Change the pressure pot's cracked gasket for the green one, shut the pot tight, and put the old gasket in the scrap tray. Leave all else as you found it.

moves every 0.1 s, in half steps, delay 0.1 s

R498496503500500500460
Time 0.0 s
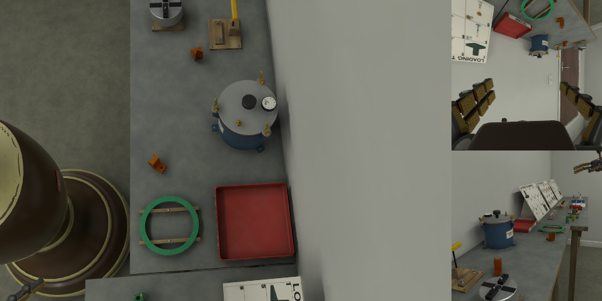C572 R440698240568528567429505570132e372599259

R505500516498496503460
R515504539495492509460
R530510566491486515500
R540514589486480522500
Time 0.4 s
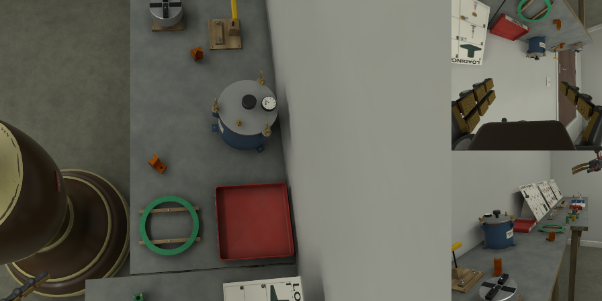C572 R443700245564532569426502567130e373598261

R545516598483476525460
R545516601485476526460
R545516601485476526460
R544516603485476526460
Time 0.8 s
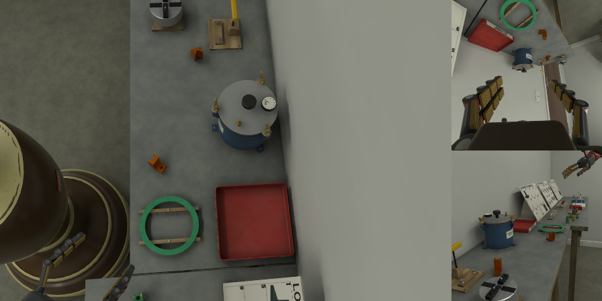C572 R453704266544550574416495554098e379593273

R546518604485476526460
R547516602483476525460
R547516602481476521460
R547516602479478517465
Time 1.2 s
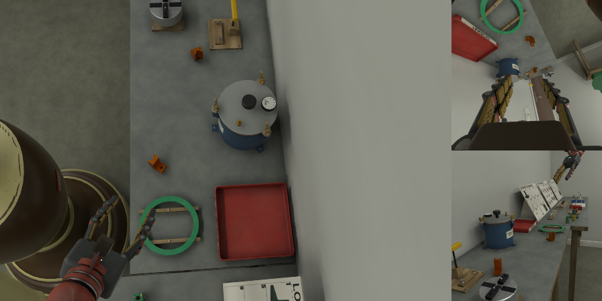C572 R464709290516567572409483537056e389592286

R547516602474480508500
R550516602465480493500
R550514602460480486500
R548514601459482484500
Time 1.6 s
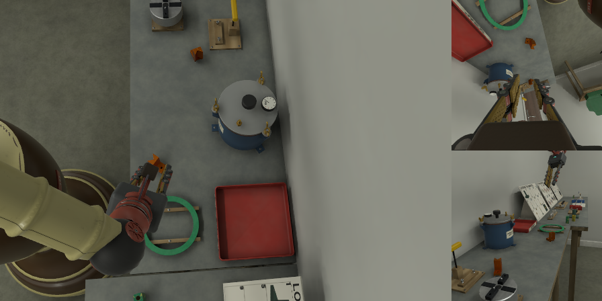C572 R475713312506583556404490526030e392590299

R551516601458482482500
R552520599458480482500
R553520602463480486500
R551522601466480491500
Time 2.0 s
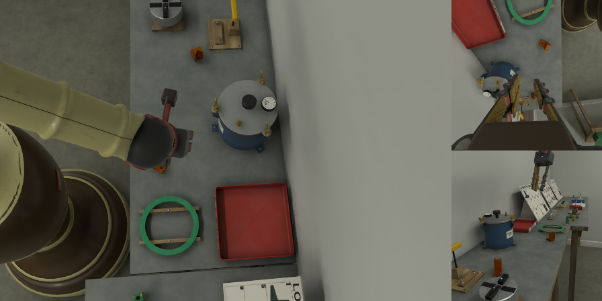C572 R486718333509595530401506512030e394590312

R552524599471482498500
R551526598474482505500
R544530590477484507500
R539528581481486505500
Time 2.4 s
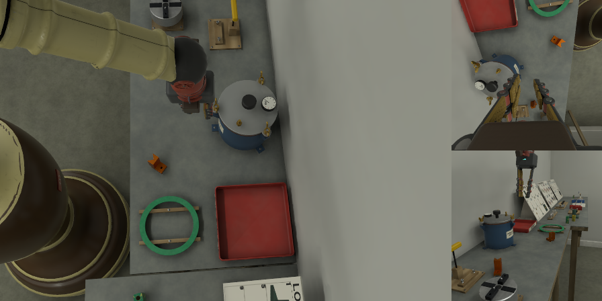C572 R497724353504599510400504497030e408596325

R531524567484488505500
R527520554486490505500
R519514535493494502500
hold
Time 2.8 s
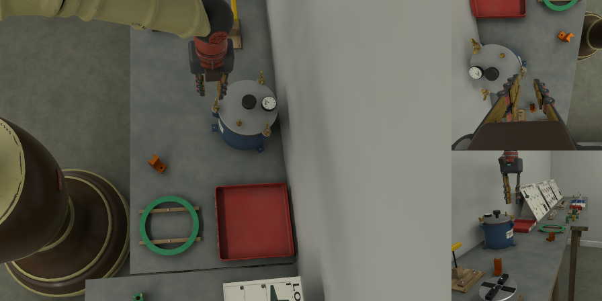C572 R503729366500600500401499490030e417604335

R498496499501498498500
hold
hold
R502514494500502500500
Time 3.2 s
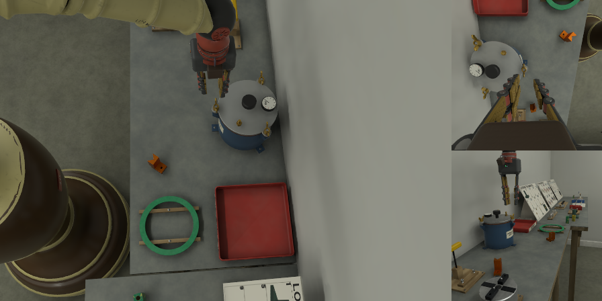C572 R502729366500600500401500489030e417604335

R508536483500506500500
R510556477500508500500
R509560479
R504556485
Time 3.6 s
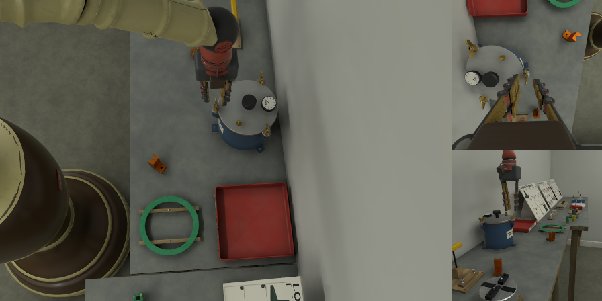C572 R505740363500600500400500493030e423609335

R499546492501502498470
R498528496
hold
hold
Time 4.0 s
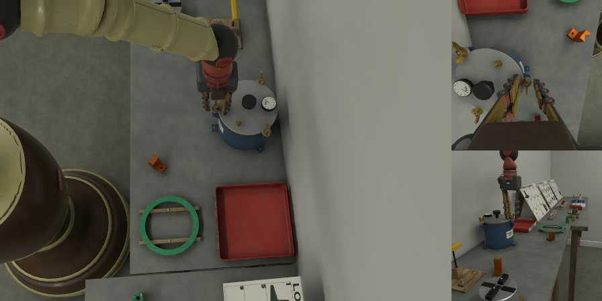C572 R505747362500600500400500494030e425611335

hold
R498498499
hold
hold
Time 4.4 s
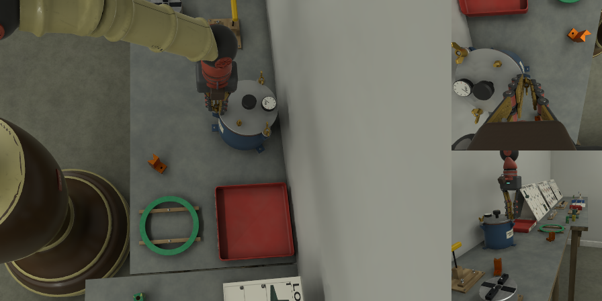C572 R505747362500600500400500494014e425611335

hold
hold
hold
R500498497500482500500
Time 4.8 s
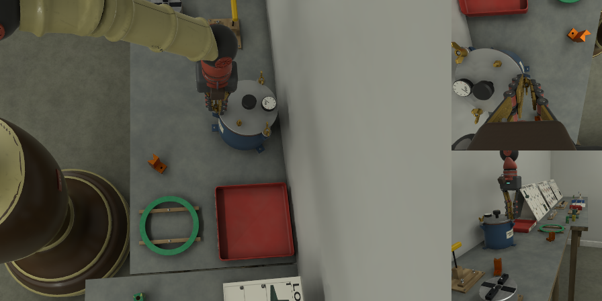C572 R505747362500600500400500494013e425612336

R500498497500456500500
R500498497500434500500
R500498497498420499500
R498498496498412499500
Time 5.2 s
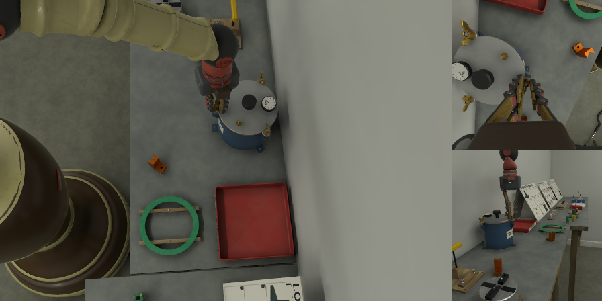C572 R505747362499600500408500461013e426612335

R498498496500404497500
R498498496500404497500
R500498497498410499510
R500498497500434500509
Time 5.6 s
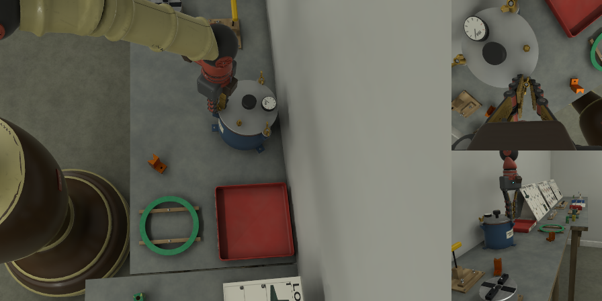C572 R505747362500600500452500412013e425612335

R500500497500468500500
hold
hold
R497496498
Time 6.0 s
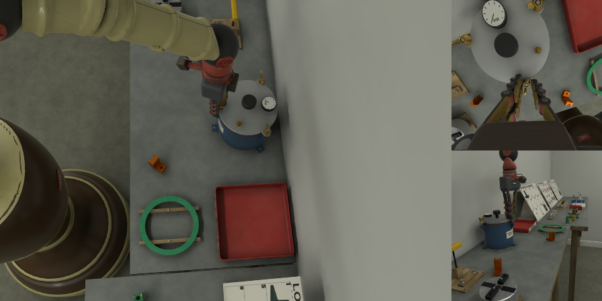C572 R505747362500600499472499404022e426612336

hold
R497478498501498496500
R500454497502494491478
R510452513500486480500
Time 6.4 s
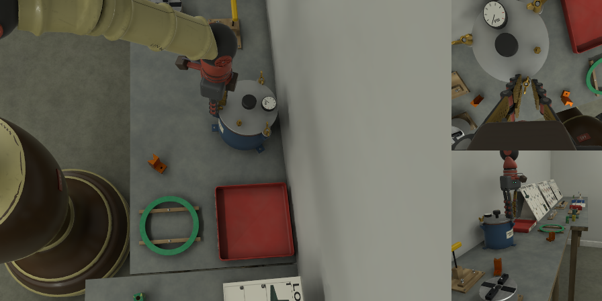C572 R505745362502600500473500404021e425611335

R521474534499478472500
R525500540500480474500
R519514528
R510522510501496496500
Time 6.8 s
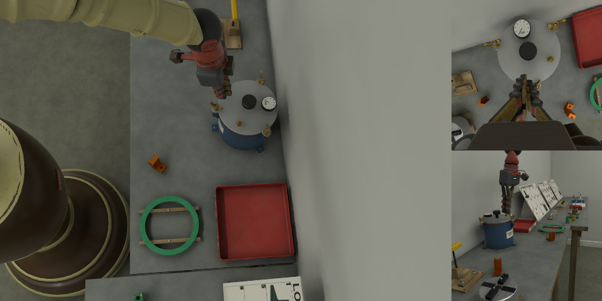C572 R509741368518598501486504401000e419607337

R500524500
R463516489499500507500
R413504478498500519500
R411496458500500520500
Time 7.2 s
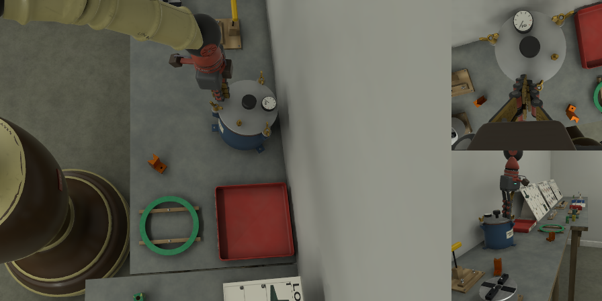C572 R502746367513599501487502401000e418607337

R440494433500500513500
R497498432500500503500
R548498454501500493500
R581498477499502484500
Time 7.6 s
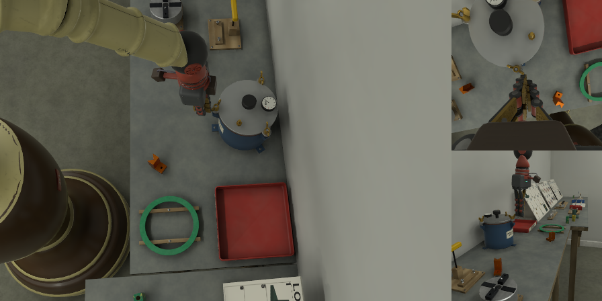C572 R497746357509600501487502401000e416605332

R585496488499502482500
R563496514499500484500
R530494549500500490500
R490494571500500497500
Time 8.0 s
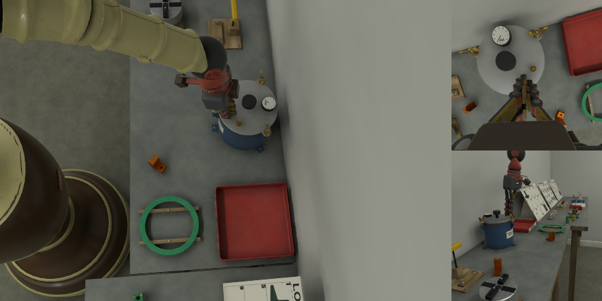C572 R513746359519598501487504401000e422609334

R450496570499500507500
R426496539500500513500
R416496498499500517500
R428496456501500516500
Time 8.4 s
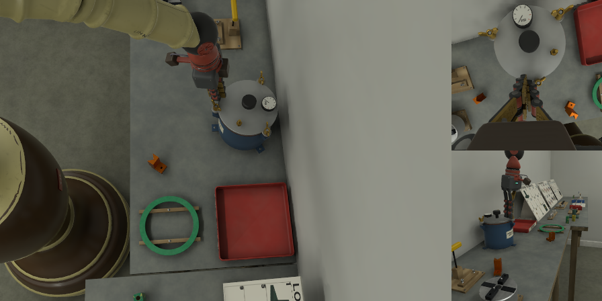C572 R501745368512599500487502401000e417607337

R455498427500500513500
R503498431500500503500
R550498455502500491500
R577496479501500483500
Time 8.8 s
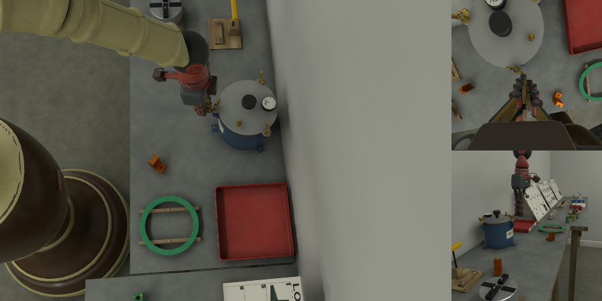C572 R499746356510599501487503401000e417606332

R585496488499502482500
R563494514499502484500
R530494549500500490500
R490492571500500497500
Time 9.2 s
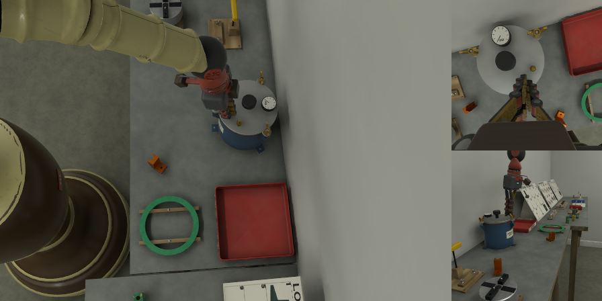C572 R513745359520598501487504401000e421609333

R450496570499500507500
R425496541500500513500
R414498499501500518500
R428498456501500518500
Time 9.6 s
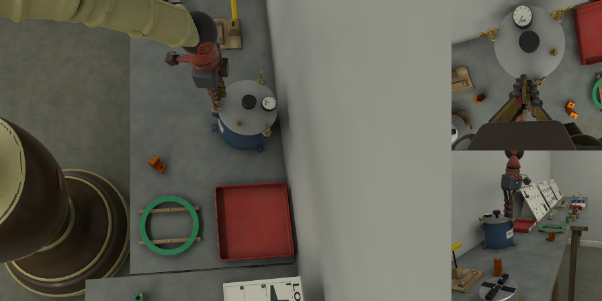C572 R500745368512599500486502401000e417607337

R458496427
R503496431502500501500
R546498454501500493500
R576498478499500484500
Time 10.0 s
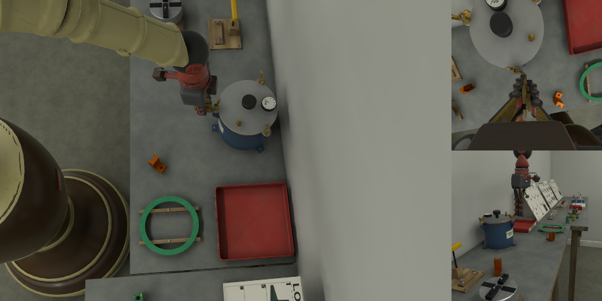C572 R499745356510600501487503401000e417606331

R585496488500500480500
R566494513501502483500
R530494549
R490492571500500497500
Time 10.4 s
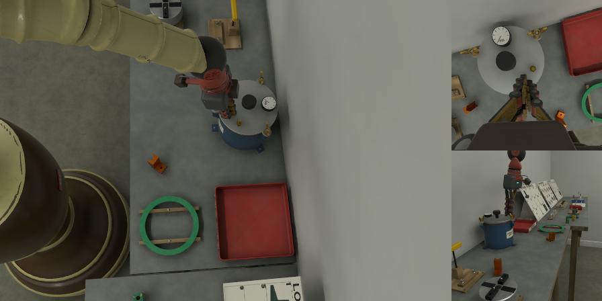C572 R513745359520598501486504401000e421609333

R450496570499500507500
R425496541499500514500
R414496499499500517530
R433480478501500516500
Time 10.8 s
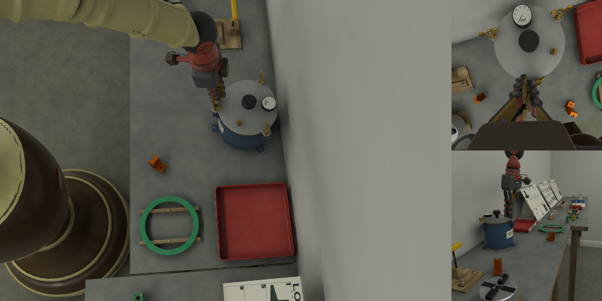C572 R503745369513599500486502401000e419608338

R468460483
R508456486501516508500
R540472478501540516500
R547488476502546517500
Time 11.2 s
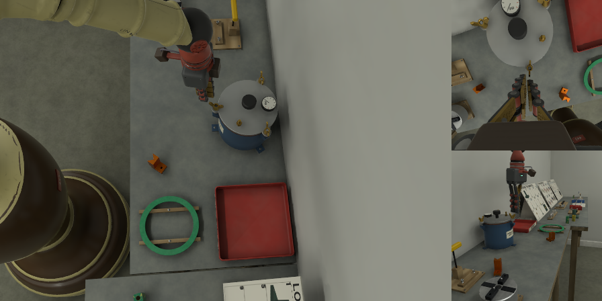C572 R498738365506600500478501402006e415604335

R533496480503536510500
R513494487502522501500
hold
hold
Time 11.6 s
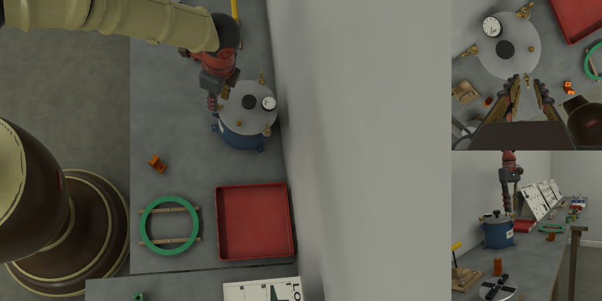C572 R505738362500600500456500410030e421608334

R498498499
hold
hold
hold
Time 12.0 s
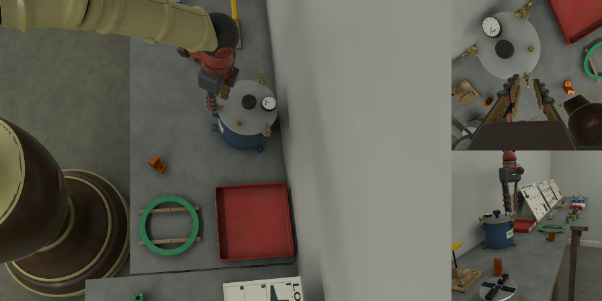C572 R505738362500600500457500410030e421608334

R496494495
hold
R498494496
hold
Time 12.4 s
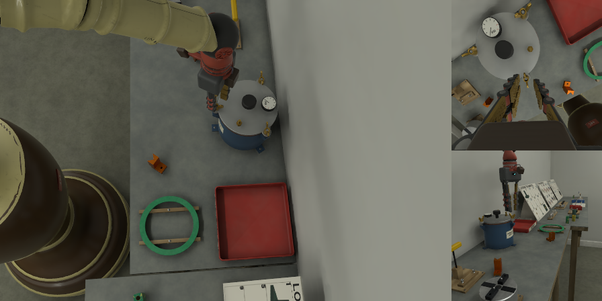C572 R505738362500600500457500410030e421608334

hold
R500512500500476500500
R500526500500456500500
R498538499499464502500
R500536497500486500470
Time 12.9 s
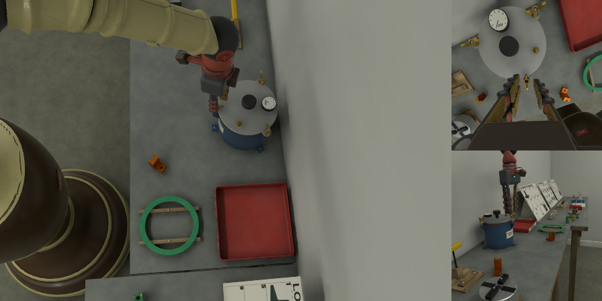C572 R505743362500600500476500403030e424611335

R500522497
hold
hold
hold
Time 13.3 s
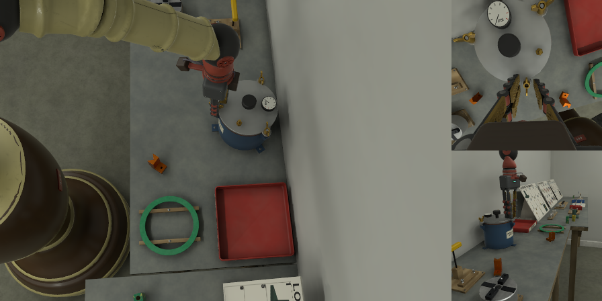C572 R505746362500600500477500403027e425612335

hold
hold
Re511500506
R497498498
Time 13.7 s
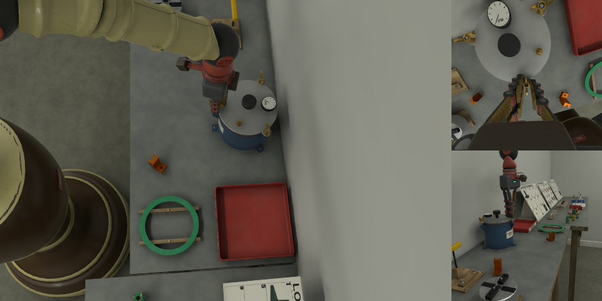C572 R505746362500600500477500403014e425612335

hold
hold
hold
R497496498500468500500
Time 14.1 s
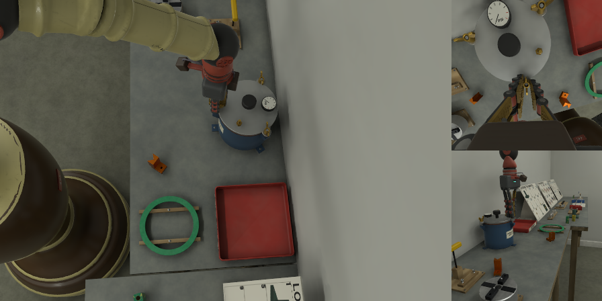C572 R505746362500600500477500403013e425611335

R498494499498440499500
R500490497498440499500
R498484499500458500500
R498468499500484500500
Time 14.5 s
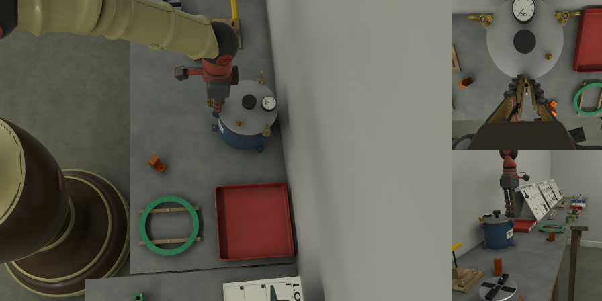C572 R505745362500600500512500401013e425611335

R498458506500506500500
R497462536500518500500
R497476569502522501500
R497490592500524500500
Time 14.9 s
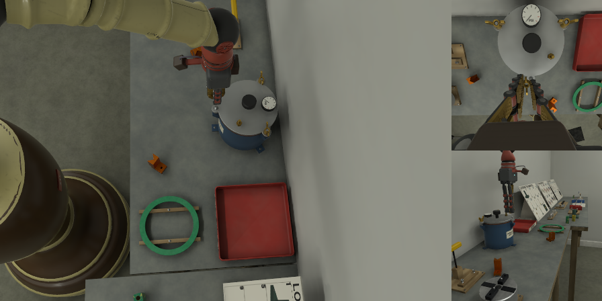C572 R505738367500600500508500400013e422609336

R499500598500526500500
R499518596503526500500
R498536584503526500500
R498562564503530500500
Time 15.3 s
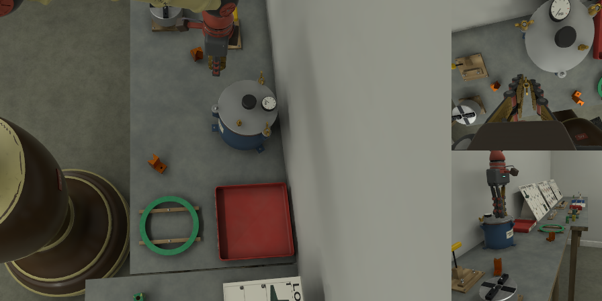C572 R505742390500600499487499401013e425616349

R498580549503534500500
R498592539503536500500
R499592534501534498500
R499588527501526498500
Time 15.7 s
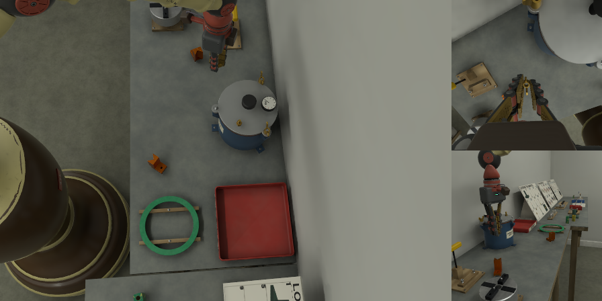C572 R505758399499600499466499406013e430625355

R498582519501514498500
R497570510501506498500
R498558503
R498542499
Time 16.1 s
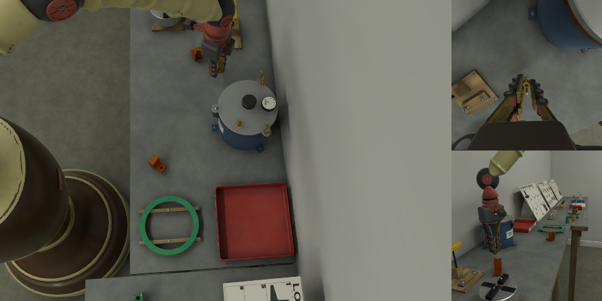C572 R505777403500600499457499410004e435638361

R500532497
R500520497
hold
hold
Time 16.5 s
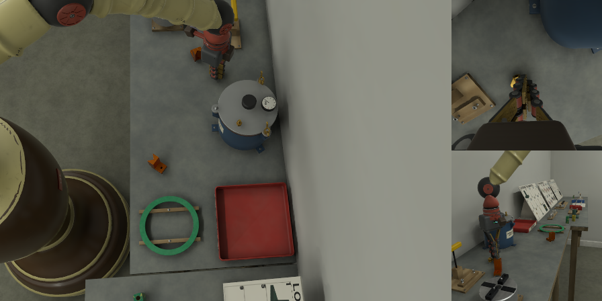C572 R505782403500600499457499410000e437641362

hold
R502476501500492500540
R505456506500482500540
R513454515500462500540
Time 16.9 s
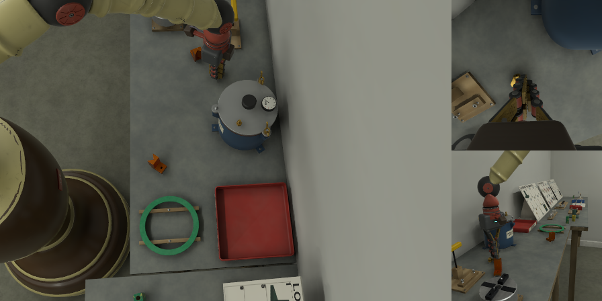C572 R505778404500600499462499407000e436639362

R515472517500448500540
R511486511500462500540
R505494504500486500540
R498496499500498500540
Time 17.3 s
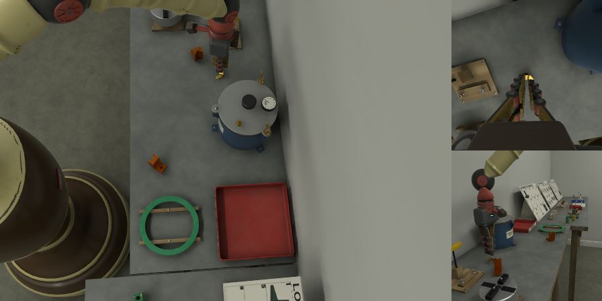C572 R508775407500600499486499401015e436640363

R497496498500500500539
hold
hold
hold
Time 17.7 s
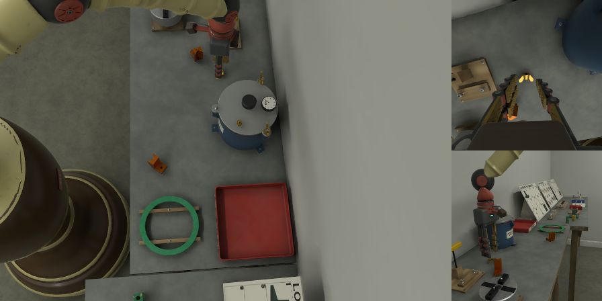C572 R508775407500600499486499401051e436640363

hold
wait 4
R497494498
hold
hold
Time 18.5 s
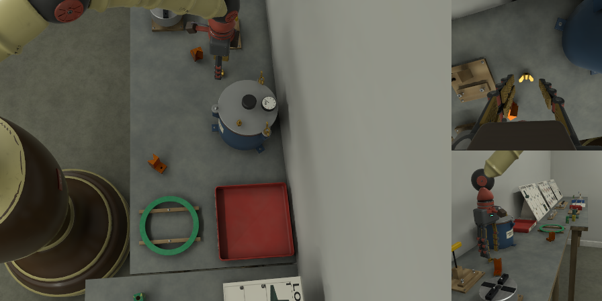C572 R508774407500600499486499401054e436639363

hold
R496512499503504500500
R493526499503508500500
R494532498
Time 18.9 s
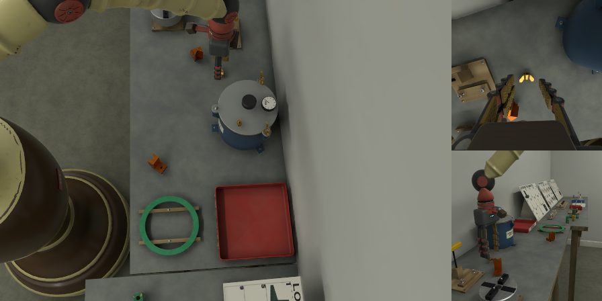C572 R507776407500600500485500401054e436640363

R498522499
R498518499
R497516498
R497510498
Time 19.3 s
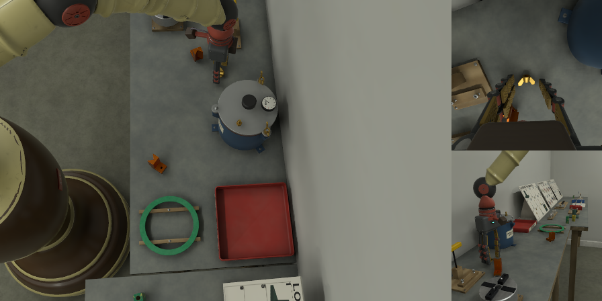C572 R507783407500600500483500401054e438644364

hold
hold
R500496497500500500474
hold
hold
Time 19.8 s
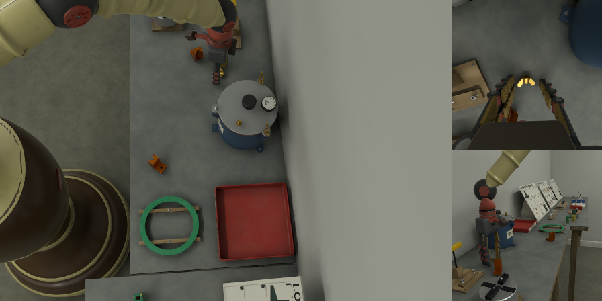C572 R507783407500600500483500401054e438645364

hold
hold
hold
hold
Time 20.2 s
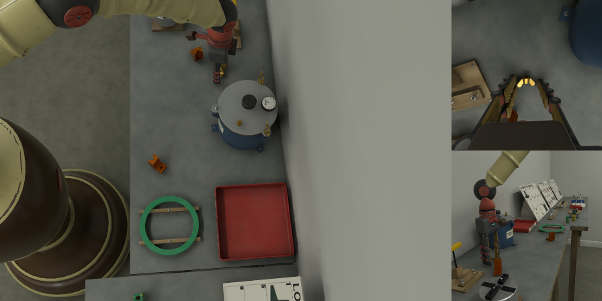C572 R507783407500600500483500401042e438645364

hold
hold
hold
hold
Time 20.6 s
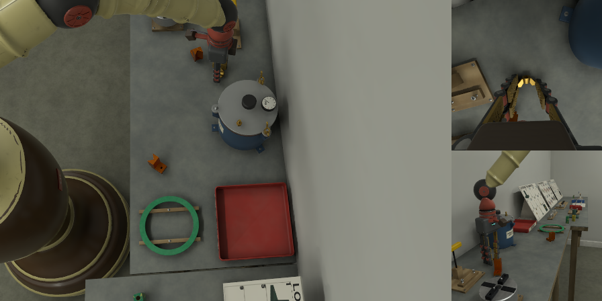C572 R507783407500600500483500401037e438645364

hold
R498482499500512500500
R497470498500526500500
R491458495503538500500
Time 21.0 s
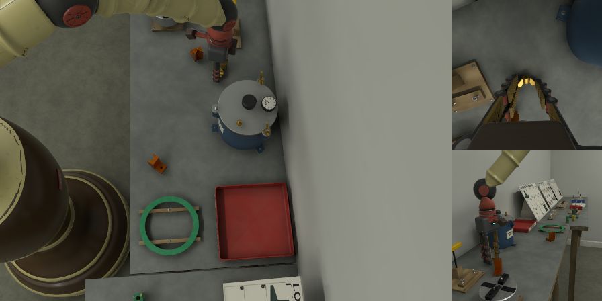C572 R507781407500600500474500403037e437643364

R481462492502546501500
R479472491505548504500
R479486491508548506500
R479494491509550507500
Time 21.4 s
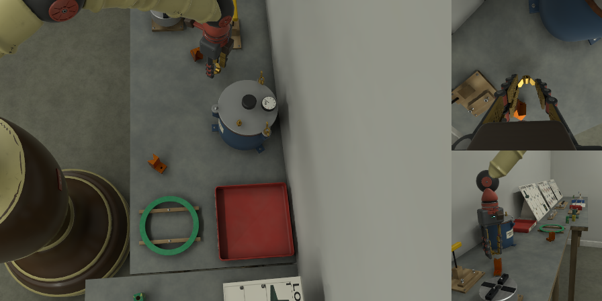C572 R504776406499600502447502415037e435638362

R479494491509550507500
R479494491509548507500
R479494491511548506500
R479494491511548506500
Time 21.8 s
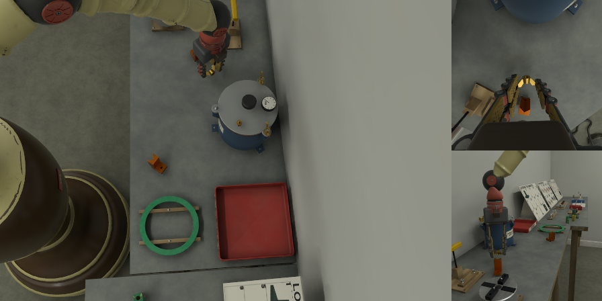C572 R500775405496599510420503440037e434635359

R479494491511548506500
R481494492511548506500
R481494492509548507500
R479494491509548507500
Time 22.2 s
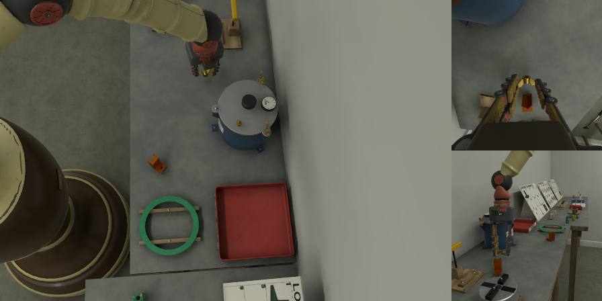C572 R496775403497598519404503472037e432631355

R479496491512548507500
R482496494524538501500
R486494495536526495500
R491494493542520492500
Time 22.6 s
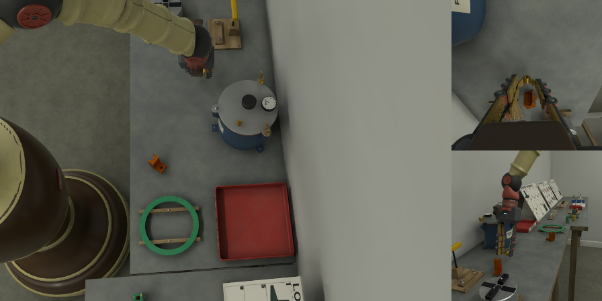C572 R491775403503594535400502504037e429627349

R492494491543520490500
R491496493545520492500
R491496493546520490500
R493496492547522488500
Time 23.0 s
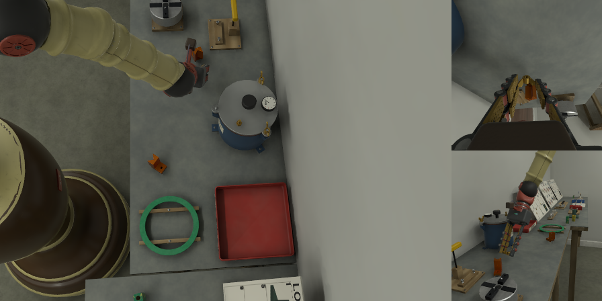C572 R490774402515578561402503520037e425631339

R493496492547522488500
R493496492544520489500
R495498494539518489500
R495504494532514492500
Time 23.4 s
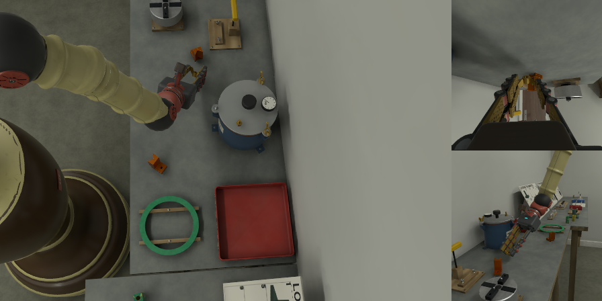C572 R489774400530555578407501536037e423641333

R495514494522510494500
R495522494514506495500
R497522498
R497520498
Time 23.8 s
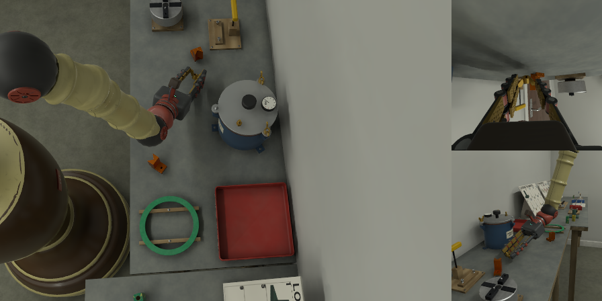C572 R488779399536545582409500540037e425650332

R498512499
R497506498
hold
Re465518493
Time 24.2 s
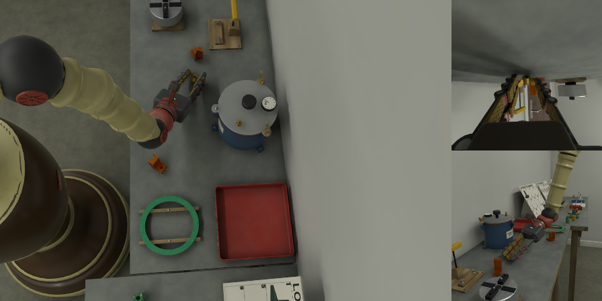C572 R488781399536545582409500540037e426652332

hold
hold
R498498499500500500519
Re485510496
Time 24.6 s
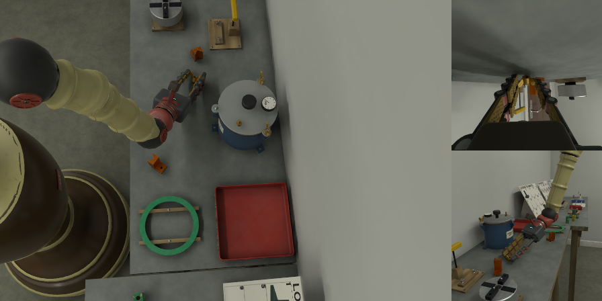C572 R488781400536545582409500540037e423653332

Re484510498
hold
hold
hold
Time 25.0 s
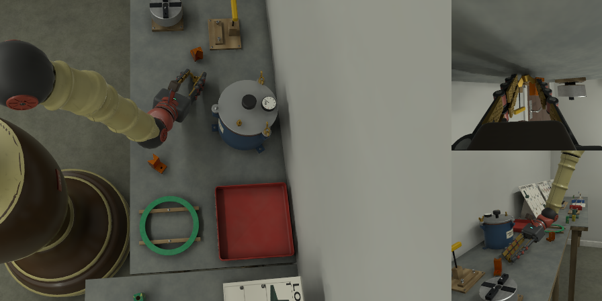C572 R488781400536545582408500540046e421653331

hold
hold
hold
hold
R498468496497500500500
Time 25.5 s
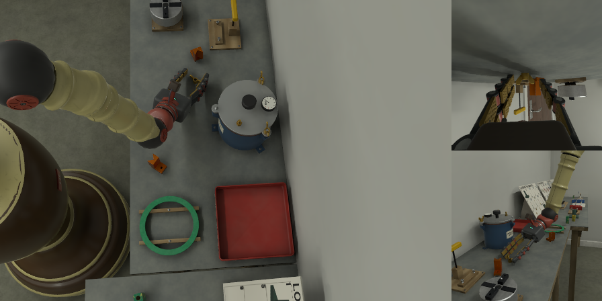C572 R488781400536545582408500540056e422653331

R501440493495500504474
R508416493489498504500
R512414494482494506500
R520420500471490508500
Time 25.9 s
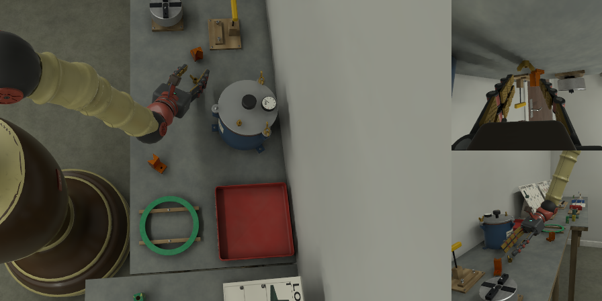C572 R489772399535549580408500540056e418644330

R524432501463484512500
R526436500457482512500
R527438498457482512500
R524438498459484511500
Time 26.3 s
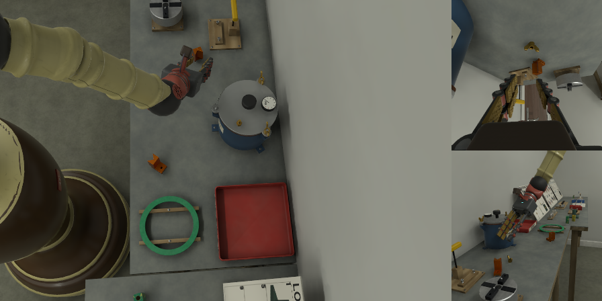C572 R494756399522572566404502529033e416621333

R525440497459484511500
R529442495459482511500
R539446489459482511500
R553450481460482509500
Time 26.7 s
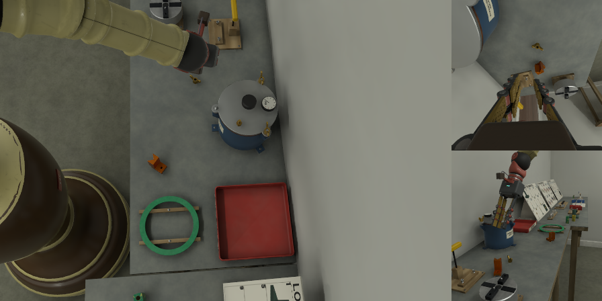C572 R500745399509589544401501517030e420612339

R569456470462484506500
R583470458468482503500
R592484453469482501500
R592494450472482501500
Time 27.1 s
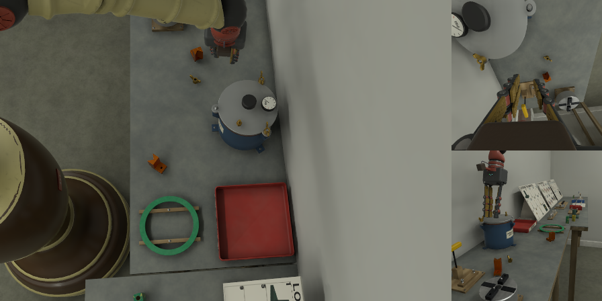C572 R513738394502597523400500506030e427616342

R587496454473484499500
R573498458478486498500
R559496467481488498500
R532496479
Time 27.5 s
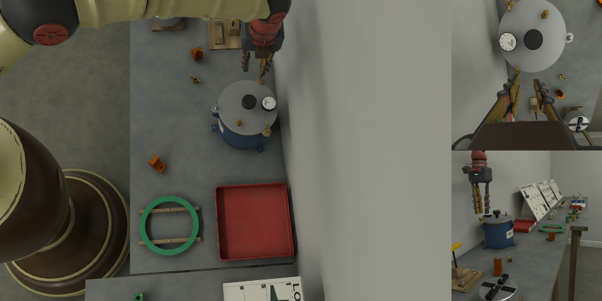C572 R532737384499600504400499493030e441631345

R510496490
R498496496
hold
hold
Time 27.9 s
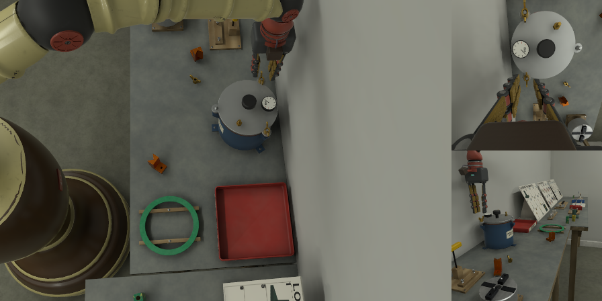C572 R535737382500600500400500491030e441632346

hold
R500498497
R500498497
hold
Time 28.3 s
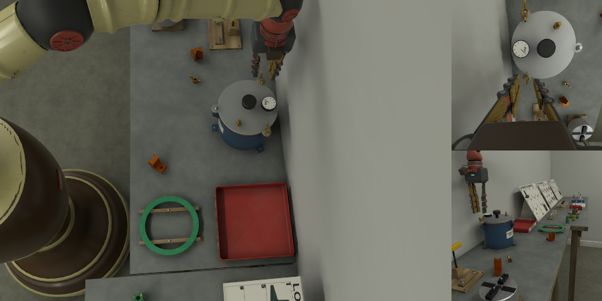C572 R536738383500600500400500491030e442633346

hold
R497518498
R497540498
R497548498500502500500
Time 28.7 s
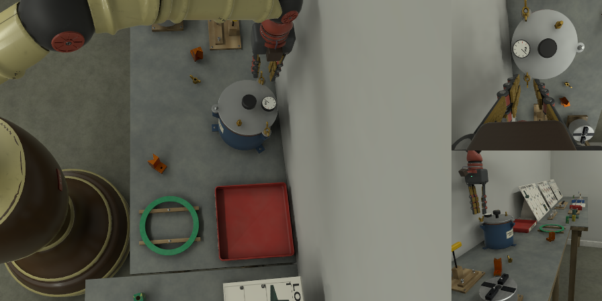C572 R535742382500600500400500491030e443635346

R498536499500502500470
R497516498
hold
R497494498
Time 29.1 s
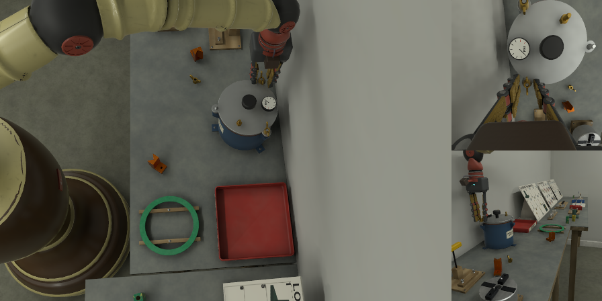C572 R536747383499600500400499492030e444637347

hold
hold
hold
R500496497
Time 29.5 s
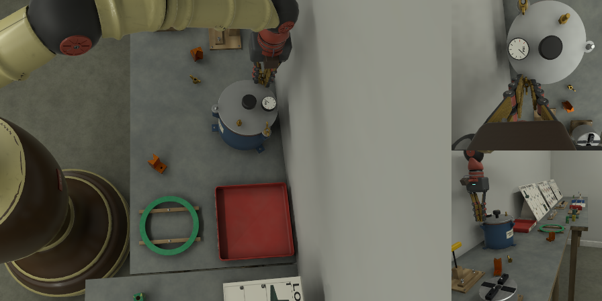C572 R535747383500600500400500492014e444637347

hold
hold
R500496497501496498500
R500496497501474498500
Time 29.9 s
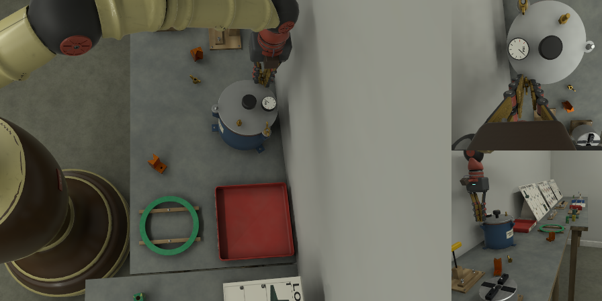C572 R535747383500600500400500491013e444637347

R500496497498448499500
R500496497498426499500
R500498497500416500500
R500498497501408498500
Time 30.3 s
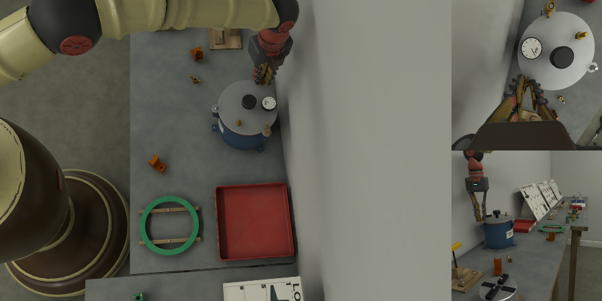C572 R535747383499600500415499448013e444637347

R500498497500404497500
R500498497500406497500
R500498497501416498510
R500498497501446498509
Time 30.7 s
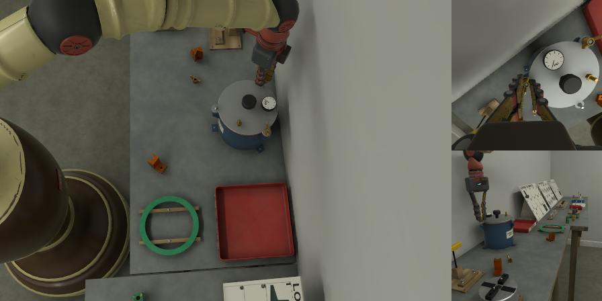C572 R535747382499600500464499407013e444637347

hold
hold
hold
hold
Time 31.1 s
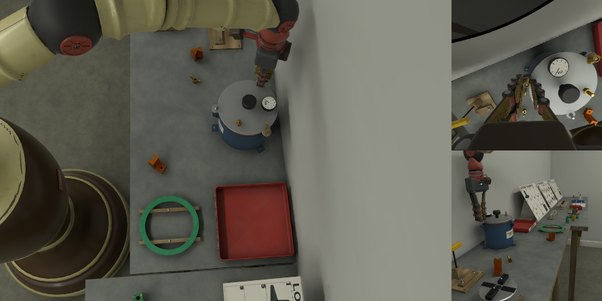C572 R536747383500600500473500404022e444637347

R497490498
R497468498499496494500
R499450502500490487478
R511458521501482476500
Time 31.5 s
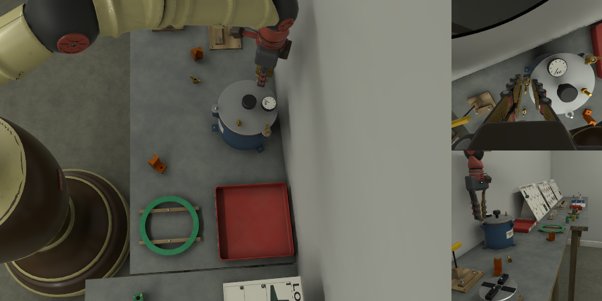C572 R536742383504600500476501403022e441632346

R523484538501478470500
R523508536499484479500
R516520522
R506524505
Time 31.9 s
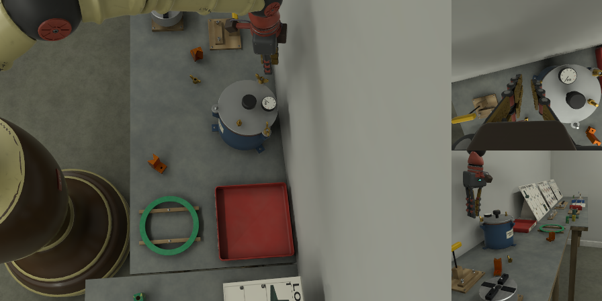C572 R540742389518598501487503401015e438630349

R492520494502500501500
R444510481501500511500
R405500469500500520500
R419494447499500517500
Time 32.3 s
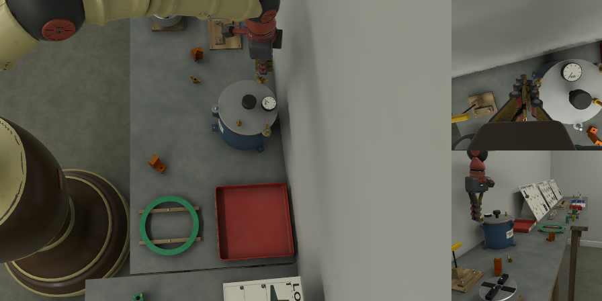C572 R531746387511599501487502401000e436628348

R461496429
R521498440501500498500
R564498464500502490500
R584498484501502483500
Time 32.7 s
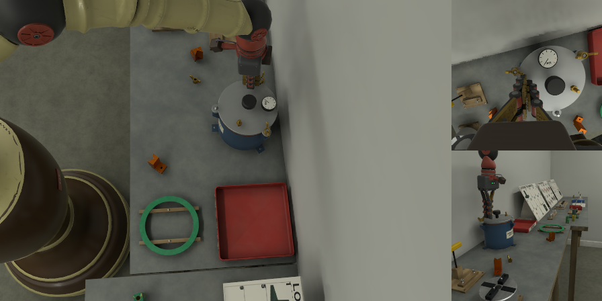C572 R532746376511599501487503401000e436627343

R579496496502500481500
R549494528501500486500
R516492561
R472494575499500502500
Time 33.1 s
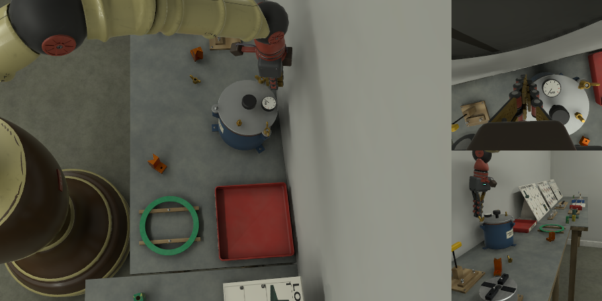C572 R544746379520598502487504401000e440631343

R439496562500500510500
R419494523499500517500
R418494482499500517500
R439496442501500516500
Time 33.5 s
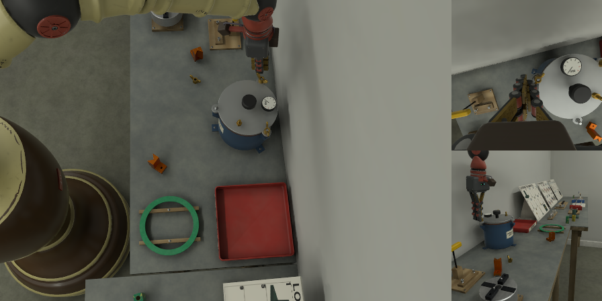C572 R532746389512599500487502401000e437630349

R472496425
R524496440501500498500
R563498465500500487500
R582498485499500482500
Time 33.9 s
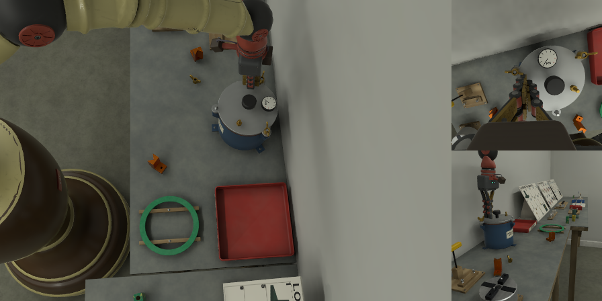C572 R529745377509600501487503401000e435625343

R579496496501500483500
R550496527501500486500
R516492561
R471494573500500503500
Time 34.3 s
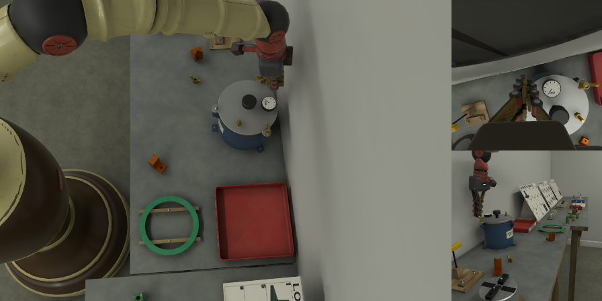C572 R544746379520598502487504401000e440631343

R436494562500500510500
R419496523499500514500
R418496482499500517500
R440496441501500516500
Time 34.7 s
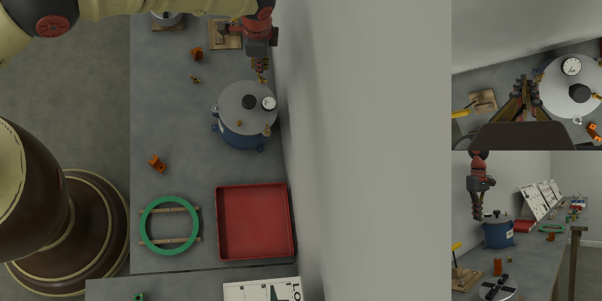C572 R529745388511599500487502401000e435627348

R475496425
R524496440501502498500
R561498464501502488500
R582496485501500483500
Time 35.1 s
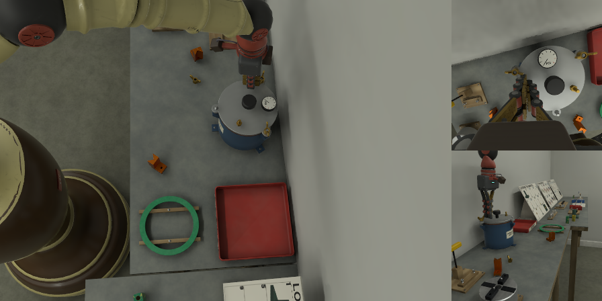C572 R532745376511599502487503401000e436626343

R579496496499500482500
R552496528500500487500
R516494561501500493500
R472492572499500502500
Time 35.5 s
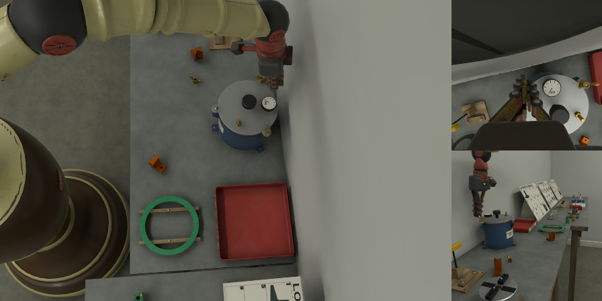C572 R544745381519598501487504401000e440632345

R438494560500500510500
R419496523501500516500
R419492487499500517530
R447472477
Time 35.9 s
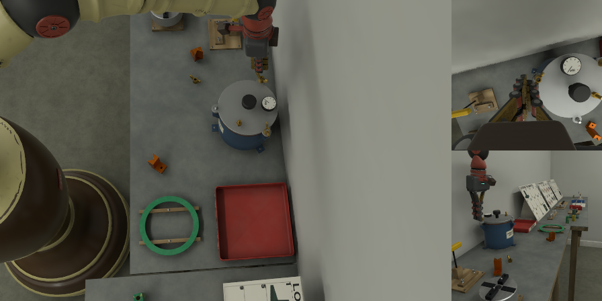C572 R529745388510599500487502401000e435628348

R485454483502504507500
R524460483501526511500
R547478476501546518500
R543494478501544516500
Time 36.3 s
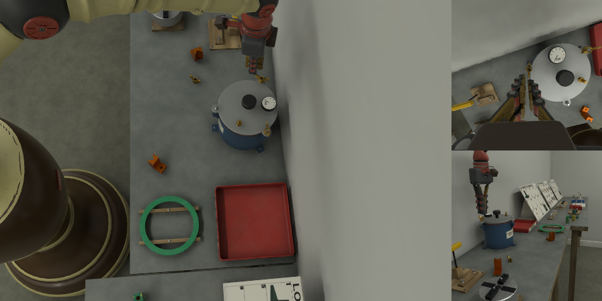C572 R530738385505600500475501403009e435626347

R525498484501532506500
R505494491
R496490495501506498500
hold
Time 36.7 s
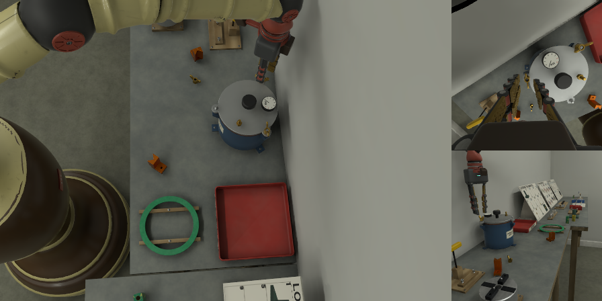C572 R535738383500600500457500410030e441633346

R500500497500500500500
R501504498500498500500
R500516497500488500500
R497530498500478500500
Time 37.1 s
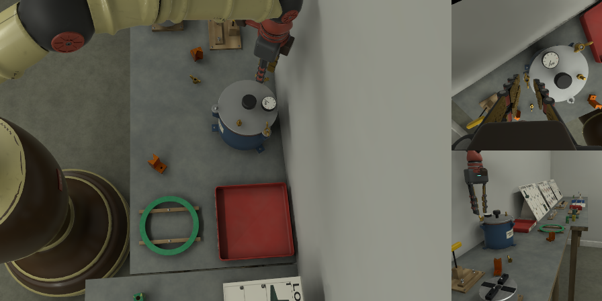C572 R536739383500600500458500409030e442633346

R497536498500476500500
R500530497500478500500
R500516497
R497504498501496498500
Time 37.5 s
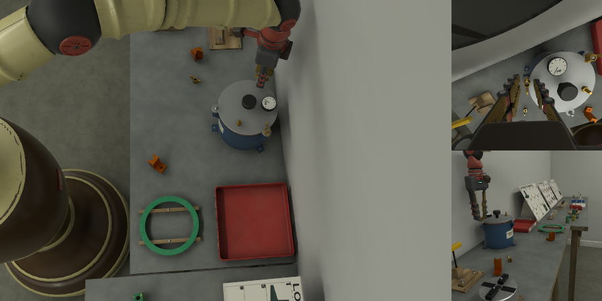C572 R536747382499600500473500404030e444637347

hold
R497494498500500500470
hold
hold
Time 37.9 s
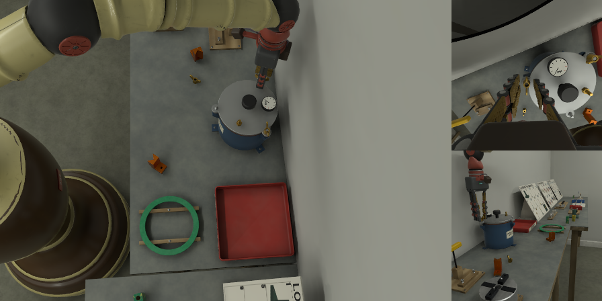C572 R535746382500600500473500404030e443637347

hold
hold
hold
hold
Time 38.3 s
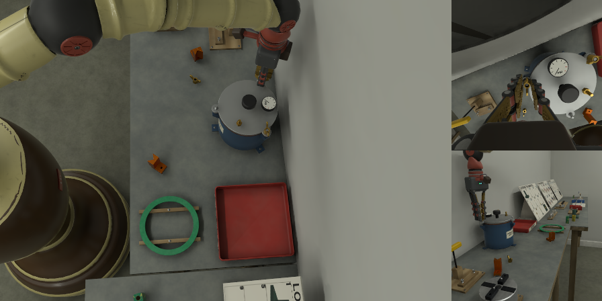C572 R536746382499600500473500404015e443637347

hold
hold
hold
R497496498
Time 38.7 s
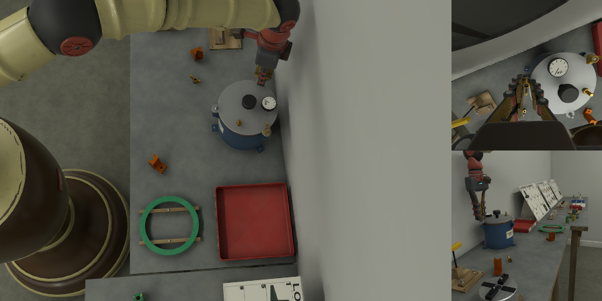C572 R536746382499600500473500404014e444637347

hold
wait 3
R495494496
hold
hold
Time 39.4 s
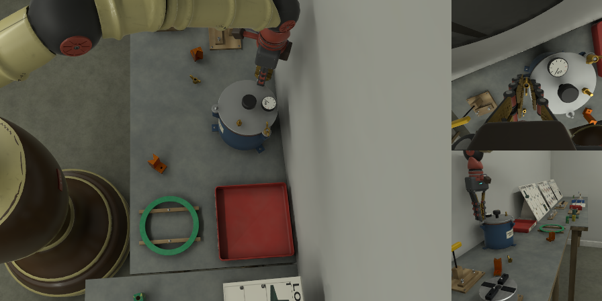C572 R535746382500600500473500404013e443636346

hold
R497496498500468500500
R497494498500440500500
R497490498500440500500
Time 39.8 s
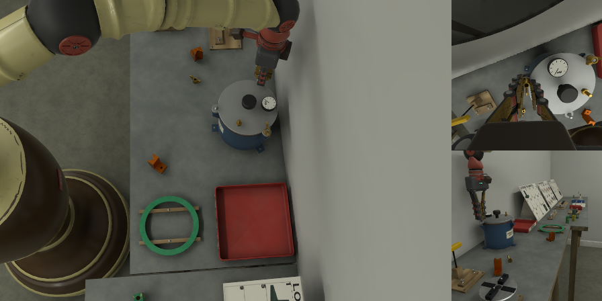C572 R535746382500600500488500401013e443636346

R497482498500458500500
R497466500500486500500
R494454511500510500500
R488464544501524498500
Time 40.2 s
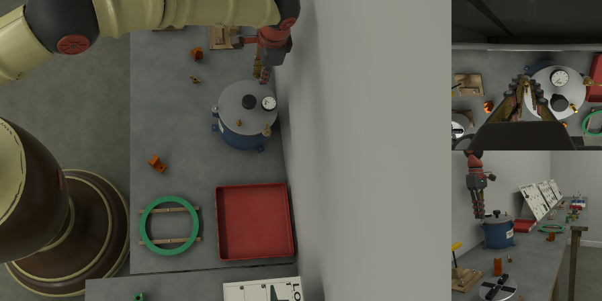C572 R535742383500600500510500401013e442634347

R482492575500530500500
R482534582500534500500
R486570570500538500500
R489592550503540500500
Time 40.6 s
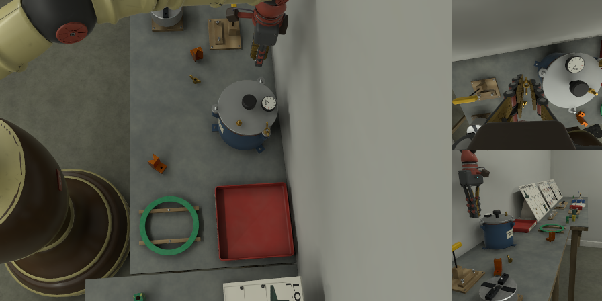C572 R532742396500600499491499400013e441638353

R492598537503542500500
R492598529503536500500
R493596525501528498500
R495586516501516498500
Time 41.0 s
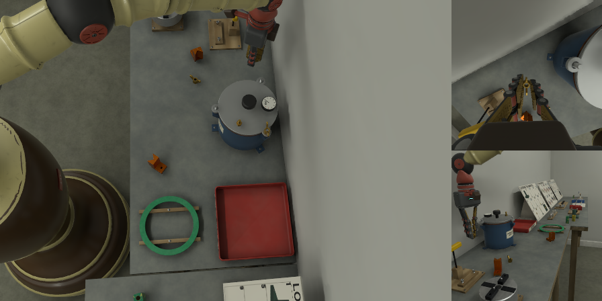C572 R531765406499600499461499408013e445654361

R495572509
R496554502
R497540498501500498500
R498524496
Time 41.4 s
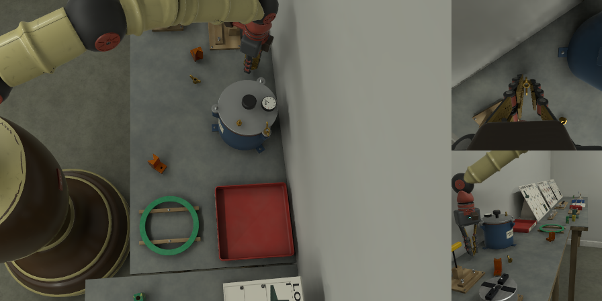C572 R530780409499600500457499410013e447662363

R497516498
hold
hold
hold
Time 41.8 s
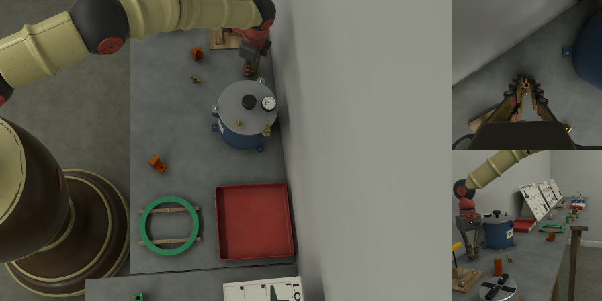C572 R530783409500600500457500410013e447664363

R498496496500500500515
hold
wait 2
R498496499
R498496499
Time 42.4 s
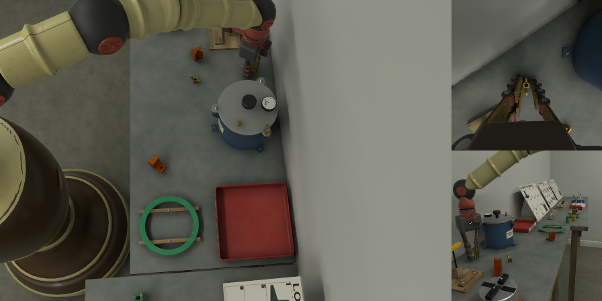C572 R530783408500600500457499410022e448664363

hold
hold
R496468495
R498438493501502498500
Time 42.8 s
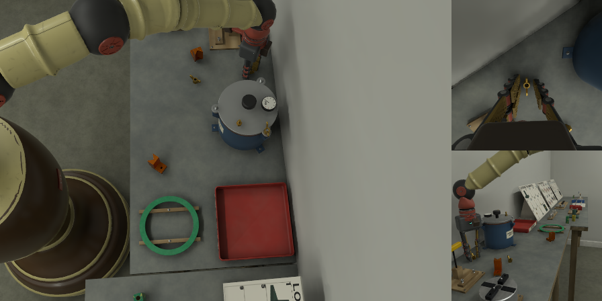C572 R530783408499600499457499410028e448664363

R500408487501506498500
R497400478500512500500
R500392474500520500500
R501392473499526502500
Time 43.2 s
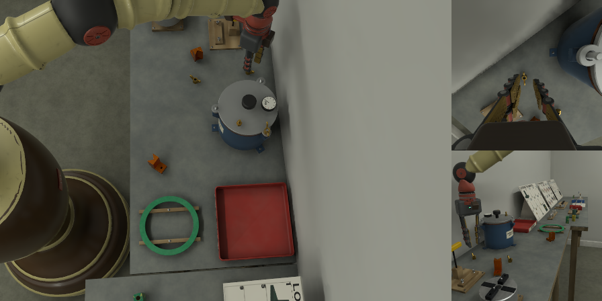C572 R530765406501600500452501412028e445652361

R502392471500528503500
R503394467500528503500
R504400452499530502500
R505414435499534502500
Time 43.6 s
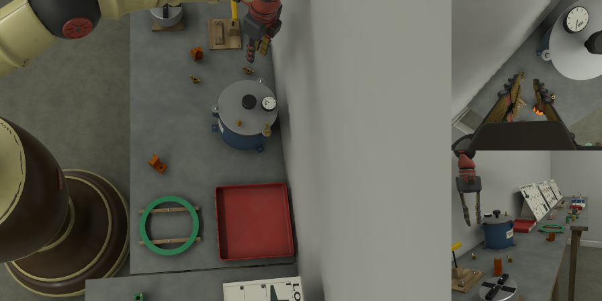C572 R531743400500600500435500424028e441639355

R506442414500538500500
R510468399500538500500
R510488389499540502500
R513494389499540502500
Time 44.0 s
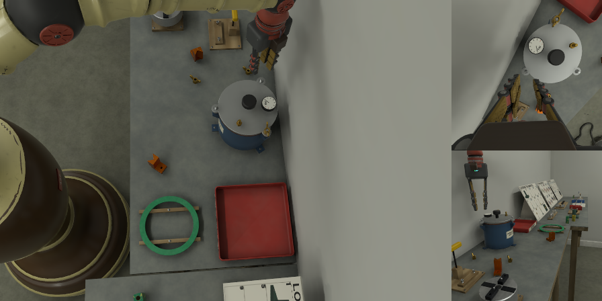C572 R533733382500600500417501444028e439630346

R512496390500540500500
R510496393500540500500
R509496398500538500500
R507502407500534500500
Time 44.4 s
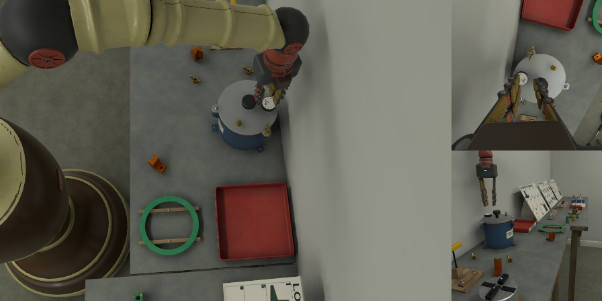C572 R536733359500600500404500471028e439626335

R505516428500528500500
R504526452497522500500
R501520476497512500500
hold
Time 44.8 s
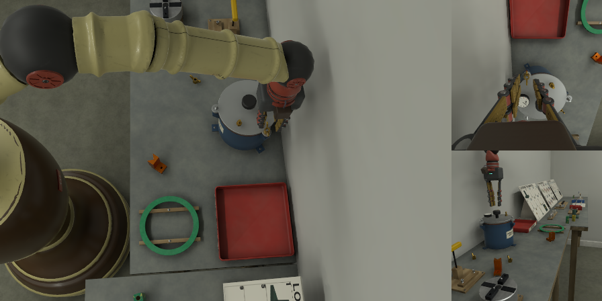C572 R538737346500600500401500490028e441627328

R497496500
hold
hold
hold
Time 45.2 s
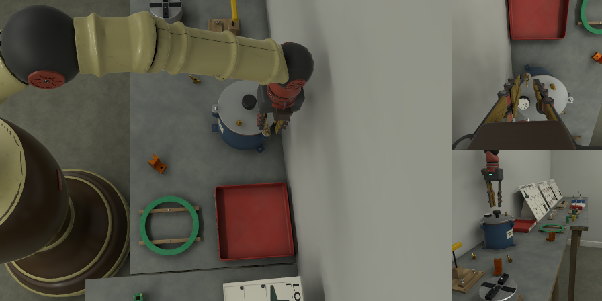C572 R538737346500600500400500490028e441627328

hold
R498498499
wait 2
R498496499
hold
R498508499
R497530498500502500500
R497544498500504500500
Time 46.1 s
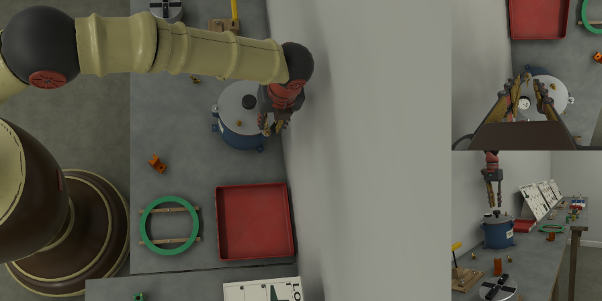C572 R538738346500600500401500490028e442627328

R497542498
R497526498501502498472
hold
hold
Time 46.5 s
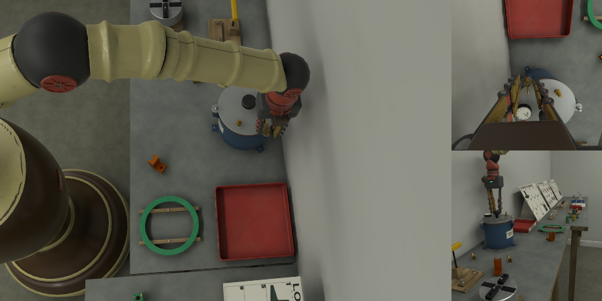C572 R538747346500600500400500492028e444631328

hold
R498498499
hold
hold
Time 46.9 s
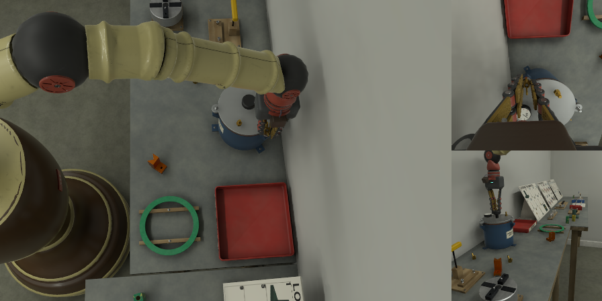C572 R538747346500600500400500492014e444631328

hold
hold
hold
R500498500500486500500
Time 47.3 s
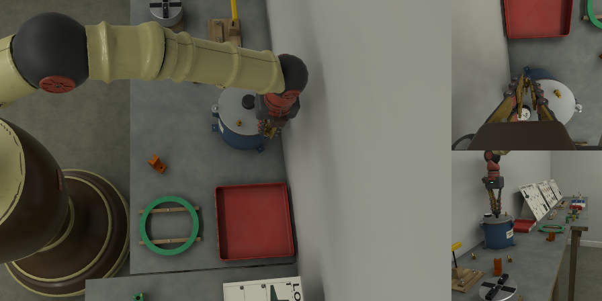C572 R538747346500600500400500492013e444631328

R500498500500460500500
R501498498501436498500
R500498497501420498500
R500498497500410497500
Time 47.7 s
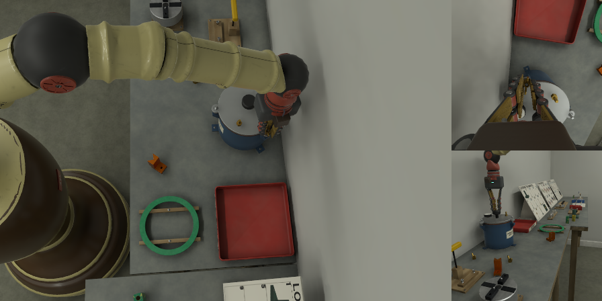C572 R538747346499600500405500468013e444631328

R500498497500404497500
R500498497500404497500
R500498497500408497500
R500498497500430497510
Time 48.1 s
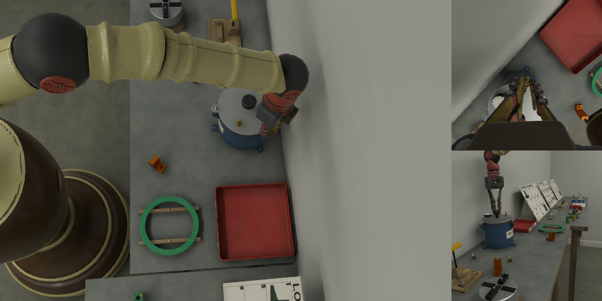C572 R538747346499600500451500413013e444631328

R500498497500464500509
hold
hold
hold
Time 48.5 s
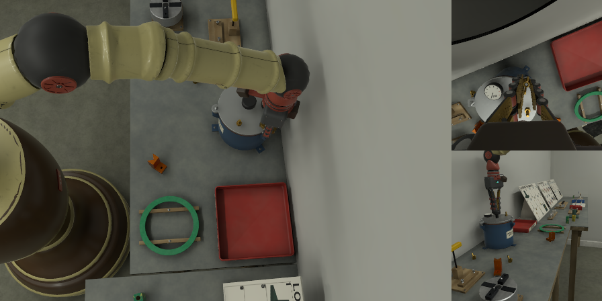C572 R538747346499600500473500404017e444631328

hold
R497482498501498496500
R498458499500494490500
R506450512499488482478
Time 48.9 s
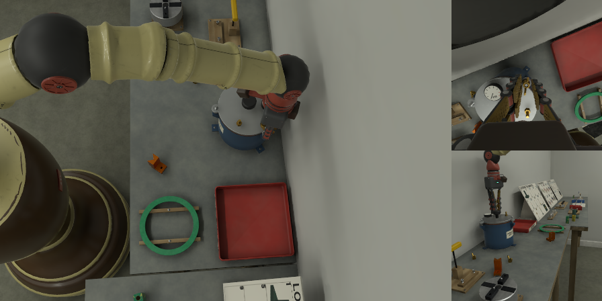C572 R538746346501600500474501403022e442628328

R519468535499480472500
R524498541501480473500
R519514530
R510522513
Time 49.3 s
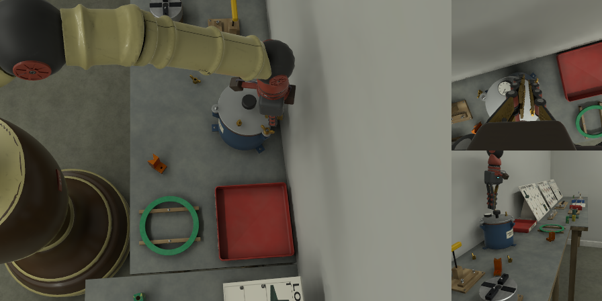C572 R542741352518598501486504401000e438625331

R503524500
R469518488499500504500
R420506479498500516500
R407494460500500520500
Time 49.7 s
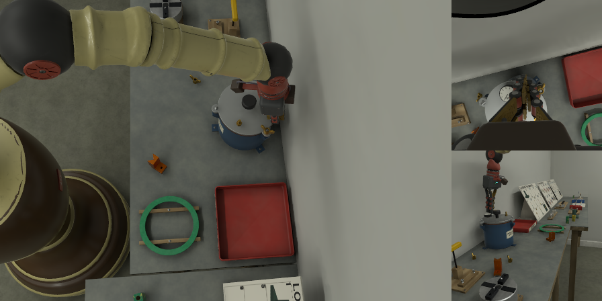C572 R539746352515599501487503401000e436624330

R438492434499500514500
R491500430499500504500
R545500452501500493500
R577500476501500486500
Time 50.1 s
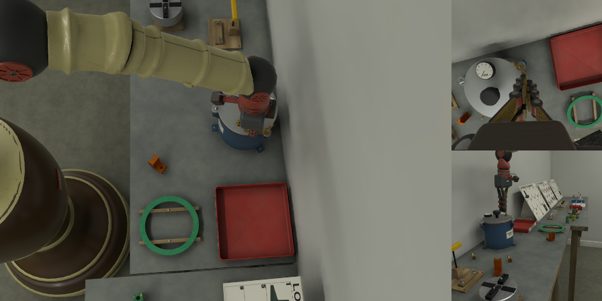C572 R530746341509600501487502401000e436622325

R587496486501500483500
R567496509499500484500
R534494547501500488500
R495492572501500496500
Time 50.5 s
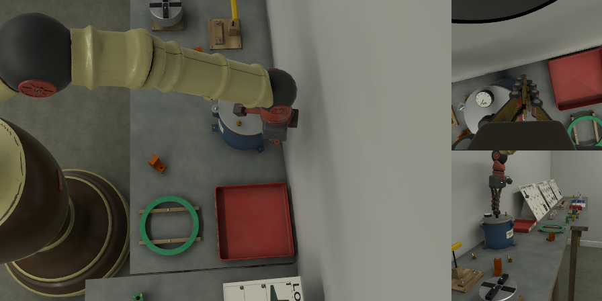C572 R546746341519598501487504401000e440627326

R451494573499500507500
R426494546499500514500
R414498504499500517500
R427498463501500516500
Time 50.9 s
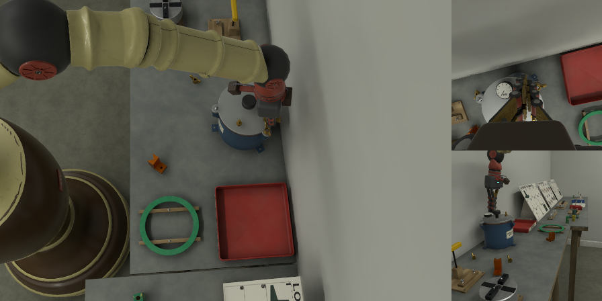C572 R536745352513599501487503401000e436623330

R451498429500500513500
R497496429499500504500
R544496450501502493500
R575498475499502484500
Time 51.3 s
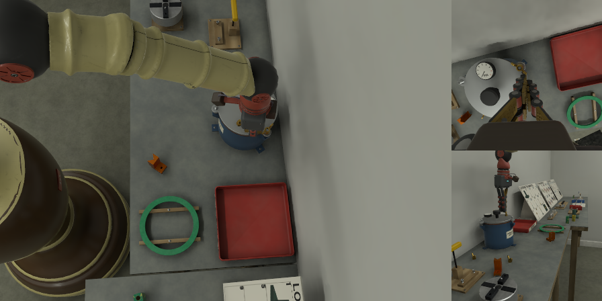C572 R529745342508600501487502401000e434621326

R587496486500500480500
R567496512501500483500
R534494547
R495492572500500497500
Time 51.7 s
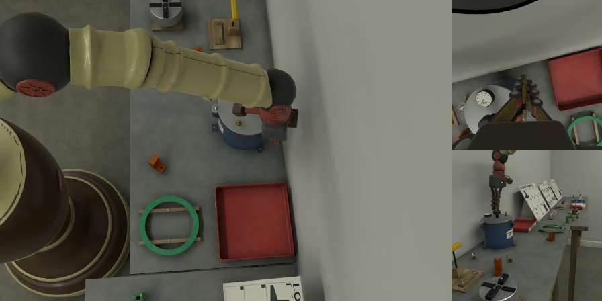C572 R545746340518598502487504401000e440626325

R453494573499500507500
R426494543500500513500
R414498504499500517500
R425496462499500517500
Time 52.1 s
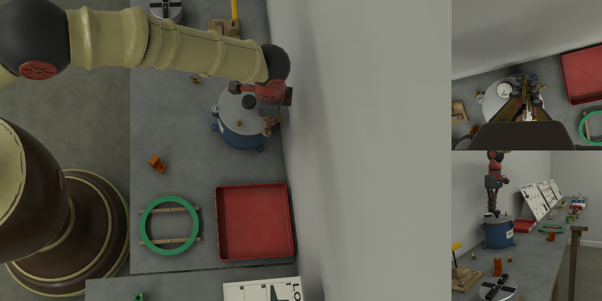C572 R539745352515599501487503401000e437624330

R453498430500500513500
R500498429500500503500
R544498450501500493500
R574498477501500486500
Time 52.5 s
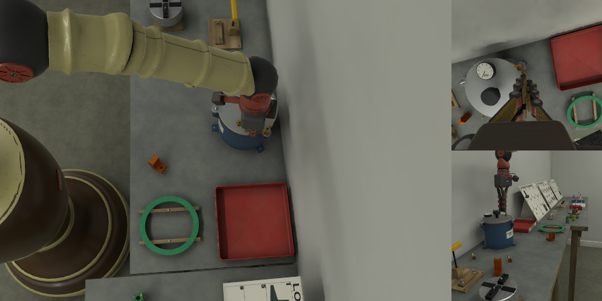C572 R529745342508600501487502401000e434620326

R585496488499500482500
R567496512499500484500
R534494547501500488500
R496492570501500496500
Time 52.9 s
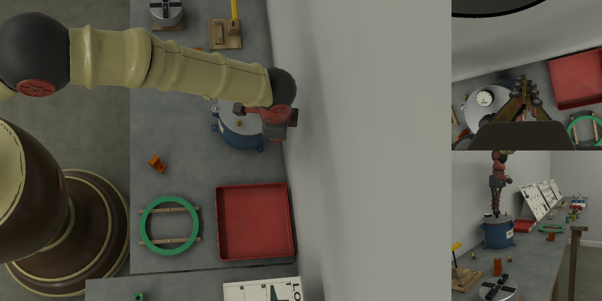C572 R546746341519598502487504401000e440627326

R452494572499500507500
R424494545499500514500
R414496504499500517500
R431484482499502514530
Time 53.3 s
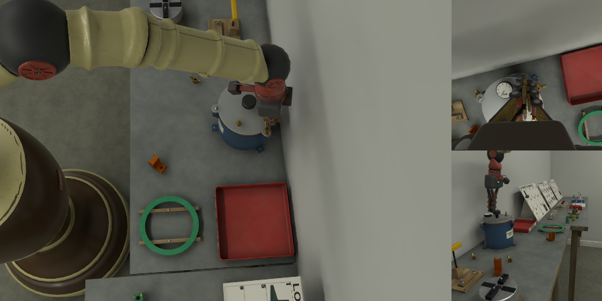C572 R538745352515599501487503401000e437624331

R464464482
R504456485501514508500
R537468478502536517500
R545488474501546518500
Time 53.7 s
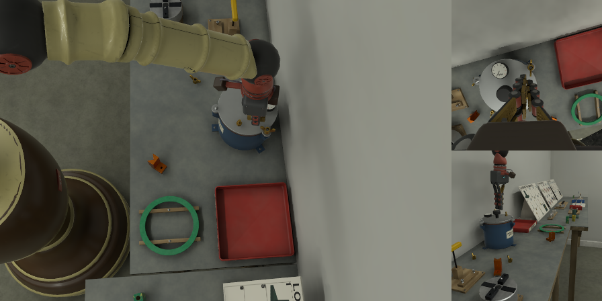C572 R531738349507600500480502402006e436622329

R536496480501540511500
R514496488500524503500
R499492494501510498500
hold
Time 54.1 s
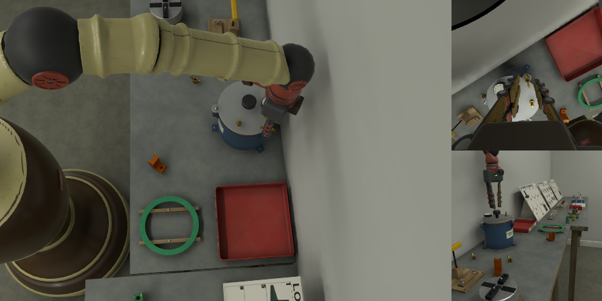C572 R538738346499600500457500410030e441627328

hold
hold
hold
R500504497500478500500
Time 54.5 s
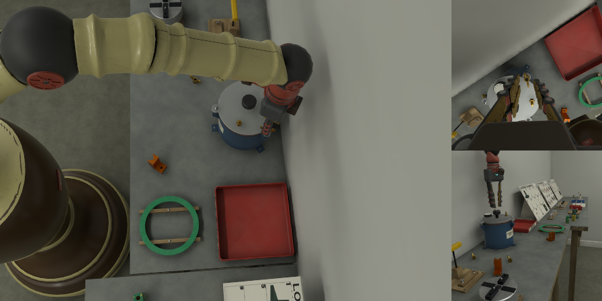C572 R538738346500600500457500410030e441627328

R497510498498458499500
R497520498498462499500
R498526499500476500500
R498528499500488500500
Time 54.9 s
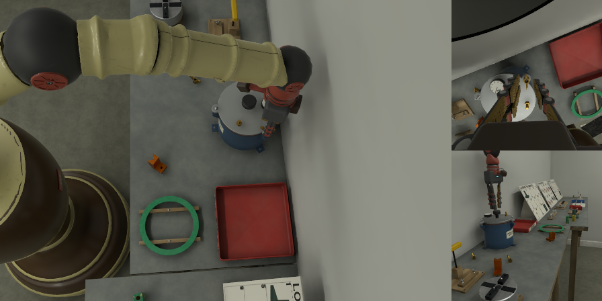C572 R538741346500600500478500402030e443629328

R498524499500496500470
R498512499
hold
R497496498
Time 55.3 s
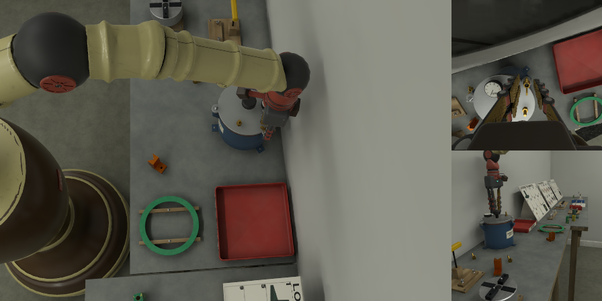C572 R538746346500600500481500402030e444631328

hold
hold
hold
hold
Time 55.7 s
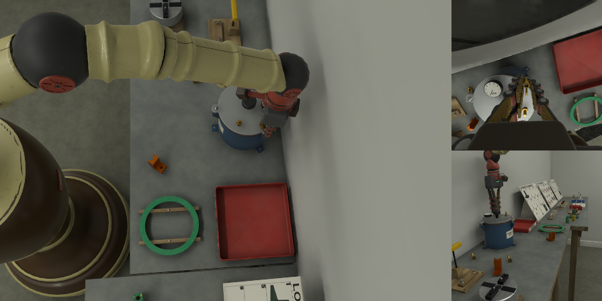C572 R538746346500600500481500402014e443631328

hold
hold
hold
hold
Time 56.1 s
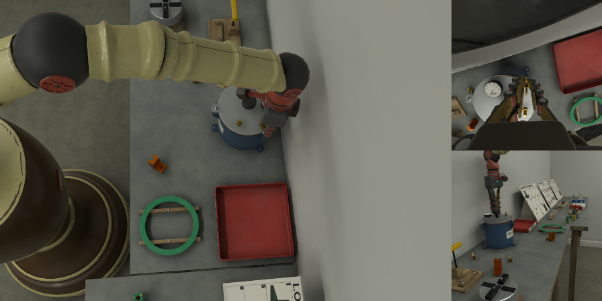C572 R538746346500600500481500402013e443631328

R498496499500468500500
R498494499500440500500
R498490499501440498500
R497484498501458498500
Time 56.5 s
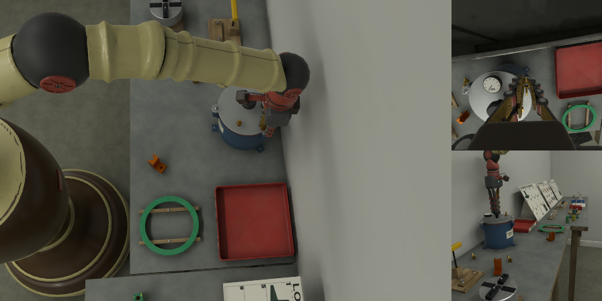C572 R538746346500600500503500400013e444631328

R497468498500482500500
R497452500500504500500
R491438515500516500500
R483436535500522500500
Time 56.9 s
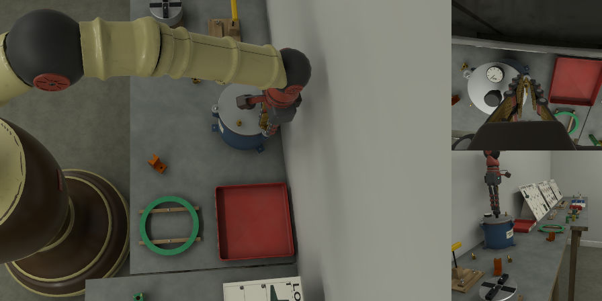C572 R538739346500600500517500401013e441626328

R471456563500520500500
R462484585499518502500
R458502599499516502500
R460500600502516501500
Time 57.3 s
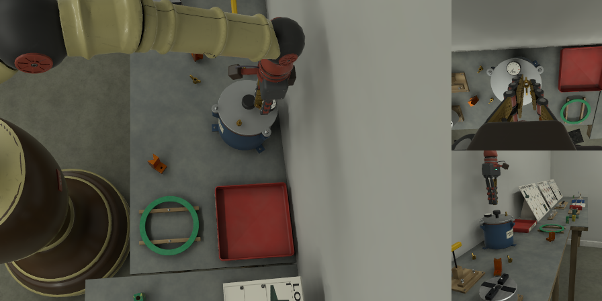C572 R532732361500600499503499400013e436623336

R458498596503516500500
R459496592503516500500
R458498594502514501500
R460506593502514501500
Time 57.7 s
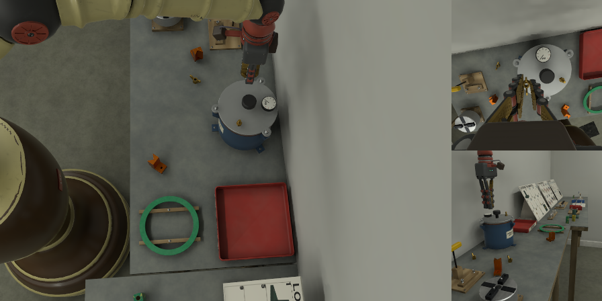C572 R524733382500600499491499400013e432622345

R465530584502518501500
R472556569503520500500
R478580548503524500500
R484592533503526500500
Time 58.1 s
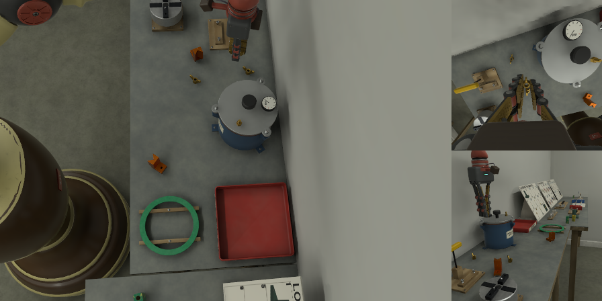C572 R517741399500600499478499402013e432628354

R486600525503526500500
R488598521501526498500
R488592519501520498500
R491586515501512498500
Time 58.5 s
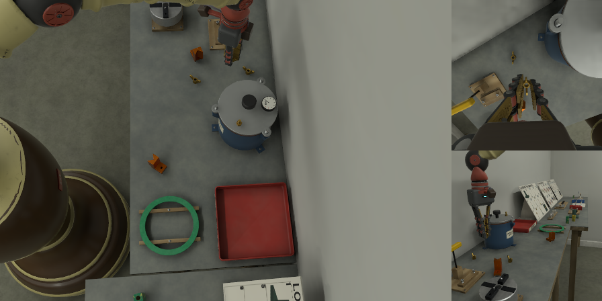C572 R514763405499600499460499408013e436639360

R495574509501506498500
R498564503
R497548498
R497534498
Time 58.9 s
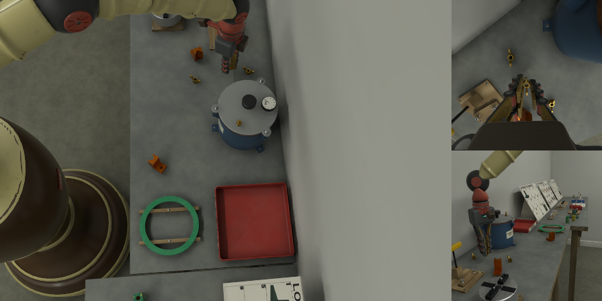C572 R513777407500600500457499410013e438646362

R498520499
R497512498
R500504497
hold
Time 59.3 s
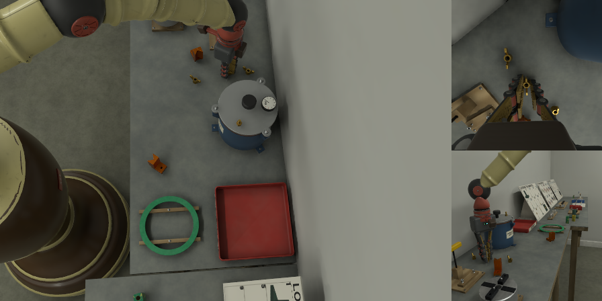C572 R513783407500600500457500410013e440650363

hold
R498496499
hold
hold
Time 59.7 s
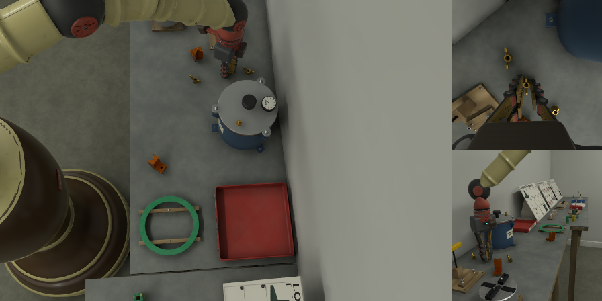C572 R513783407500600500457500410013e440650363

hold
R498498496500500500515
hold
hold
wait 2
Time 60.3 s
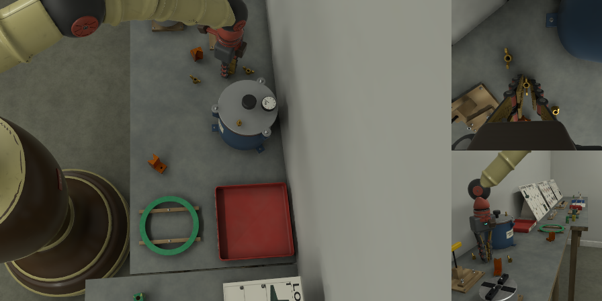C572 R513783407500600500457500410014e440650363

hold
R498494499
hold
hold
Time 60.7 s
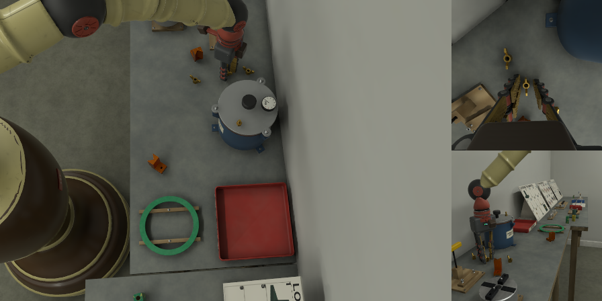C572 R513783407500600500457500410028e440650363

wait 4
R498494496
hold
hold
R498496499
hold
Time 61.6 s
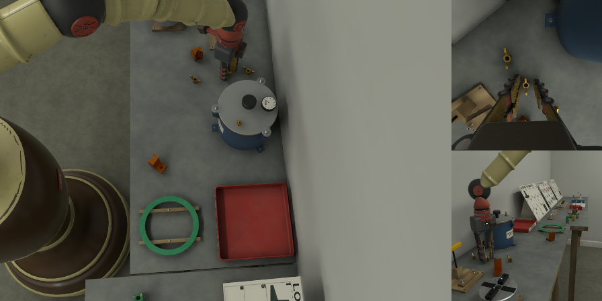C572 R513783407500600500457500410028e440650363

R498480499
R498456496500500500528
R499428492501496498500
R498410486502490497500
R501400483506478492500
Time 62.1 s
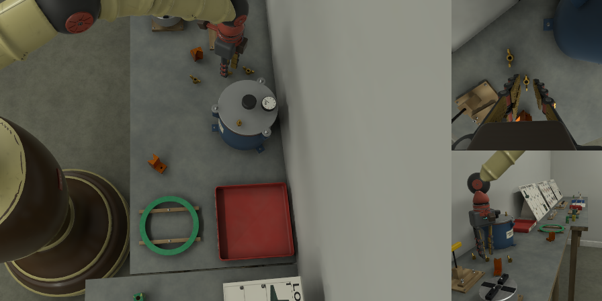C572 R513773406501600500459501409028e436641360

R502396481510464487500
R502396478509456485500
R502396478508456483500
R503402470505458481500
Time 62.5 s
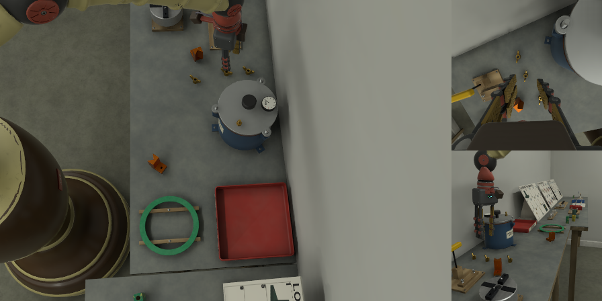C572 R514752403510599508484510402054e427624352

R506408456503460480500
R508430435503462480500
R511456415502466478500
R513480401500470477500
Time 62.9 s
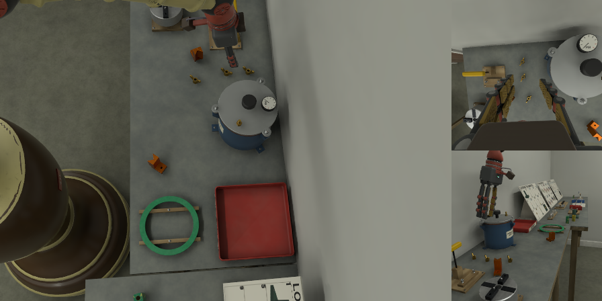C572 R516736395520597515511513402056e420614344

R517490399498472476500
R515498403496474476500
R513500409493476477500
R509498421492480478500
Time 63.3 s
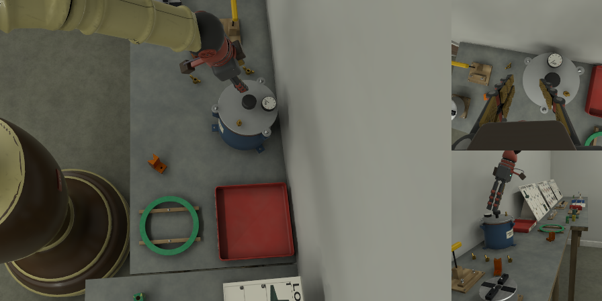C572 R520734372533592521536508407056e414608330

R508498435494484482500
R505498458496490489500
R500498480496496495500
hold
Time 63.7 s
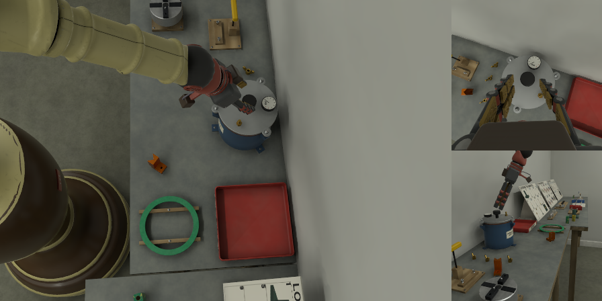C572 R521735361541589522546500411056e412607326

hold
R498496499
hold
R501502498
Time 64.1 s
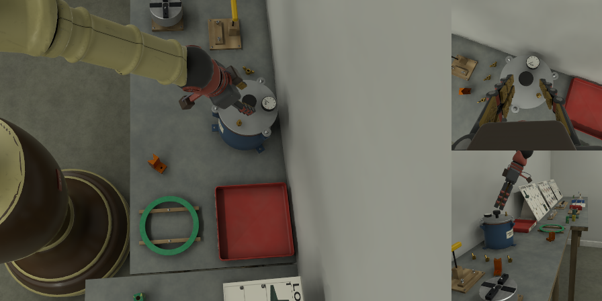C572 R521735361541589521546499411056e412607326

R509520505
R515538509
R519540512
R514530508
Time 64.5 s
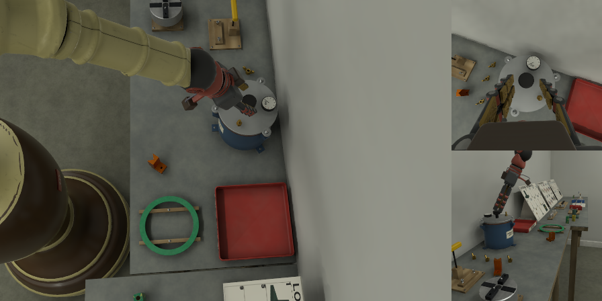C572 R523739362541589521546500411056e416610327

R506512502501500498500
hold
hold
R498496496500500500460
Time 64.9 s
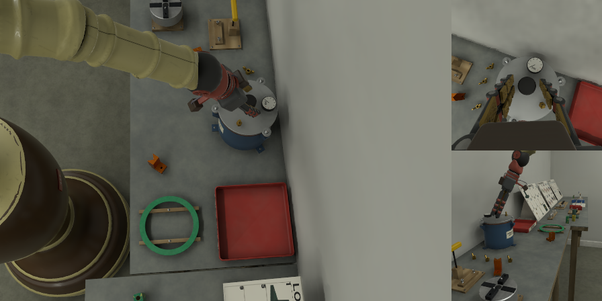C572 R525744364541589521546500411056e419613328

R500498497500500500460
R500498497502500501460
hold
R497494498501500498460
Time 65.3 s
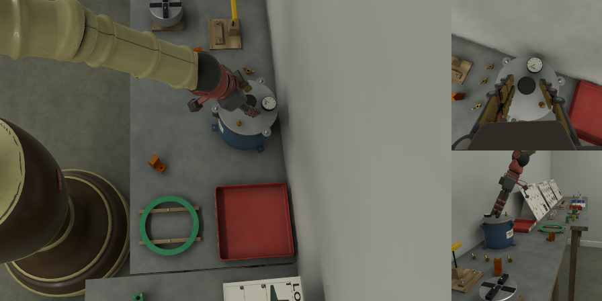C572 R525744363541589521546500411051e419613328

R497494498501500498460
R498496499500500500461
hold
hold
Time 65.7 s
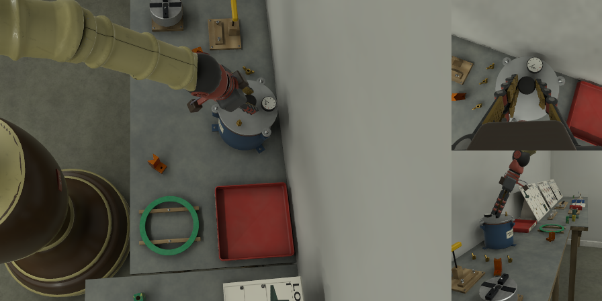C572 R525744363541589521546500411037e419613328

hold
hold
hold
R497482498
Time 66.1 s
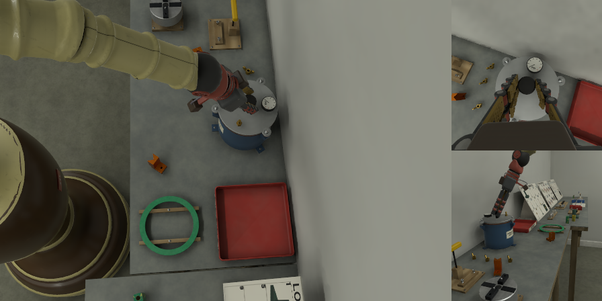C572 R525744363541589521546500411036e419613328

R497464498
R494438498501498498500
R482424496501496498500
R450440499500490500500
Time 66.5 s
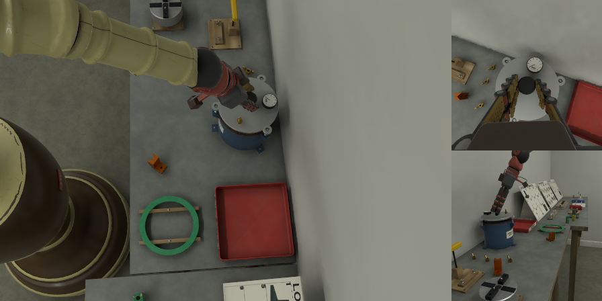C572 R525737363541589522546500411036e414608327

R418466502500488500500
R401490504500486500500
R398494504500486500500
R399496503499484502500
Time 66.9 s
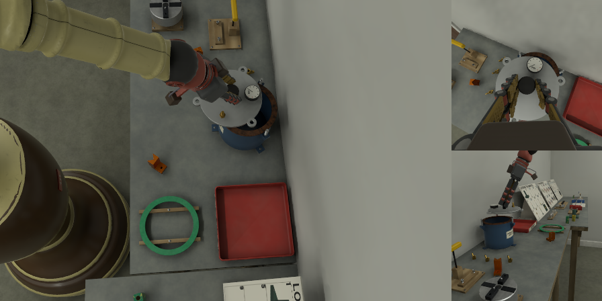C572 R511731364540588525553500415036e403603325

R399496503500484500500
R401496504502484501500
R401504504502484501500
R412526502499484502500
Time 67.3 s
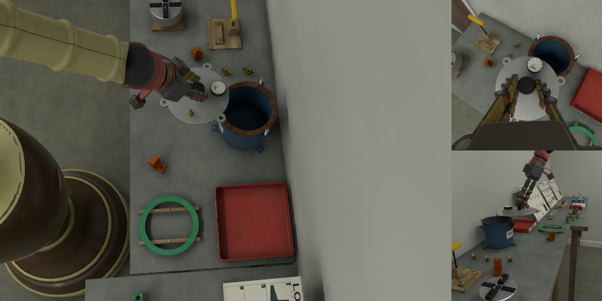C572 R490731365537588529562500422036e389599322

R428552502499484502500
R452574500502486501500
R473586499502488501500
R481590495500490500500
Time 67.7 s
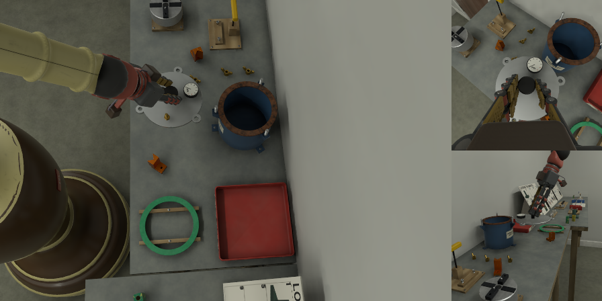C572 R474744366533589533571500430036e384607321

R485588496500492500500
R487580497
R490572497
R492560497500500497500
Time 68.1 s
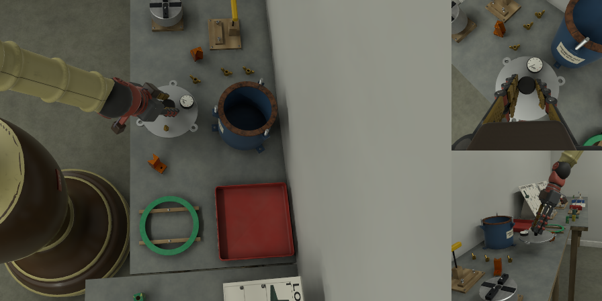C572 R471763367530589535574501433036e387621322

R495548496e519542508
R498536496e525526507
R498528496
R500518497
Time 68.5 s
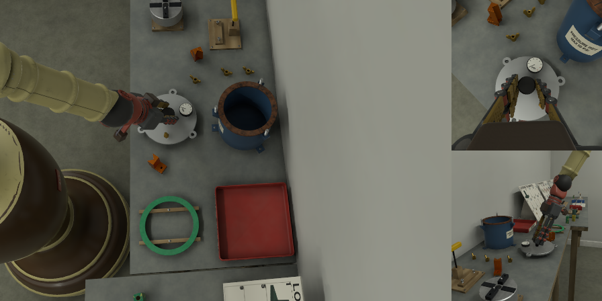C572 R471774366531589534574500433036e390627323

R497510498e514510505
hold
hold
hold
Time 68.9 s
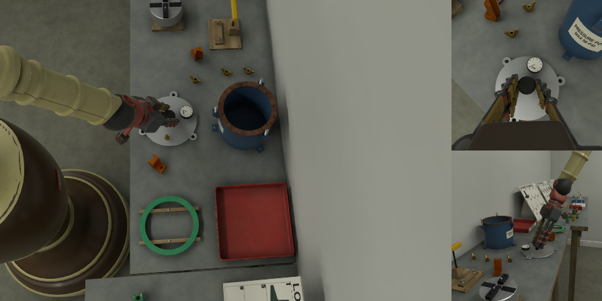C572 R471777366531588535574501433036e392629324

R498494499500500500500
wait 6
R498494496
R498494496500500500520
R498496499
R498496499
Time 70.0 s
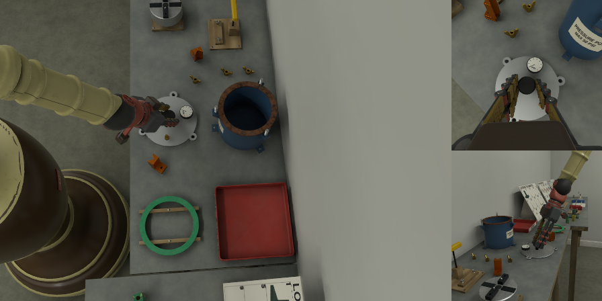C572 R471777367531589535574501433036e392629324

hold
hold
hold
hold
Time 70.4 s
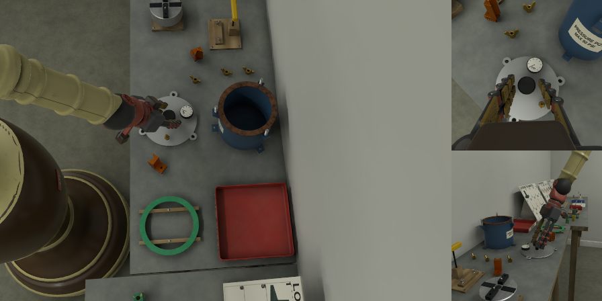C572 R471777367531589535574500433057e392629324

hold
R490476487
R485450481500500500472
R498422483
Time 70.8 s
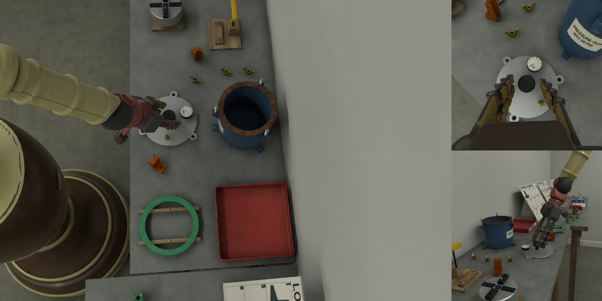C572 R470774365531589535574500433057e391628323

R522408492500502500500
R548406504499504502500
R559412513498504503500
R568414517498504503500
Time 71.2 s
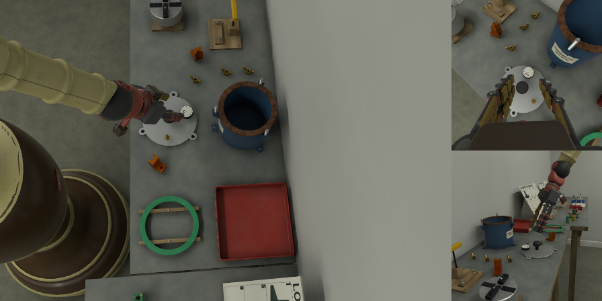C572 R475756365531589534573500432051e390614322

R572416518499504502500
R581430520499506502500
R590450522499506502500
R594474525499504502500
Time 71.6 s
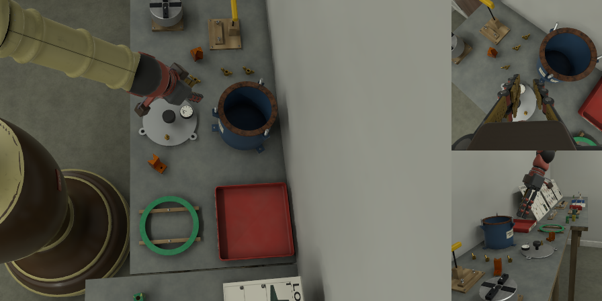C572 R494740370531590531570500429029e402603326

R590490524499504502500
R576496519
R560494514498504499500
R532494507
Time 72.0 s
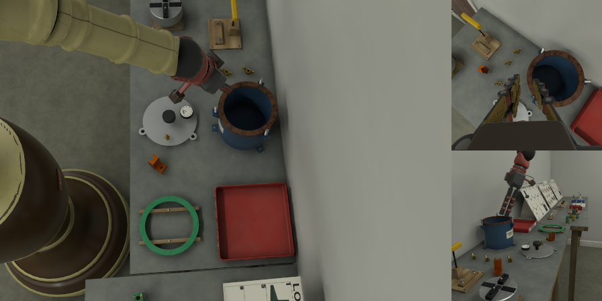C572 R511740375530591529569500427029e413607330

hold
hold
hold
R498516499
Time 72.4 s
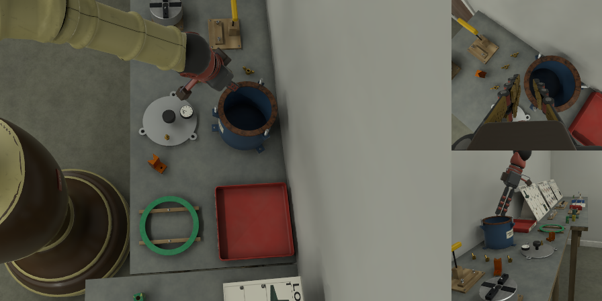C572 R512739375531591528568500427029e414608331

R500536500
R500546500
R500538500
R497530498
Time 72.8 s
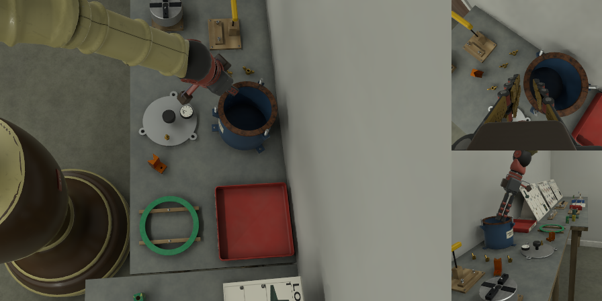C572 R513747376530591528568500427028e417611332

R495524496
R498510496
hold
hold
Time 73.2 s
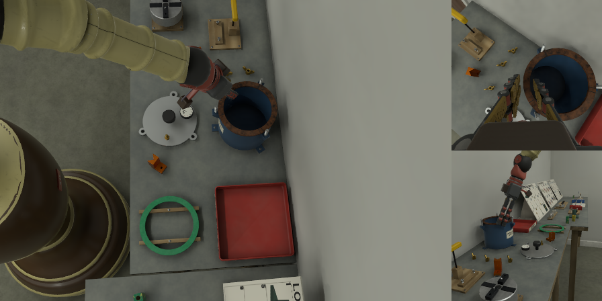C572 R513752376531591528568500427029e419614333

R498496499500500500479
hold
hold
hold
hold
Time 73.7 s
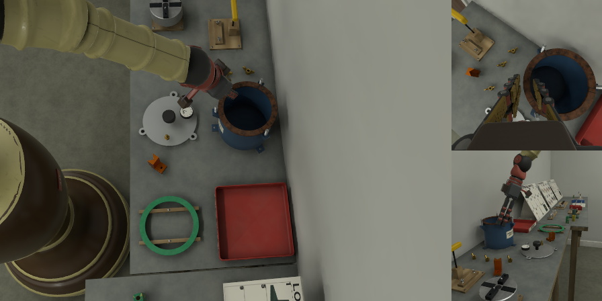C572 R513752376531591528568500427028e419614333

hold
hold
R498498496
hold
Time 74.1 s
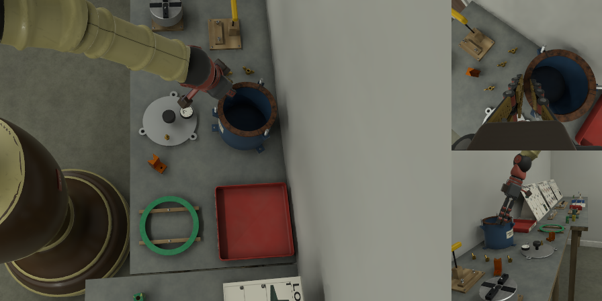C572 R513752376531591528568500427014e419614333

hold
hold
hold
R497476498
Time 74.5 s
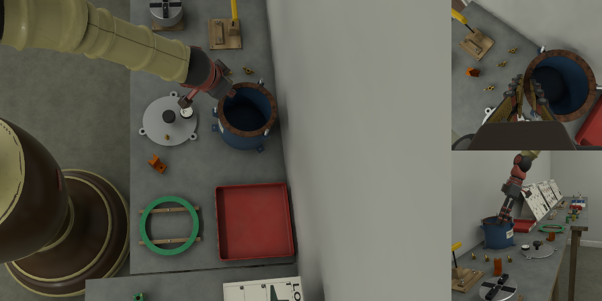C572 R513752376531591528568500427014e419614333

R496454495
R498432480502498501500
R501432460500496503500
R508452425499500502500
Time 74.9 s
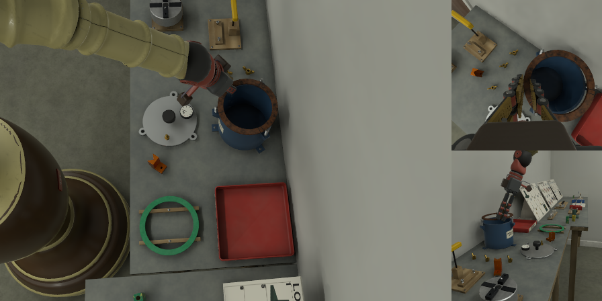C572 R512744375530591530570501428014e416610331

R515482393497506500500
R528502367
R547510349492514494500
R519504505500500500500 B500500500
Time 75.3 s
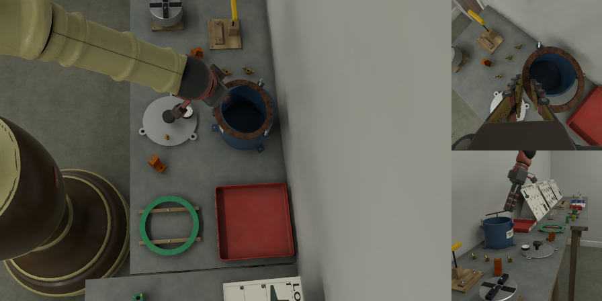C572 R506737364522591536573509432019e414608322

hold
hold
hold
hold
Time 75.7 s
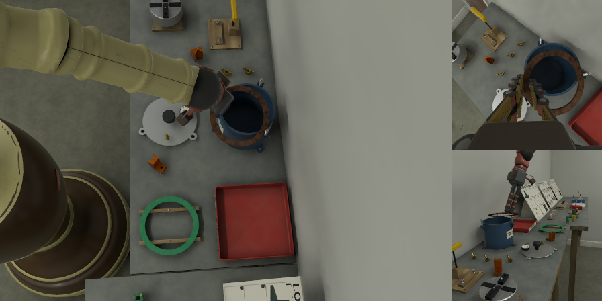C572 R508739365516591539574515434015e416609323

R507494488
R508498493498502493497
R505500496496502495500
R504498495
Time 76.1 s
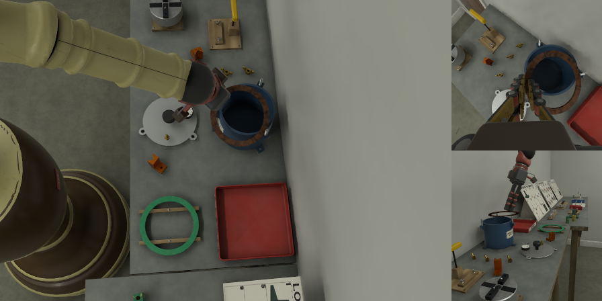C572 R507737366520591537573511433007e413607324

R501496496
R501494496
R501494496
R501496496500500497507
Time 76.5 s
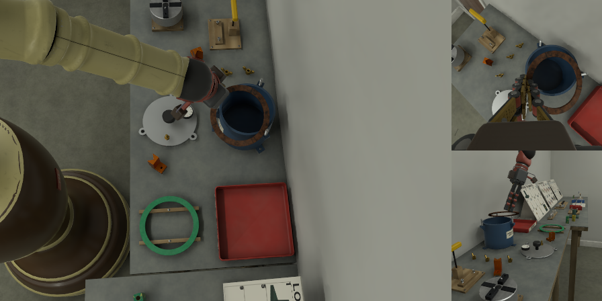C572 R506737366521591536573510432000e412607324

R500498497
hold
R501496498500502497500
R503496500500504497500
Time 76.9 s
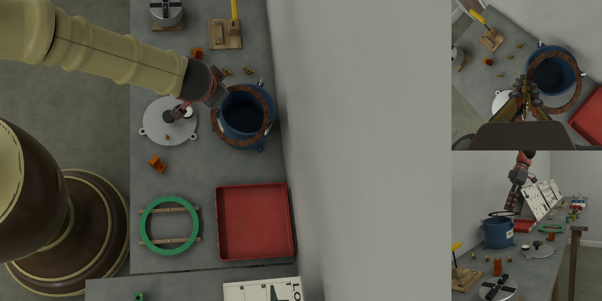C572 R507737366522591536573510432003e412606324

R504496505498508499495
R505496509500510500500
R509496515500514500500
R512496514501516498500
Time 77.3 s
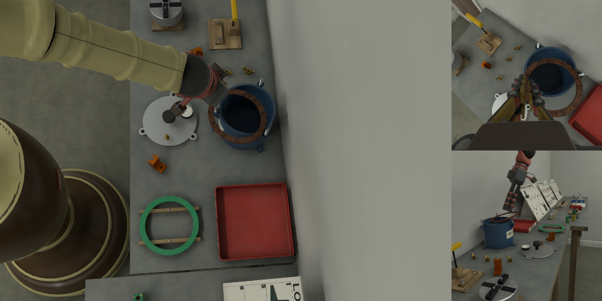C572 R508737368524591534569509429004e412606325

R513496515501518498500
R515498514500518500500
R515496514500520500500
R516496515500520500500
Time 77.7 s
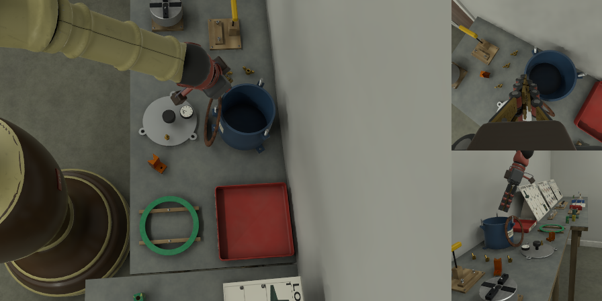C572 R511737372529591531559509419000e413606329

R515498514500518500500
R517496514501518498500
R517496511501518498500
R516494512501518498500
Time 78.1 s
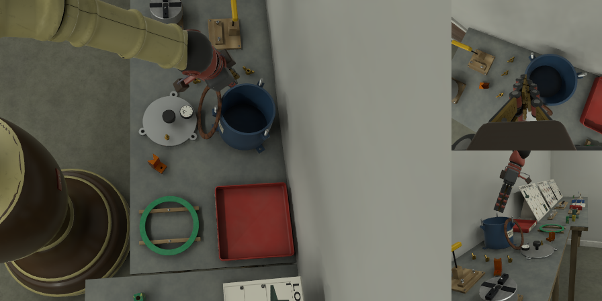C572 R515737375533591526547509412000e415607332

R515494509501516498500
R511498506500512500500
R508496503500510500500
R506494502500508500500
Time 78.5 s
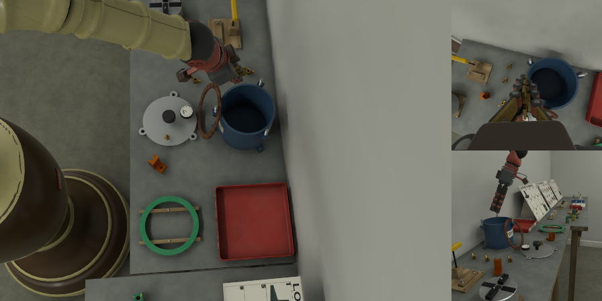C572 R518737377535591523537509408000e416607334

R503496500
hold
hold
hold
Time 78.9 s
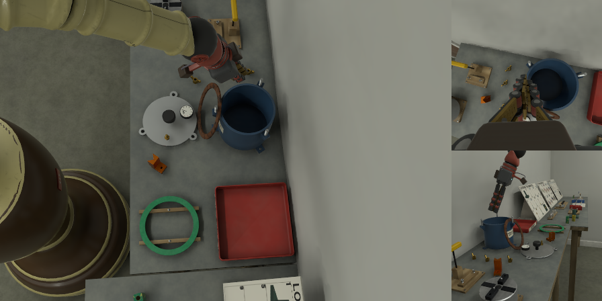C572 R519737378536591522535509407000e416608334

R474498508498504499528
R449500516497510498500
R433502521497512498500
R431502520497512498500
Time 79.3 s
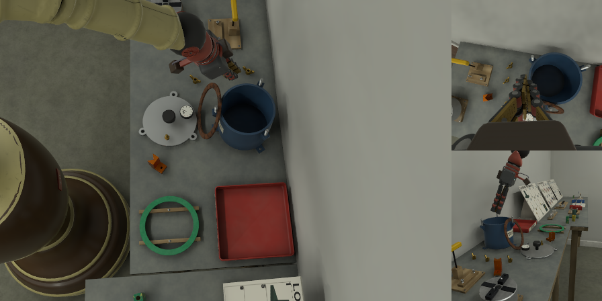C572 R513738380538591519531507405000e413606336

R435514518495512496500
R439524516495512496500
R446538514498514496500
R457548510498516496500
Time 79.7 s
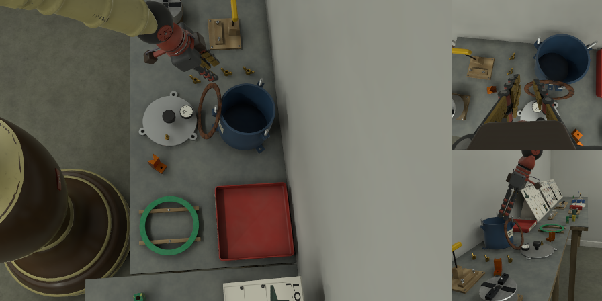C572 R499743385543590512521503402028e404605340

R469558504496518495500
R480562500498518493500
R487558497499516494500
R491548495499514494500
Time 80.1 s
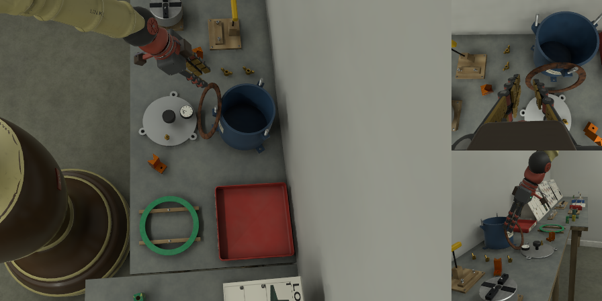C572 R494755386547588505510500401028e402613343

R495526496
hold
hold
hold
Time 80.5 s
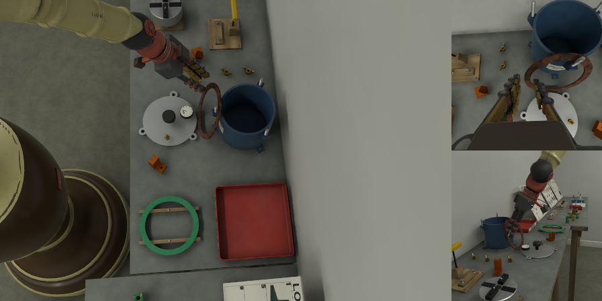C572 R494760385549587502506500400028e401620344

R506510495
R514524495
R516530495500502503500
R515524497
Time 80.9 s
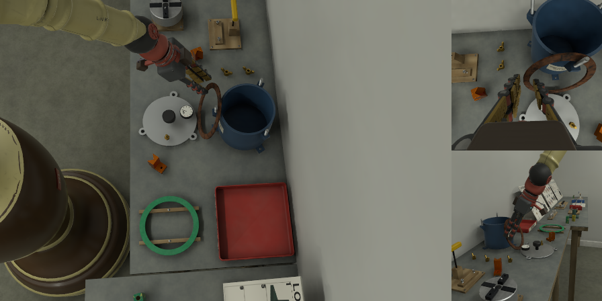C572 R495763385548588502505500400028e403622345

R511518499
R504514498
R501504498
hold
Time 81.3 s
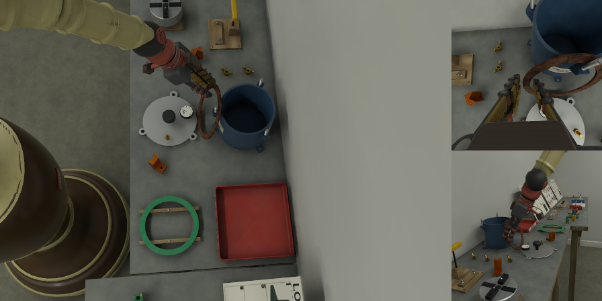C572 R498768385548588502505500400028e407626346

hold
R500496497501498498479
hold
R500496497500500500500
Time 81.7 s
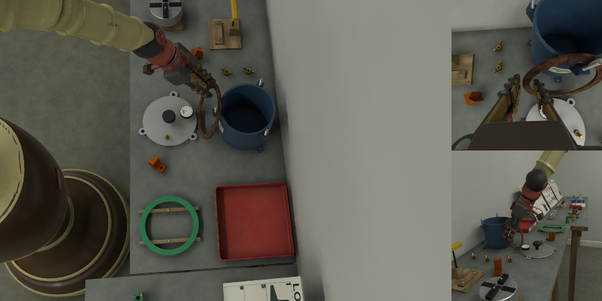C572 R498768385548588503506500400028e407627346

hold
hold
hold
R497496498
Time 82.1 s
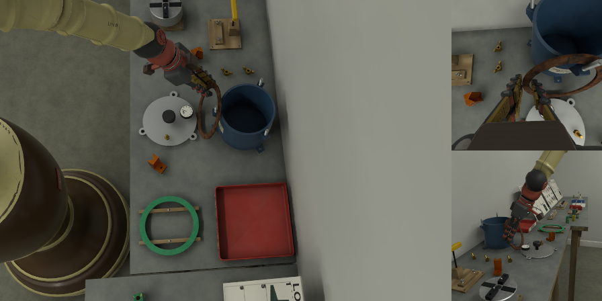C572 R498768385548588502505500400016e407627346

hold
hold
hold
hold
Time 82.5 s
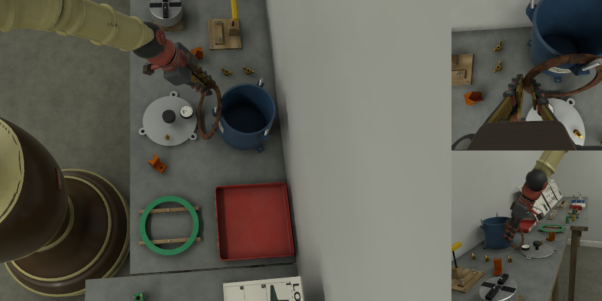C572 R498768385548588502505500400014e407626346

hold
R501478498
R506458499
R508442499
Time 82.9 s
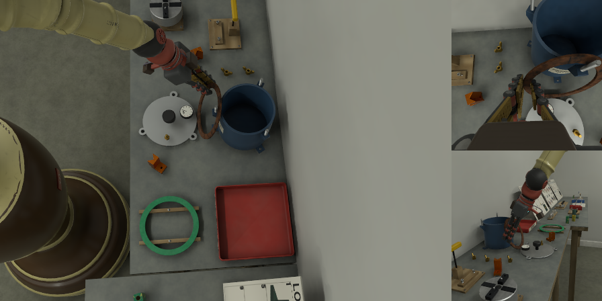C572 R499764385548588503505500400014e406624345

R507440498
R510438497
R508442496
R504464498
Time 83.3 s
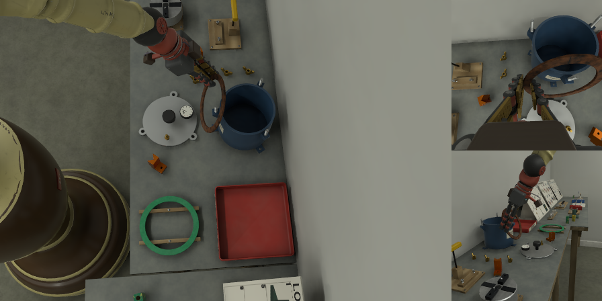C572 R501752385548588503505500400014e404616344

R501484498
hold
hold
R493478492496494505500
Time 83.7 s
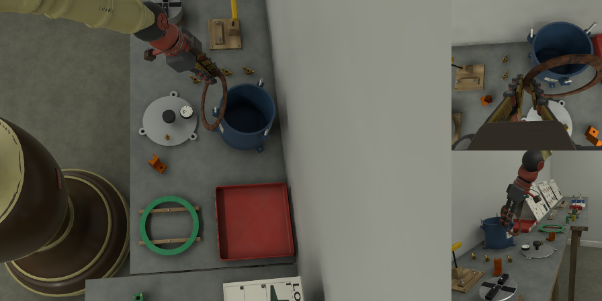C572 R501751385548588502505500400014e404615343

R489458484493486509500
R488438476488480516500
R484432465486476522500
R488434450485472526500
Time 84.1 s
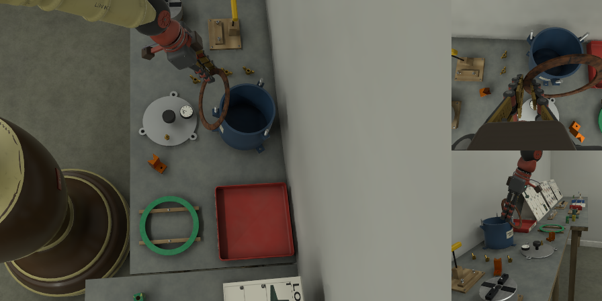C572 R499740381538592501519494402014e404605340

R492446433484470528500
R497466419484470528500
R502482413482470526500
R504494410482470526500
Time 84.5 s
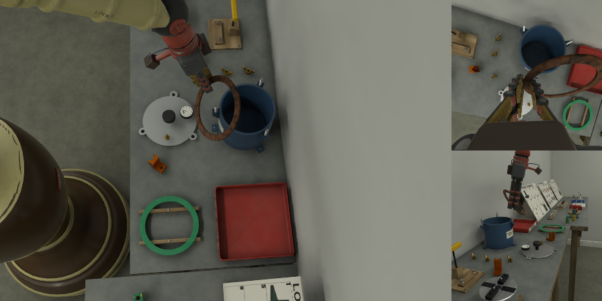C572 R498733366520598497541489410014e406601334

R507498409482470526500
R507502409483470525500
R507504409483470525500
R512508410482470524500
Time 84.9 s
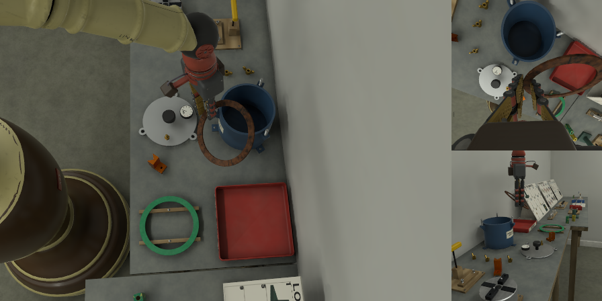C572 R500733348503599488562489422014e414604330

R514514410480470525500
R518522412480470525500
R521526415482470524500
R522530416482470524500
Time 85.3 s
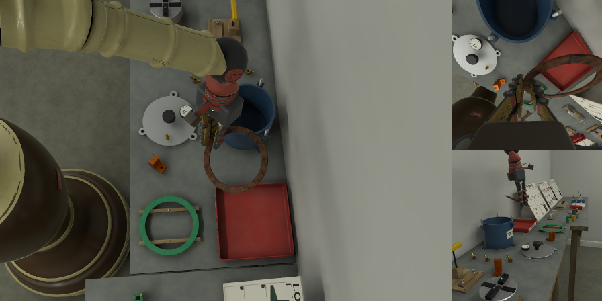C572 R504738330489596475579493439014e425612328

R523532419483470525500
R526536421482470526500
R526538424482470524500
R528544425481472521500
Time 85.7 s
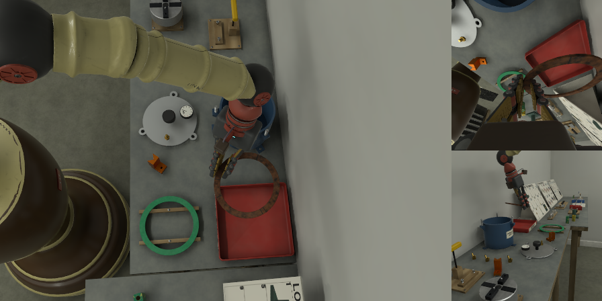C572 R510746314478589461590504457014e438624326

R525548428486476517500
R525556438491486511500
R522562449
R518560464
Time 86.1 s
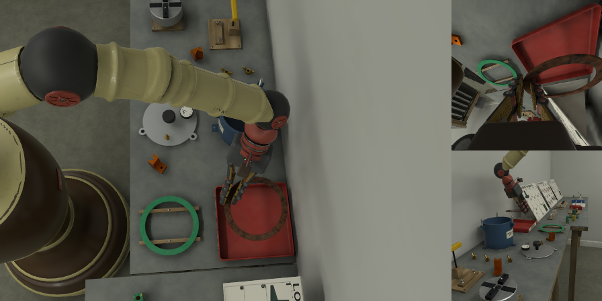C572 R515758301474584453594510467014e447636323

R513552477
R506530489
hold
hold
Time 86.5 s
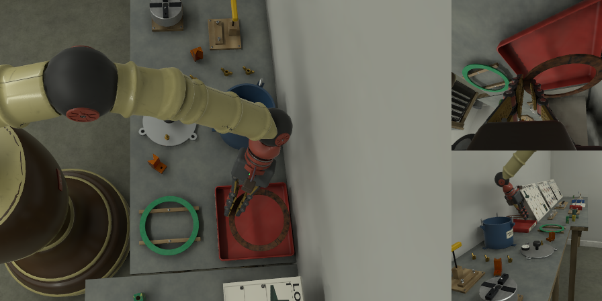C572 R518765298475584453594509467014e450642322

hold
hold
hold
R500498500
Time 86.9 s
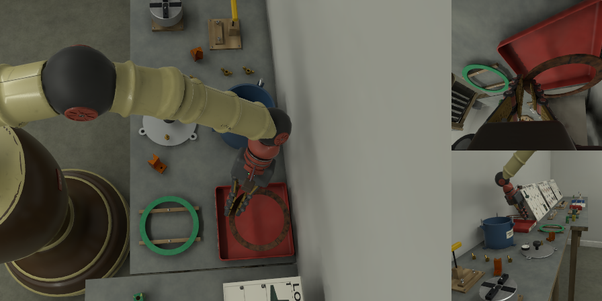C572 R517765298475585453594509467014e450642322

hold
hold
hold
R495516504
R494536505498498499500
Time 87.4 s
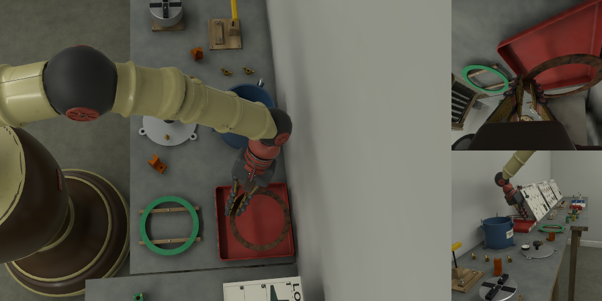C572 R518765299475585453594509467014e451642322

R494548505
R498544503
R497538500
R497530498
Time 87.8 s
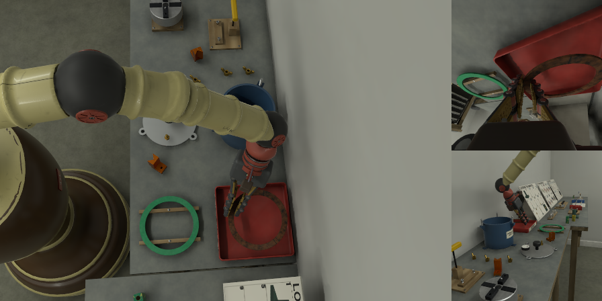C572 R517776300475584452594509468014e453649324

R498518499501500498500
R498512499
R498504499
hold
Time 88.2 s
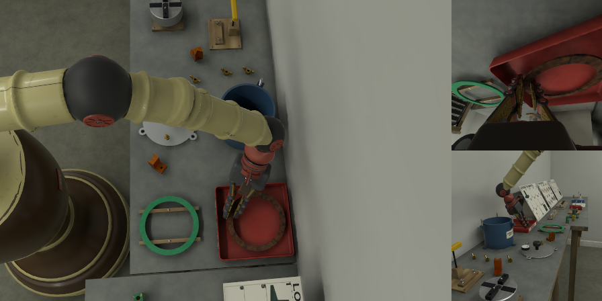C572 R517780299476584452594509468014e454651324

hold
hold
hold
R500496500500500500511
hold
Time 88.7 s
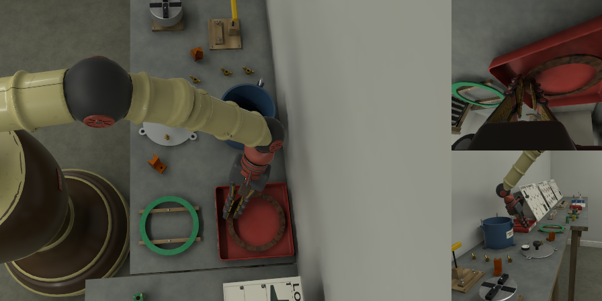C572 R517780299476584452594509468014e454651324

R497498500
hold
hold
hold
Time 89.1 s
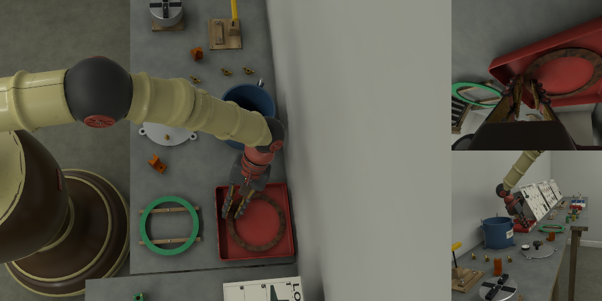C572 R517780299476584452594509468025e454651324

R498496499
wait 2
R497468500
R493442499503500500497
R474426498510498497500
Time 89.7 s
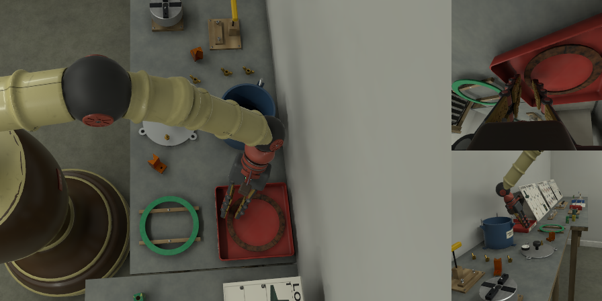C572 R517775300476585453594509468025e452647323

R445434493518498496500
R422448490532496492500
R405466489543496488500
R399476487549496485500
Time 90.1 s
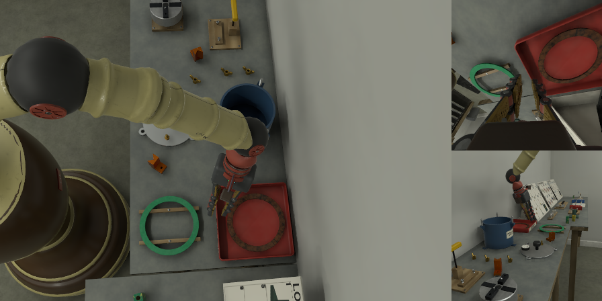C572 R505765298481592467596509472022e443631318

R399482487549496485500
R399488487548498484500
R396496490548500484500
R395504489549500482500
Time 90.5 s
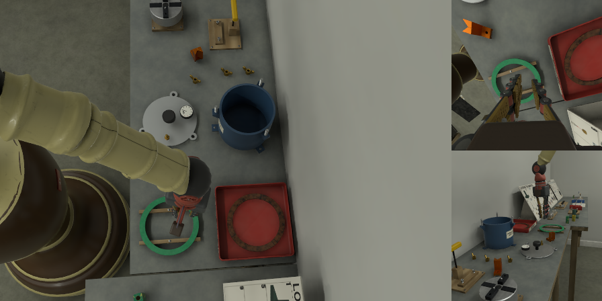C572 R481763296495600505597506477022e420610302

R397510486548502481500
R404514486542504482500
R415518489534504483500
R434530494520502490500
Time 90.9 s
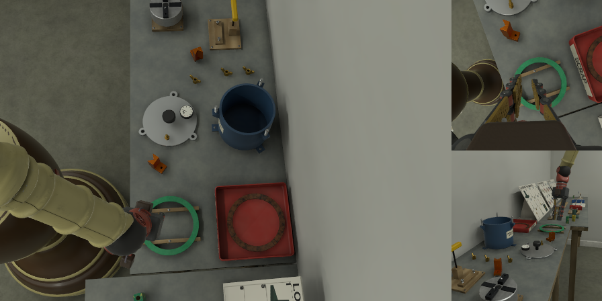C572 R461766293508594534597500476022e408609289

R455536496
R477526500
hold
hold
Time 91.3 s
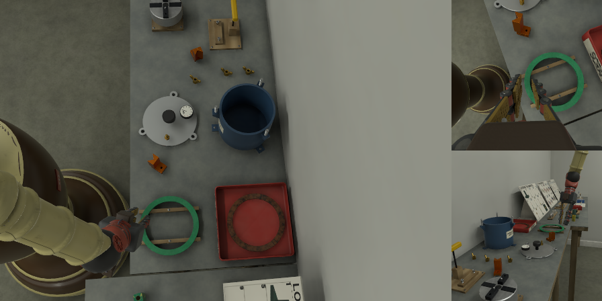C572 R456771292510592537597500476022e408612286

hold
hold
hold
hold
hold
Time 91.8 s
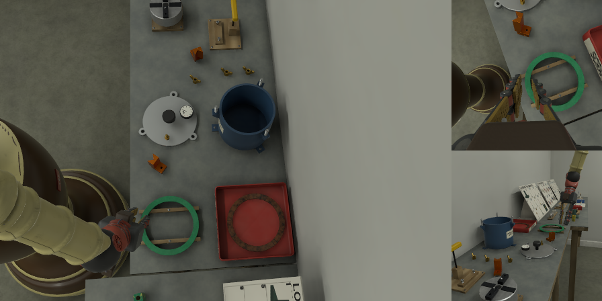C572 R456771292509592537597500476022e408612286

R501520506e524518496
R501542508e539532489
R501550506
R502538501500500500500
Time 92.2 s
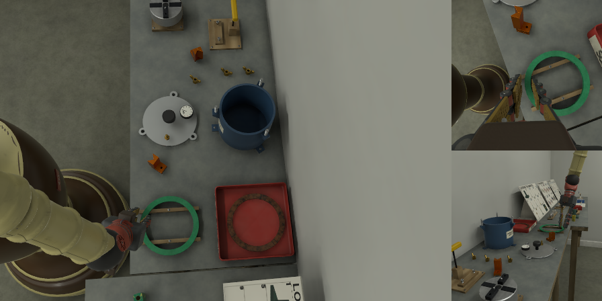C572 R456778293509592537597500476022e413617284

R499518502
hold
R496496502
R497496500500500500485
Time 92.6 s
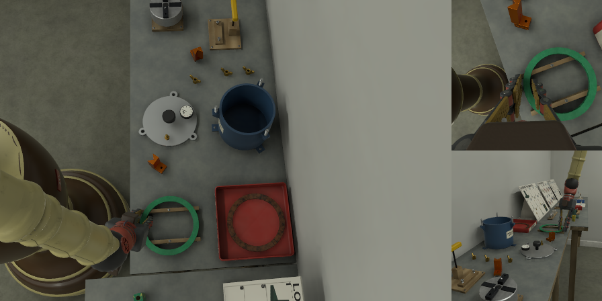C572 R456781293509592537597500476022e415619284

hold
hold
hold
hold
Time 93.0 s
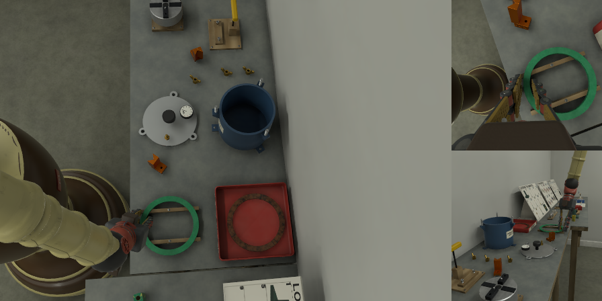C572 R456781293509592538597501476020e415619283

hold
hold
hold
hold
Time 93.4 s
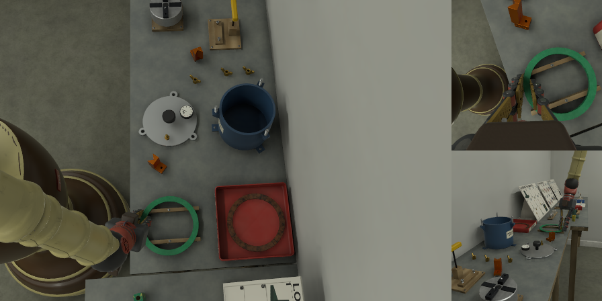C572 R456781293509592538597501476014e415619284

hold
hold
hold
R498482503
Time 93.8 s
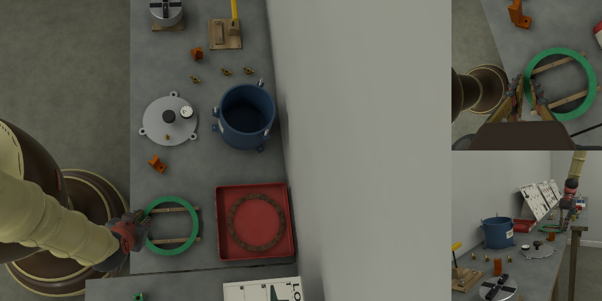C572 R456781293509592538597501476014e415619284

R498466503
R497448500498500499500
R497438500
R499436502
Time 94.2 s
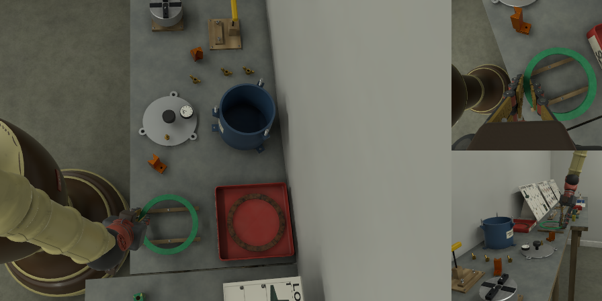C572 R456774293509592537597500476014e411615285

R498446503
R499466502
hold
hold
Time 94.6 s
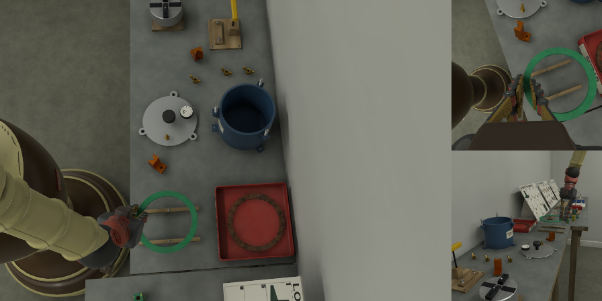C572 R456765293509592537597500476014e405607288

hold
R509484517500502500500
R522468537497506500500
R534454557496508502500
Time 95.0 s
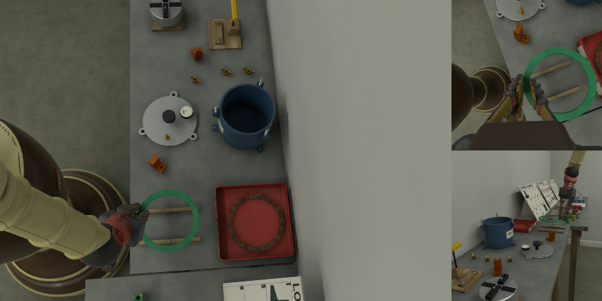C572 R459762296509593536597501474014e405606291

R541446568496510502500
R546442571496512502500
R548440572497514500500
R548438572500514500500
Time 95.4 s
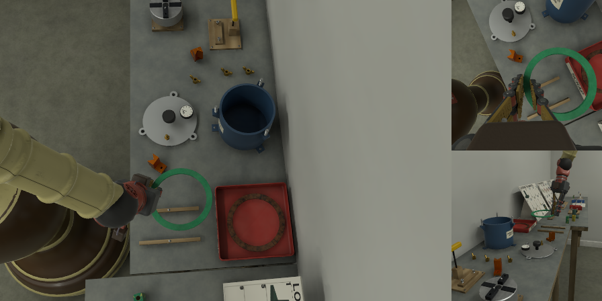C572 R467753309510594532594501467014e403601299

R549440574500514500500
R552448576500516500500
R554458580501516498500
R555468583502514497500
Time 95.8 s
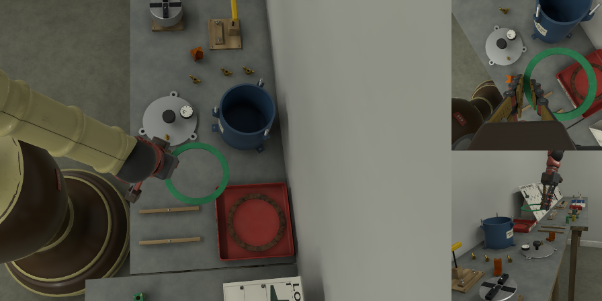C572 R479741327513595529589501455014e400596310

R556480584502514497500
R559490584502516497500
R558498585502518497500
R558502585502518497500
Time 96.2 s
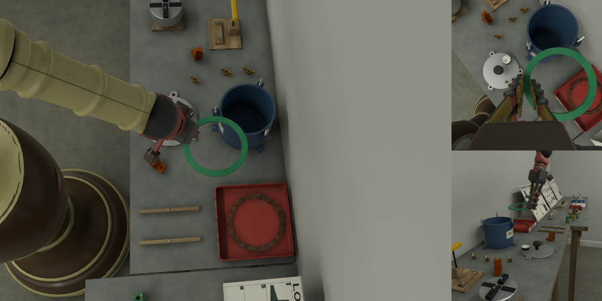C572 R492739346517595527584500445014e406598318

R558504585504520495500
R557502583504518495500
R555502579504518495500
R550502569505516496500
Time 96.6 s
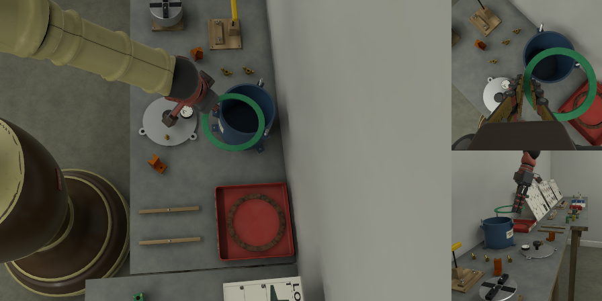C572 R502740362522594525577499436014e411601325

R545500560505516496500
R534500547505512496500
R527498536504510495500
R514498518
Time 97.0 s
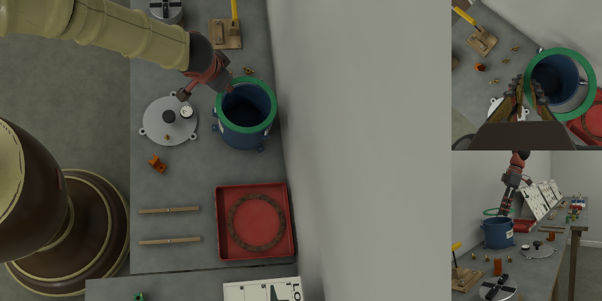C572 R511741374526593525570500428014e417605332

hold
R498498496
hold
hold
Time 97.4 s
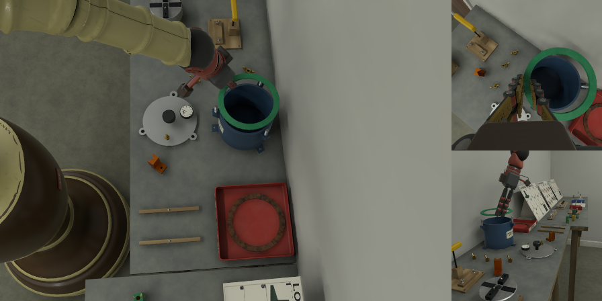C572 R513741376528593526568500427014e418606333

hold
hold
R499496494
hold
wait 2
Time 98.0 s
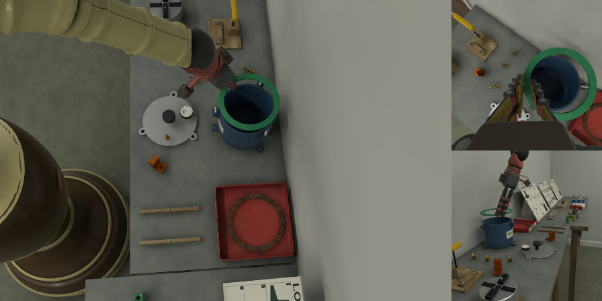C572 R513741376528593526568500427014e418606333

R497510498
R497522498
R497530498
R498526499
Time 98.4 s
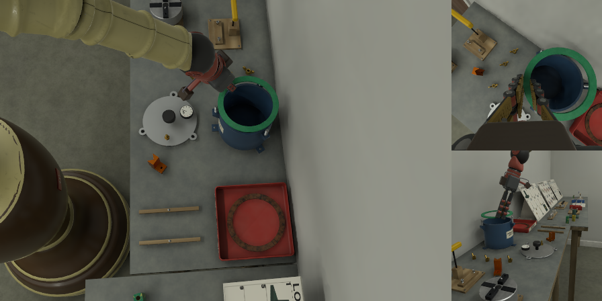C572 R513746376527593525568500427014e420608334

R498524499
R497522498
R498518496
R500512497
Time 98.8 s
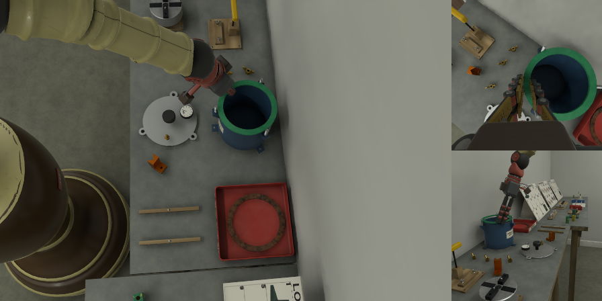C572 R512751376528593525568500427014e422611335

hold
hold
R497498498500500500511
hold
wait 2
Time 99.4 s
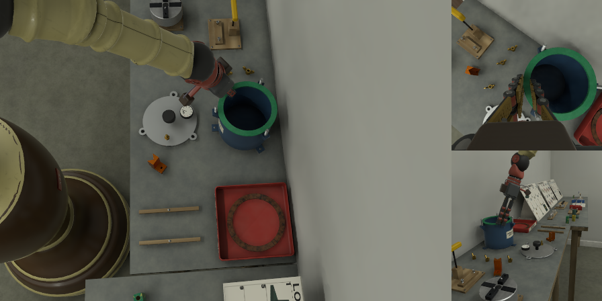C572 R513752376528593526568500427014e423612335

hold
hold
R500496497
hold
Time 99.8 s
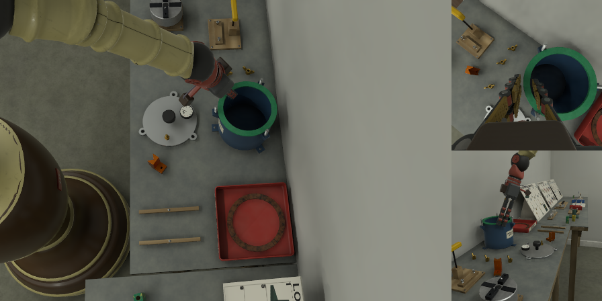C572 R513752376528593525568500427025e423612335

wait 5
R497494498
hold
hold
hold
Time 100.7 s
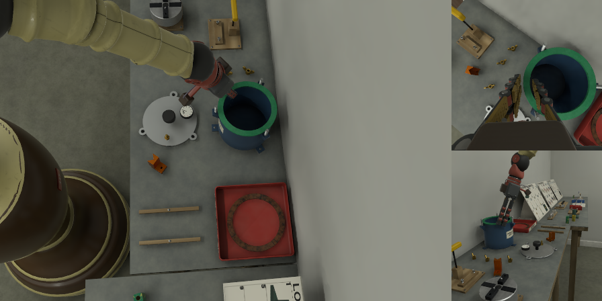C572 R512752376528593525568500427025e423611335

R500472497
R495448496500500500531
R478434493501500498500
R451442485501498498500
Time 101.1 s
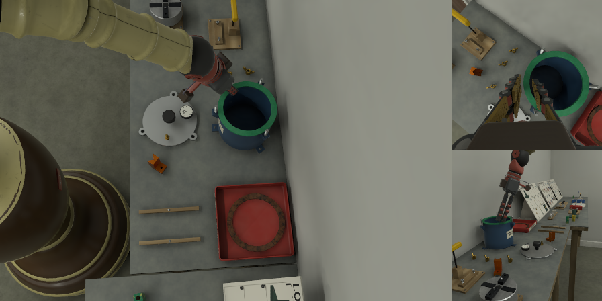C572 R511744375528592526568500427025e418607333

R429464478504496498500
R412488472504496498500
R405512469504494498500
R407524470502494497500e459490484
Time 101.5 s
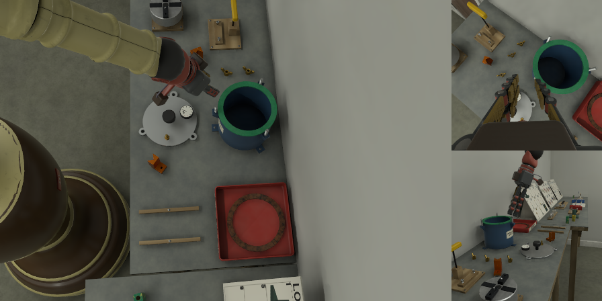C572 R494740371529591529571500429043e405600328

R412540470502494497500
R420550473504496498500
R425560472504496498500
R431566472502496497500
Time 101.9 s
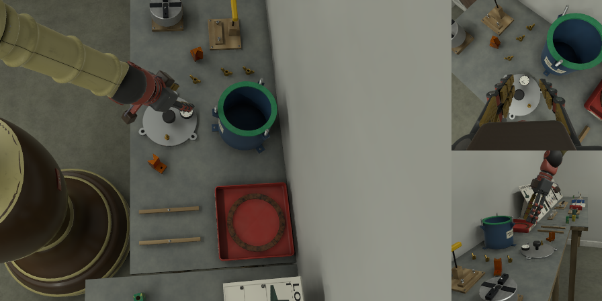C572 R477750365531589533573500431056e396604324

R440568476502496497500
R451566485
R471560495
R489550504500498500500
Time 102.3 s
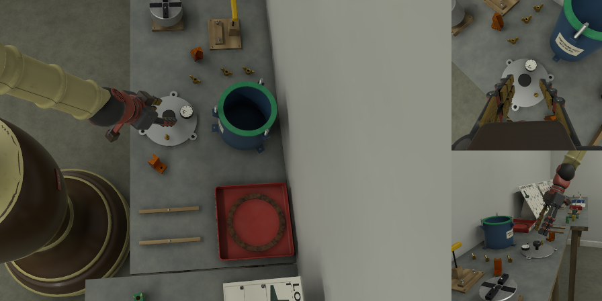C572 R467765362531589534574500433056e389616322

R499528504
R497508500
hold
hold
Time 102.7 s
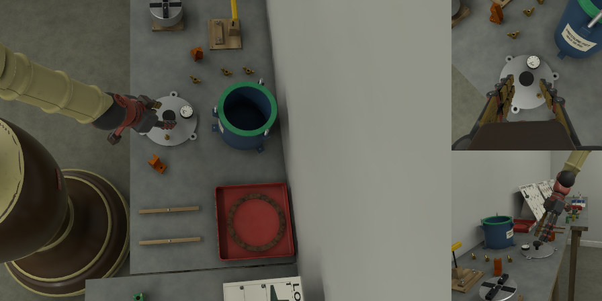C572 R467769363531589534575500433056e390620322

R505516506
R515534517
R516540518
R514530511e527530511
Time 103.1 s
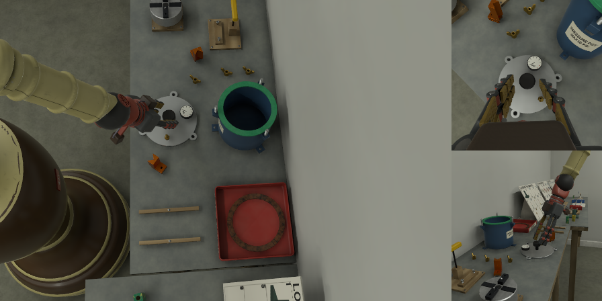C572 R469774366531589534575500433056e392623324

R505516504
hold
hold
R498494499501500498460
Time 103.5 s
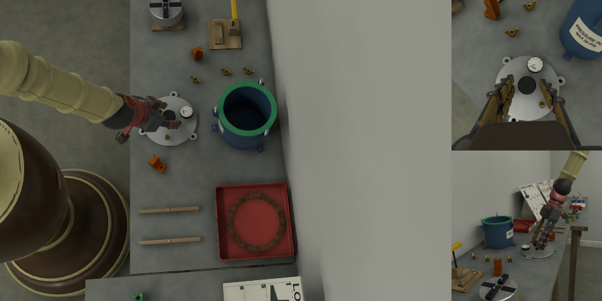C572 R470777367531589534575500433056e395627325

R500498500502500501460
R501498498502500501460
R500498497
hold
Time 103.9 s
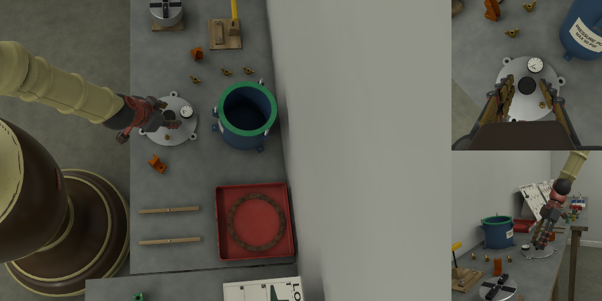C572 R471777367531589535575500433056e396627325

R497494498500500500460
R498496499500500500460
R498498499500500500460
R498498499
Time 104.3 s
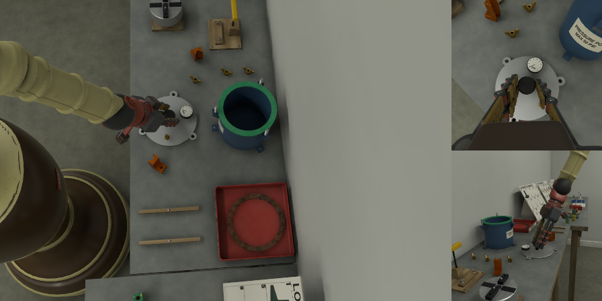C572 R471777367531589535575500433037e396627325

hold
hold
hold
hold
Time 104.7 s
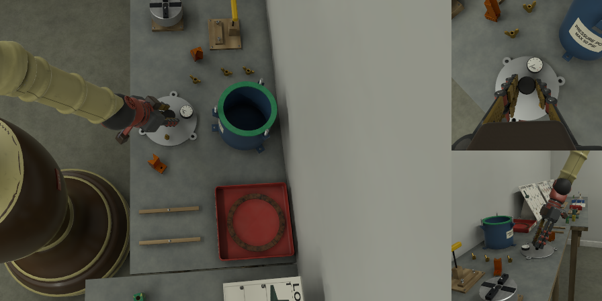C572 R471777367531589535575500433036e396627325

hold
R498482499
R498462499
R501434498
R500414497
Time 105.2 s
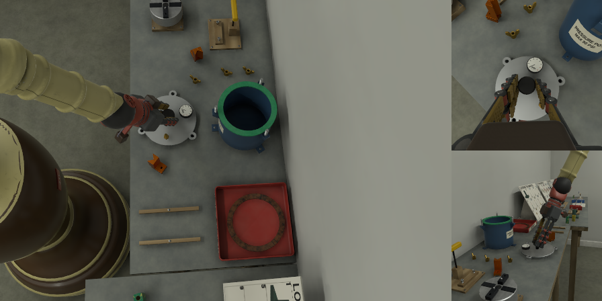C572 R470775367530589535575501433036e395624325

R501402496501502498500
R505396496
R508394499501506498500
R511396499500508500500
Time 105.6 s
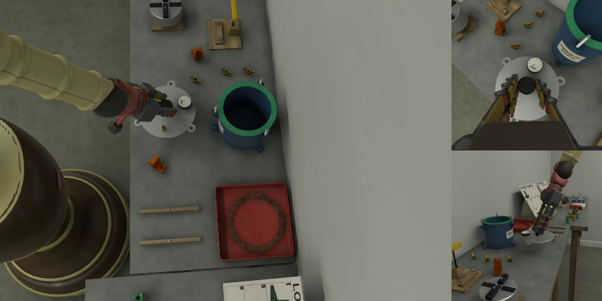C572 R471754366531589534574500432036e390605323

R521400499500510500500
R535406497501512498500
R561430494501514498500
R583458491501516498500
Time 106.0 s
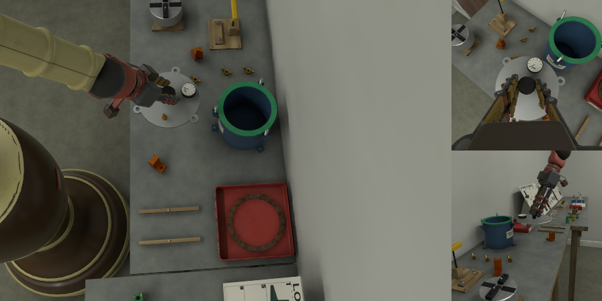C572 R476735366534589531568500427036e389593323

R596482491501516498500
R599492491501516498500
R597496489501516498500
R596496491502516497500
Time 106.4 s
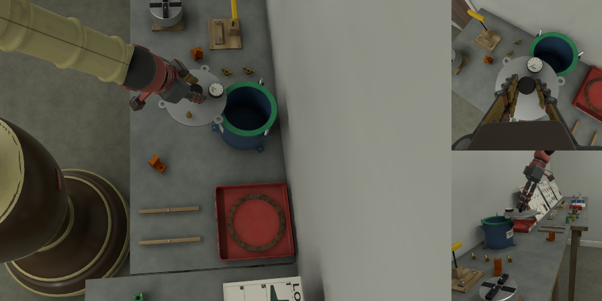C572 R496734365536589527559501420036e403595326

R589496490501516496500
R581496490500514497500
R572494492500512497500
R563494494501510496500
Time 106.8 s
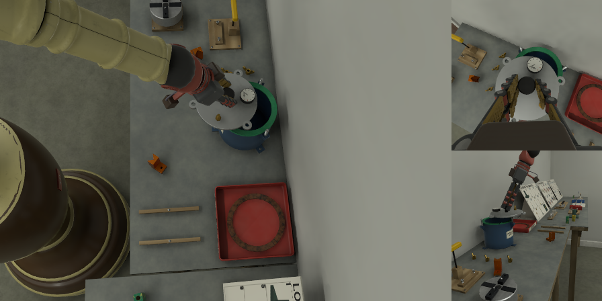C572 R515735363539589523551500414036e414601328

R549494492502508497500
R536494493
R519492495501502498500
hold
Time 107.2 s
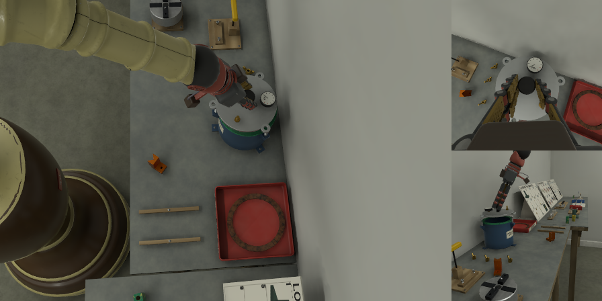C572 R525736363540589522547501412036e419604328

hold
hold
R498494499
R498498499
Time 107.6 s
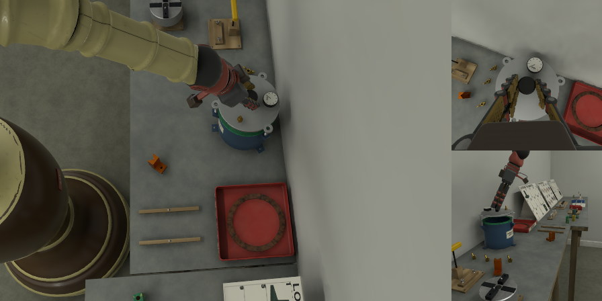C572 R525735363541589522546500411036e419604328

R497502500
R497504500
R497504500
R497504498
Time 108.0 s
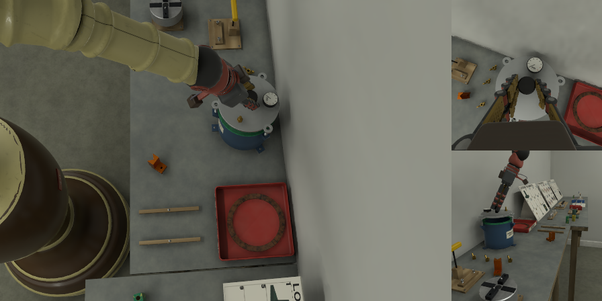C572 R525737363541589522546500411036e420605329

R497506498
R498504496
R498504496
R498504496
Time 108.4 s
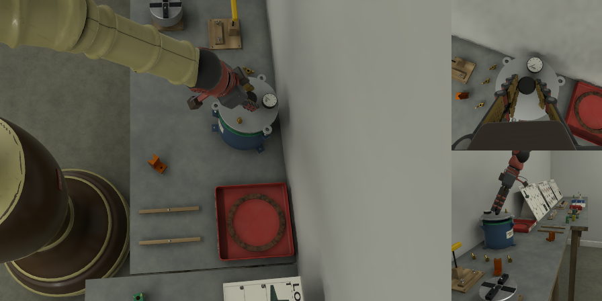C572 R525740363541589522546500411036e421606329

R497506498
R498504499
R497504498
R497504498
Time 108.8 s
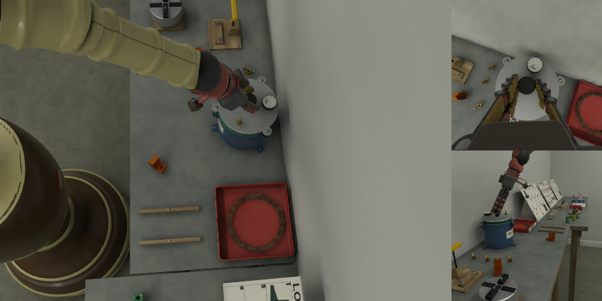C572 R525742363541589522546500411036e422607329

R498504496
R498500496
hold
hold
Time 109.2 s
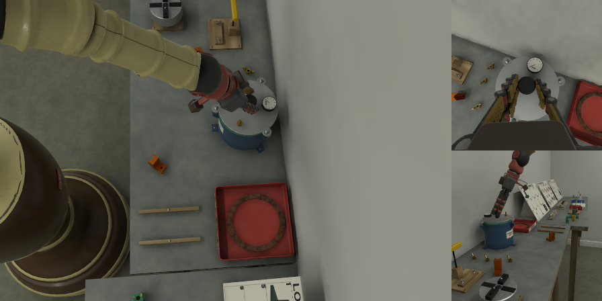C572 R526744363541588522546500411036e423608329

R498494496
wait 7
R497496498500500500520
hold
hold
hold
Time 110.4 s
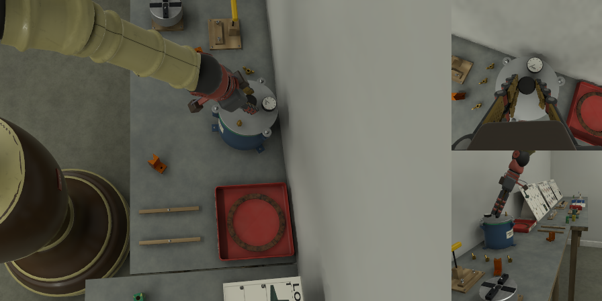C572 R526743363541589522546500411038e423608329

hold
hold
hold
hold
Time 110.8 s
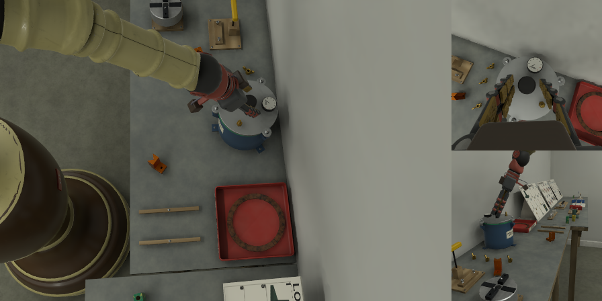C572 R525743363541589522546500411057e423608329

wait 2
R488478493500502500500
R479458494500504500474
R484446518504506505500
R492454549505512514500
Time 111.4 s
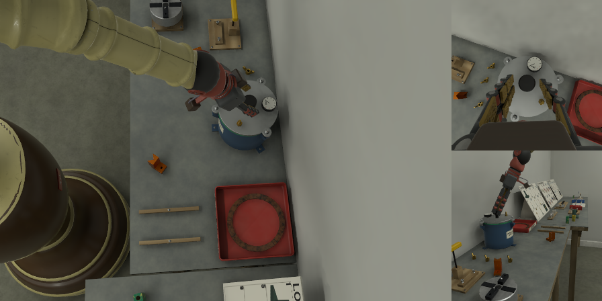C572 R524740363542588521545500411057e420605329

R510472579506522522500
R519490593506532528500
R523498597507538531500
R522500596505540529500
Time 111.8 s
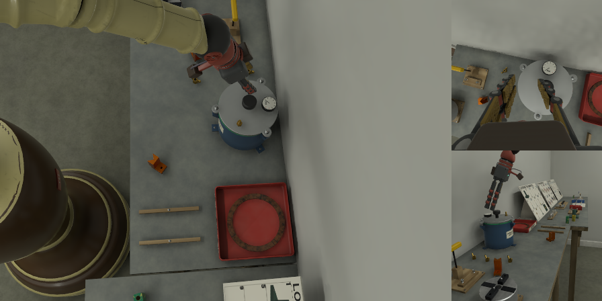C572 R524734377531593518530508405045e422607336

R518516590501542528500
R515536582499544527500
R511562564496548525500
R509580547496550522500
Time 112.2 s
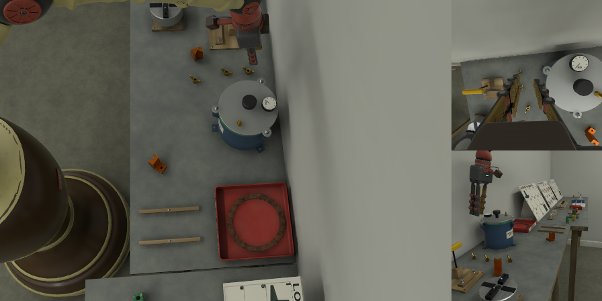C572 R529739399513599510493511401031e435626352

R503592535492552519500
R501590528491548518500
R499584524494530511500
R501580516
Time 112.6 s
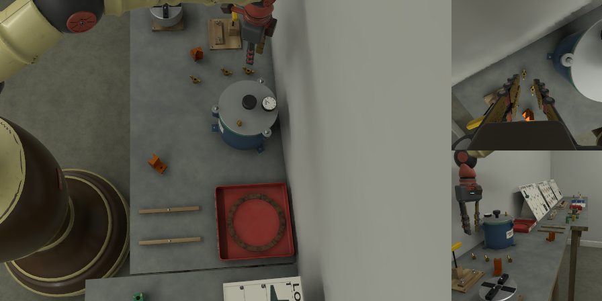C572 R530756406502600501461501408031e443643360

R499566507501502498500
R497552500
R498528499
hold
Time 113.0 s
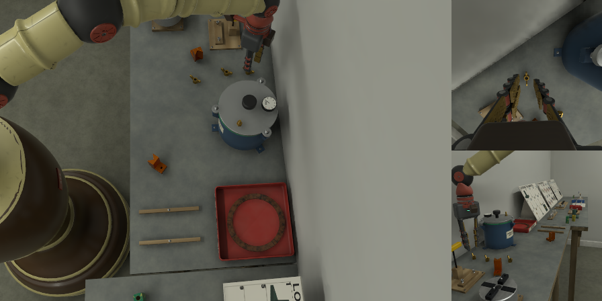C572 R530773408500600499456499410031e447655363

R498494499
hold
hold
hold
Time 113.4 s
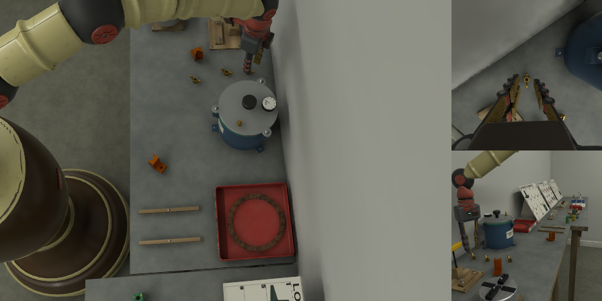C572 R530773408500600500456500410031e447655363

R498518499
R497540498500502500500
R497548498
R498536499
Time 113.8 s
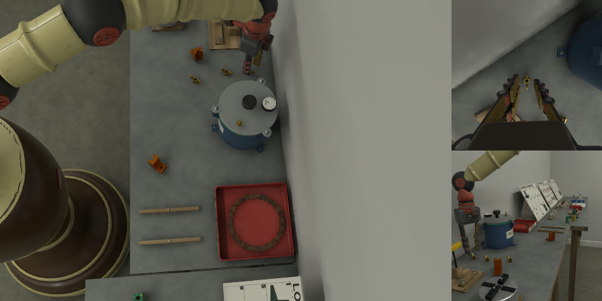C572 R530779408500600499456499410031e448660364

R497516498
hold
hold
R497496498500500500470
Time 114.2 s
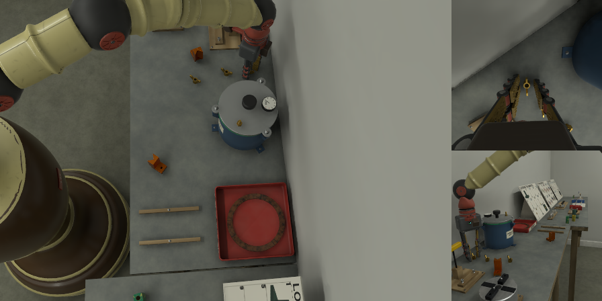C572 R530783408500600500456500410031e448661364

hold
hold
hold
hold
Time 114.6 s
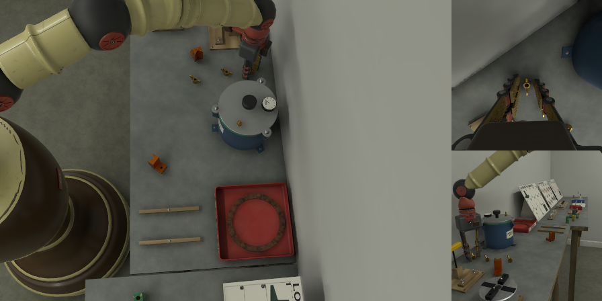C572 R530783409500600499456500410030e448661364

hold
hold
hold
hold
hold
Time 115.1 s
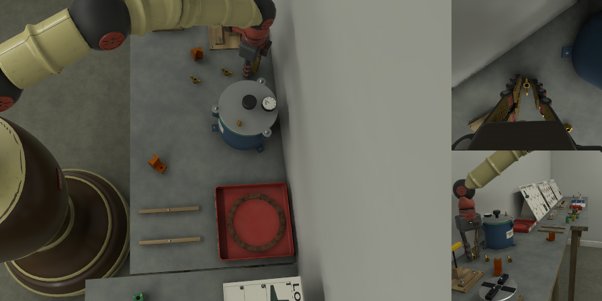C572 R530783408500600499456499410015e448661364

hold
hold
hold
hold
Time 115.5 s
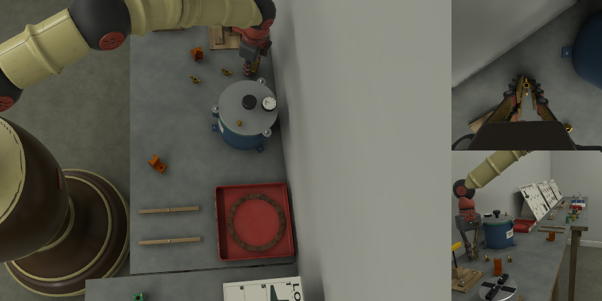C572 R530783408500600499456500410014e448661364

hold
hold
R498468496
R498436493
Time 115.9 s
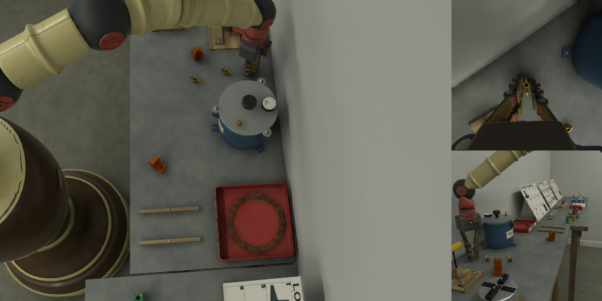C572 R530783408500600499456499410013e448661364

R501404486
R500392474502498501500
R503388467
R507388462500496500500
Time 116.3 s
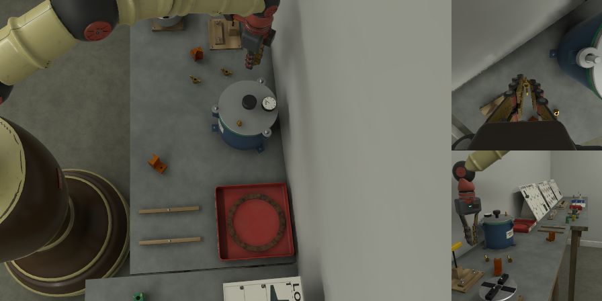C572 R531764405501600501456501410013e446649361

R506392459
R507396455499496502500
R508420438499500502500
R513448424
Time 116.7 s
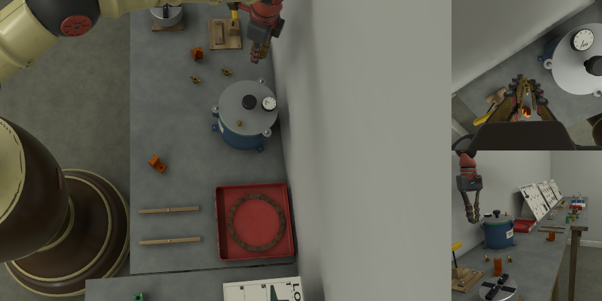C572 R533742397501600501458501409013e442636355

R513480424499504502500
R511502437499504502500
R505516464
R501520486
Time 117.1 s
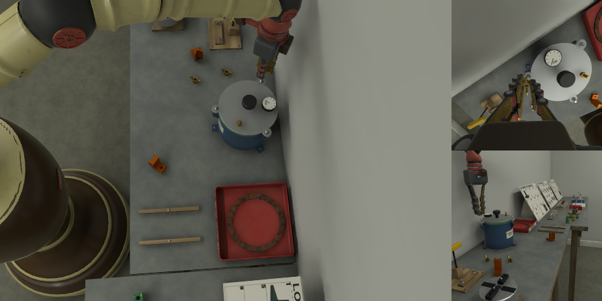C572 R535740383499600500456500410013e442632347

R498512496
hold
hold
hold
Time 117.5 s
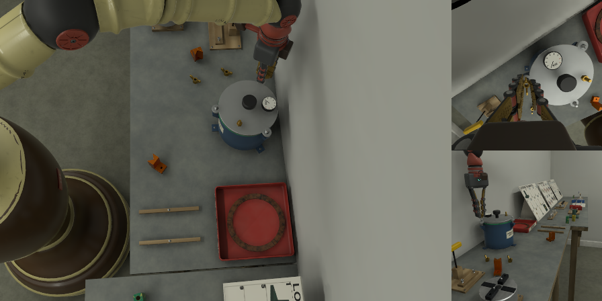C572 R536743382500600500456500410013e443633347

hold
R498498496
R496500495
R496502495
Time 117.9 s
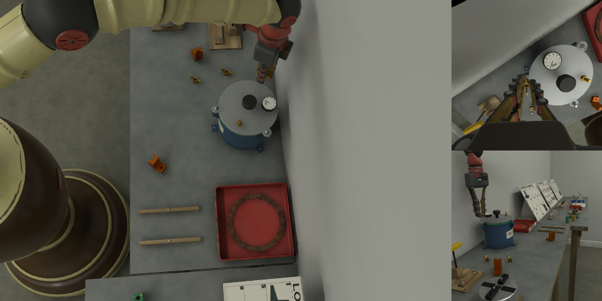C572 R535743382500600500456500410013e443633347

R497504498
R498506499
R498506499
R497506498
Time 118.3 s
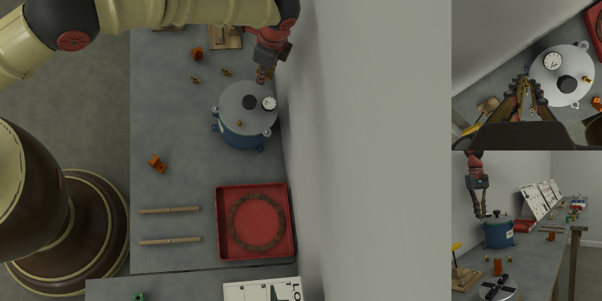C572 R535744382500600500456500410013e443634347

R497506498
R498506496
R498504496
hold
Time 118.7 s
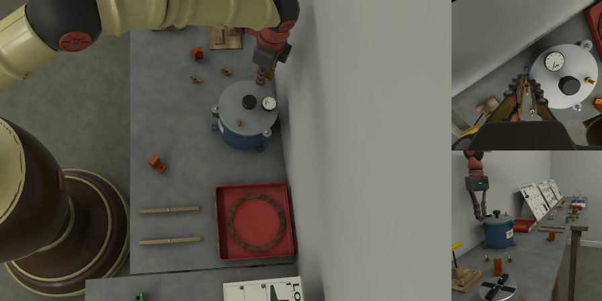C572 R535746382500600500456500410013e444634347

R498496496
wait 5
R496496495501500498510
R496496495501500498509
R496496495500500500500
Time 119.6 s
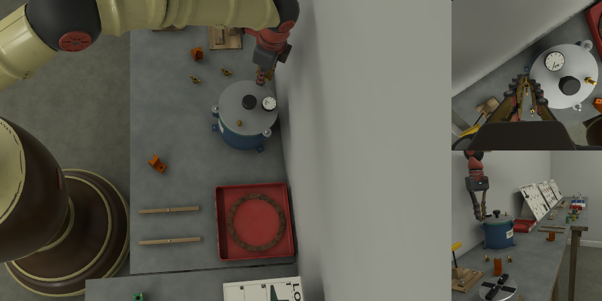C572 R535746382500600500456501410013e444634347

hold
R498496496
hold
R498482499498496499500
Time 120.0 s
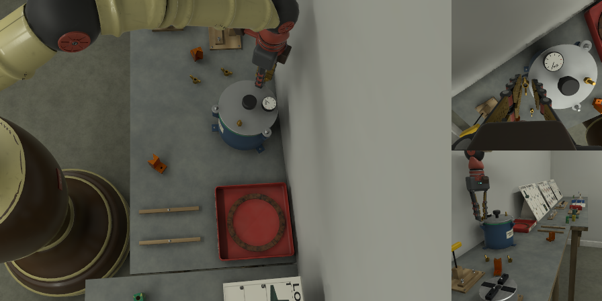C572 R535746382500600500456500410022e444634347

R498458499500486497500
R483450486501470493478
R455470463499452489500
R446496455499454489500
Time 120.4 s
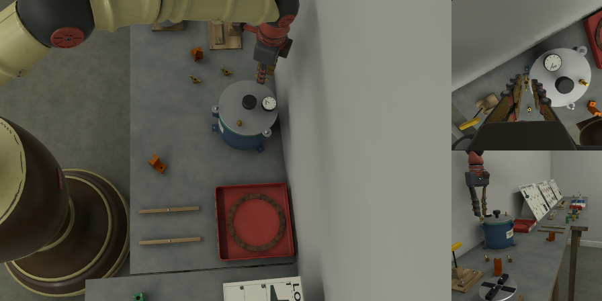C572 R533740380504600500470501404016e438625344

R462510468
R485520486500494500500
R500528497
R499520504
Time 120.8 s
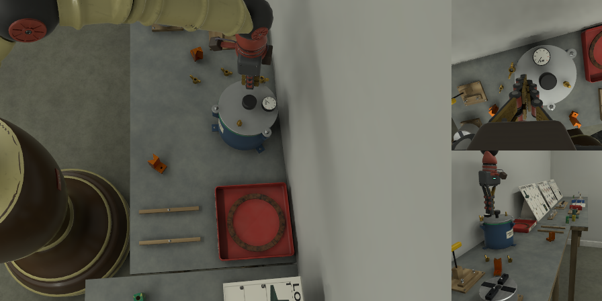C572 R527743375507600501487502401000e435622342

R487506510
R487494530
R499492557501500498500
R527498566501500493500
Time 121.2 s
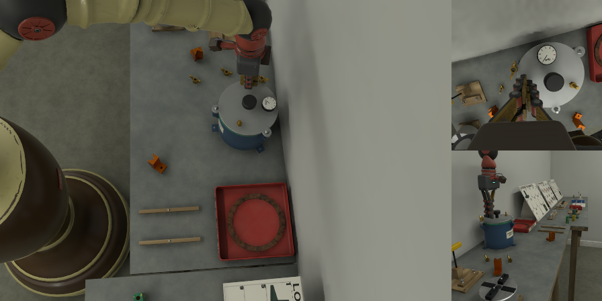C572 R526745380507600501486502401000e435623346

R559500551501500486500
R578498517502500481500
R578494475502500481500
R555494439503500487500
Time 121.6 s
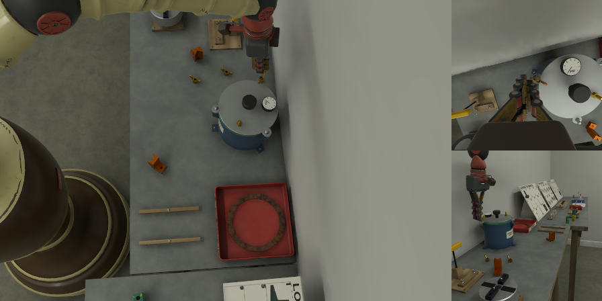C572 R538745388516599501486503401000e439630349

R521494418
R480496431500500503500
R442496467499500512500
R420496501499500517500
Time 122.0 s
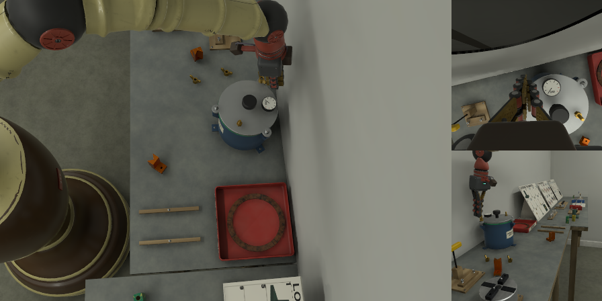C572 R541745375518598502487504401000e438626343

R411498514498500519500
R434500530499500514500
R475498554
R521498564500500497500
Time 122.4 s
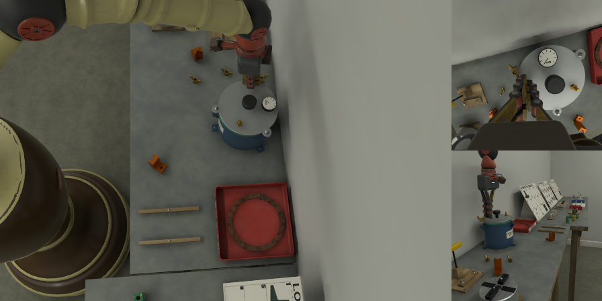C572 R526745380508600501486502401000e435623346

R559498554500500487500
R578498520502500481500
R580496476504500482500
R556494437503500487500
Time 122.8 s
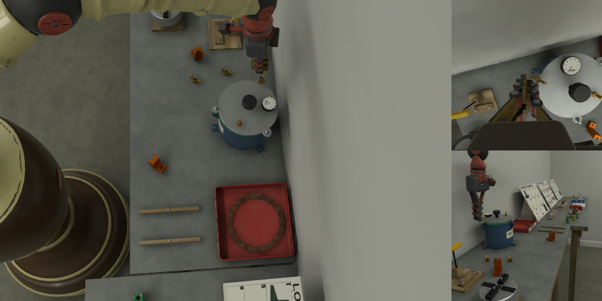C572 R538746389516599500486503401000e440630349

R524492417
R481494430502498501500
R442496467500498510500
R419498500498500516500
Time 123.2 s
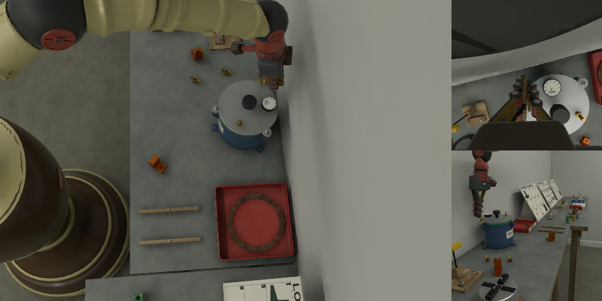C572 R541745375518598502487505401000e438626342

R412498515497500520500
R435498531498500516500
R477498556501500506500
R521500564501500496500
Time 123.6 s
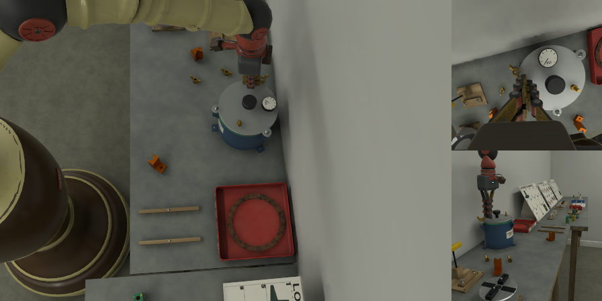C572 R527745379508600501486502401000e435623344

R558498553501500488500
R576496519502500484500
R578494475502500481500
R556496437502500484500
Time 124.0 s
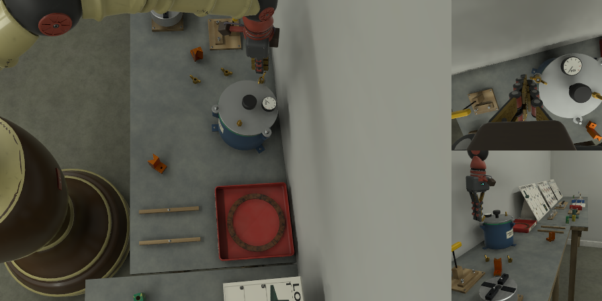C572 R536746389514599501486502401000e439630350

R524494417
R481496430500500503500
R442496467500500513500
R437490499499500514500
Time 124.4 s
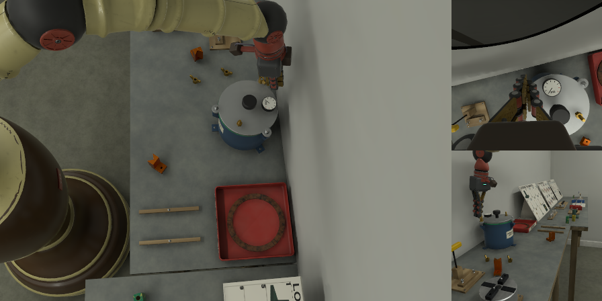C572 R541746375518598502487504401000e438626342

R464480505
R490476500
hold
hold
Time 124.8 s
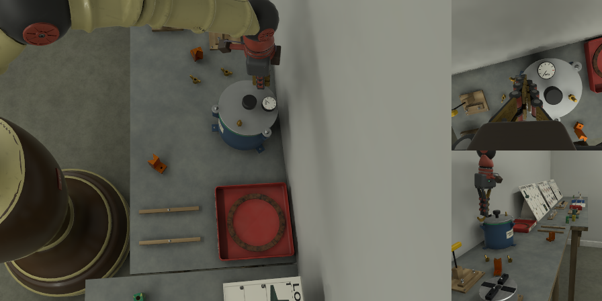C572 R534743376514599501486503401000e436624343

hold
hold
hold
hold
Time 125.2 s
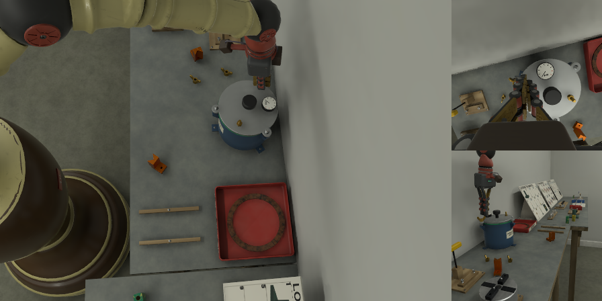C572 R534743376513599501486503401000e437624342

R496496499
hold
hold
hold
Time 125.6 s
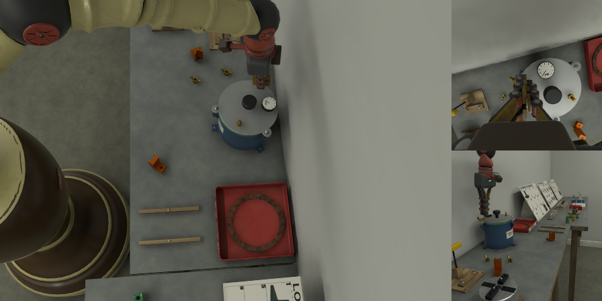C572 R534743376513599501486503401000e436624343

R497468500502506501500
R491442508502512504530
R472440539501514506500
R450466568502514507500
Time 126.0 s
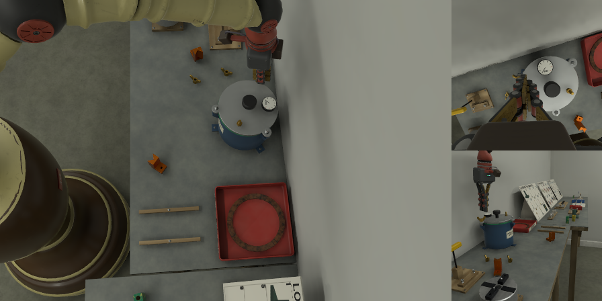C572 R532735379511599501479503402000e434621344

R441496586501512508500
R441522586501512508500
R449554572501514508500
R459574556501518508500
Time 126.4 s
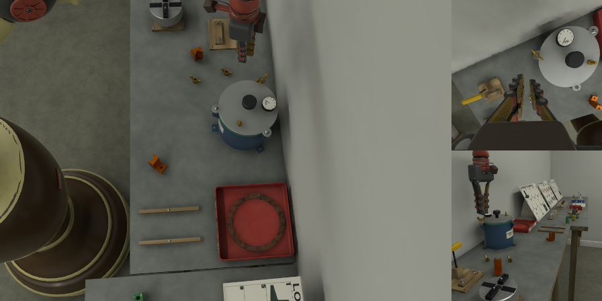C572 R521737396506600500472502404017e431621350

R468590541501520508500
R474596533502520507500
R479596524502514504500
R484590518
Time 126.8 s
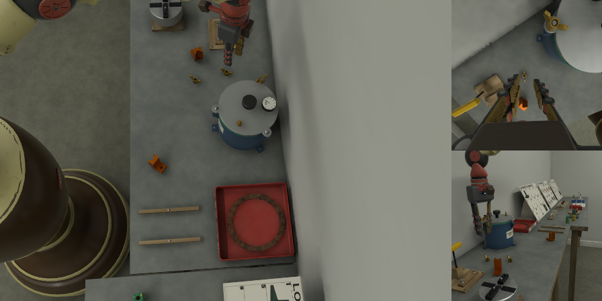C572 R514760405500600500458500409030e436634360

R490576510500502500500
R495560504
R497532500
R497510498
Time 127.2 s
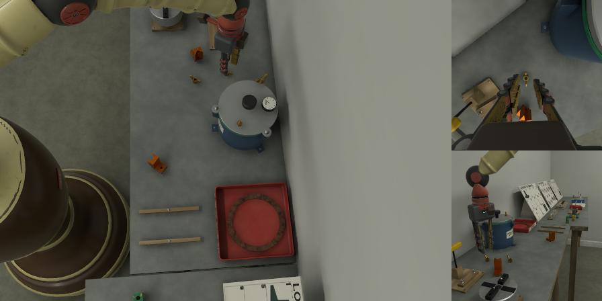C572 R513773407500600499457499410030e438642363

hold
hold
R500518497
R501540498
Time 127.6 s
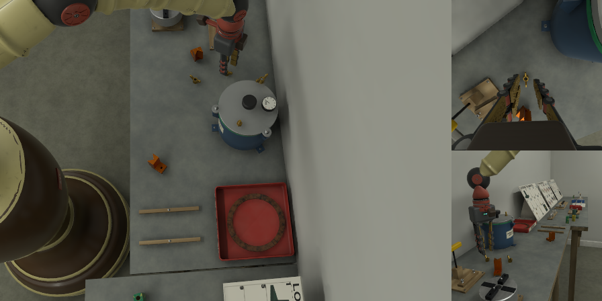C572 R513774407500600500457500410030e439642363

R500548500502498501500
R502534501
R498516499501498498500
hold
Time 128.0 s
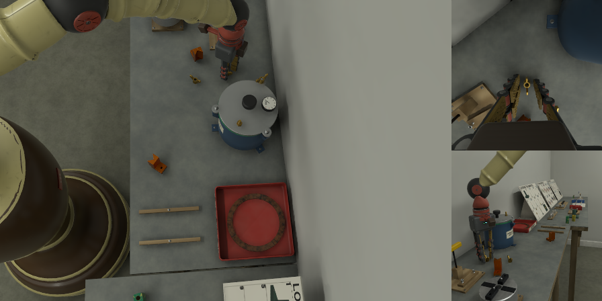C572 R514783407500600500458500409030e441648364

hold
R498496496500500500470
hold
hold
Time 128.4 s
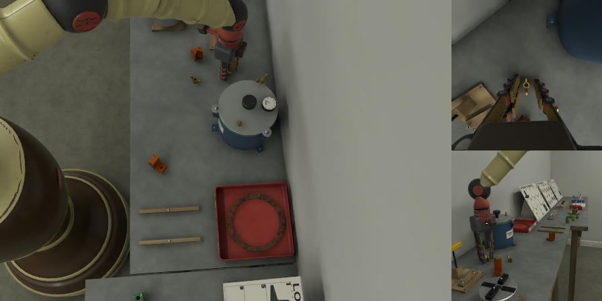C572 R513783407500600500458500409030e441648364

hold
hold
hold
hold
hold
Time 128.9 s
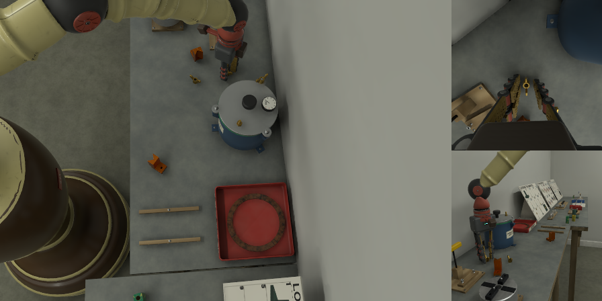C572 R513783407500600500458500409023e441648364

hold
hold
hold
hold
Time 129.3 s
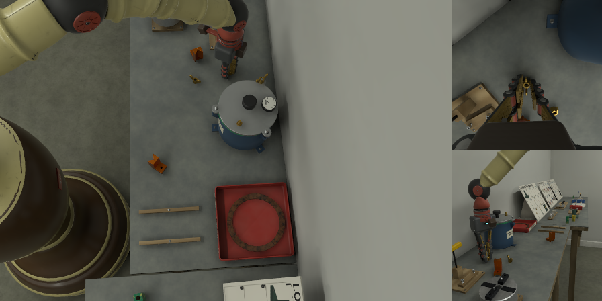C572 R513783407500600500458500409014e441648364

hold
hold
R497470498
R498442496
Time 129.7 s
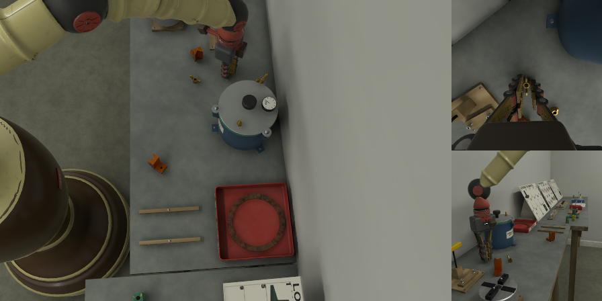C572 R513783407500600500458500409013e441647364

R502412491
R502402481500498500500
R507396478500496500500
R508394473499494502500
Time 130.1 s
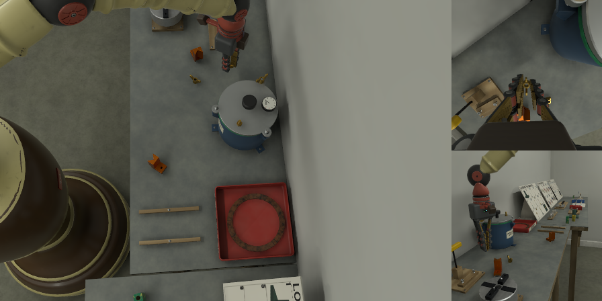C572 R514768405501600500459501409013e437638361

R509394472499494502500
R509396469500494500500
R512402461500494500500
R518410451
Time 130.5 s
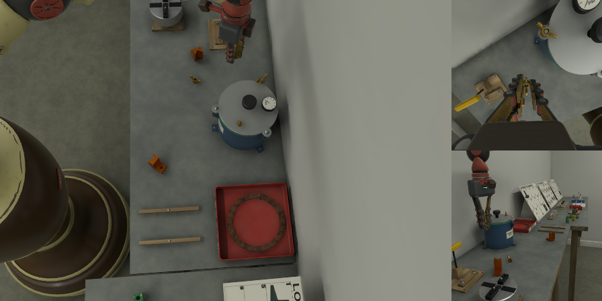C572 R516747400501600500462501407013e433626355

R526436431499500502500
R532464413499504502500
R536486401499506502500
R537492400500506500500
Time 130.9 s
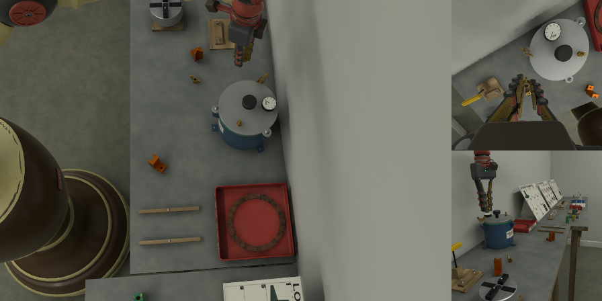C572 R521733387500600500463500407013e432621347

R536496399500504500500
R536496399498504499500
R536496401498506499500
R535498403498506499500
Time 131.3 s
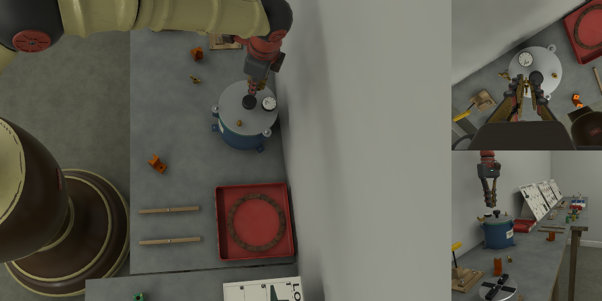C572 R531733364500600501459500409013e437621335

R532502411500504500500
R528508425500504500500
R517524452
R506538479
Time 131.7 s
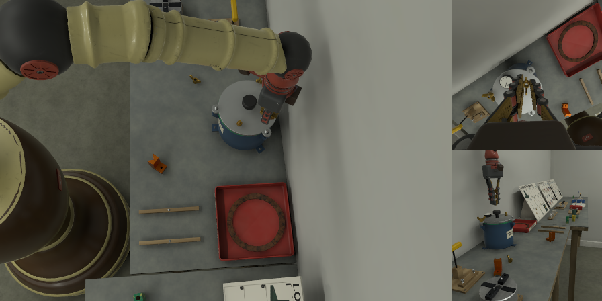C572 R537734348499600501456501410013e440624329

R499536494
R497526500
R496512499
hold
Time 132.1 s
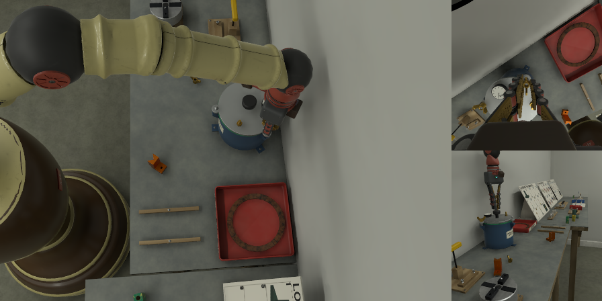C572 R538742346500600500456500410013e443627328

hold
R498496499
Re512506504
hold
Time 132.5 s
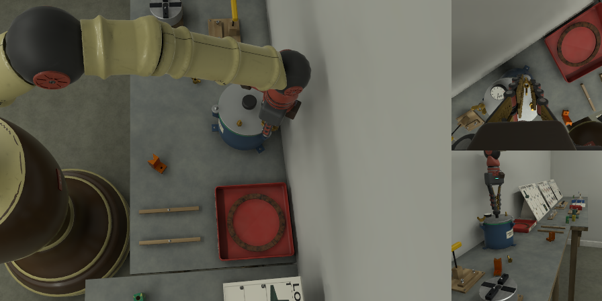C572 R538742345500600500456500410013e443627328

hold
R498500499
R498502499
R498506499
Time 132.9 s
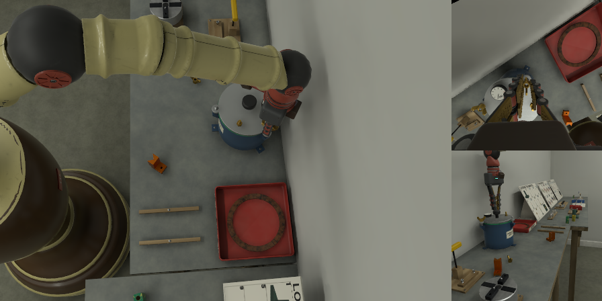C572 R538742346500600500456500410013e443627328

R498504499
R497506498
R497504498
R497506498
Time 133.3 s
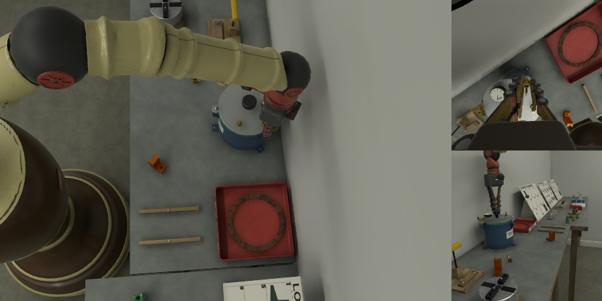C572 R538745346500600500456500410013e444628328

R498506499
R498506499
R498502499
R498496499
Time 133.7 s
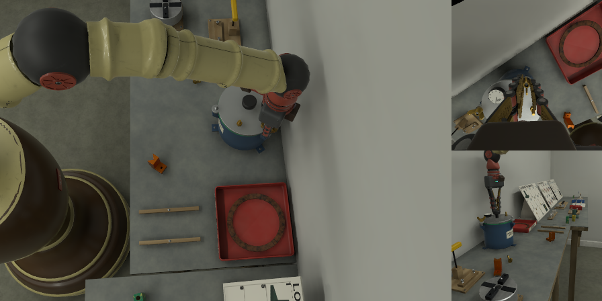C572 R538746346500600500456500410013e444629328

hold
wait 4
R498496499500500500510
R498496499500500500509
hold
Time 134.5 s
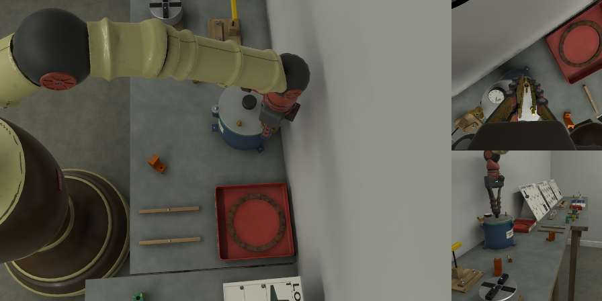C572 R538746346499600500456500410013e445629329

hold
hold
hold
hold
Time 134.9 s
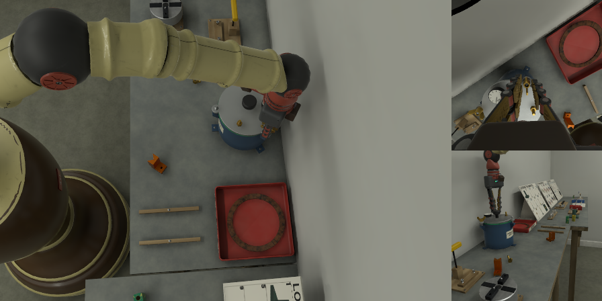C572 R538746346499600500456500410022e445629329

hold
R497488498500496497500
R497464498500488497500
R486452489499474494478
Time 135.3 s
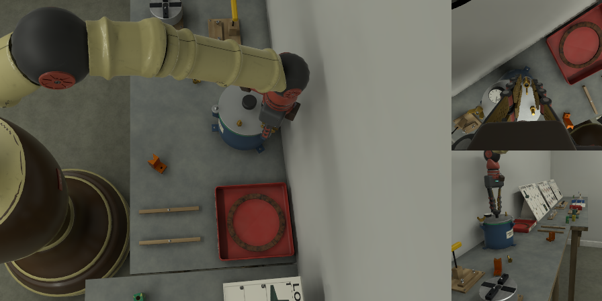C572 R538743346501600500459500409022e443627328

R461466469499456489500
R445492457499452489500
R454508464499470494500
R479520481
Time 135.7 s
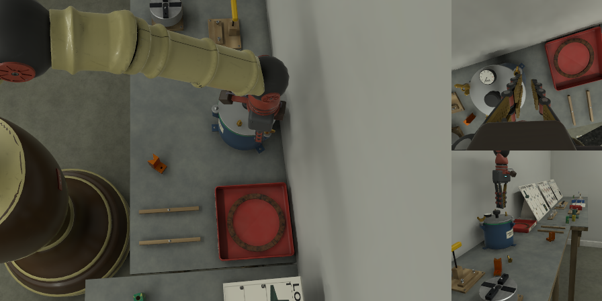C572 R530740340507600501485502401016e435617325

R496526495
R499524504
R491510511
R488498526
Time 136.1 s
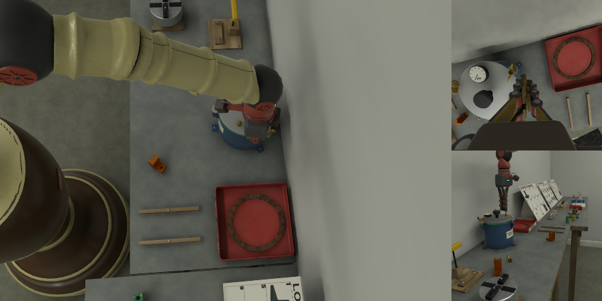C572 R530745339506600501487501401000e436618325

R497492553500500497500
R520496569501500493500
R553498556501500488500
R573498527502500484500
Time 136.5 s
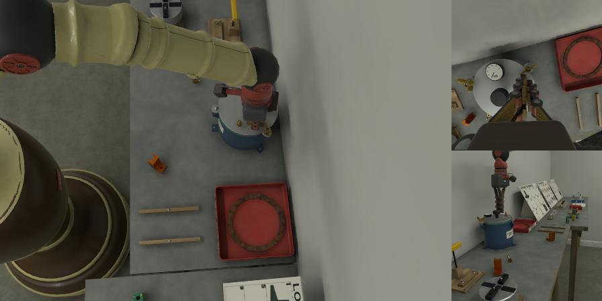C572 R533745351511599501487502401000e437621331

R578496485502500481500
R561496448502500484500
R530494422
R491496424502500501500
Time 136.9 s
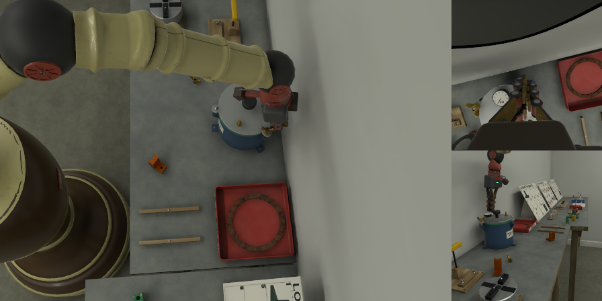C572 R546745344520598502487504401000e441624327

R449496458500500510500
R424496494498500516500
R412498512498500519500
R428498528498500516500
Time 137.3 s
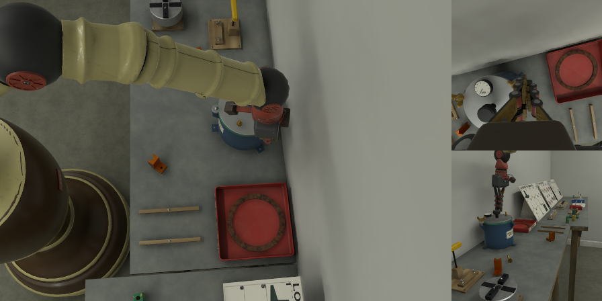C572 R533745340511599501486503401000e436619325

R467498553499500507500
R511500567500500497500
R551500558500500490500
R573498529502500484500
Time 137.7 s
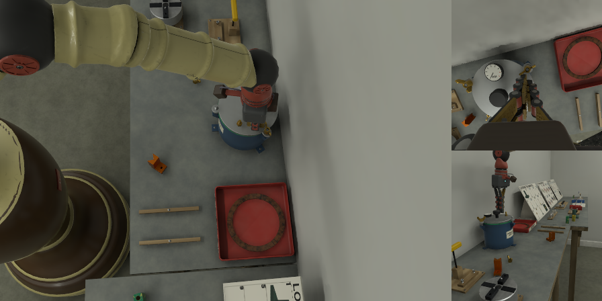C572 R531745349510600500486502401000e436619329

R580494489502500481500
R562494450502500484500
R530494422
R491496424502500501500
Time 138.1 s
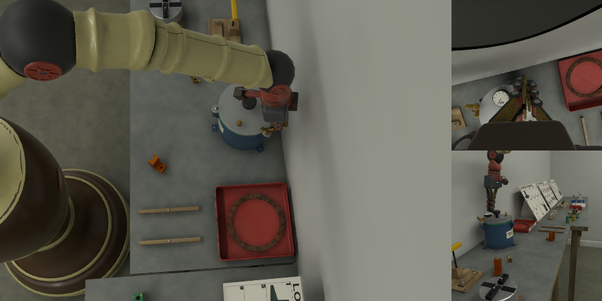C572 R546746346520598501486504401000e440624329

R449496458500498510500
R422498493498498516500
R412498512498500519500
R428498528498500516500
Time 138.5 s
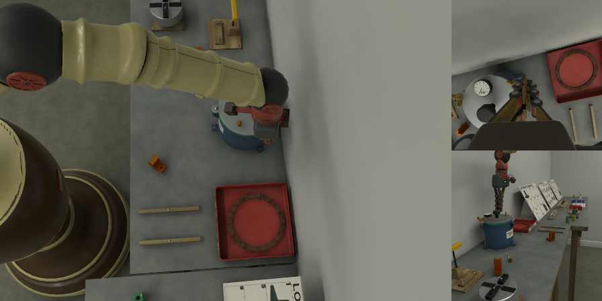C572 R535746339512599501487503401000e438620325

R468498554
R511500567500500497500
R553500559501500488500
R573498529502500484500
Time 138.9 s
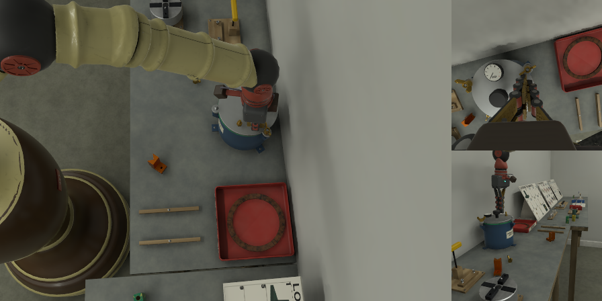C572 R531746349510600500486502401000e436620329

R579494486502500481500
R562494450502500484500
R530494422
R492496425502500501500
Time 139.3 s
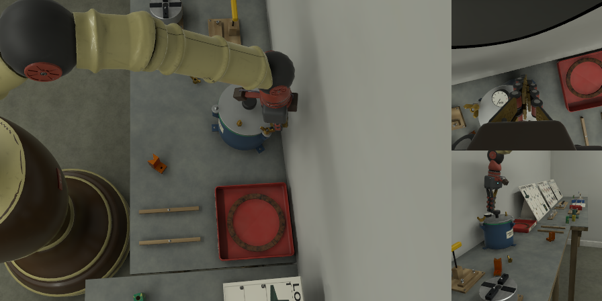C572 R546746344520598502487504401000e441625327

R451494459500500510500
R435492492497500513500
R454482504
R482478504
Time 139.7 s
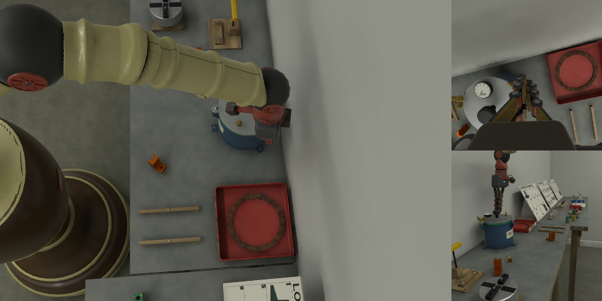C572 R537744339514599501486503401000e437620325

R498484499
hold
hold
R498496499
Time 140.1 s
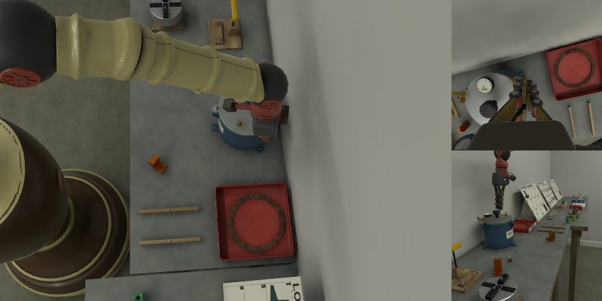C572 R537743339513599501486503401000e437620325

R497484500502502501500
R496462502502508501500
R487448513503512502530
R468452538502514504500
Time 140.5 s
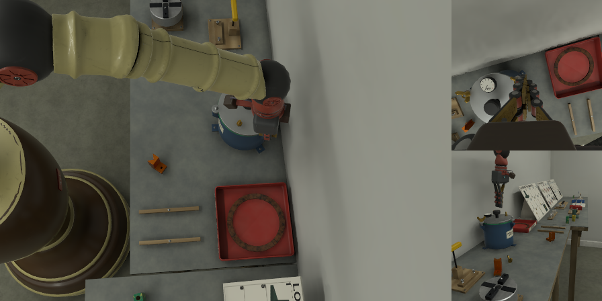C572 R536737340512599501482504402000e435617325

R448466563502514504500
R439482579502512504500
R436492582504510505500
R436498579502510507500
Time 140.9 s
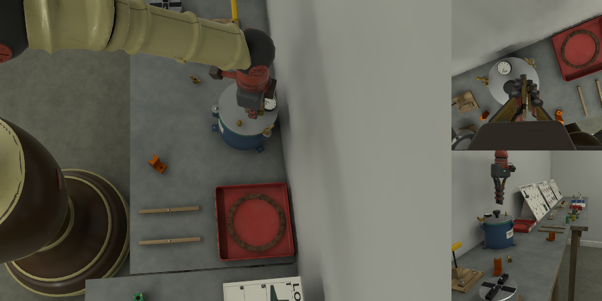C572 R524733356510600502473504404006e428611331

R437498578502510507500
R436496579504510505500
R436498579504510505500
R436502579501510506500
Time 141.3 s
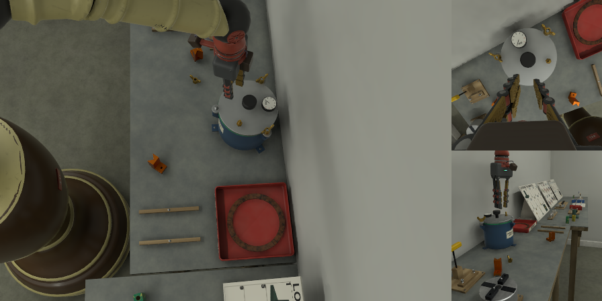C572 R513733370507600502466504406030e423609336

R437512578501510506500
R441530573501512506500
R448550563501512506500
R455570554501514506500
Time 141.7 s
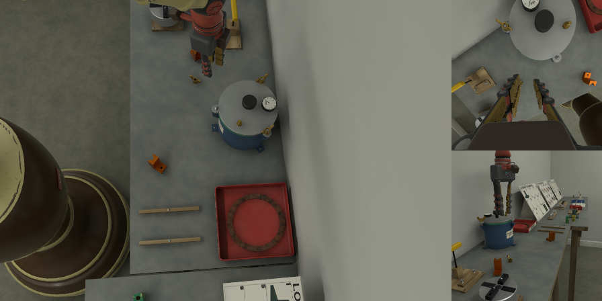C572 R500738387504600501458502409030e419609344

R462580546502516504500
R465584541502516504500
R469582537500514503500
R472580529500508503500
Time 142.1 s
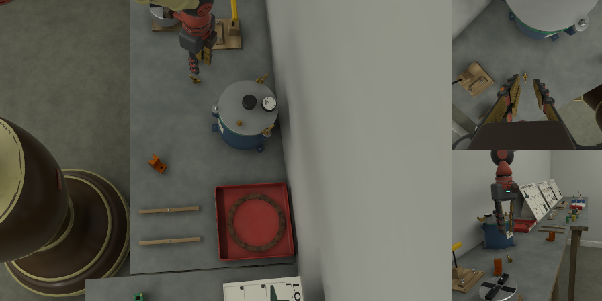C572 R492758398500600500448500415030e423619355

R481574518
R491562508
R494546501
R498522499
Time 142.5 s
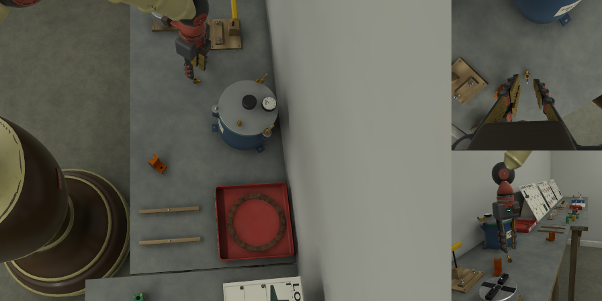C572 R489771401499600500447499415030e426625359

hold
Re509500505
hold
hold
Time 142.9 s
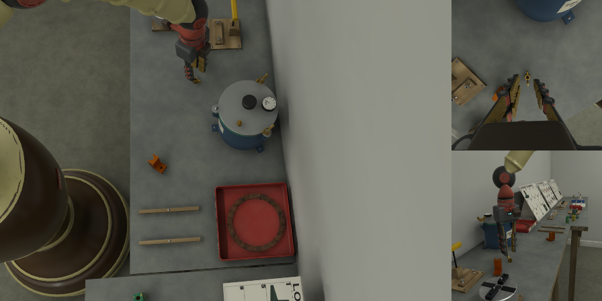C572 R489773401500600500447500415030e427627360

hold
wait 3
R498498496
hold
hold
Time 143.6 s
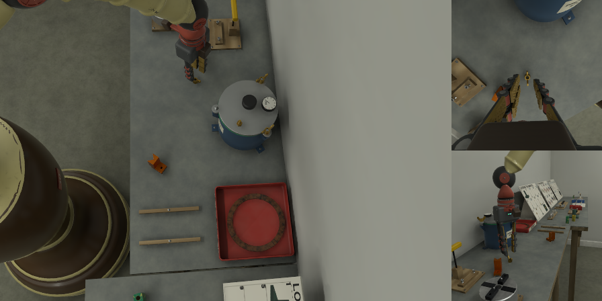C572 R489773401499600500447500415030e427627360

hold
R501518496
R502538494501498498500
R501548493
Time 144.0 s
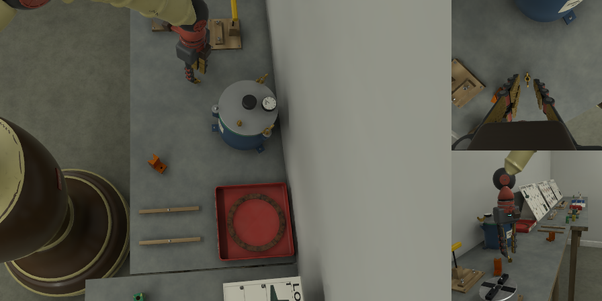C572 R489777400499600500447500415030e429630361

R500536497
R497520498
hold
hold
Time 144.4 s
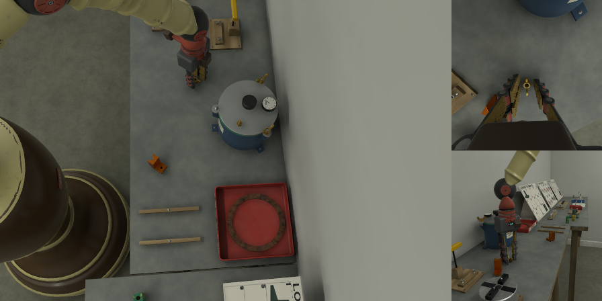C572 R490783400500600501447500415030e431633362

R497496498500500500470
hold
hold
hold
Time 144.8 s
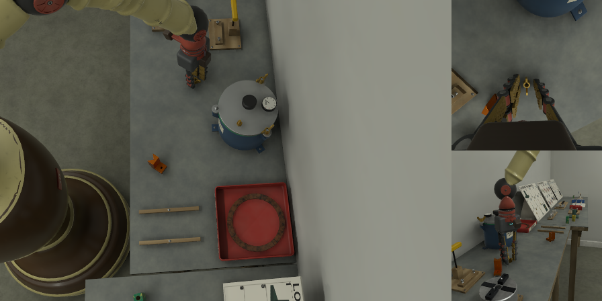C572 R489783400500600500448500415025e431633362

hold
hold
hold
R500496497
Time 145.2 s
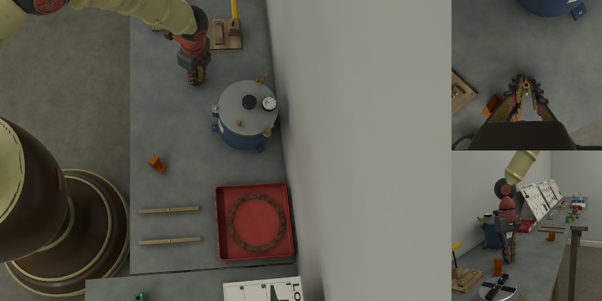C572 R489783400500600500448500415014e431633362

hold
hold
hold
hold
R498468496
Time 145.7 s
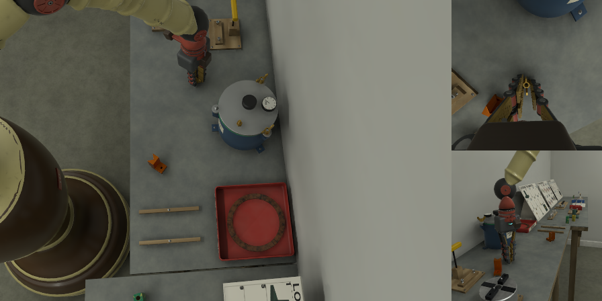C572 R490783400500600500447500415013e431633362

R501438493
R506410482500498500500
R507402465499496502500
R514396455500494500500
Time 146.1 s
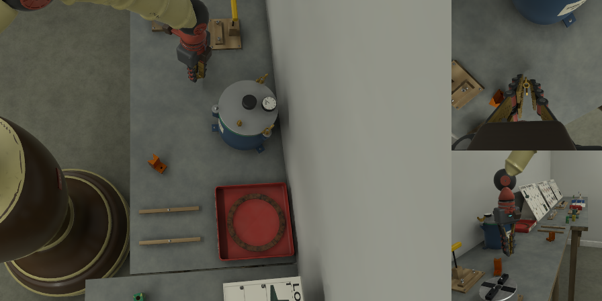C572 R490770398500600501448501414013e426623356

R518398448500492500500
R519400446499490502500
R521404443499490502500
R524416433497492500500
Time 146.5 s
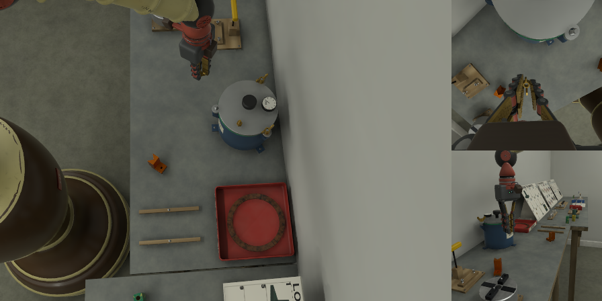C572 R494749388500600501454501411013e420612347

R530432419
R532458413499498502500
R532482416
R528500428
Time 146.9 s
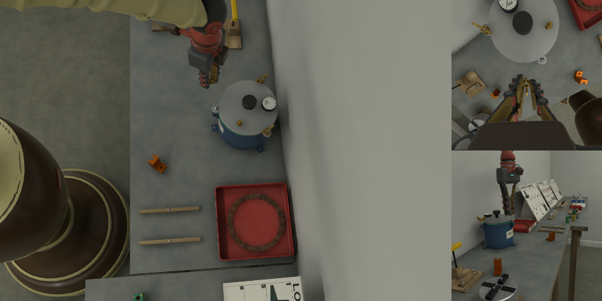C572 R500738374500600501456501410013e420608339

R520508445498502499500
R510516467
R502520484498500499500
R496514495
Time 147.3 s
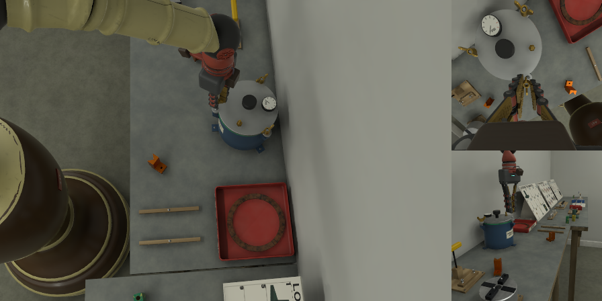C572 R505740362500600501455500410013e423609335

R497504498
hold
hold
hold
R497500498
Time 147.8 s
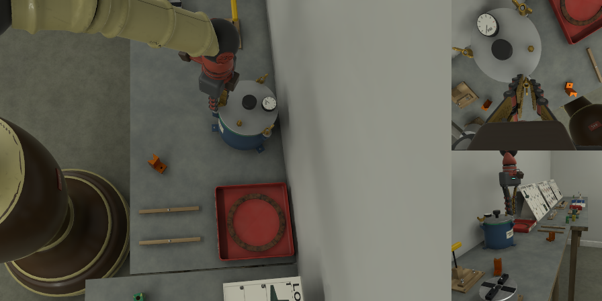C572 R505742362500600500456500410013e423610335

R497502498
R497504498
R498504499
R498506499
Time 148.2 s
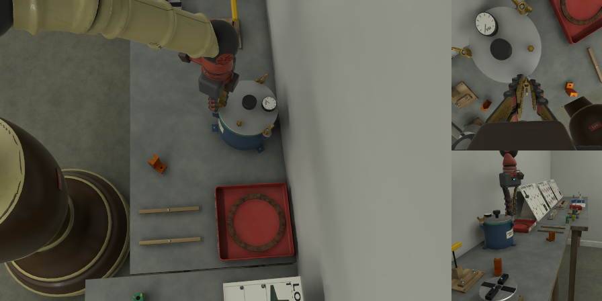C572 R505744362500600500456500410013e424610335

R500506497
R498506496
R498504496
R497504498
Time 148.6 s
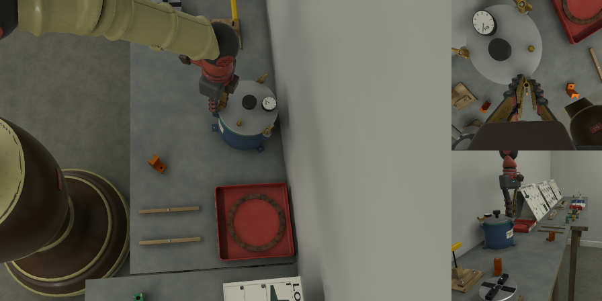C572 R505746362500600500456500410013e425611335

R498502499
R497496498
hold
hold
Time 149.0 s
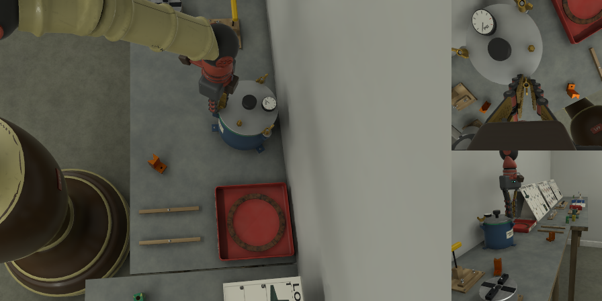C572 R505746362500600500456500410013e425611335

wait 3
R498496496500500500510
R498496496500500500509
hold
hold
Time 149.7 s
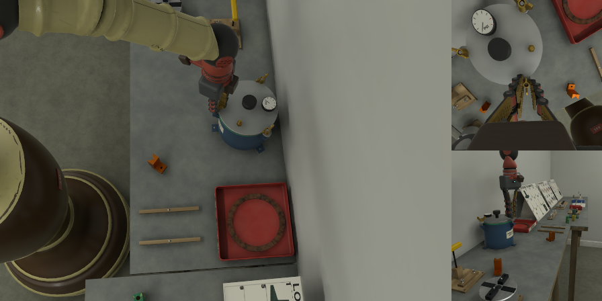C572 R505746362500600500456500410015e425611335

hold
hold
R498492499501498498500
R498472499500490497500
R495452494499480494478
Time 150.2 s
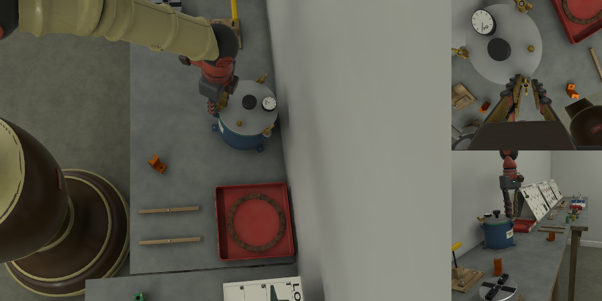C572 R505745362500600500457500410022e424610335

R471458475499462492500
R448484457499450489500
R452506460499462492500
R474516475
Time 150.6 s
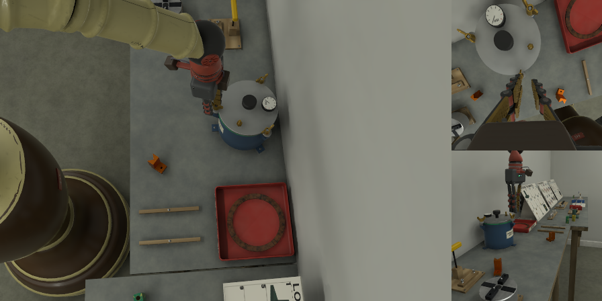C572 R500740357506600501480502402019e416604332

R495524491
R500526500
R494514508
R485502519
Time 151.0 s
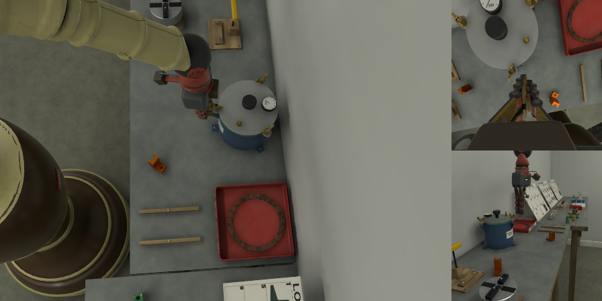C572 R497745355507600501486502401000e416605331

R493494545
R510494566501500496500
R545498560502500491500
R572498538502500484500
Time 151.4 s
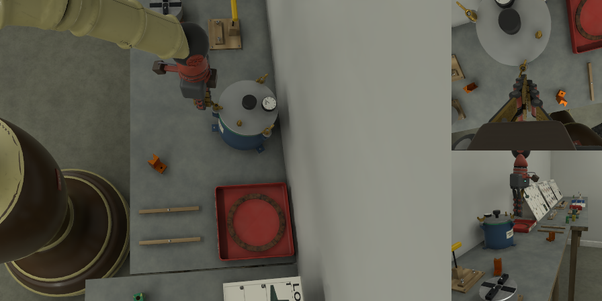C572 R496745363508600500486501401000e416605335

R579498496504500482500
R569496457502500484500
R539494427
R504494420
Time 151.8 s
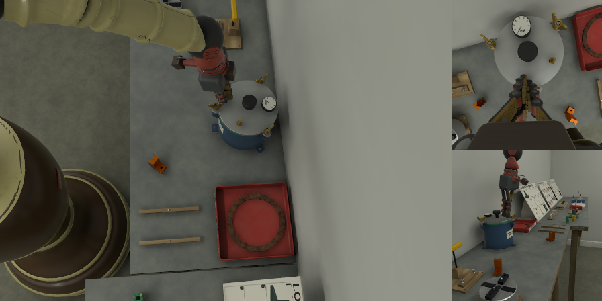C572 R513745364519598501487504401000e421609334

R459496448501500506500
R427498483499500514500
R413498511498500519500
R418500520498500519500
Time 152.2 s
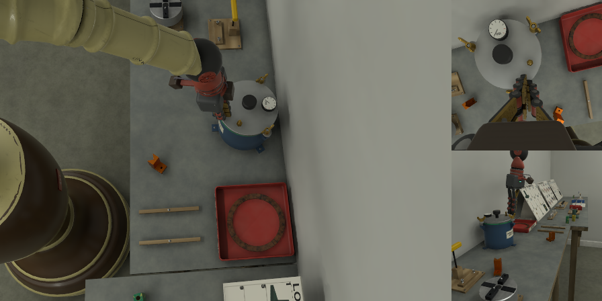C572 R506745355515599502486504401000e418606331

R457498542
R498498564499500502500
R543498562502500491500
R572498541502500484500
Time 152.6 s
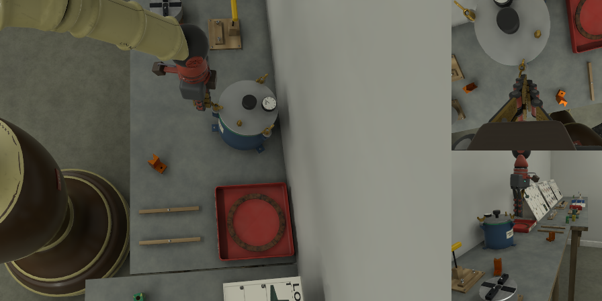C572 R496745363508600500486501401000e416606335

R581496497502500481500
R570494458502498484500
R539494427
R504496420502500497500
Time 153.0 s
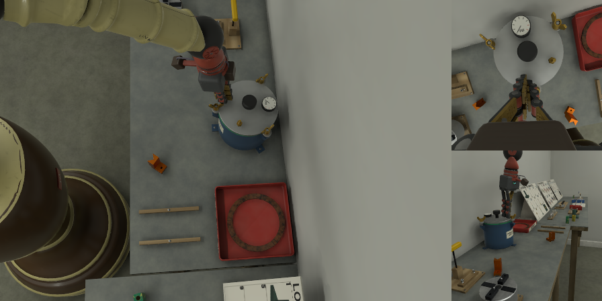C572 R512746363519598501487504401000e422609334

R461496449501500506500
R427498486499500514500
R413498511496500518500
R418500520496500518500
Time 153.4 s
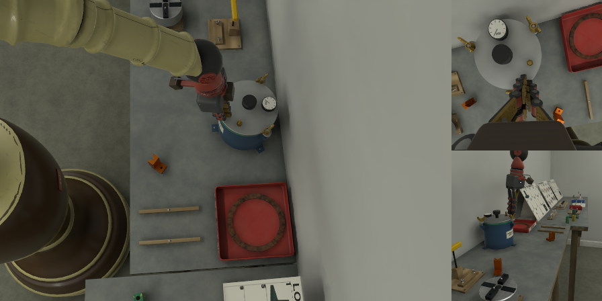C572 R504745355513599502487504401000e417606331

R457496542
R498498564500500503500
R543498562502500491500
R571498540502500484500
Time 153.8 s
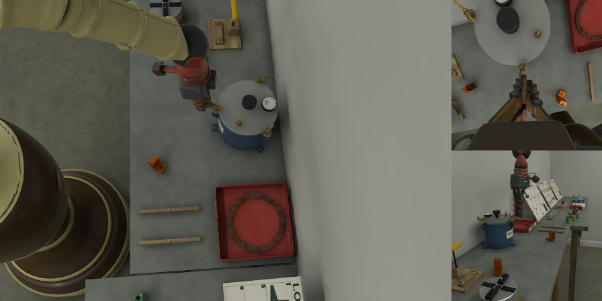C572 R497746365509600501486502401000e417607337

R581496497502500481500
R570494458502500484500
R541494428
R506496421
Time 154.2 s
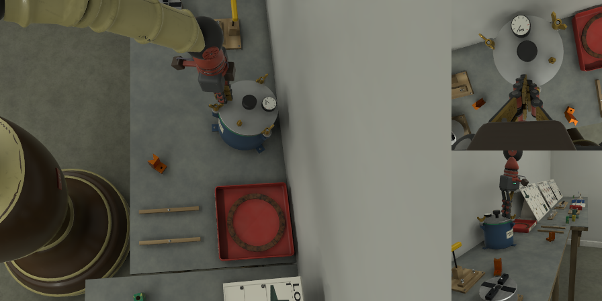C572 R511746365518598501486503401000e421610336

R461496449501500506500
R433496486499500514500
R446486504
R475478503
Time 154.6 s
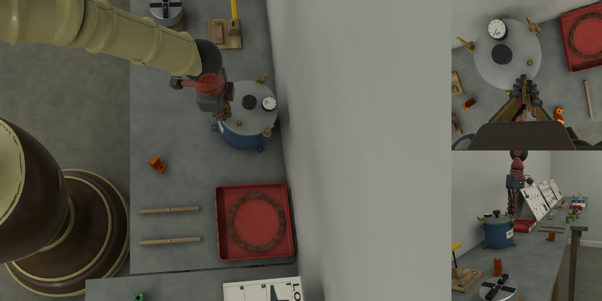C572 R505745355514599502486504401000e418606331

R497480500
hold
R501498496
hold
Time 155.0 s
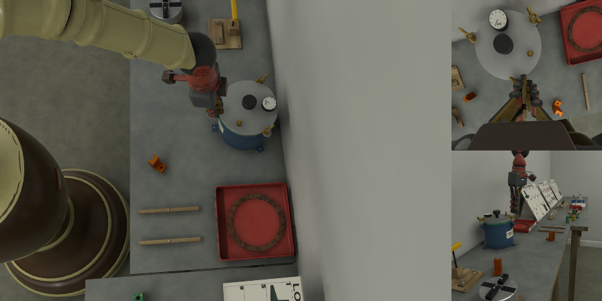C572 R504743356513599501486503401000e417605331

R498492499500498500530
R499478504499494502500
R501466511499486502500
R503470515495460506500
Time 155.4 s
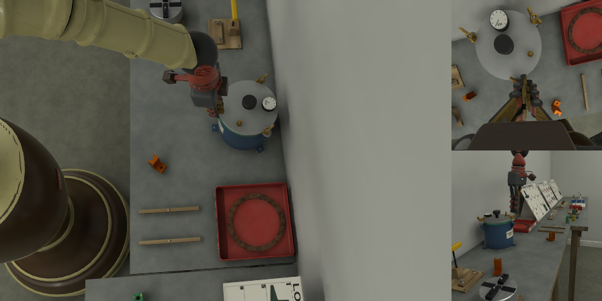C572 R504740356513599501489502401000e416604331

R502484514493434509500
R502494514493424512500
R502496514496428512500
R501496511497438510500
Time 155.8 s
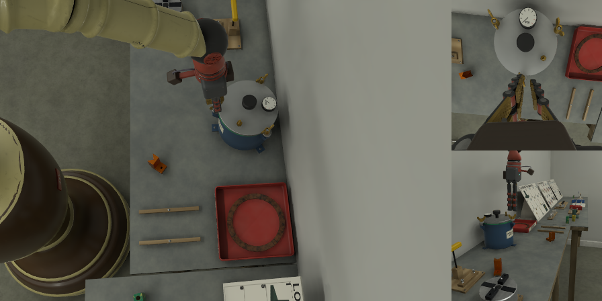C572 R505738360505600501534499406024e419607333

R501496508497450508500
R499496504499470504500
hold
hold
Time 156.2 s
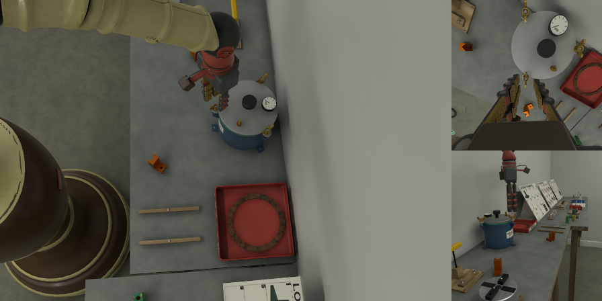C572 R505738362500600500561500421030e421608334

hold
R498518499500506500500
R498538499500512500500
R498546499500514500500
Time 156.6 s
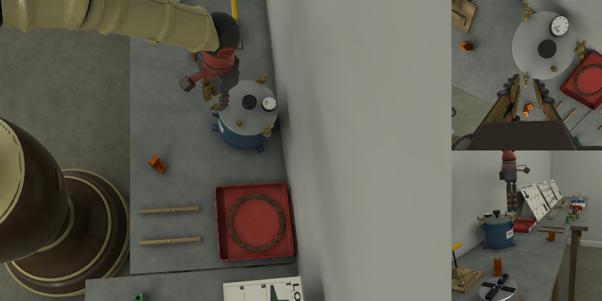C572 R505739362500600500559500420030e422609334

R498534499501512498500
R497518498501508498500
hold
hold
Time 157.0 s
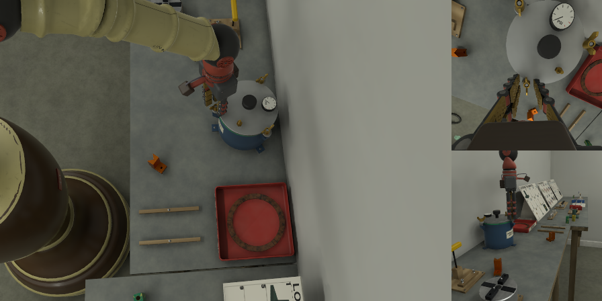C572 R505747362500600500552500415030e425612335

R498496499500500500470
hold
hold
hold
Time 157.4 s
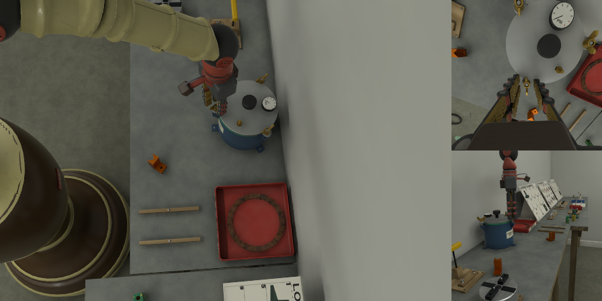C572 R505747362500600500552500415030e425613336

hold
hold
hold
hold
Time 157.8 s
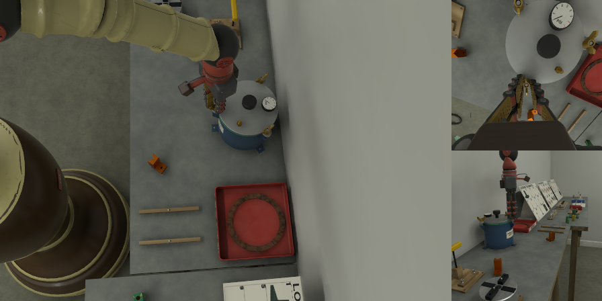C572 R505747362500600500552500415014e425613336

hold
hold
R497496498500506500500
R497496498500538500500
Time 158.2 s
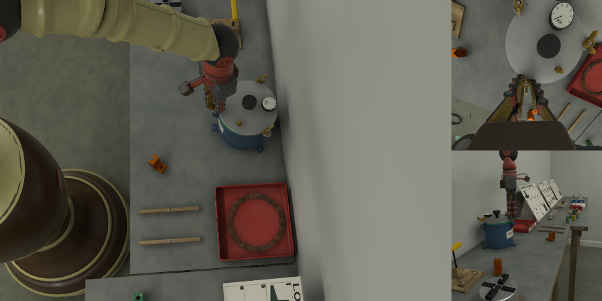C572 R505747362500600500552500415013e425613336

R498496499502574501500
R498496499502592501500
R498496499503596500500
R498496499503592500500
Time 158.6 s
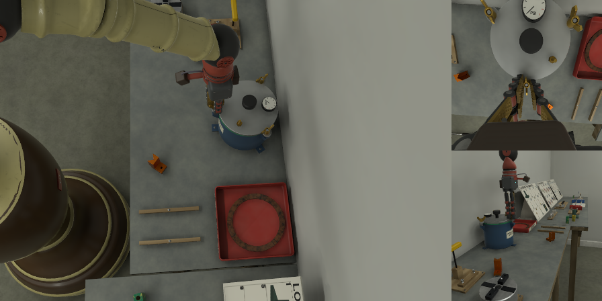C572 R505747362499600500511500401013e425613336

R498496499503584500500
R498496499502570501500
R498496499500556500500
R500496500500546500500
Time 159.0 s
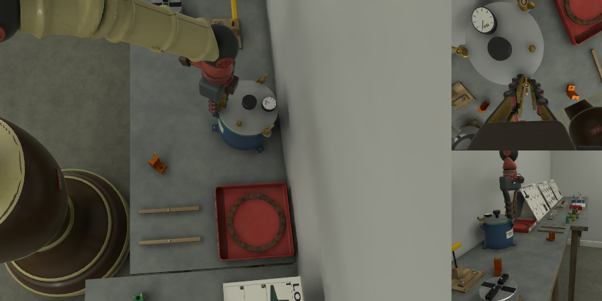C572 R505747362499600500449500414013e425613336

R500496500501542498500
R500496500503540500500
R500496500503538500500
R500496500501538498500
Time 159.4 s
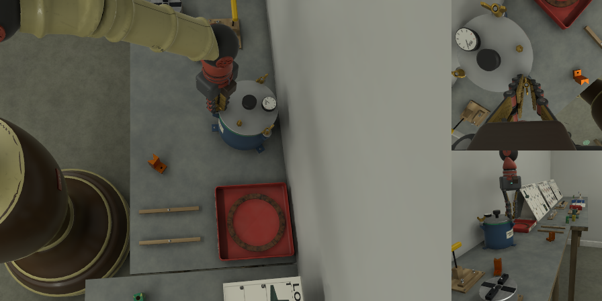C572 R505747362500600500428500430013e425613336

R500496500501540498500
R501496498501540498500
R501496498503540500500
R501496498501540498500
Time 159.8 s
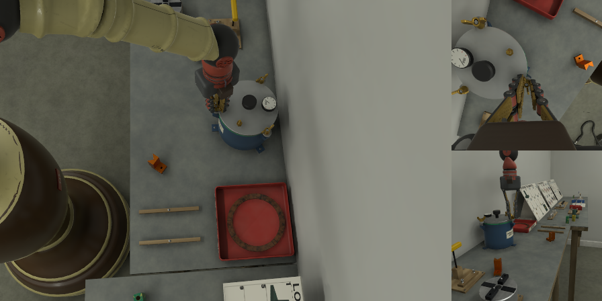C572 R505747362500600500410499456013e425613336

R501496498501540498500
R501496498501540498500
R501496498501540498500
R501496498502532497500
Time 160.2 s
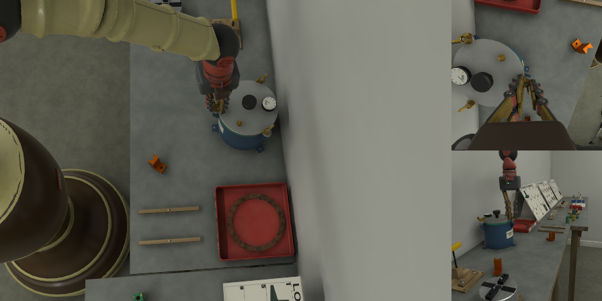C572 R505747362499600500402499481013e425613336

R501496498502522497500
R497496498500498500500
hold
hold
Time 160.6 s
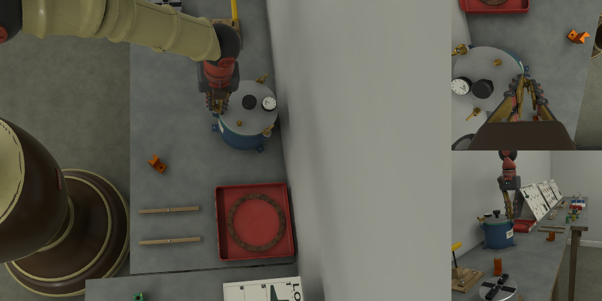C572 R505747362498600500401498489013e426613336

hold
hold
R497496498500500500515
hold
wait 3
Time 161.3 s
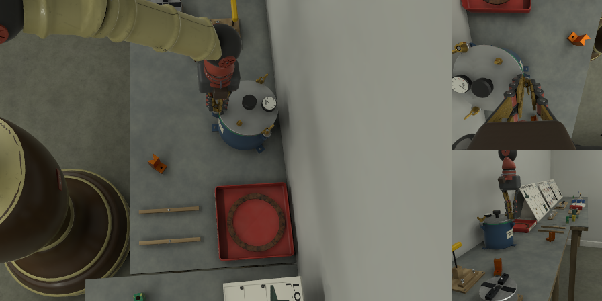C572 R505747362498600500401498488013e425613336

hold
R500498497
hold
hold
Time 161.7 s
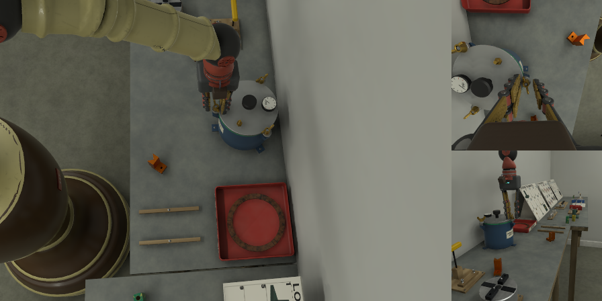C572 R504747362498600500401498488028e425613336

hold
R498468499
R500442500501498498503
R514428508501486498500
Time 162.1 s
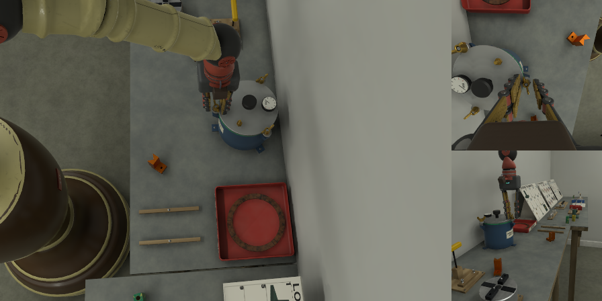C572 R505745362498600500401498488028e425612335

R528438516500470500500
R543460526500440500500
R548486530500414500500
R549498531500402500500
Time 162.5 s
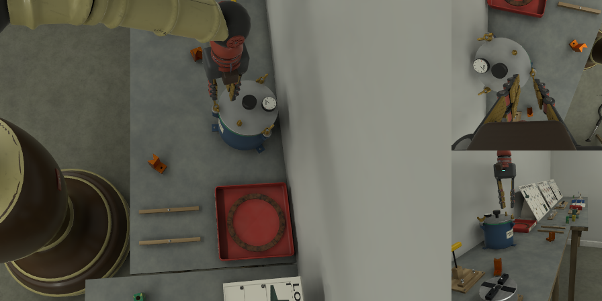C572 R511733367499600500410499457031e426612337

R548498530501402498500
R548494530502402497500
R548494530501400498500
R548496530500400497500
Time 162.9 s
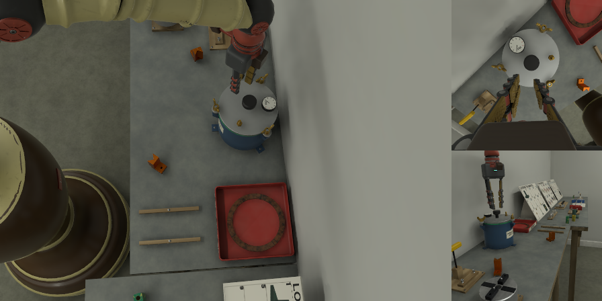C572 R522733374499600500460499408031e433620341

R549498531500400497500
R543504529501406498500
R539506525501414498500
R526516515501426498500
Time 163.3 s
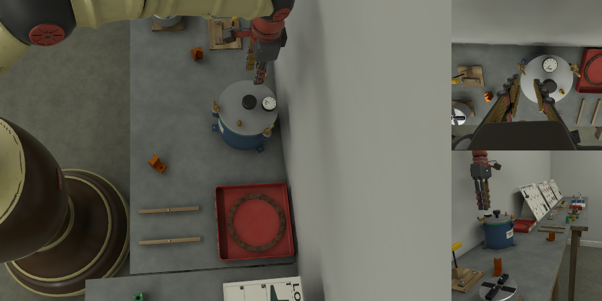C572 R531734380499600499521500402031e438627344

R515520507500442497500
R503514500501466498500
R498502499
hold
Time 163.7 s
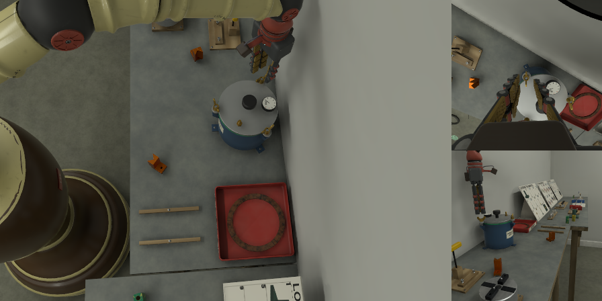C572 R535738382500600500560500420031e442633346

hold
R498518499500506500500
R498538499500510500500
R498546499500510500500
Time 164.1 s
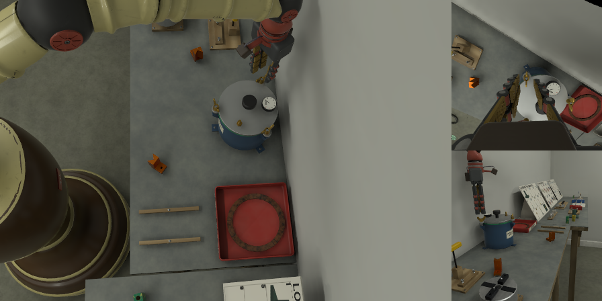C572 R535739382500600500559500419031e442633346

R501532498501508498500
R497514498501506498500
R495502496
hold
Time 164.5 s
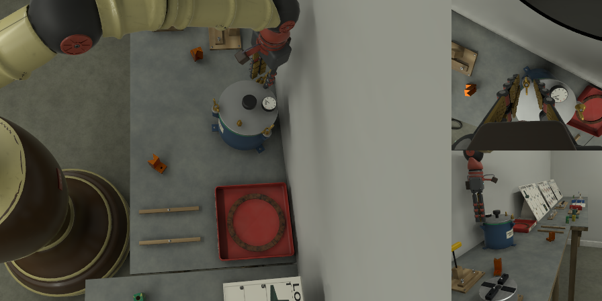C572 R535747383500600500554500416031e443636347

R498496499500500500469
hold
hold
hold
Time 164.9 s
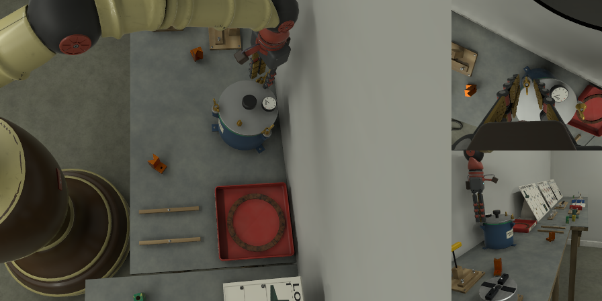C572 R536747383500600500554500416028e443636347

hold
hold
R497496498
hold
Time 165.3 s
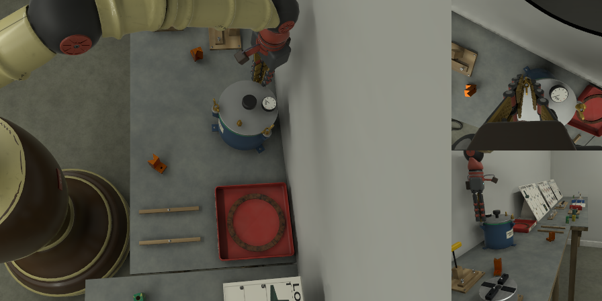C572 R536747383500600500554500416014e443636347

hold
hold
R497496498500506500500
R497496498500538500500
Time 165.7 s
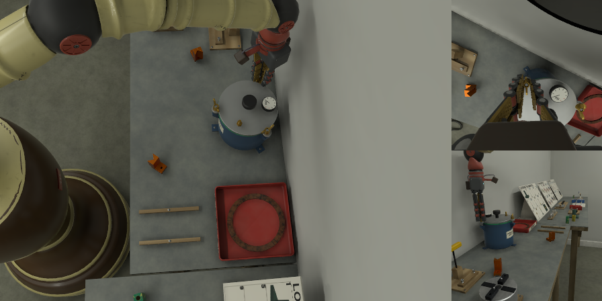C572 R536747383500600500554500416013e443636347

R497496498500574500500
R497496498503592500500
R498496499503596500500
R498496499503592500500
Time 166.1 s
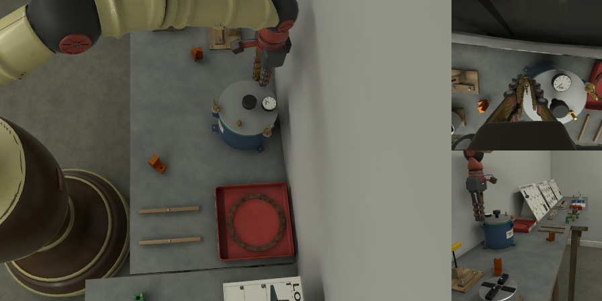C572 R535747382501600500504500400013e443636347

R498496499502584501500
R498496499503570500500
R498496499503558500500
R498496499501548498500
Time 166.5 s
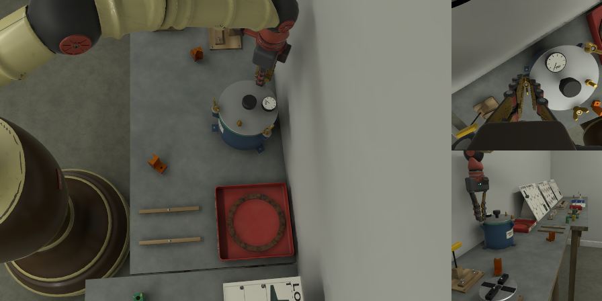C572 R535747382500600500450500413013e443636347

R498496499500542500500
R500498500501538498500
R500498500503538500500
R500498500503540500500
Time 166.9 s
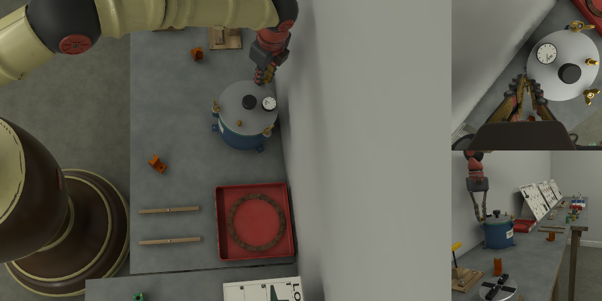C572 R535747382500600499429499429012e443636347

R501498498501540498500
R500498497501540498500
R500498497502538497500
R500498497502530497500
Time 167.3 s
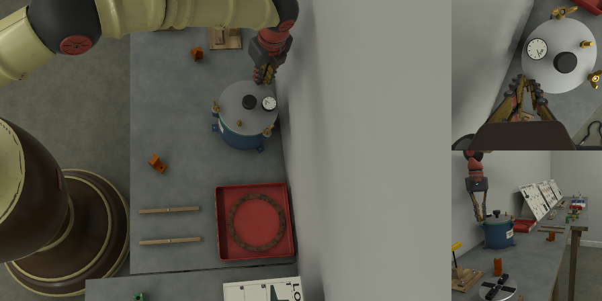C572 R535747382500600499413499451012e444637347

R500498497502522497500
R501498498501516498500
R501498498501516498500
R500498497502516497500
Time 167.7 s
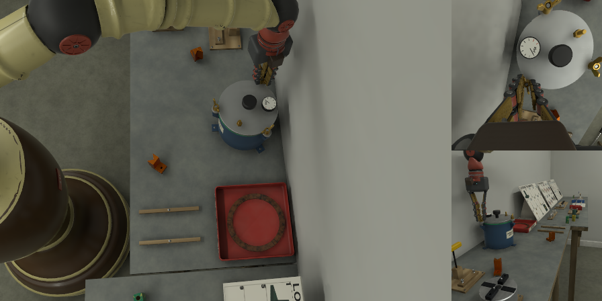C572 R535747383499600499406499466013e444637347

R500498497502516497500
R497496498500498500500
hold
hold
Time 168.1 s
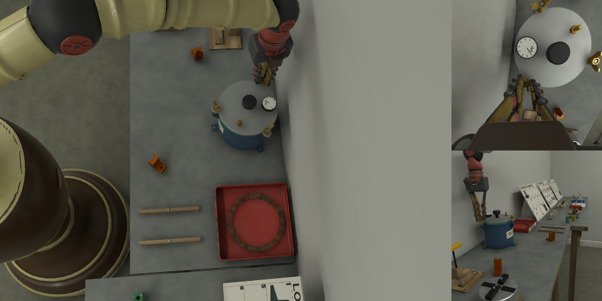C572 R535747383499600499405499470013e444637347

hold
hold
R498496496500500500516
hold
hold
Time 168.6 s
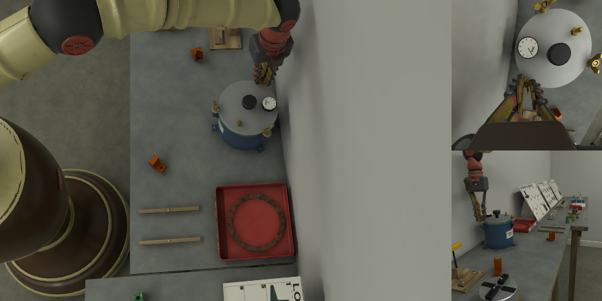C572 R535747383498600499405498469013e444637347

hold
hold
hold
hold
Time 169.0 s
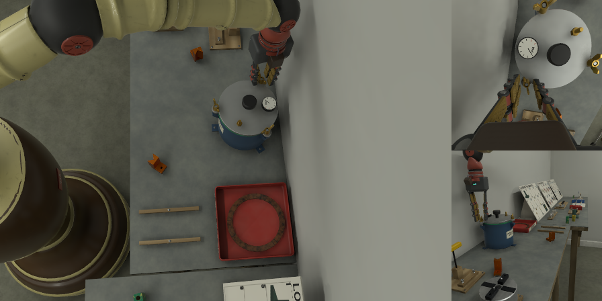C572 R535747382499600499405498469029e444637347

hold
R497472498
R498448496501498498500
R499428482501490498500
R497434465500478500500
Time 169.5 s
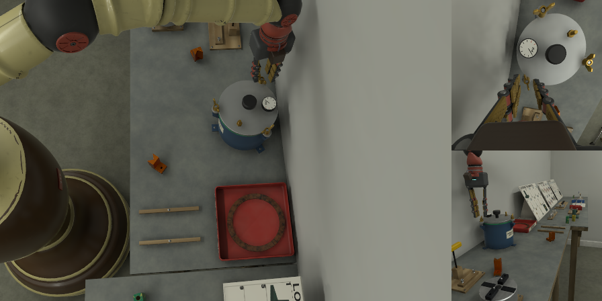C572 R535740382499600499405499468029e442635347

R502456448500452500500
R504482440500424500500
R502498436500410500500
R502498436500408500500
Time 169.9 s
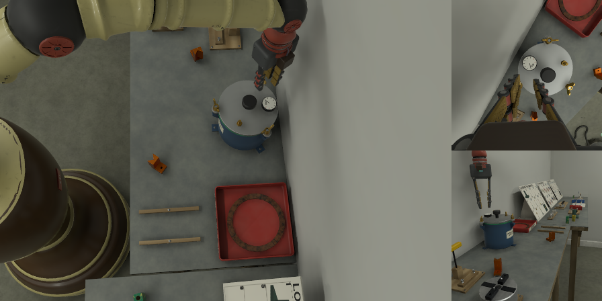C572 R536733372500600500426499432029e441629341

R502496436500406500500
R502494436498406499500
R503494434498406499500
R502498436498408499500
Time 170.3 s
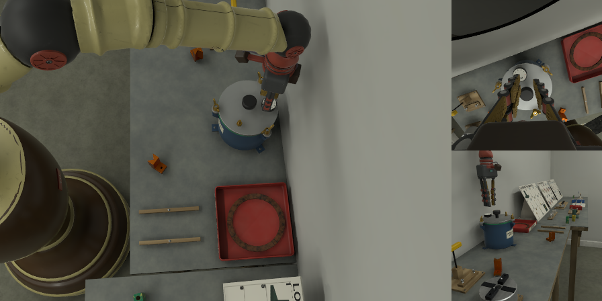C572 R537733357500600500494500400029e440626333

R501504440500414500500
R501508450500422500500
R500516464498434499500
R500520480498446499500
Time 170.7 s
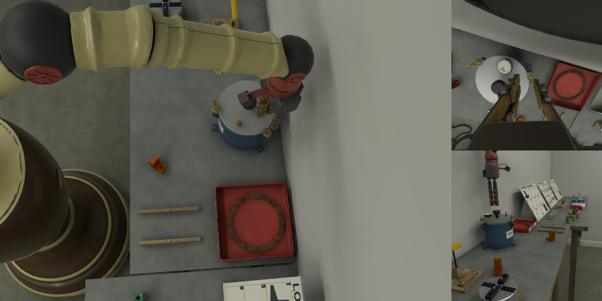C572 R538735347500600501544501410029e441625329

R499514492498468499500
hold
hold
hold
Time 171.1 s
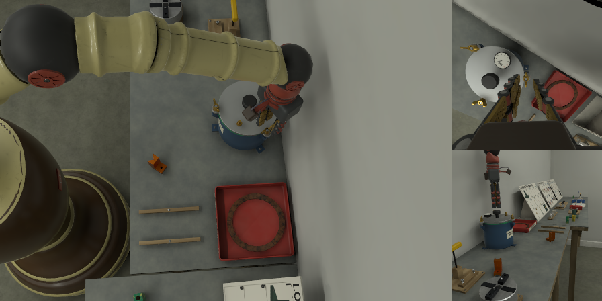C572 R538738346500600500561500420029e441626328

hold
hold
R498518499500504500500
R497538500500508500500
R497546500500508500500
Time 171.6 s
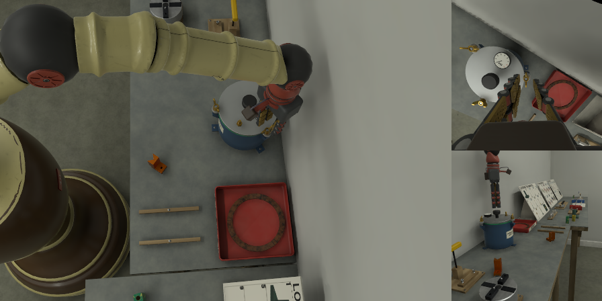C572 R538739346501600500560499420029e442627328

R500534500500506500500
R498518499500504500500
hold
hold
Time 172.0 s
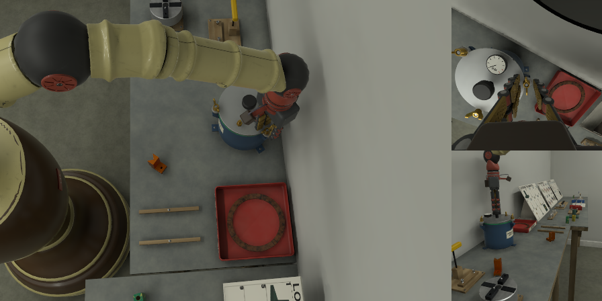C572 R538748346500600499556500417029e444630329

R496494499501500498472
hold
hold
hold
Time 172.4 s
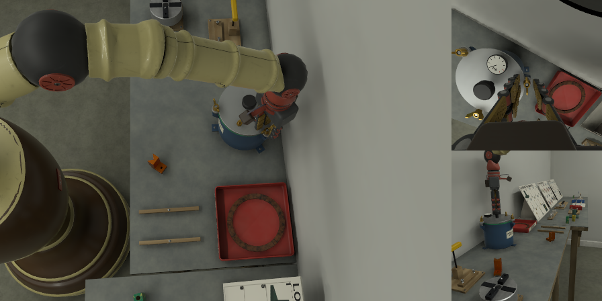C572 R538747346501600500556500417028e443630329

hold
hold
hold
hold
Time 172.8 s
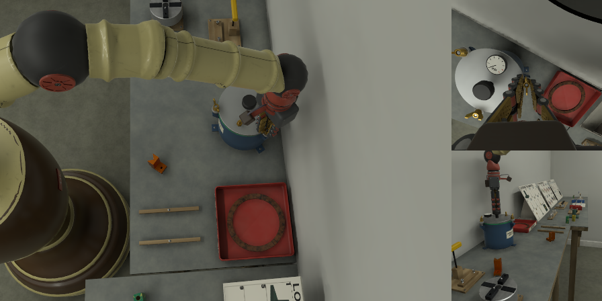C572 R538747346501600500556500417014e444630329

hold
hold
R498496499500506500500
R498496499500538500500
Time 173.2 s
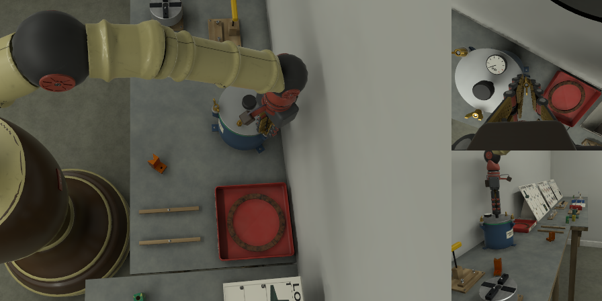C572 R538747346501600500555500417013e444630329

R498496499502574501500
R497496500502592501500
R497496500502596501500
R497496500501596498500
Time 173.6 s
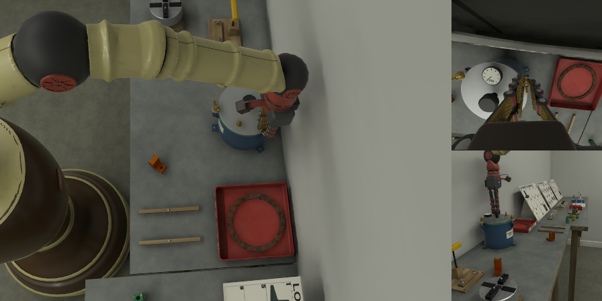C572 R538747346500600499515499401013e444630329

R497496500501592498500
R497496500503576500500
R498496499502562501500
R500496500502550501500
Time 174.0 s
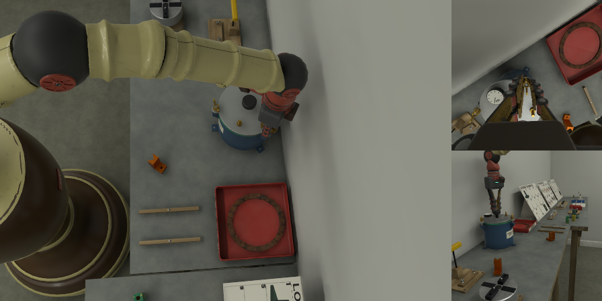C572 R538747346500600499453499412013e444630329

R500496500501542498500
R500496500501538498500
R500496500501538498500
R500498500501540498500
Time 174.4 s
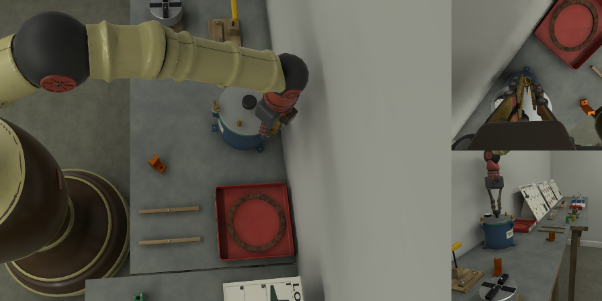C572 R538747346500600500427499432013e444631329

R500498500501540498500
R500498500501540498500
R500498500501540498500
R500498500501540498500
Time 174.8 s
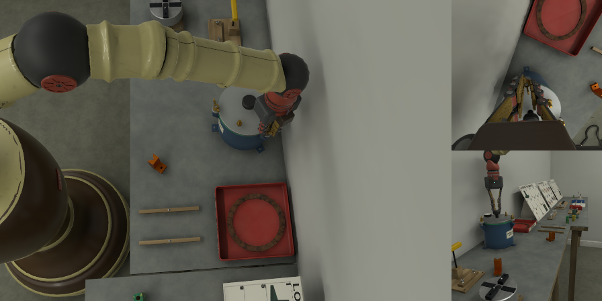C572 R538747346499600499410499457013e444631329

R500498500501538498500
R500498500501530498500
R498498499502522497500
R497496498500498500500
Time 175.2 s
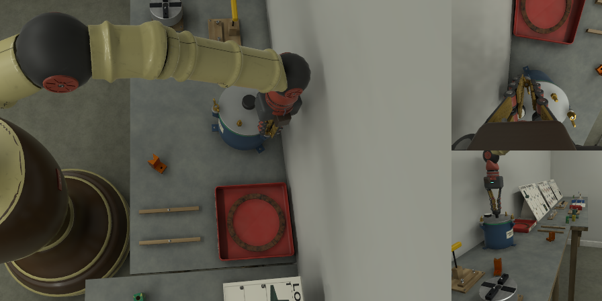C572 R538747346498600499403498478013e444631329

hold
hold
hold
hold
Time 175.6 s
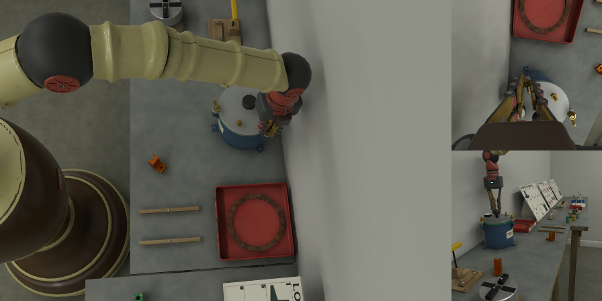C572 R538747346498600499403497476013e445631329

R498496499501500498515
hold
hold
hold
hold
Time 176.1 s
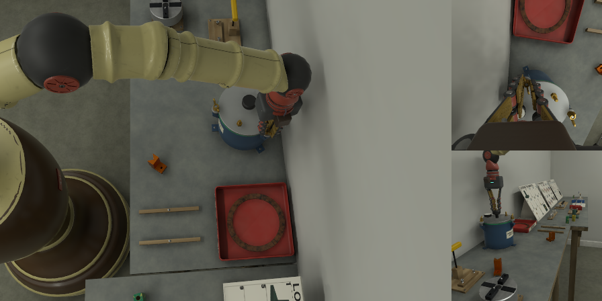C572 R538747346498600500403498475018e445631329

hold
hold
hold
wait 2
R497470498
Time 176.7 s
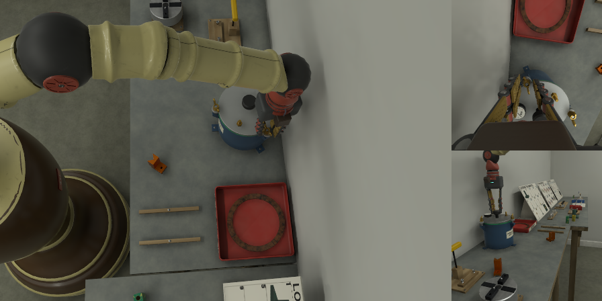C572 R538747346498600500403498476028e444631329

R494442498
R484414501
R466412501498498499540
R449424503496484492540
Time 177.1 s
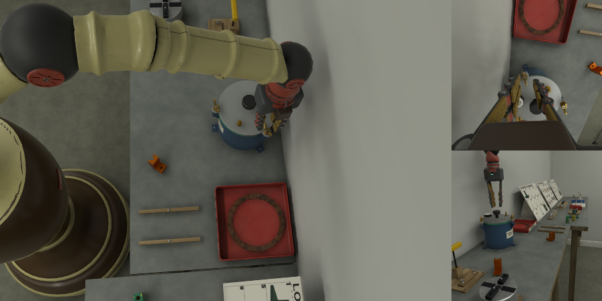C572 R535732346499600499403499475028e438622328

R434446507494470488540
R427462506492460484540
R429470506489454481540
R429474506486452482540
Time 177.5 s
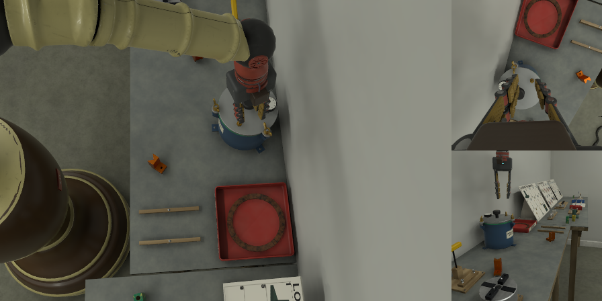C572 R521724348512599495414508450044e420607328

R429474506485454483540
R429474506485454483540
R431474504484452482540
R431474504482452484540
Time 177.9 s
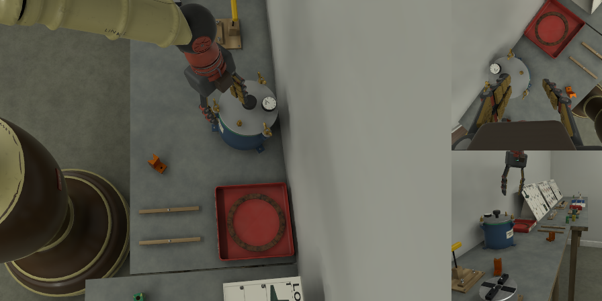C572 R508720349526596492434511426075e406598328

R432476506481454485540
R438476505481458485540
R444478504483462486535
R450482502483468489500
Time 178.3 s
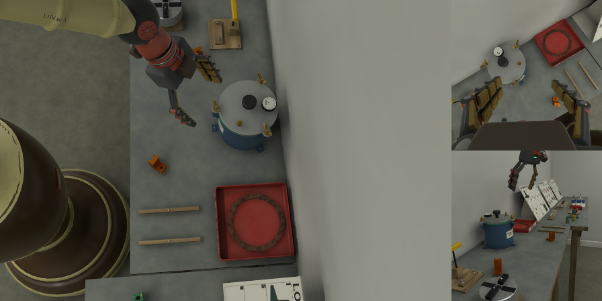C572 R493714351542590490466505406114e385591324

R462486501486474492500
R479490501492486497500
hold
R500498497
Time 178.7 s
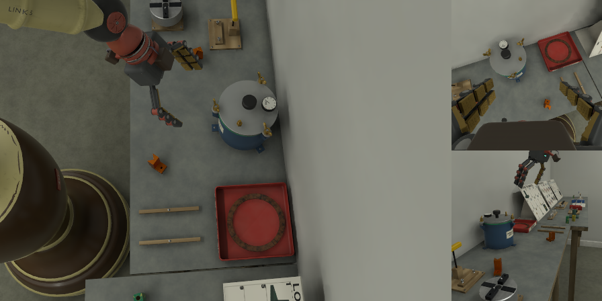C572 R488713351547588490478500402132e379589323

hold
hold
hold
hold
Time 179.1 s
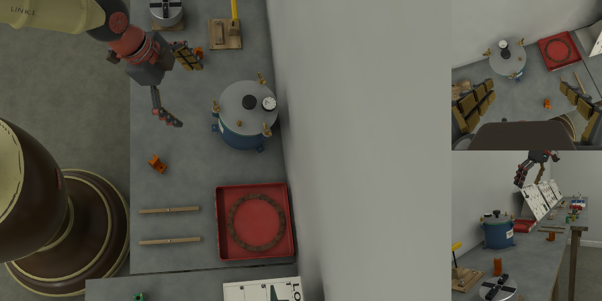C572 R488713351546588489478500402132e379589323

R498496496
R498496496
hold
hold
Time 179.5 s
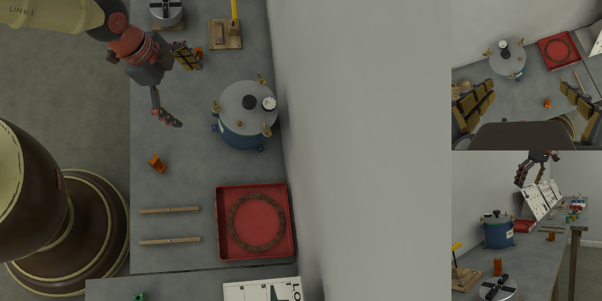C572 R488713351546588489478500402132e379589323

hold
hold
hold
hold
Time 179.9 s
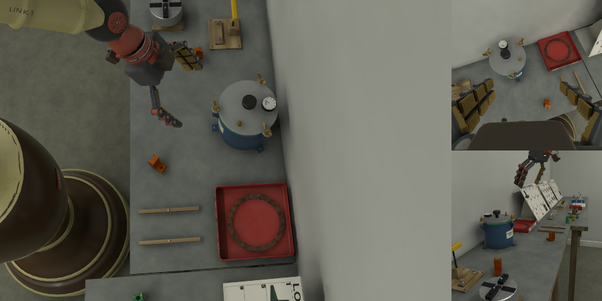C572 R488713351546588489478500402132e379589323

done
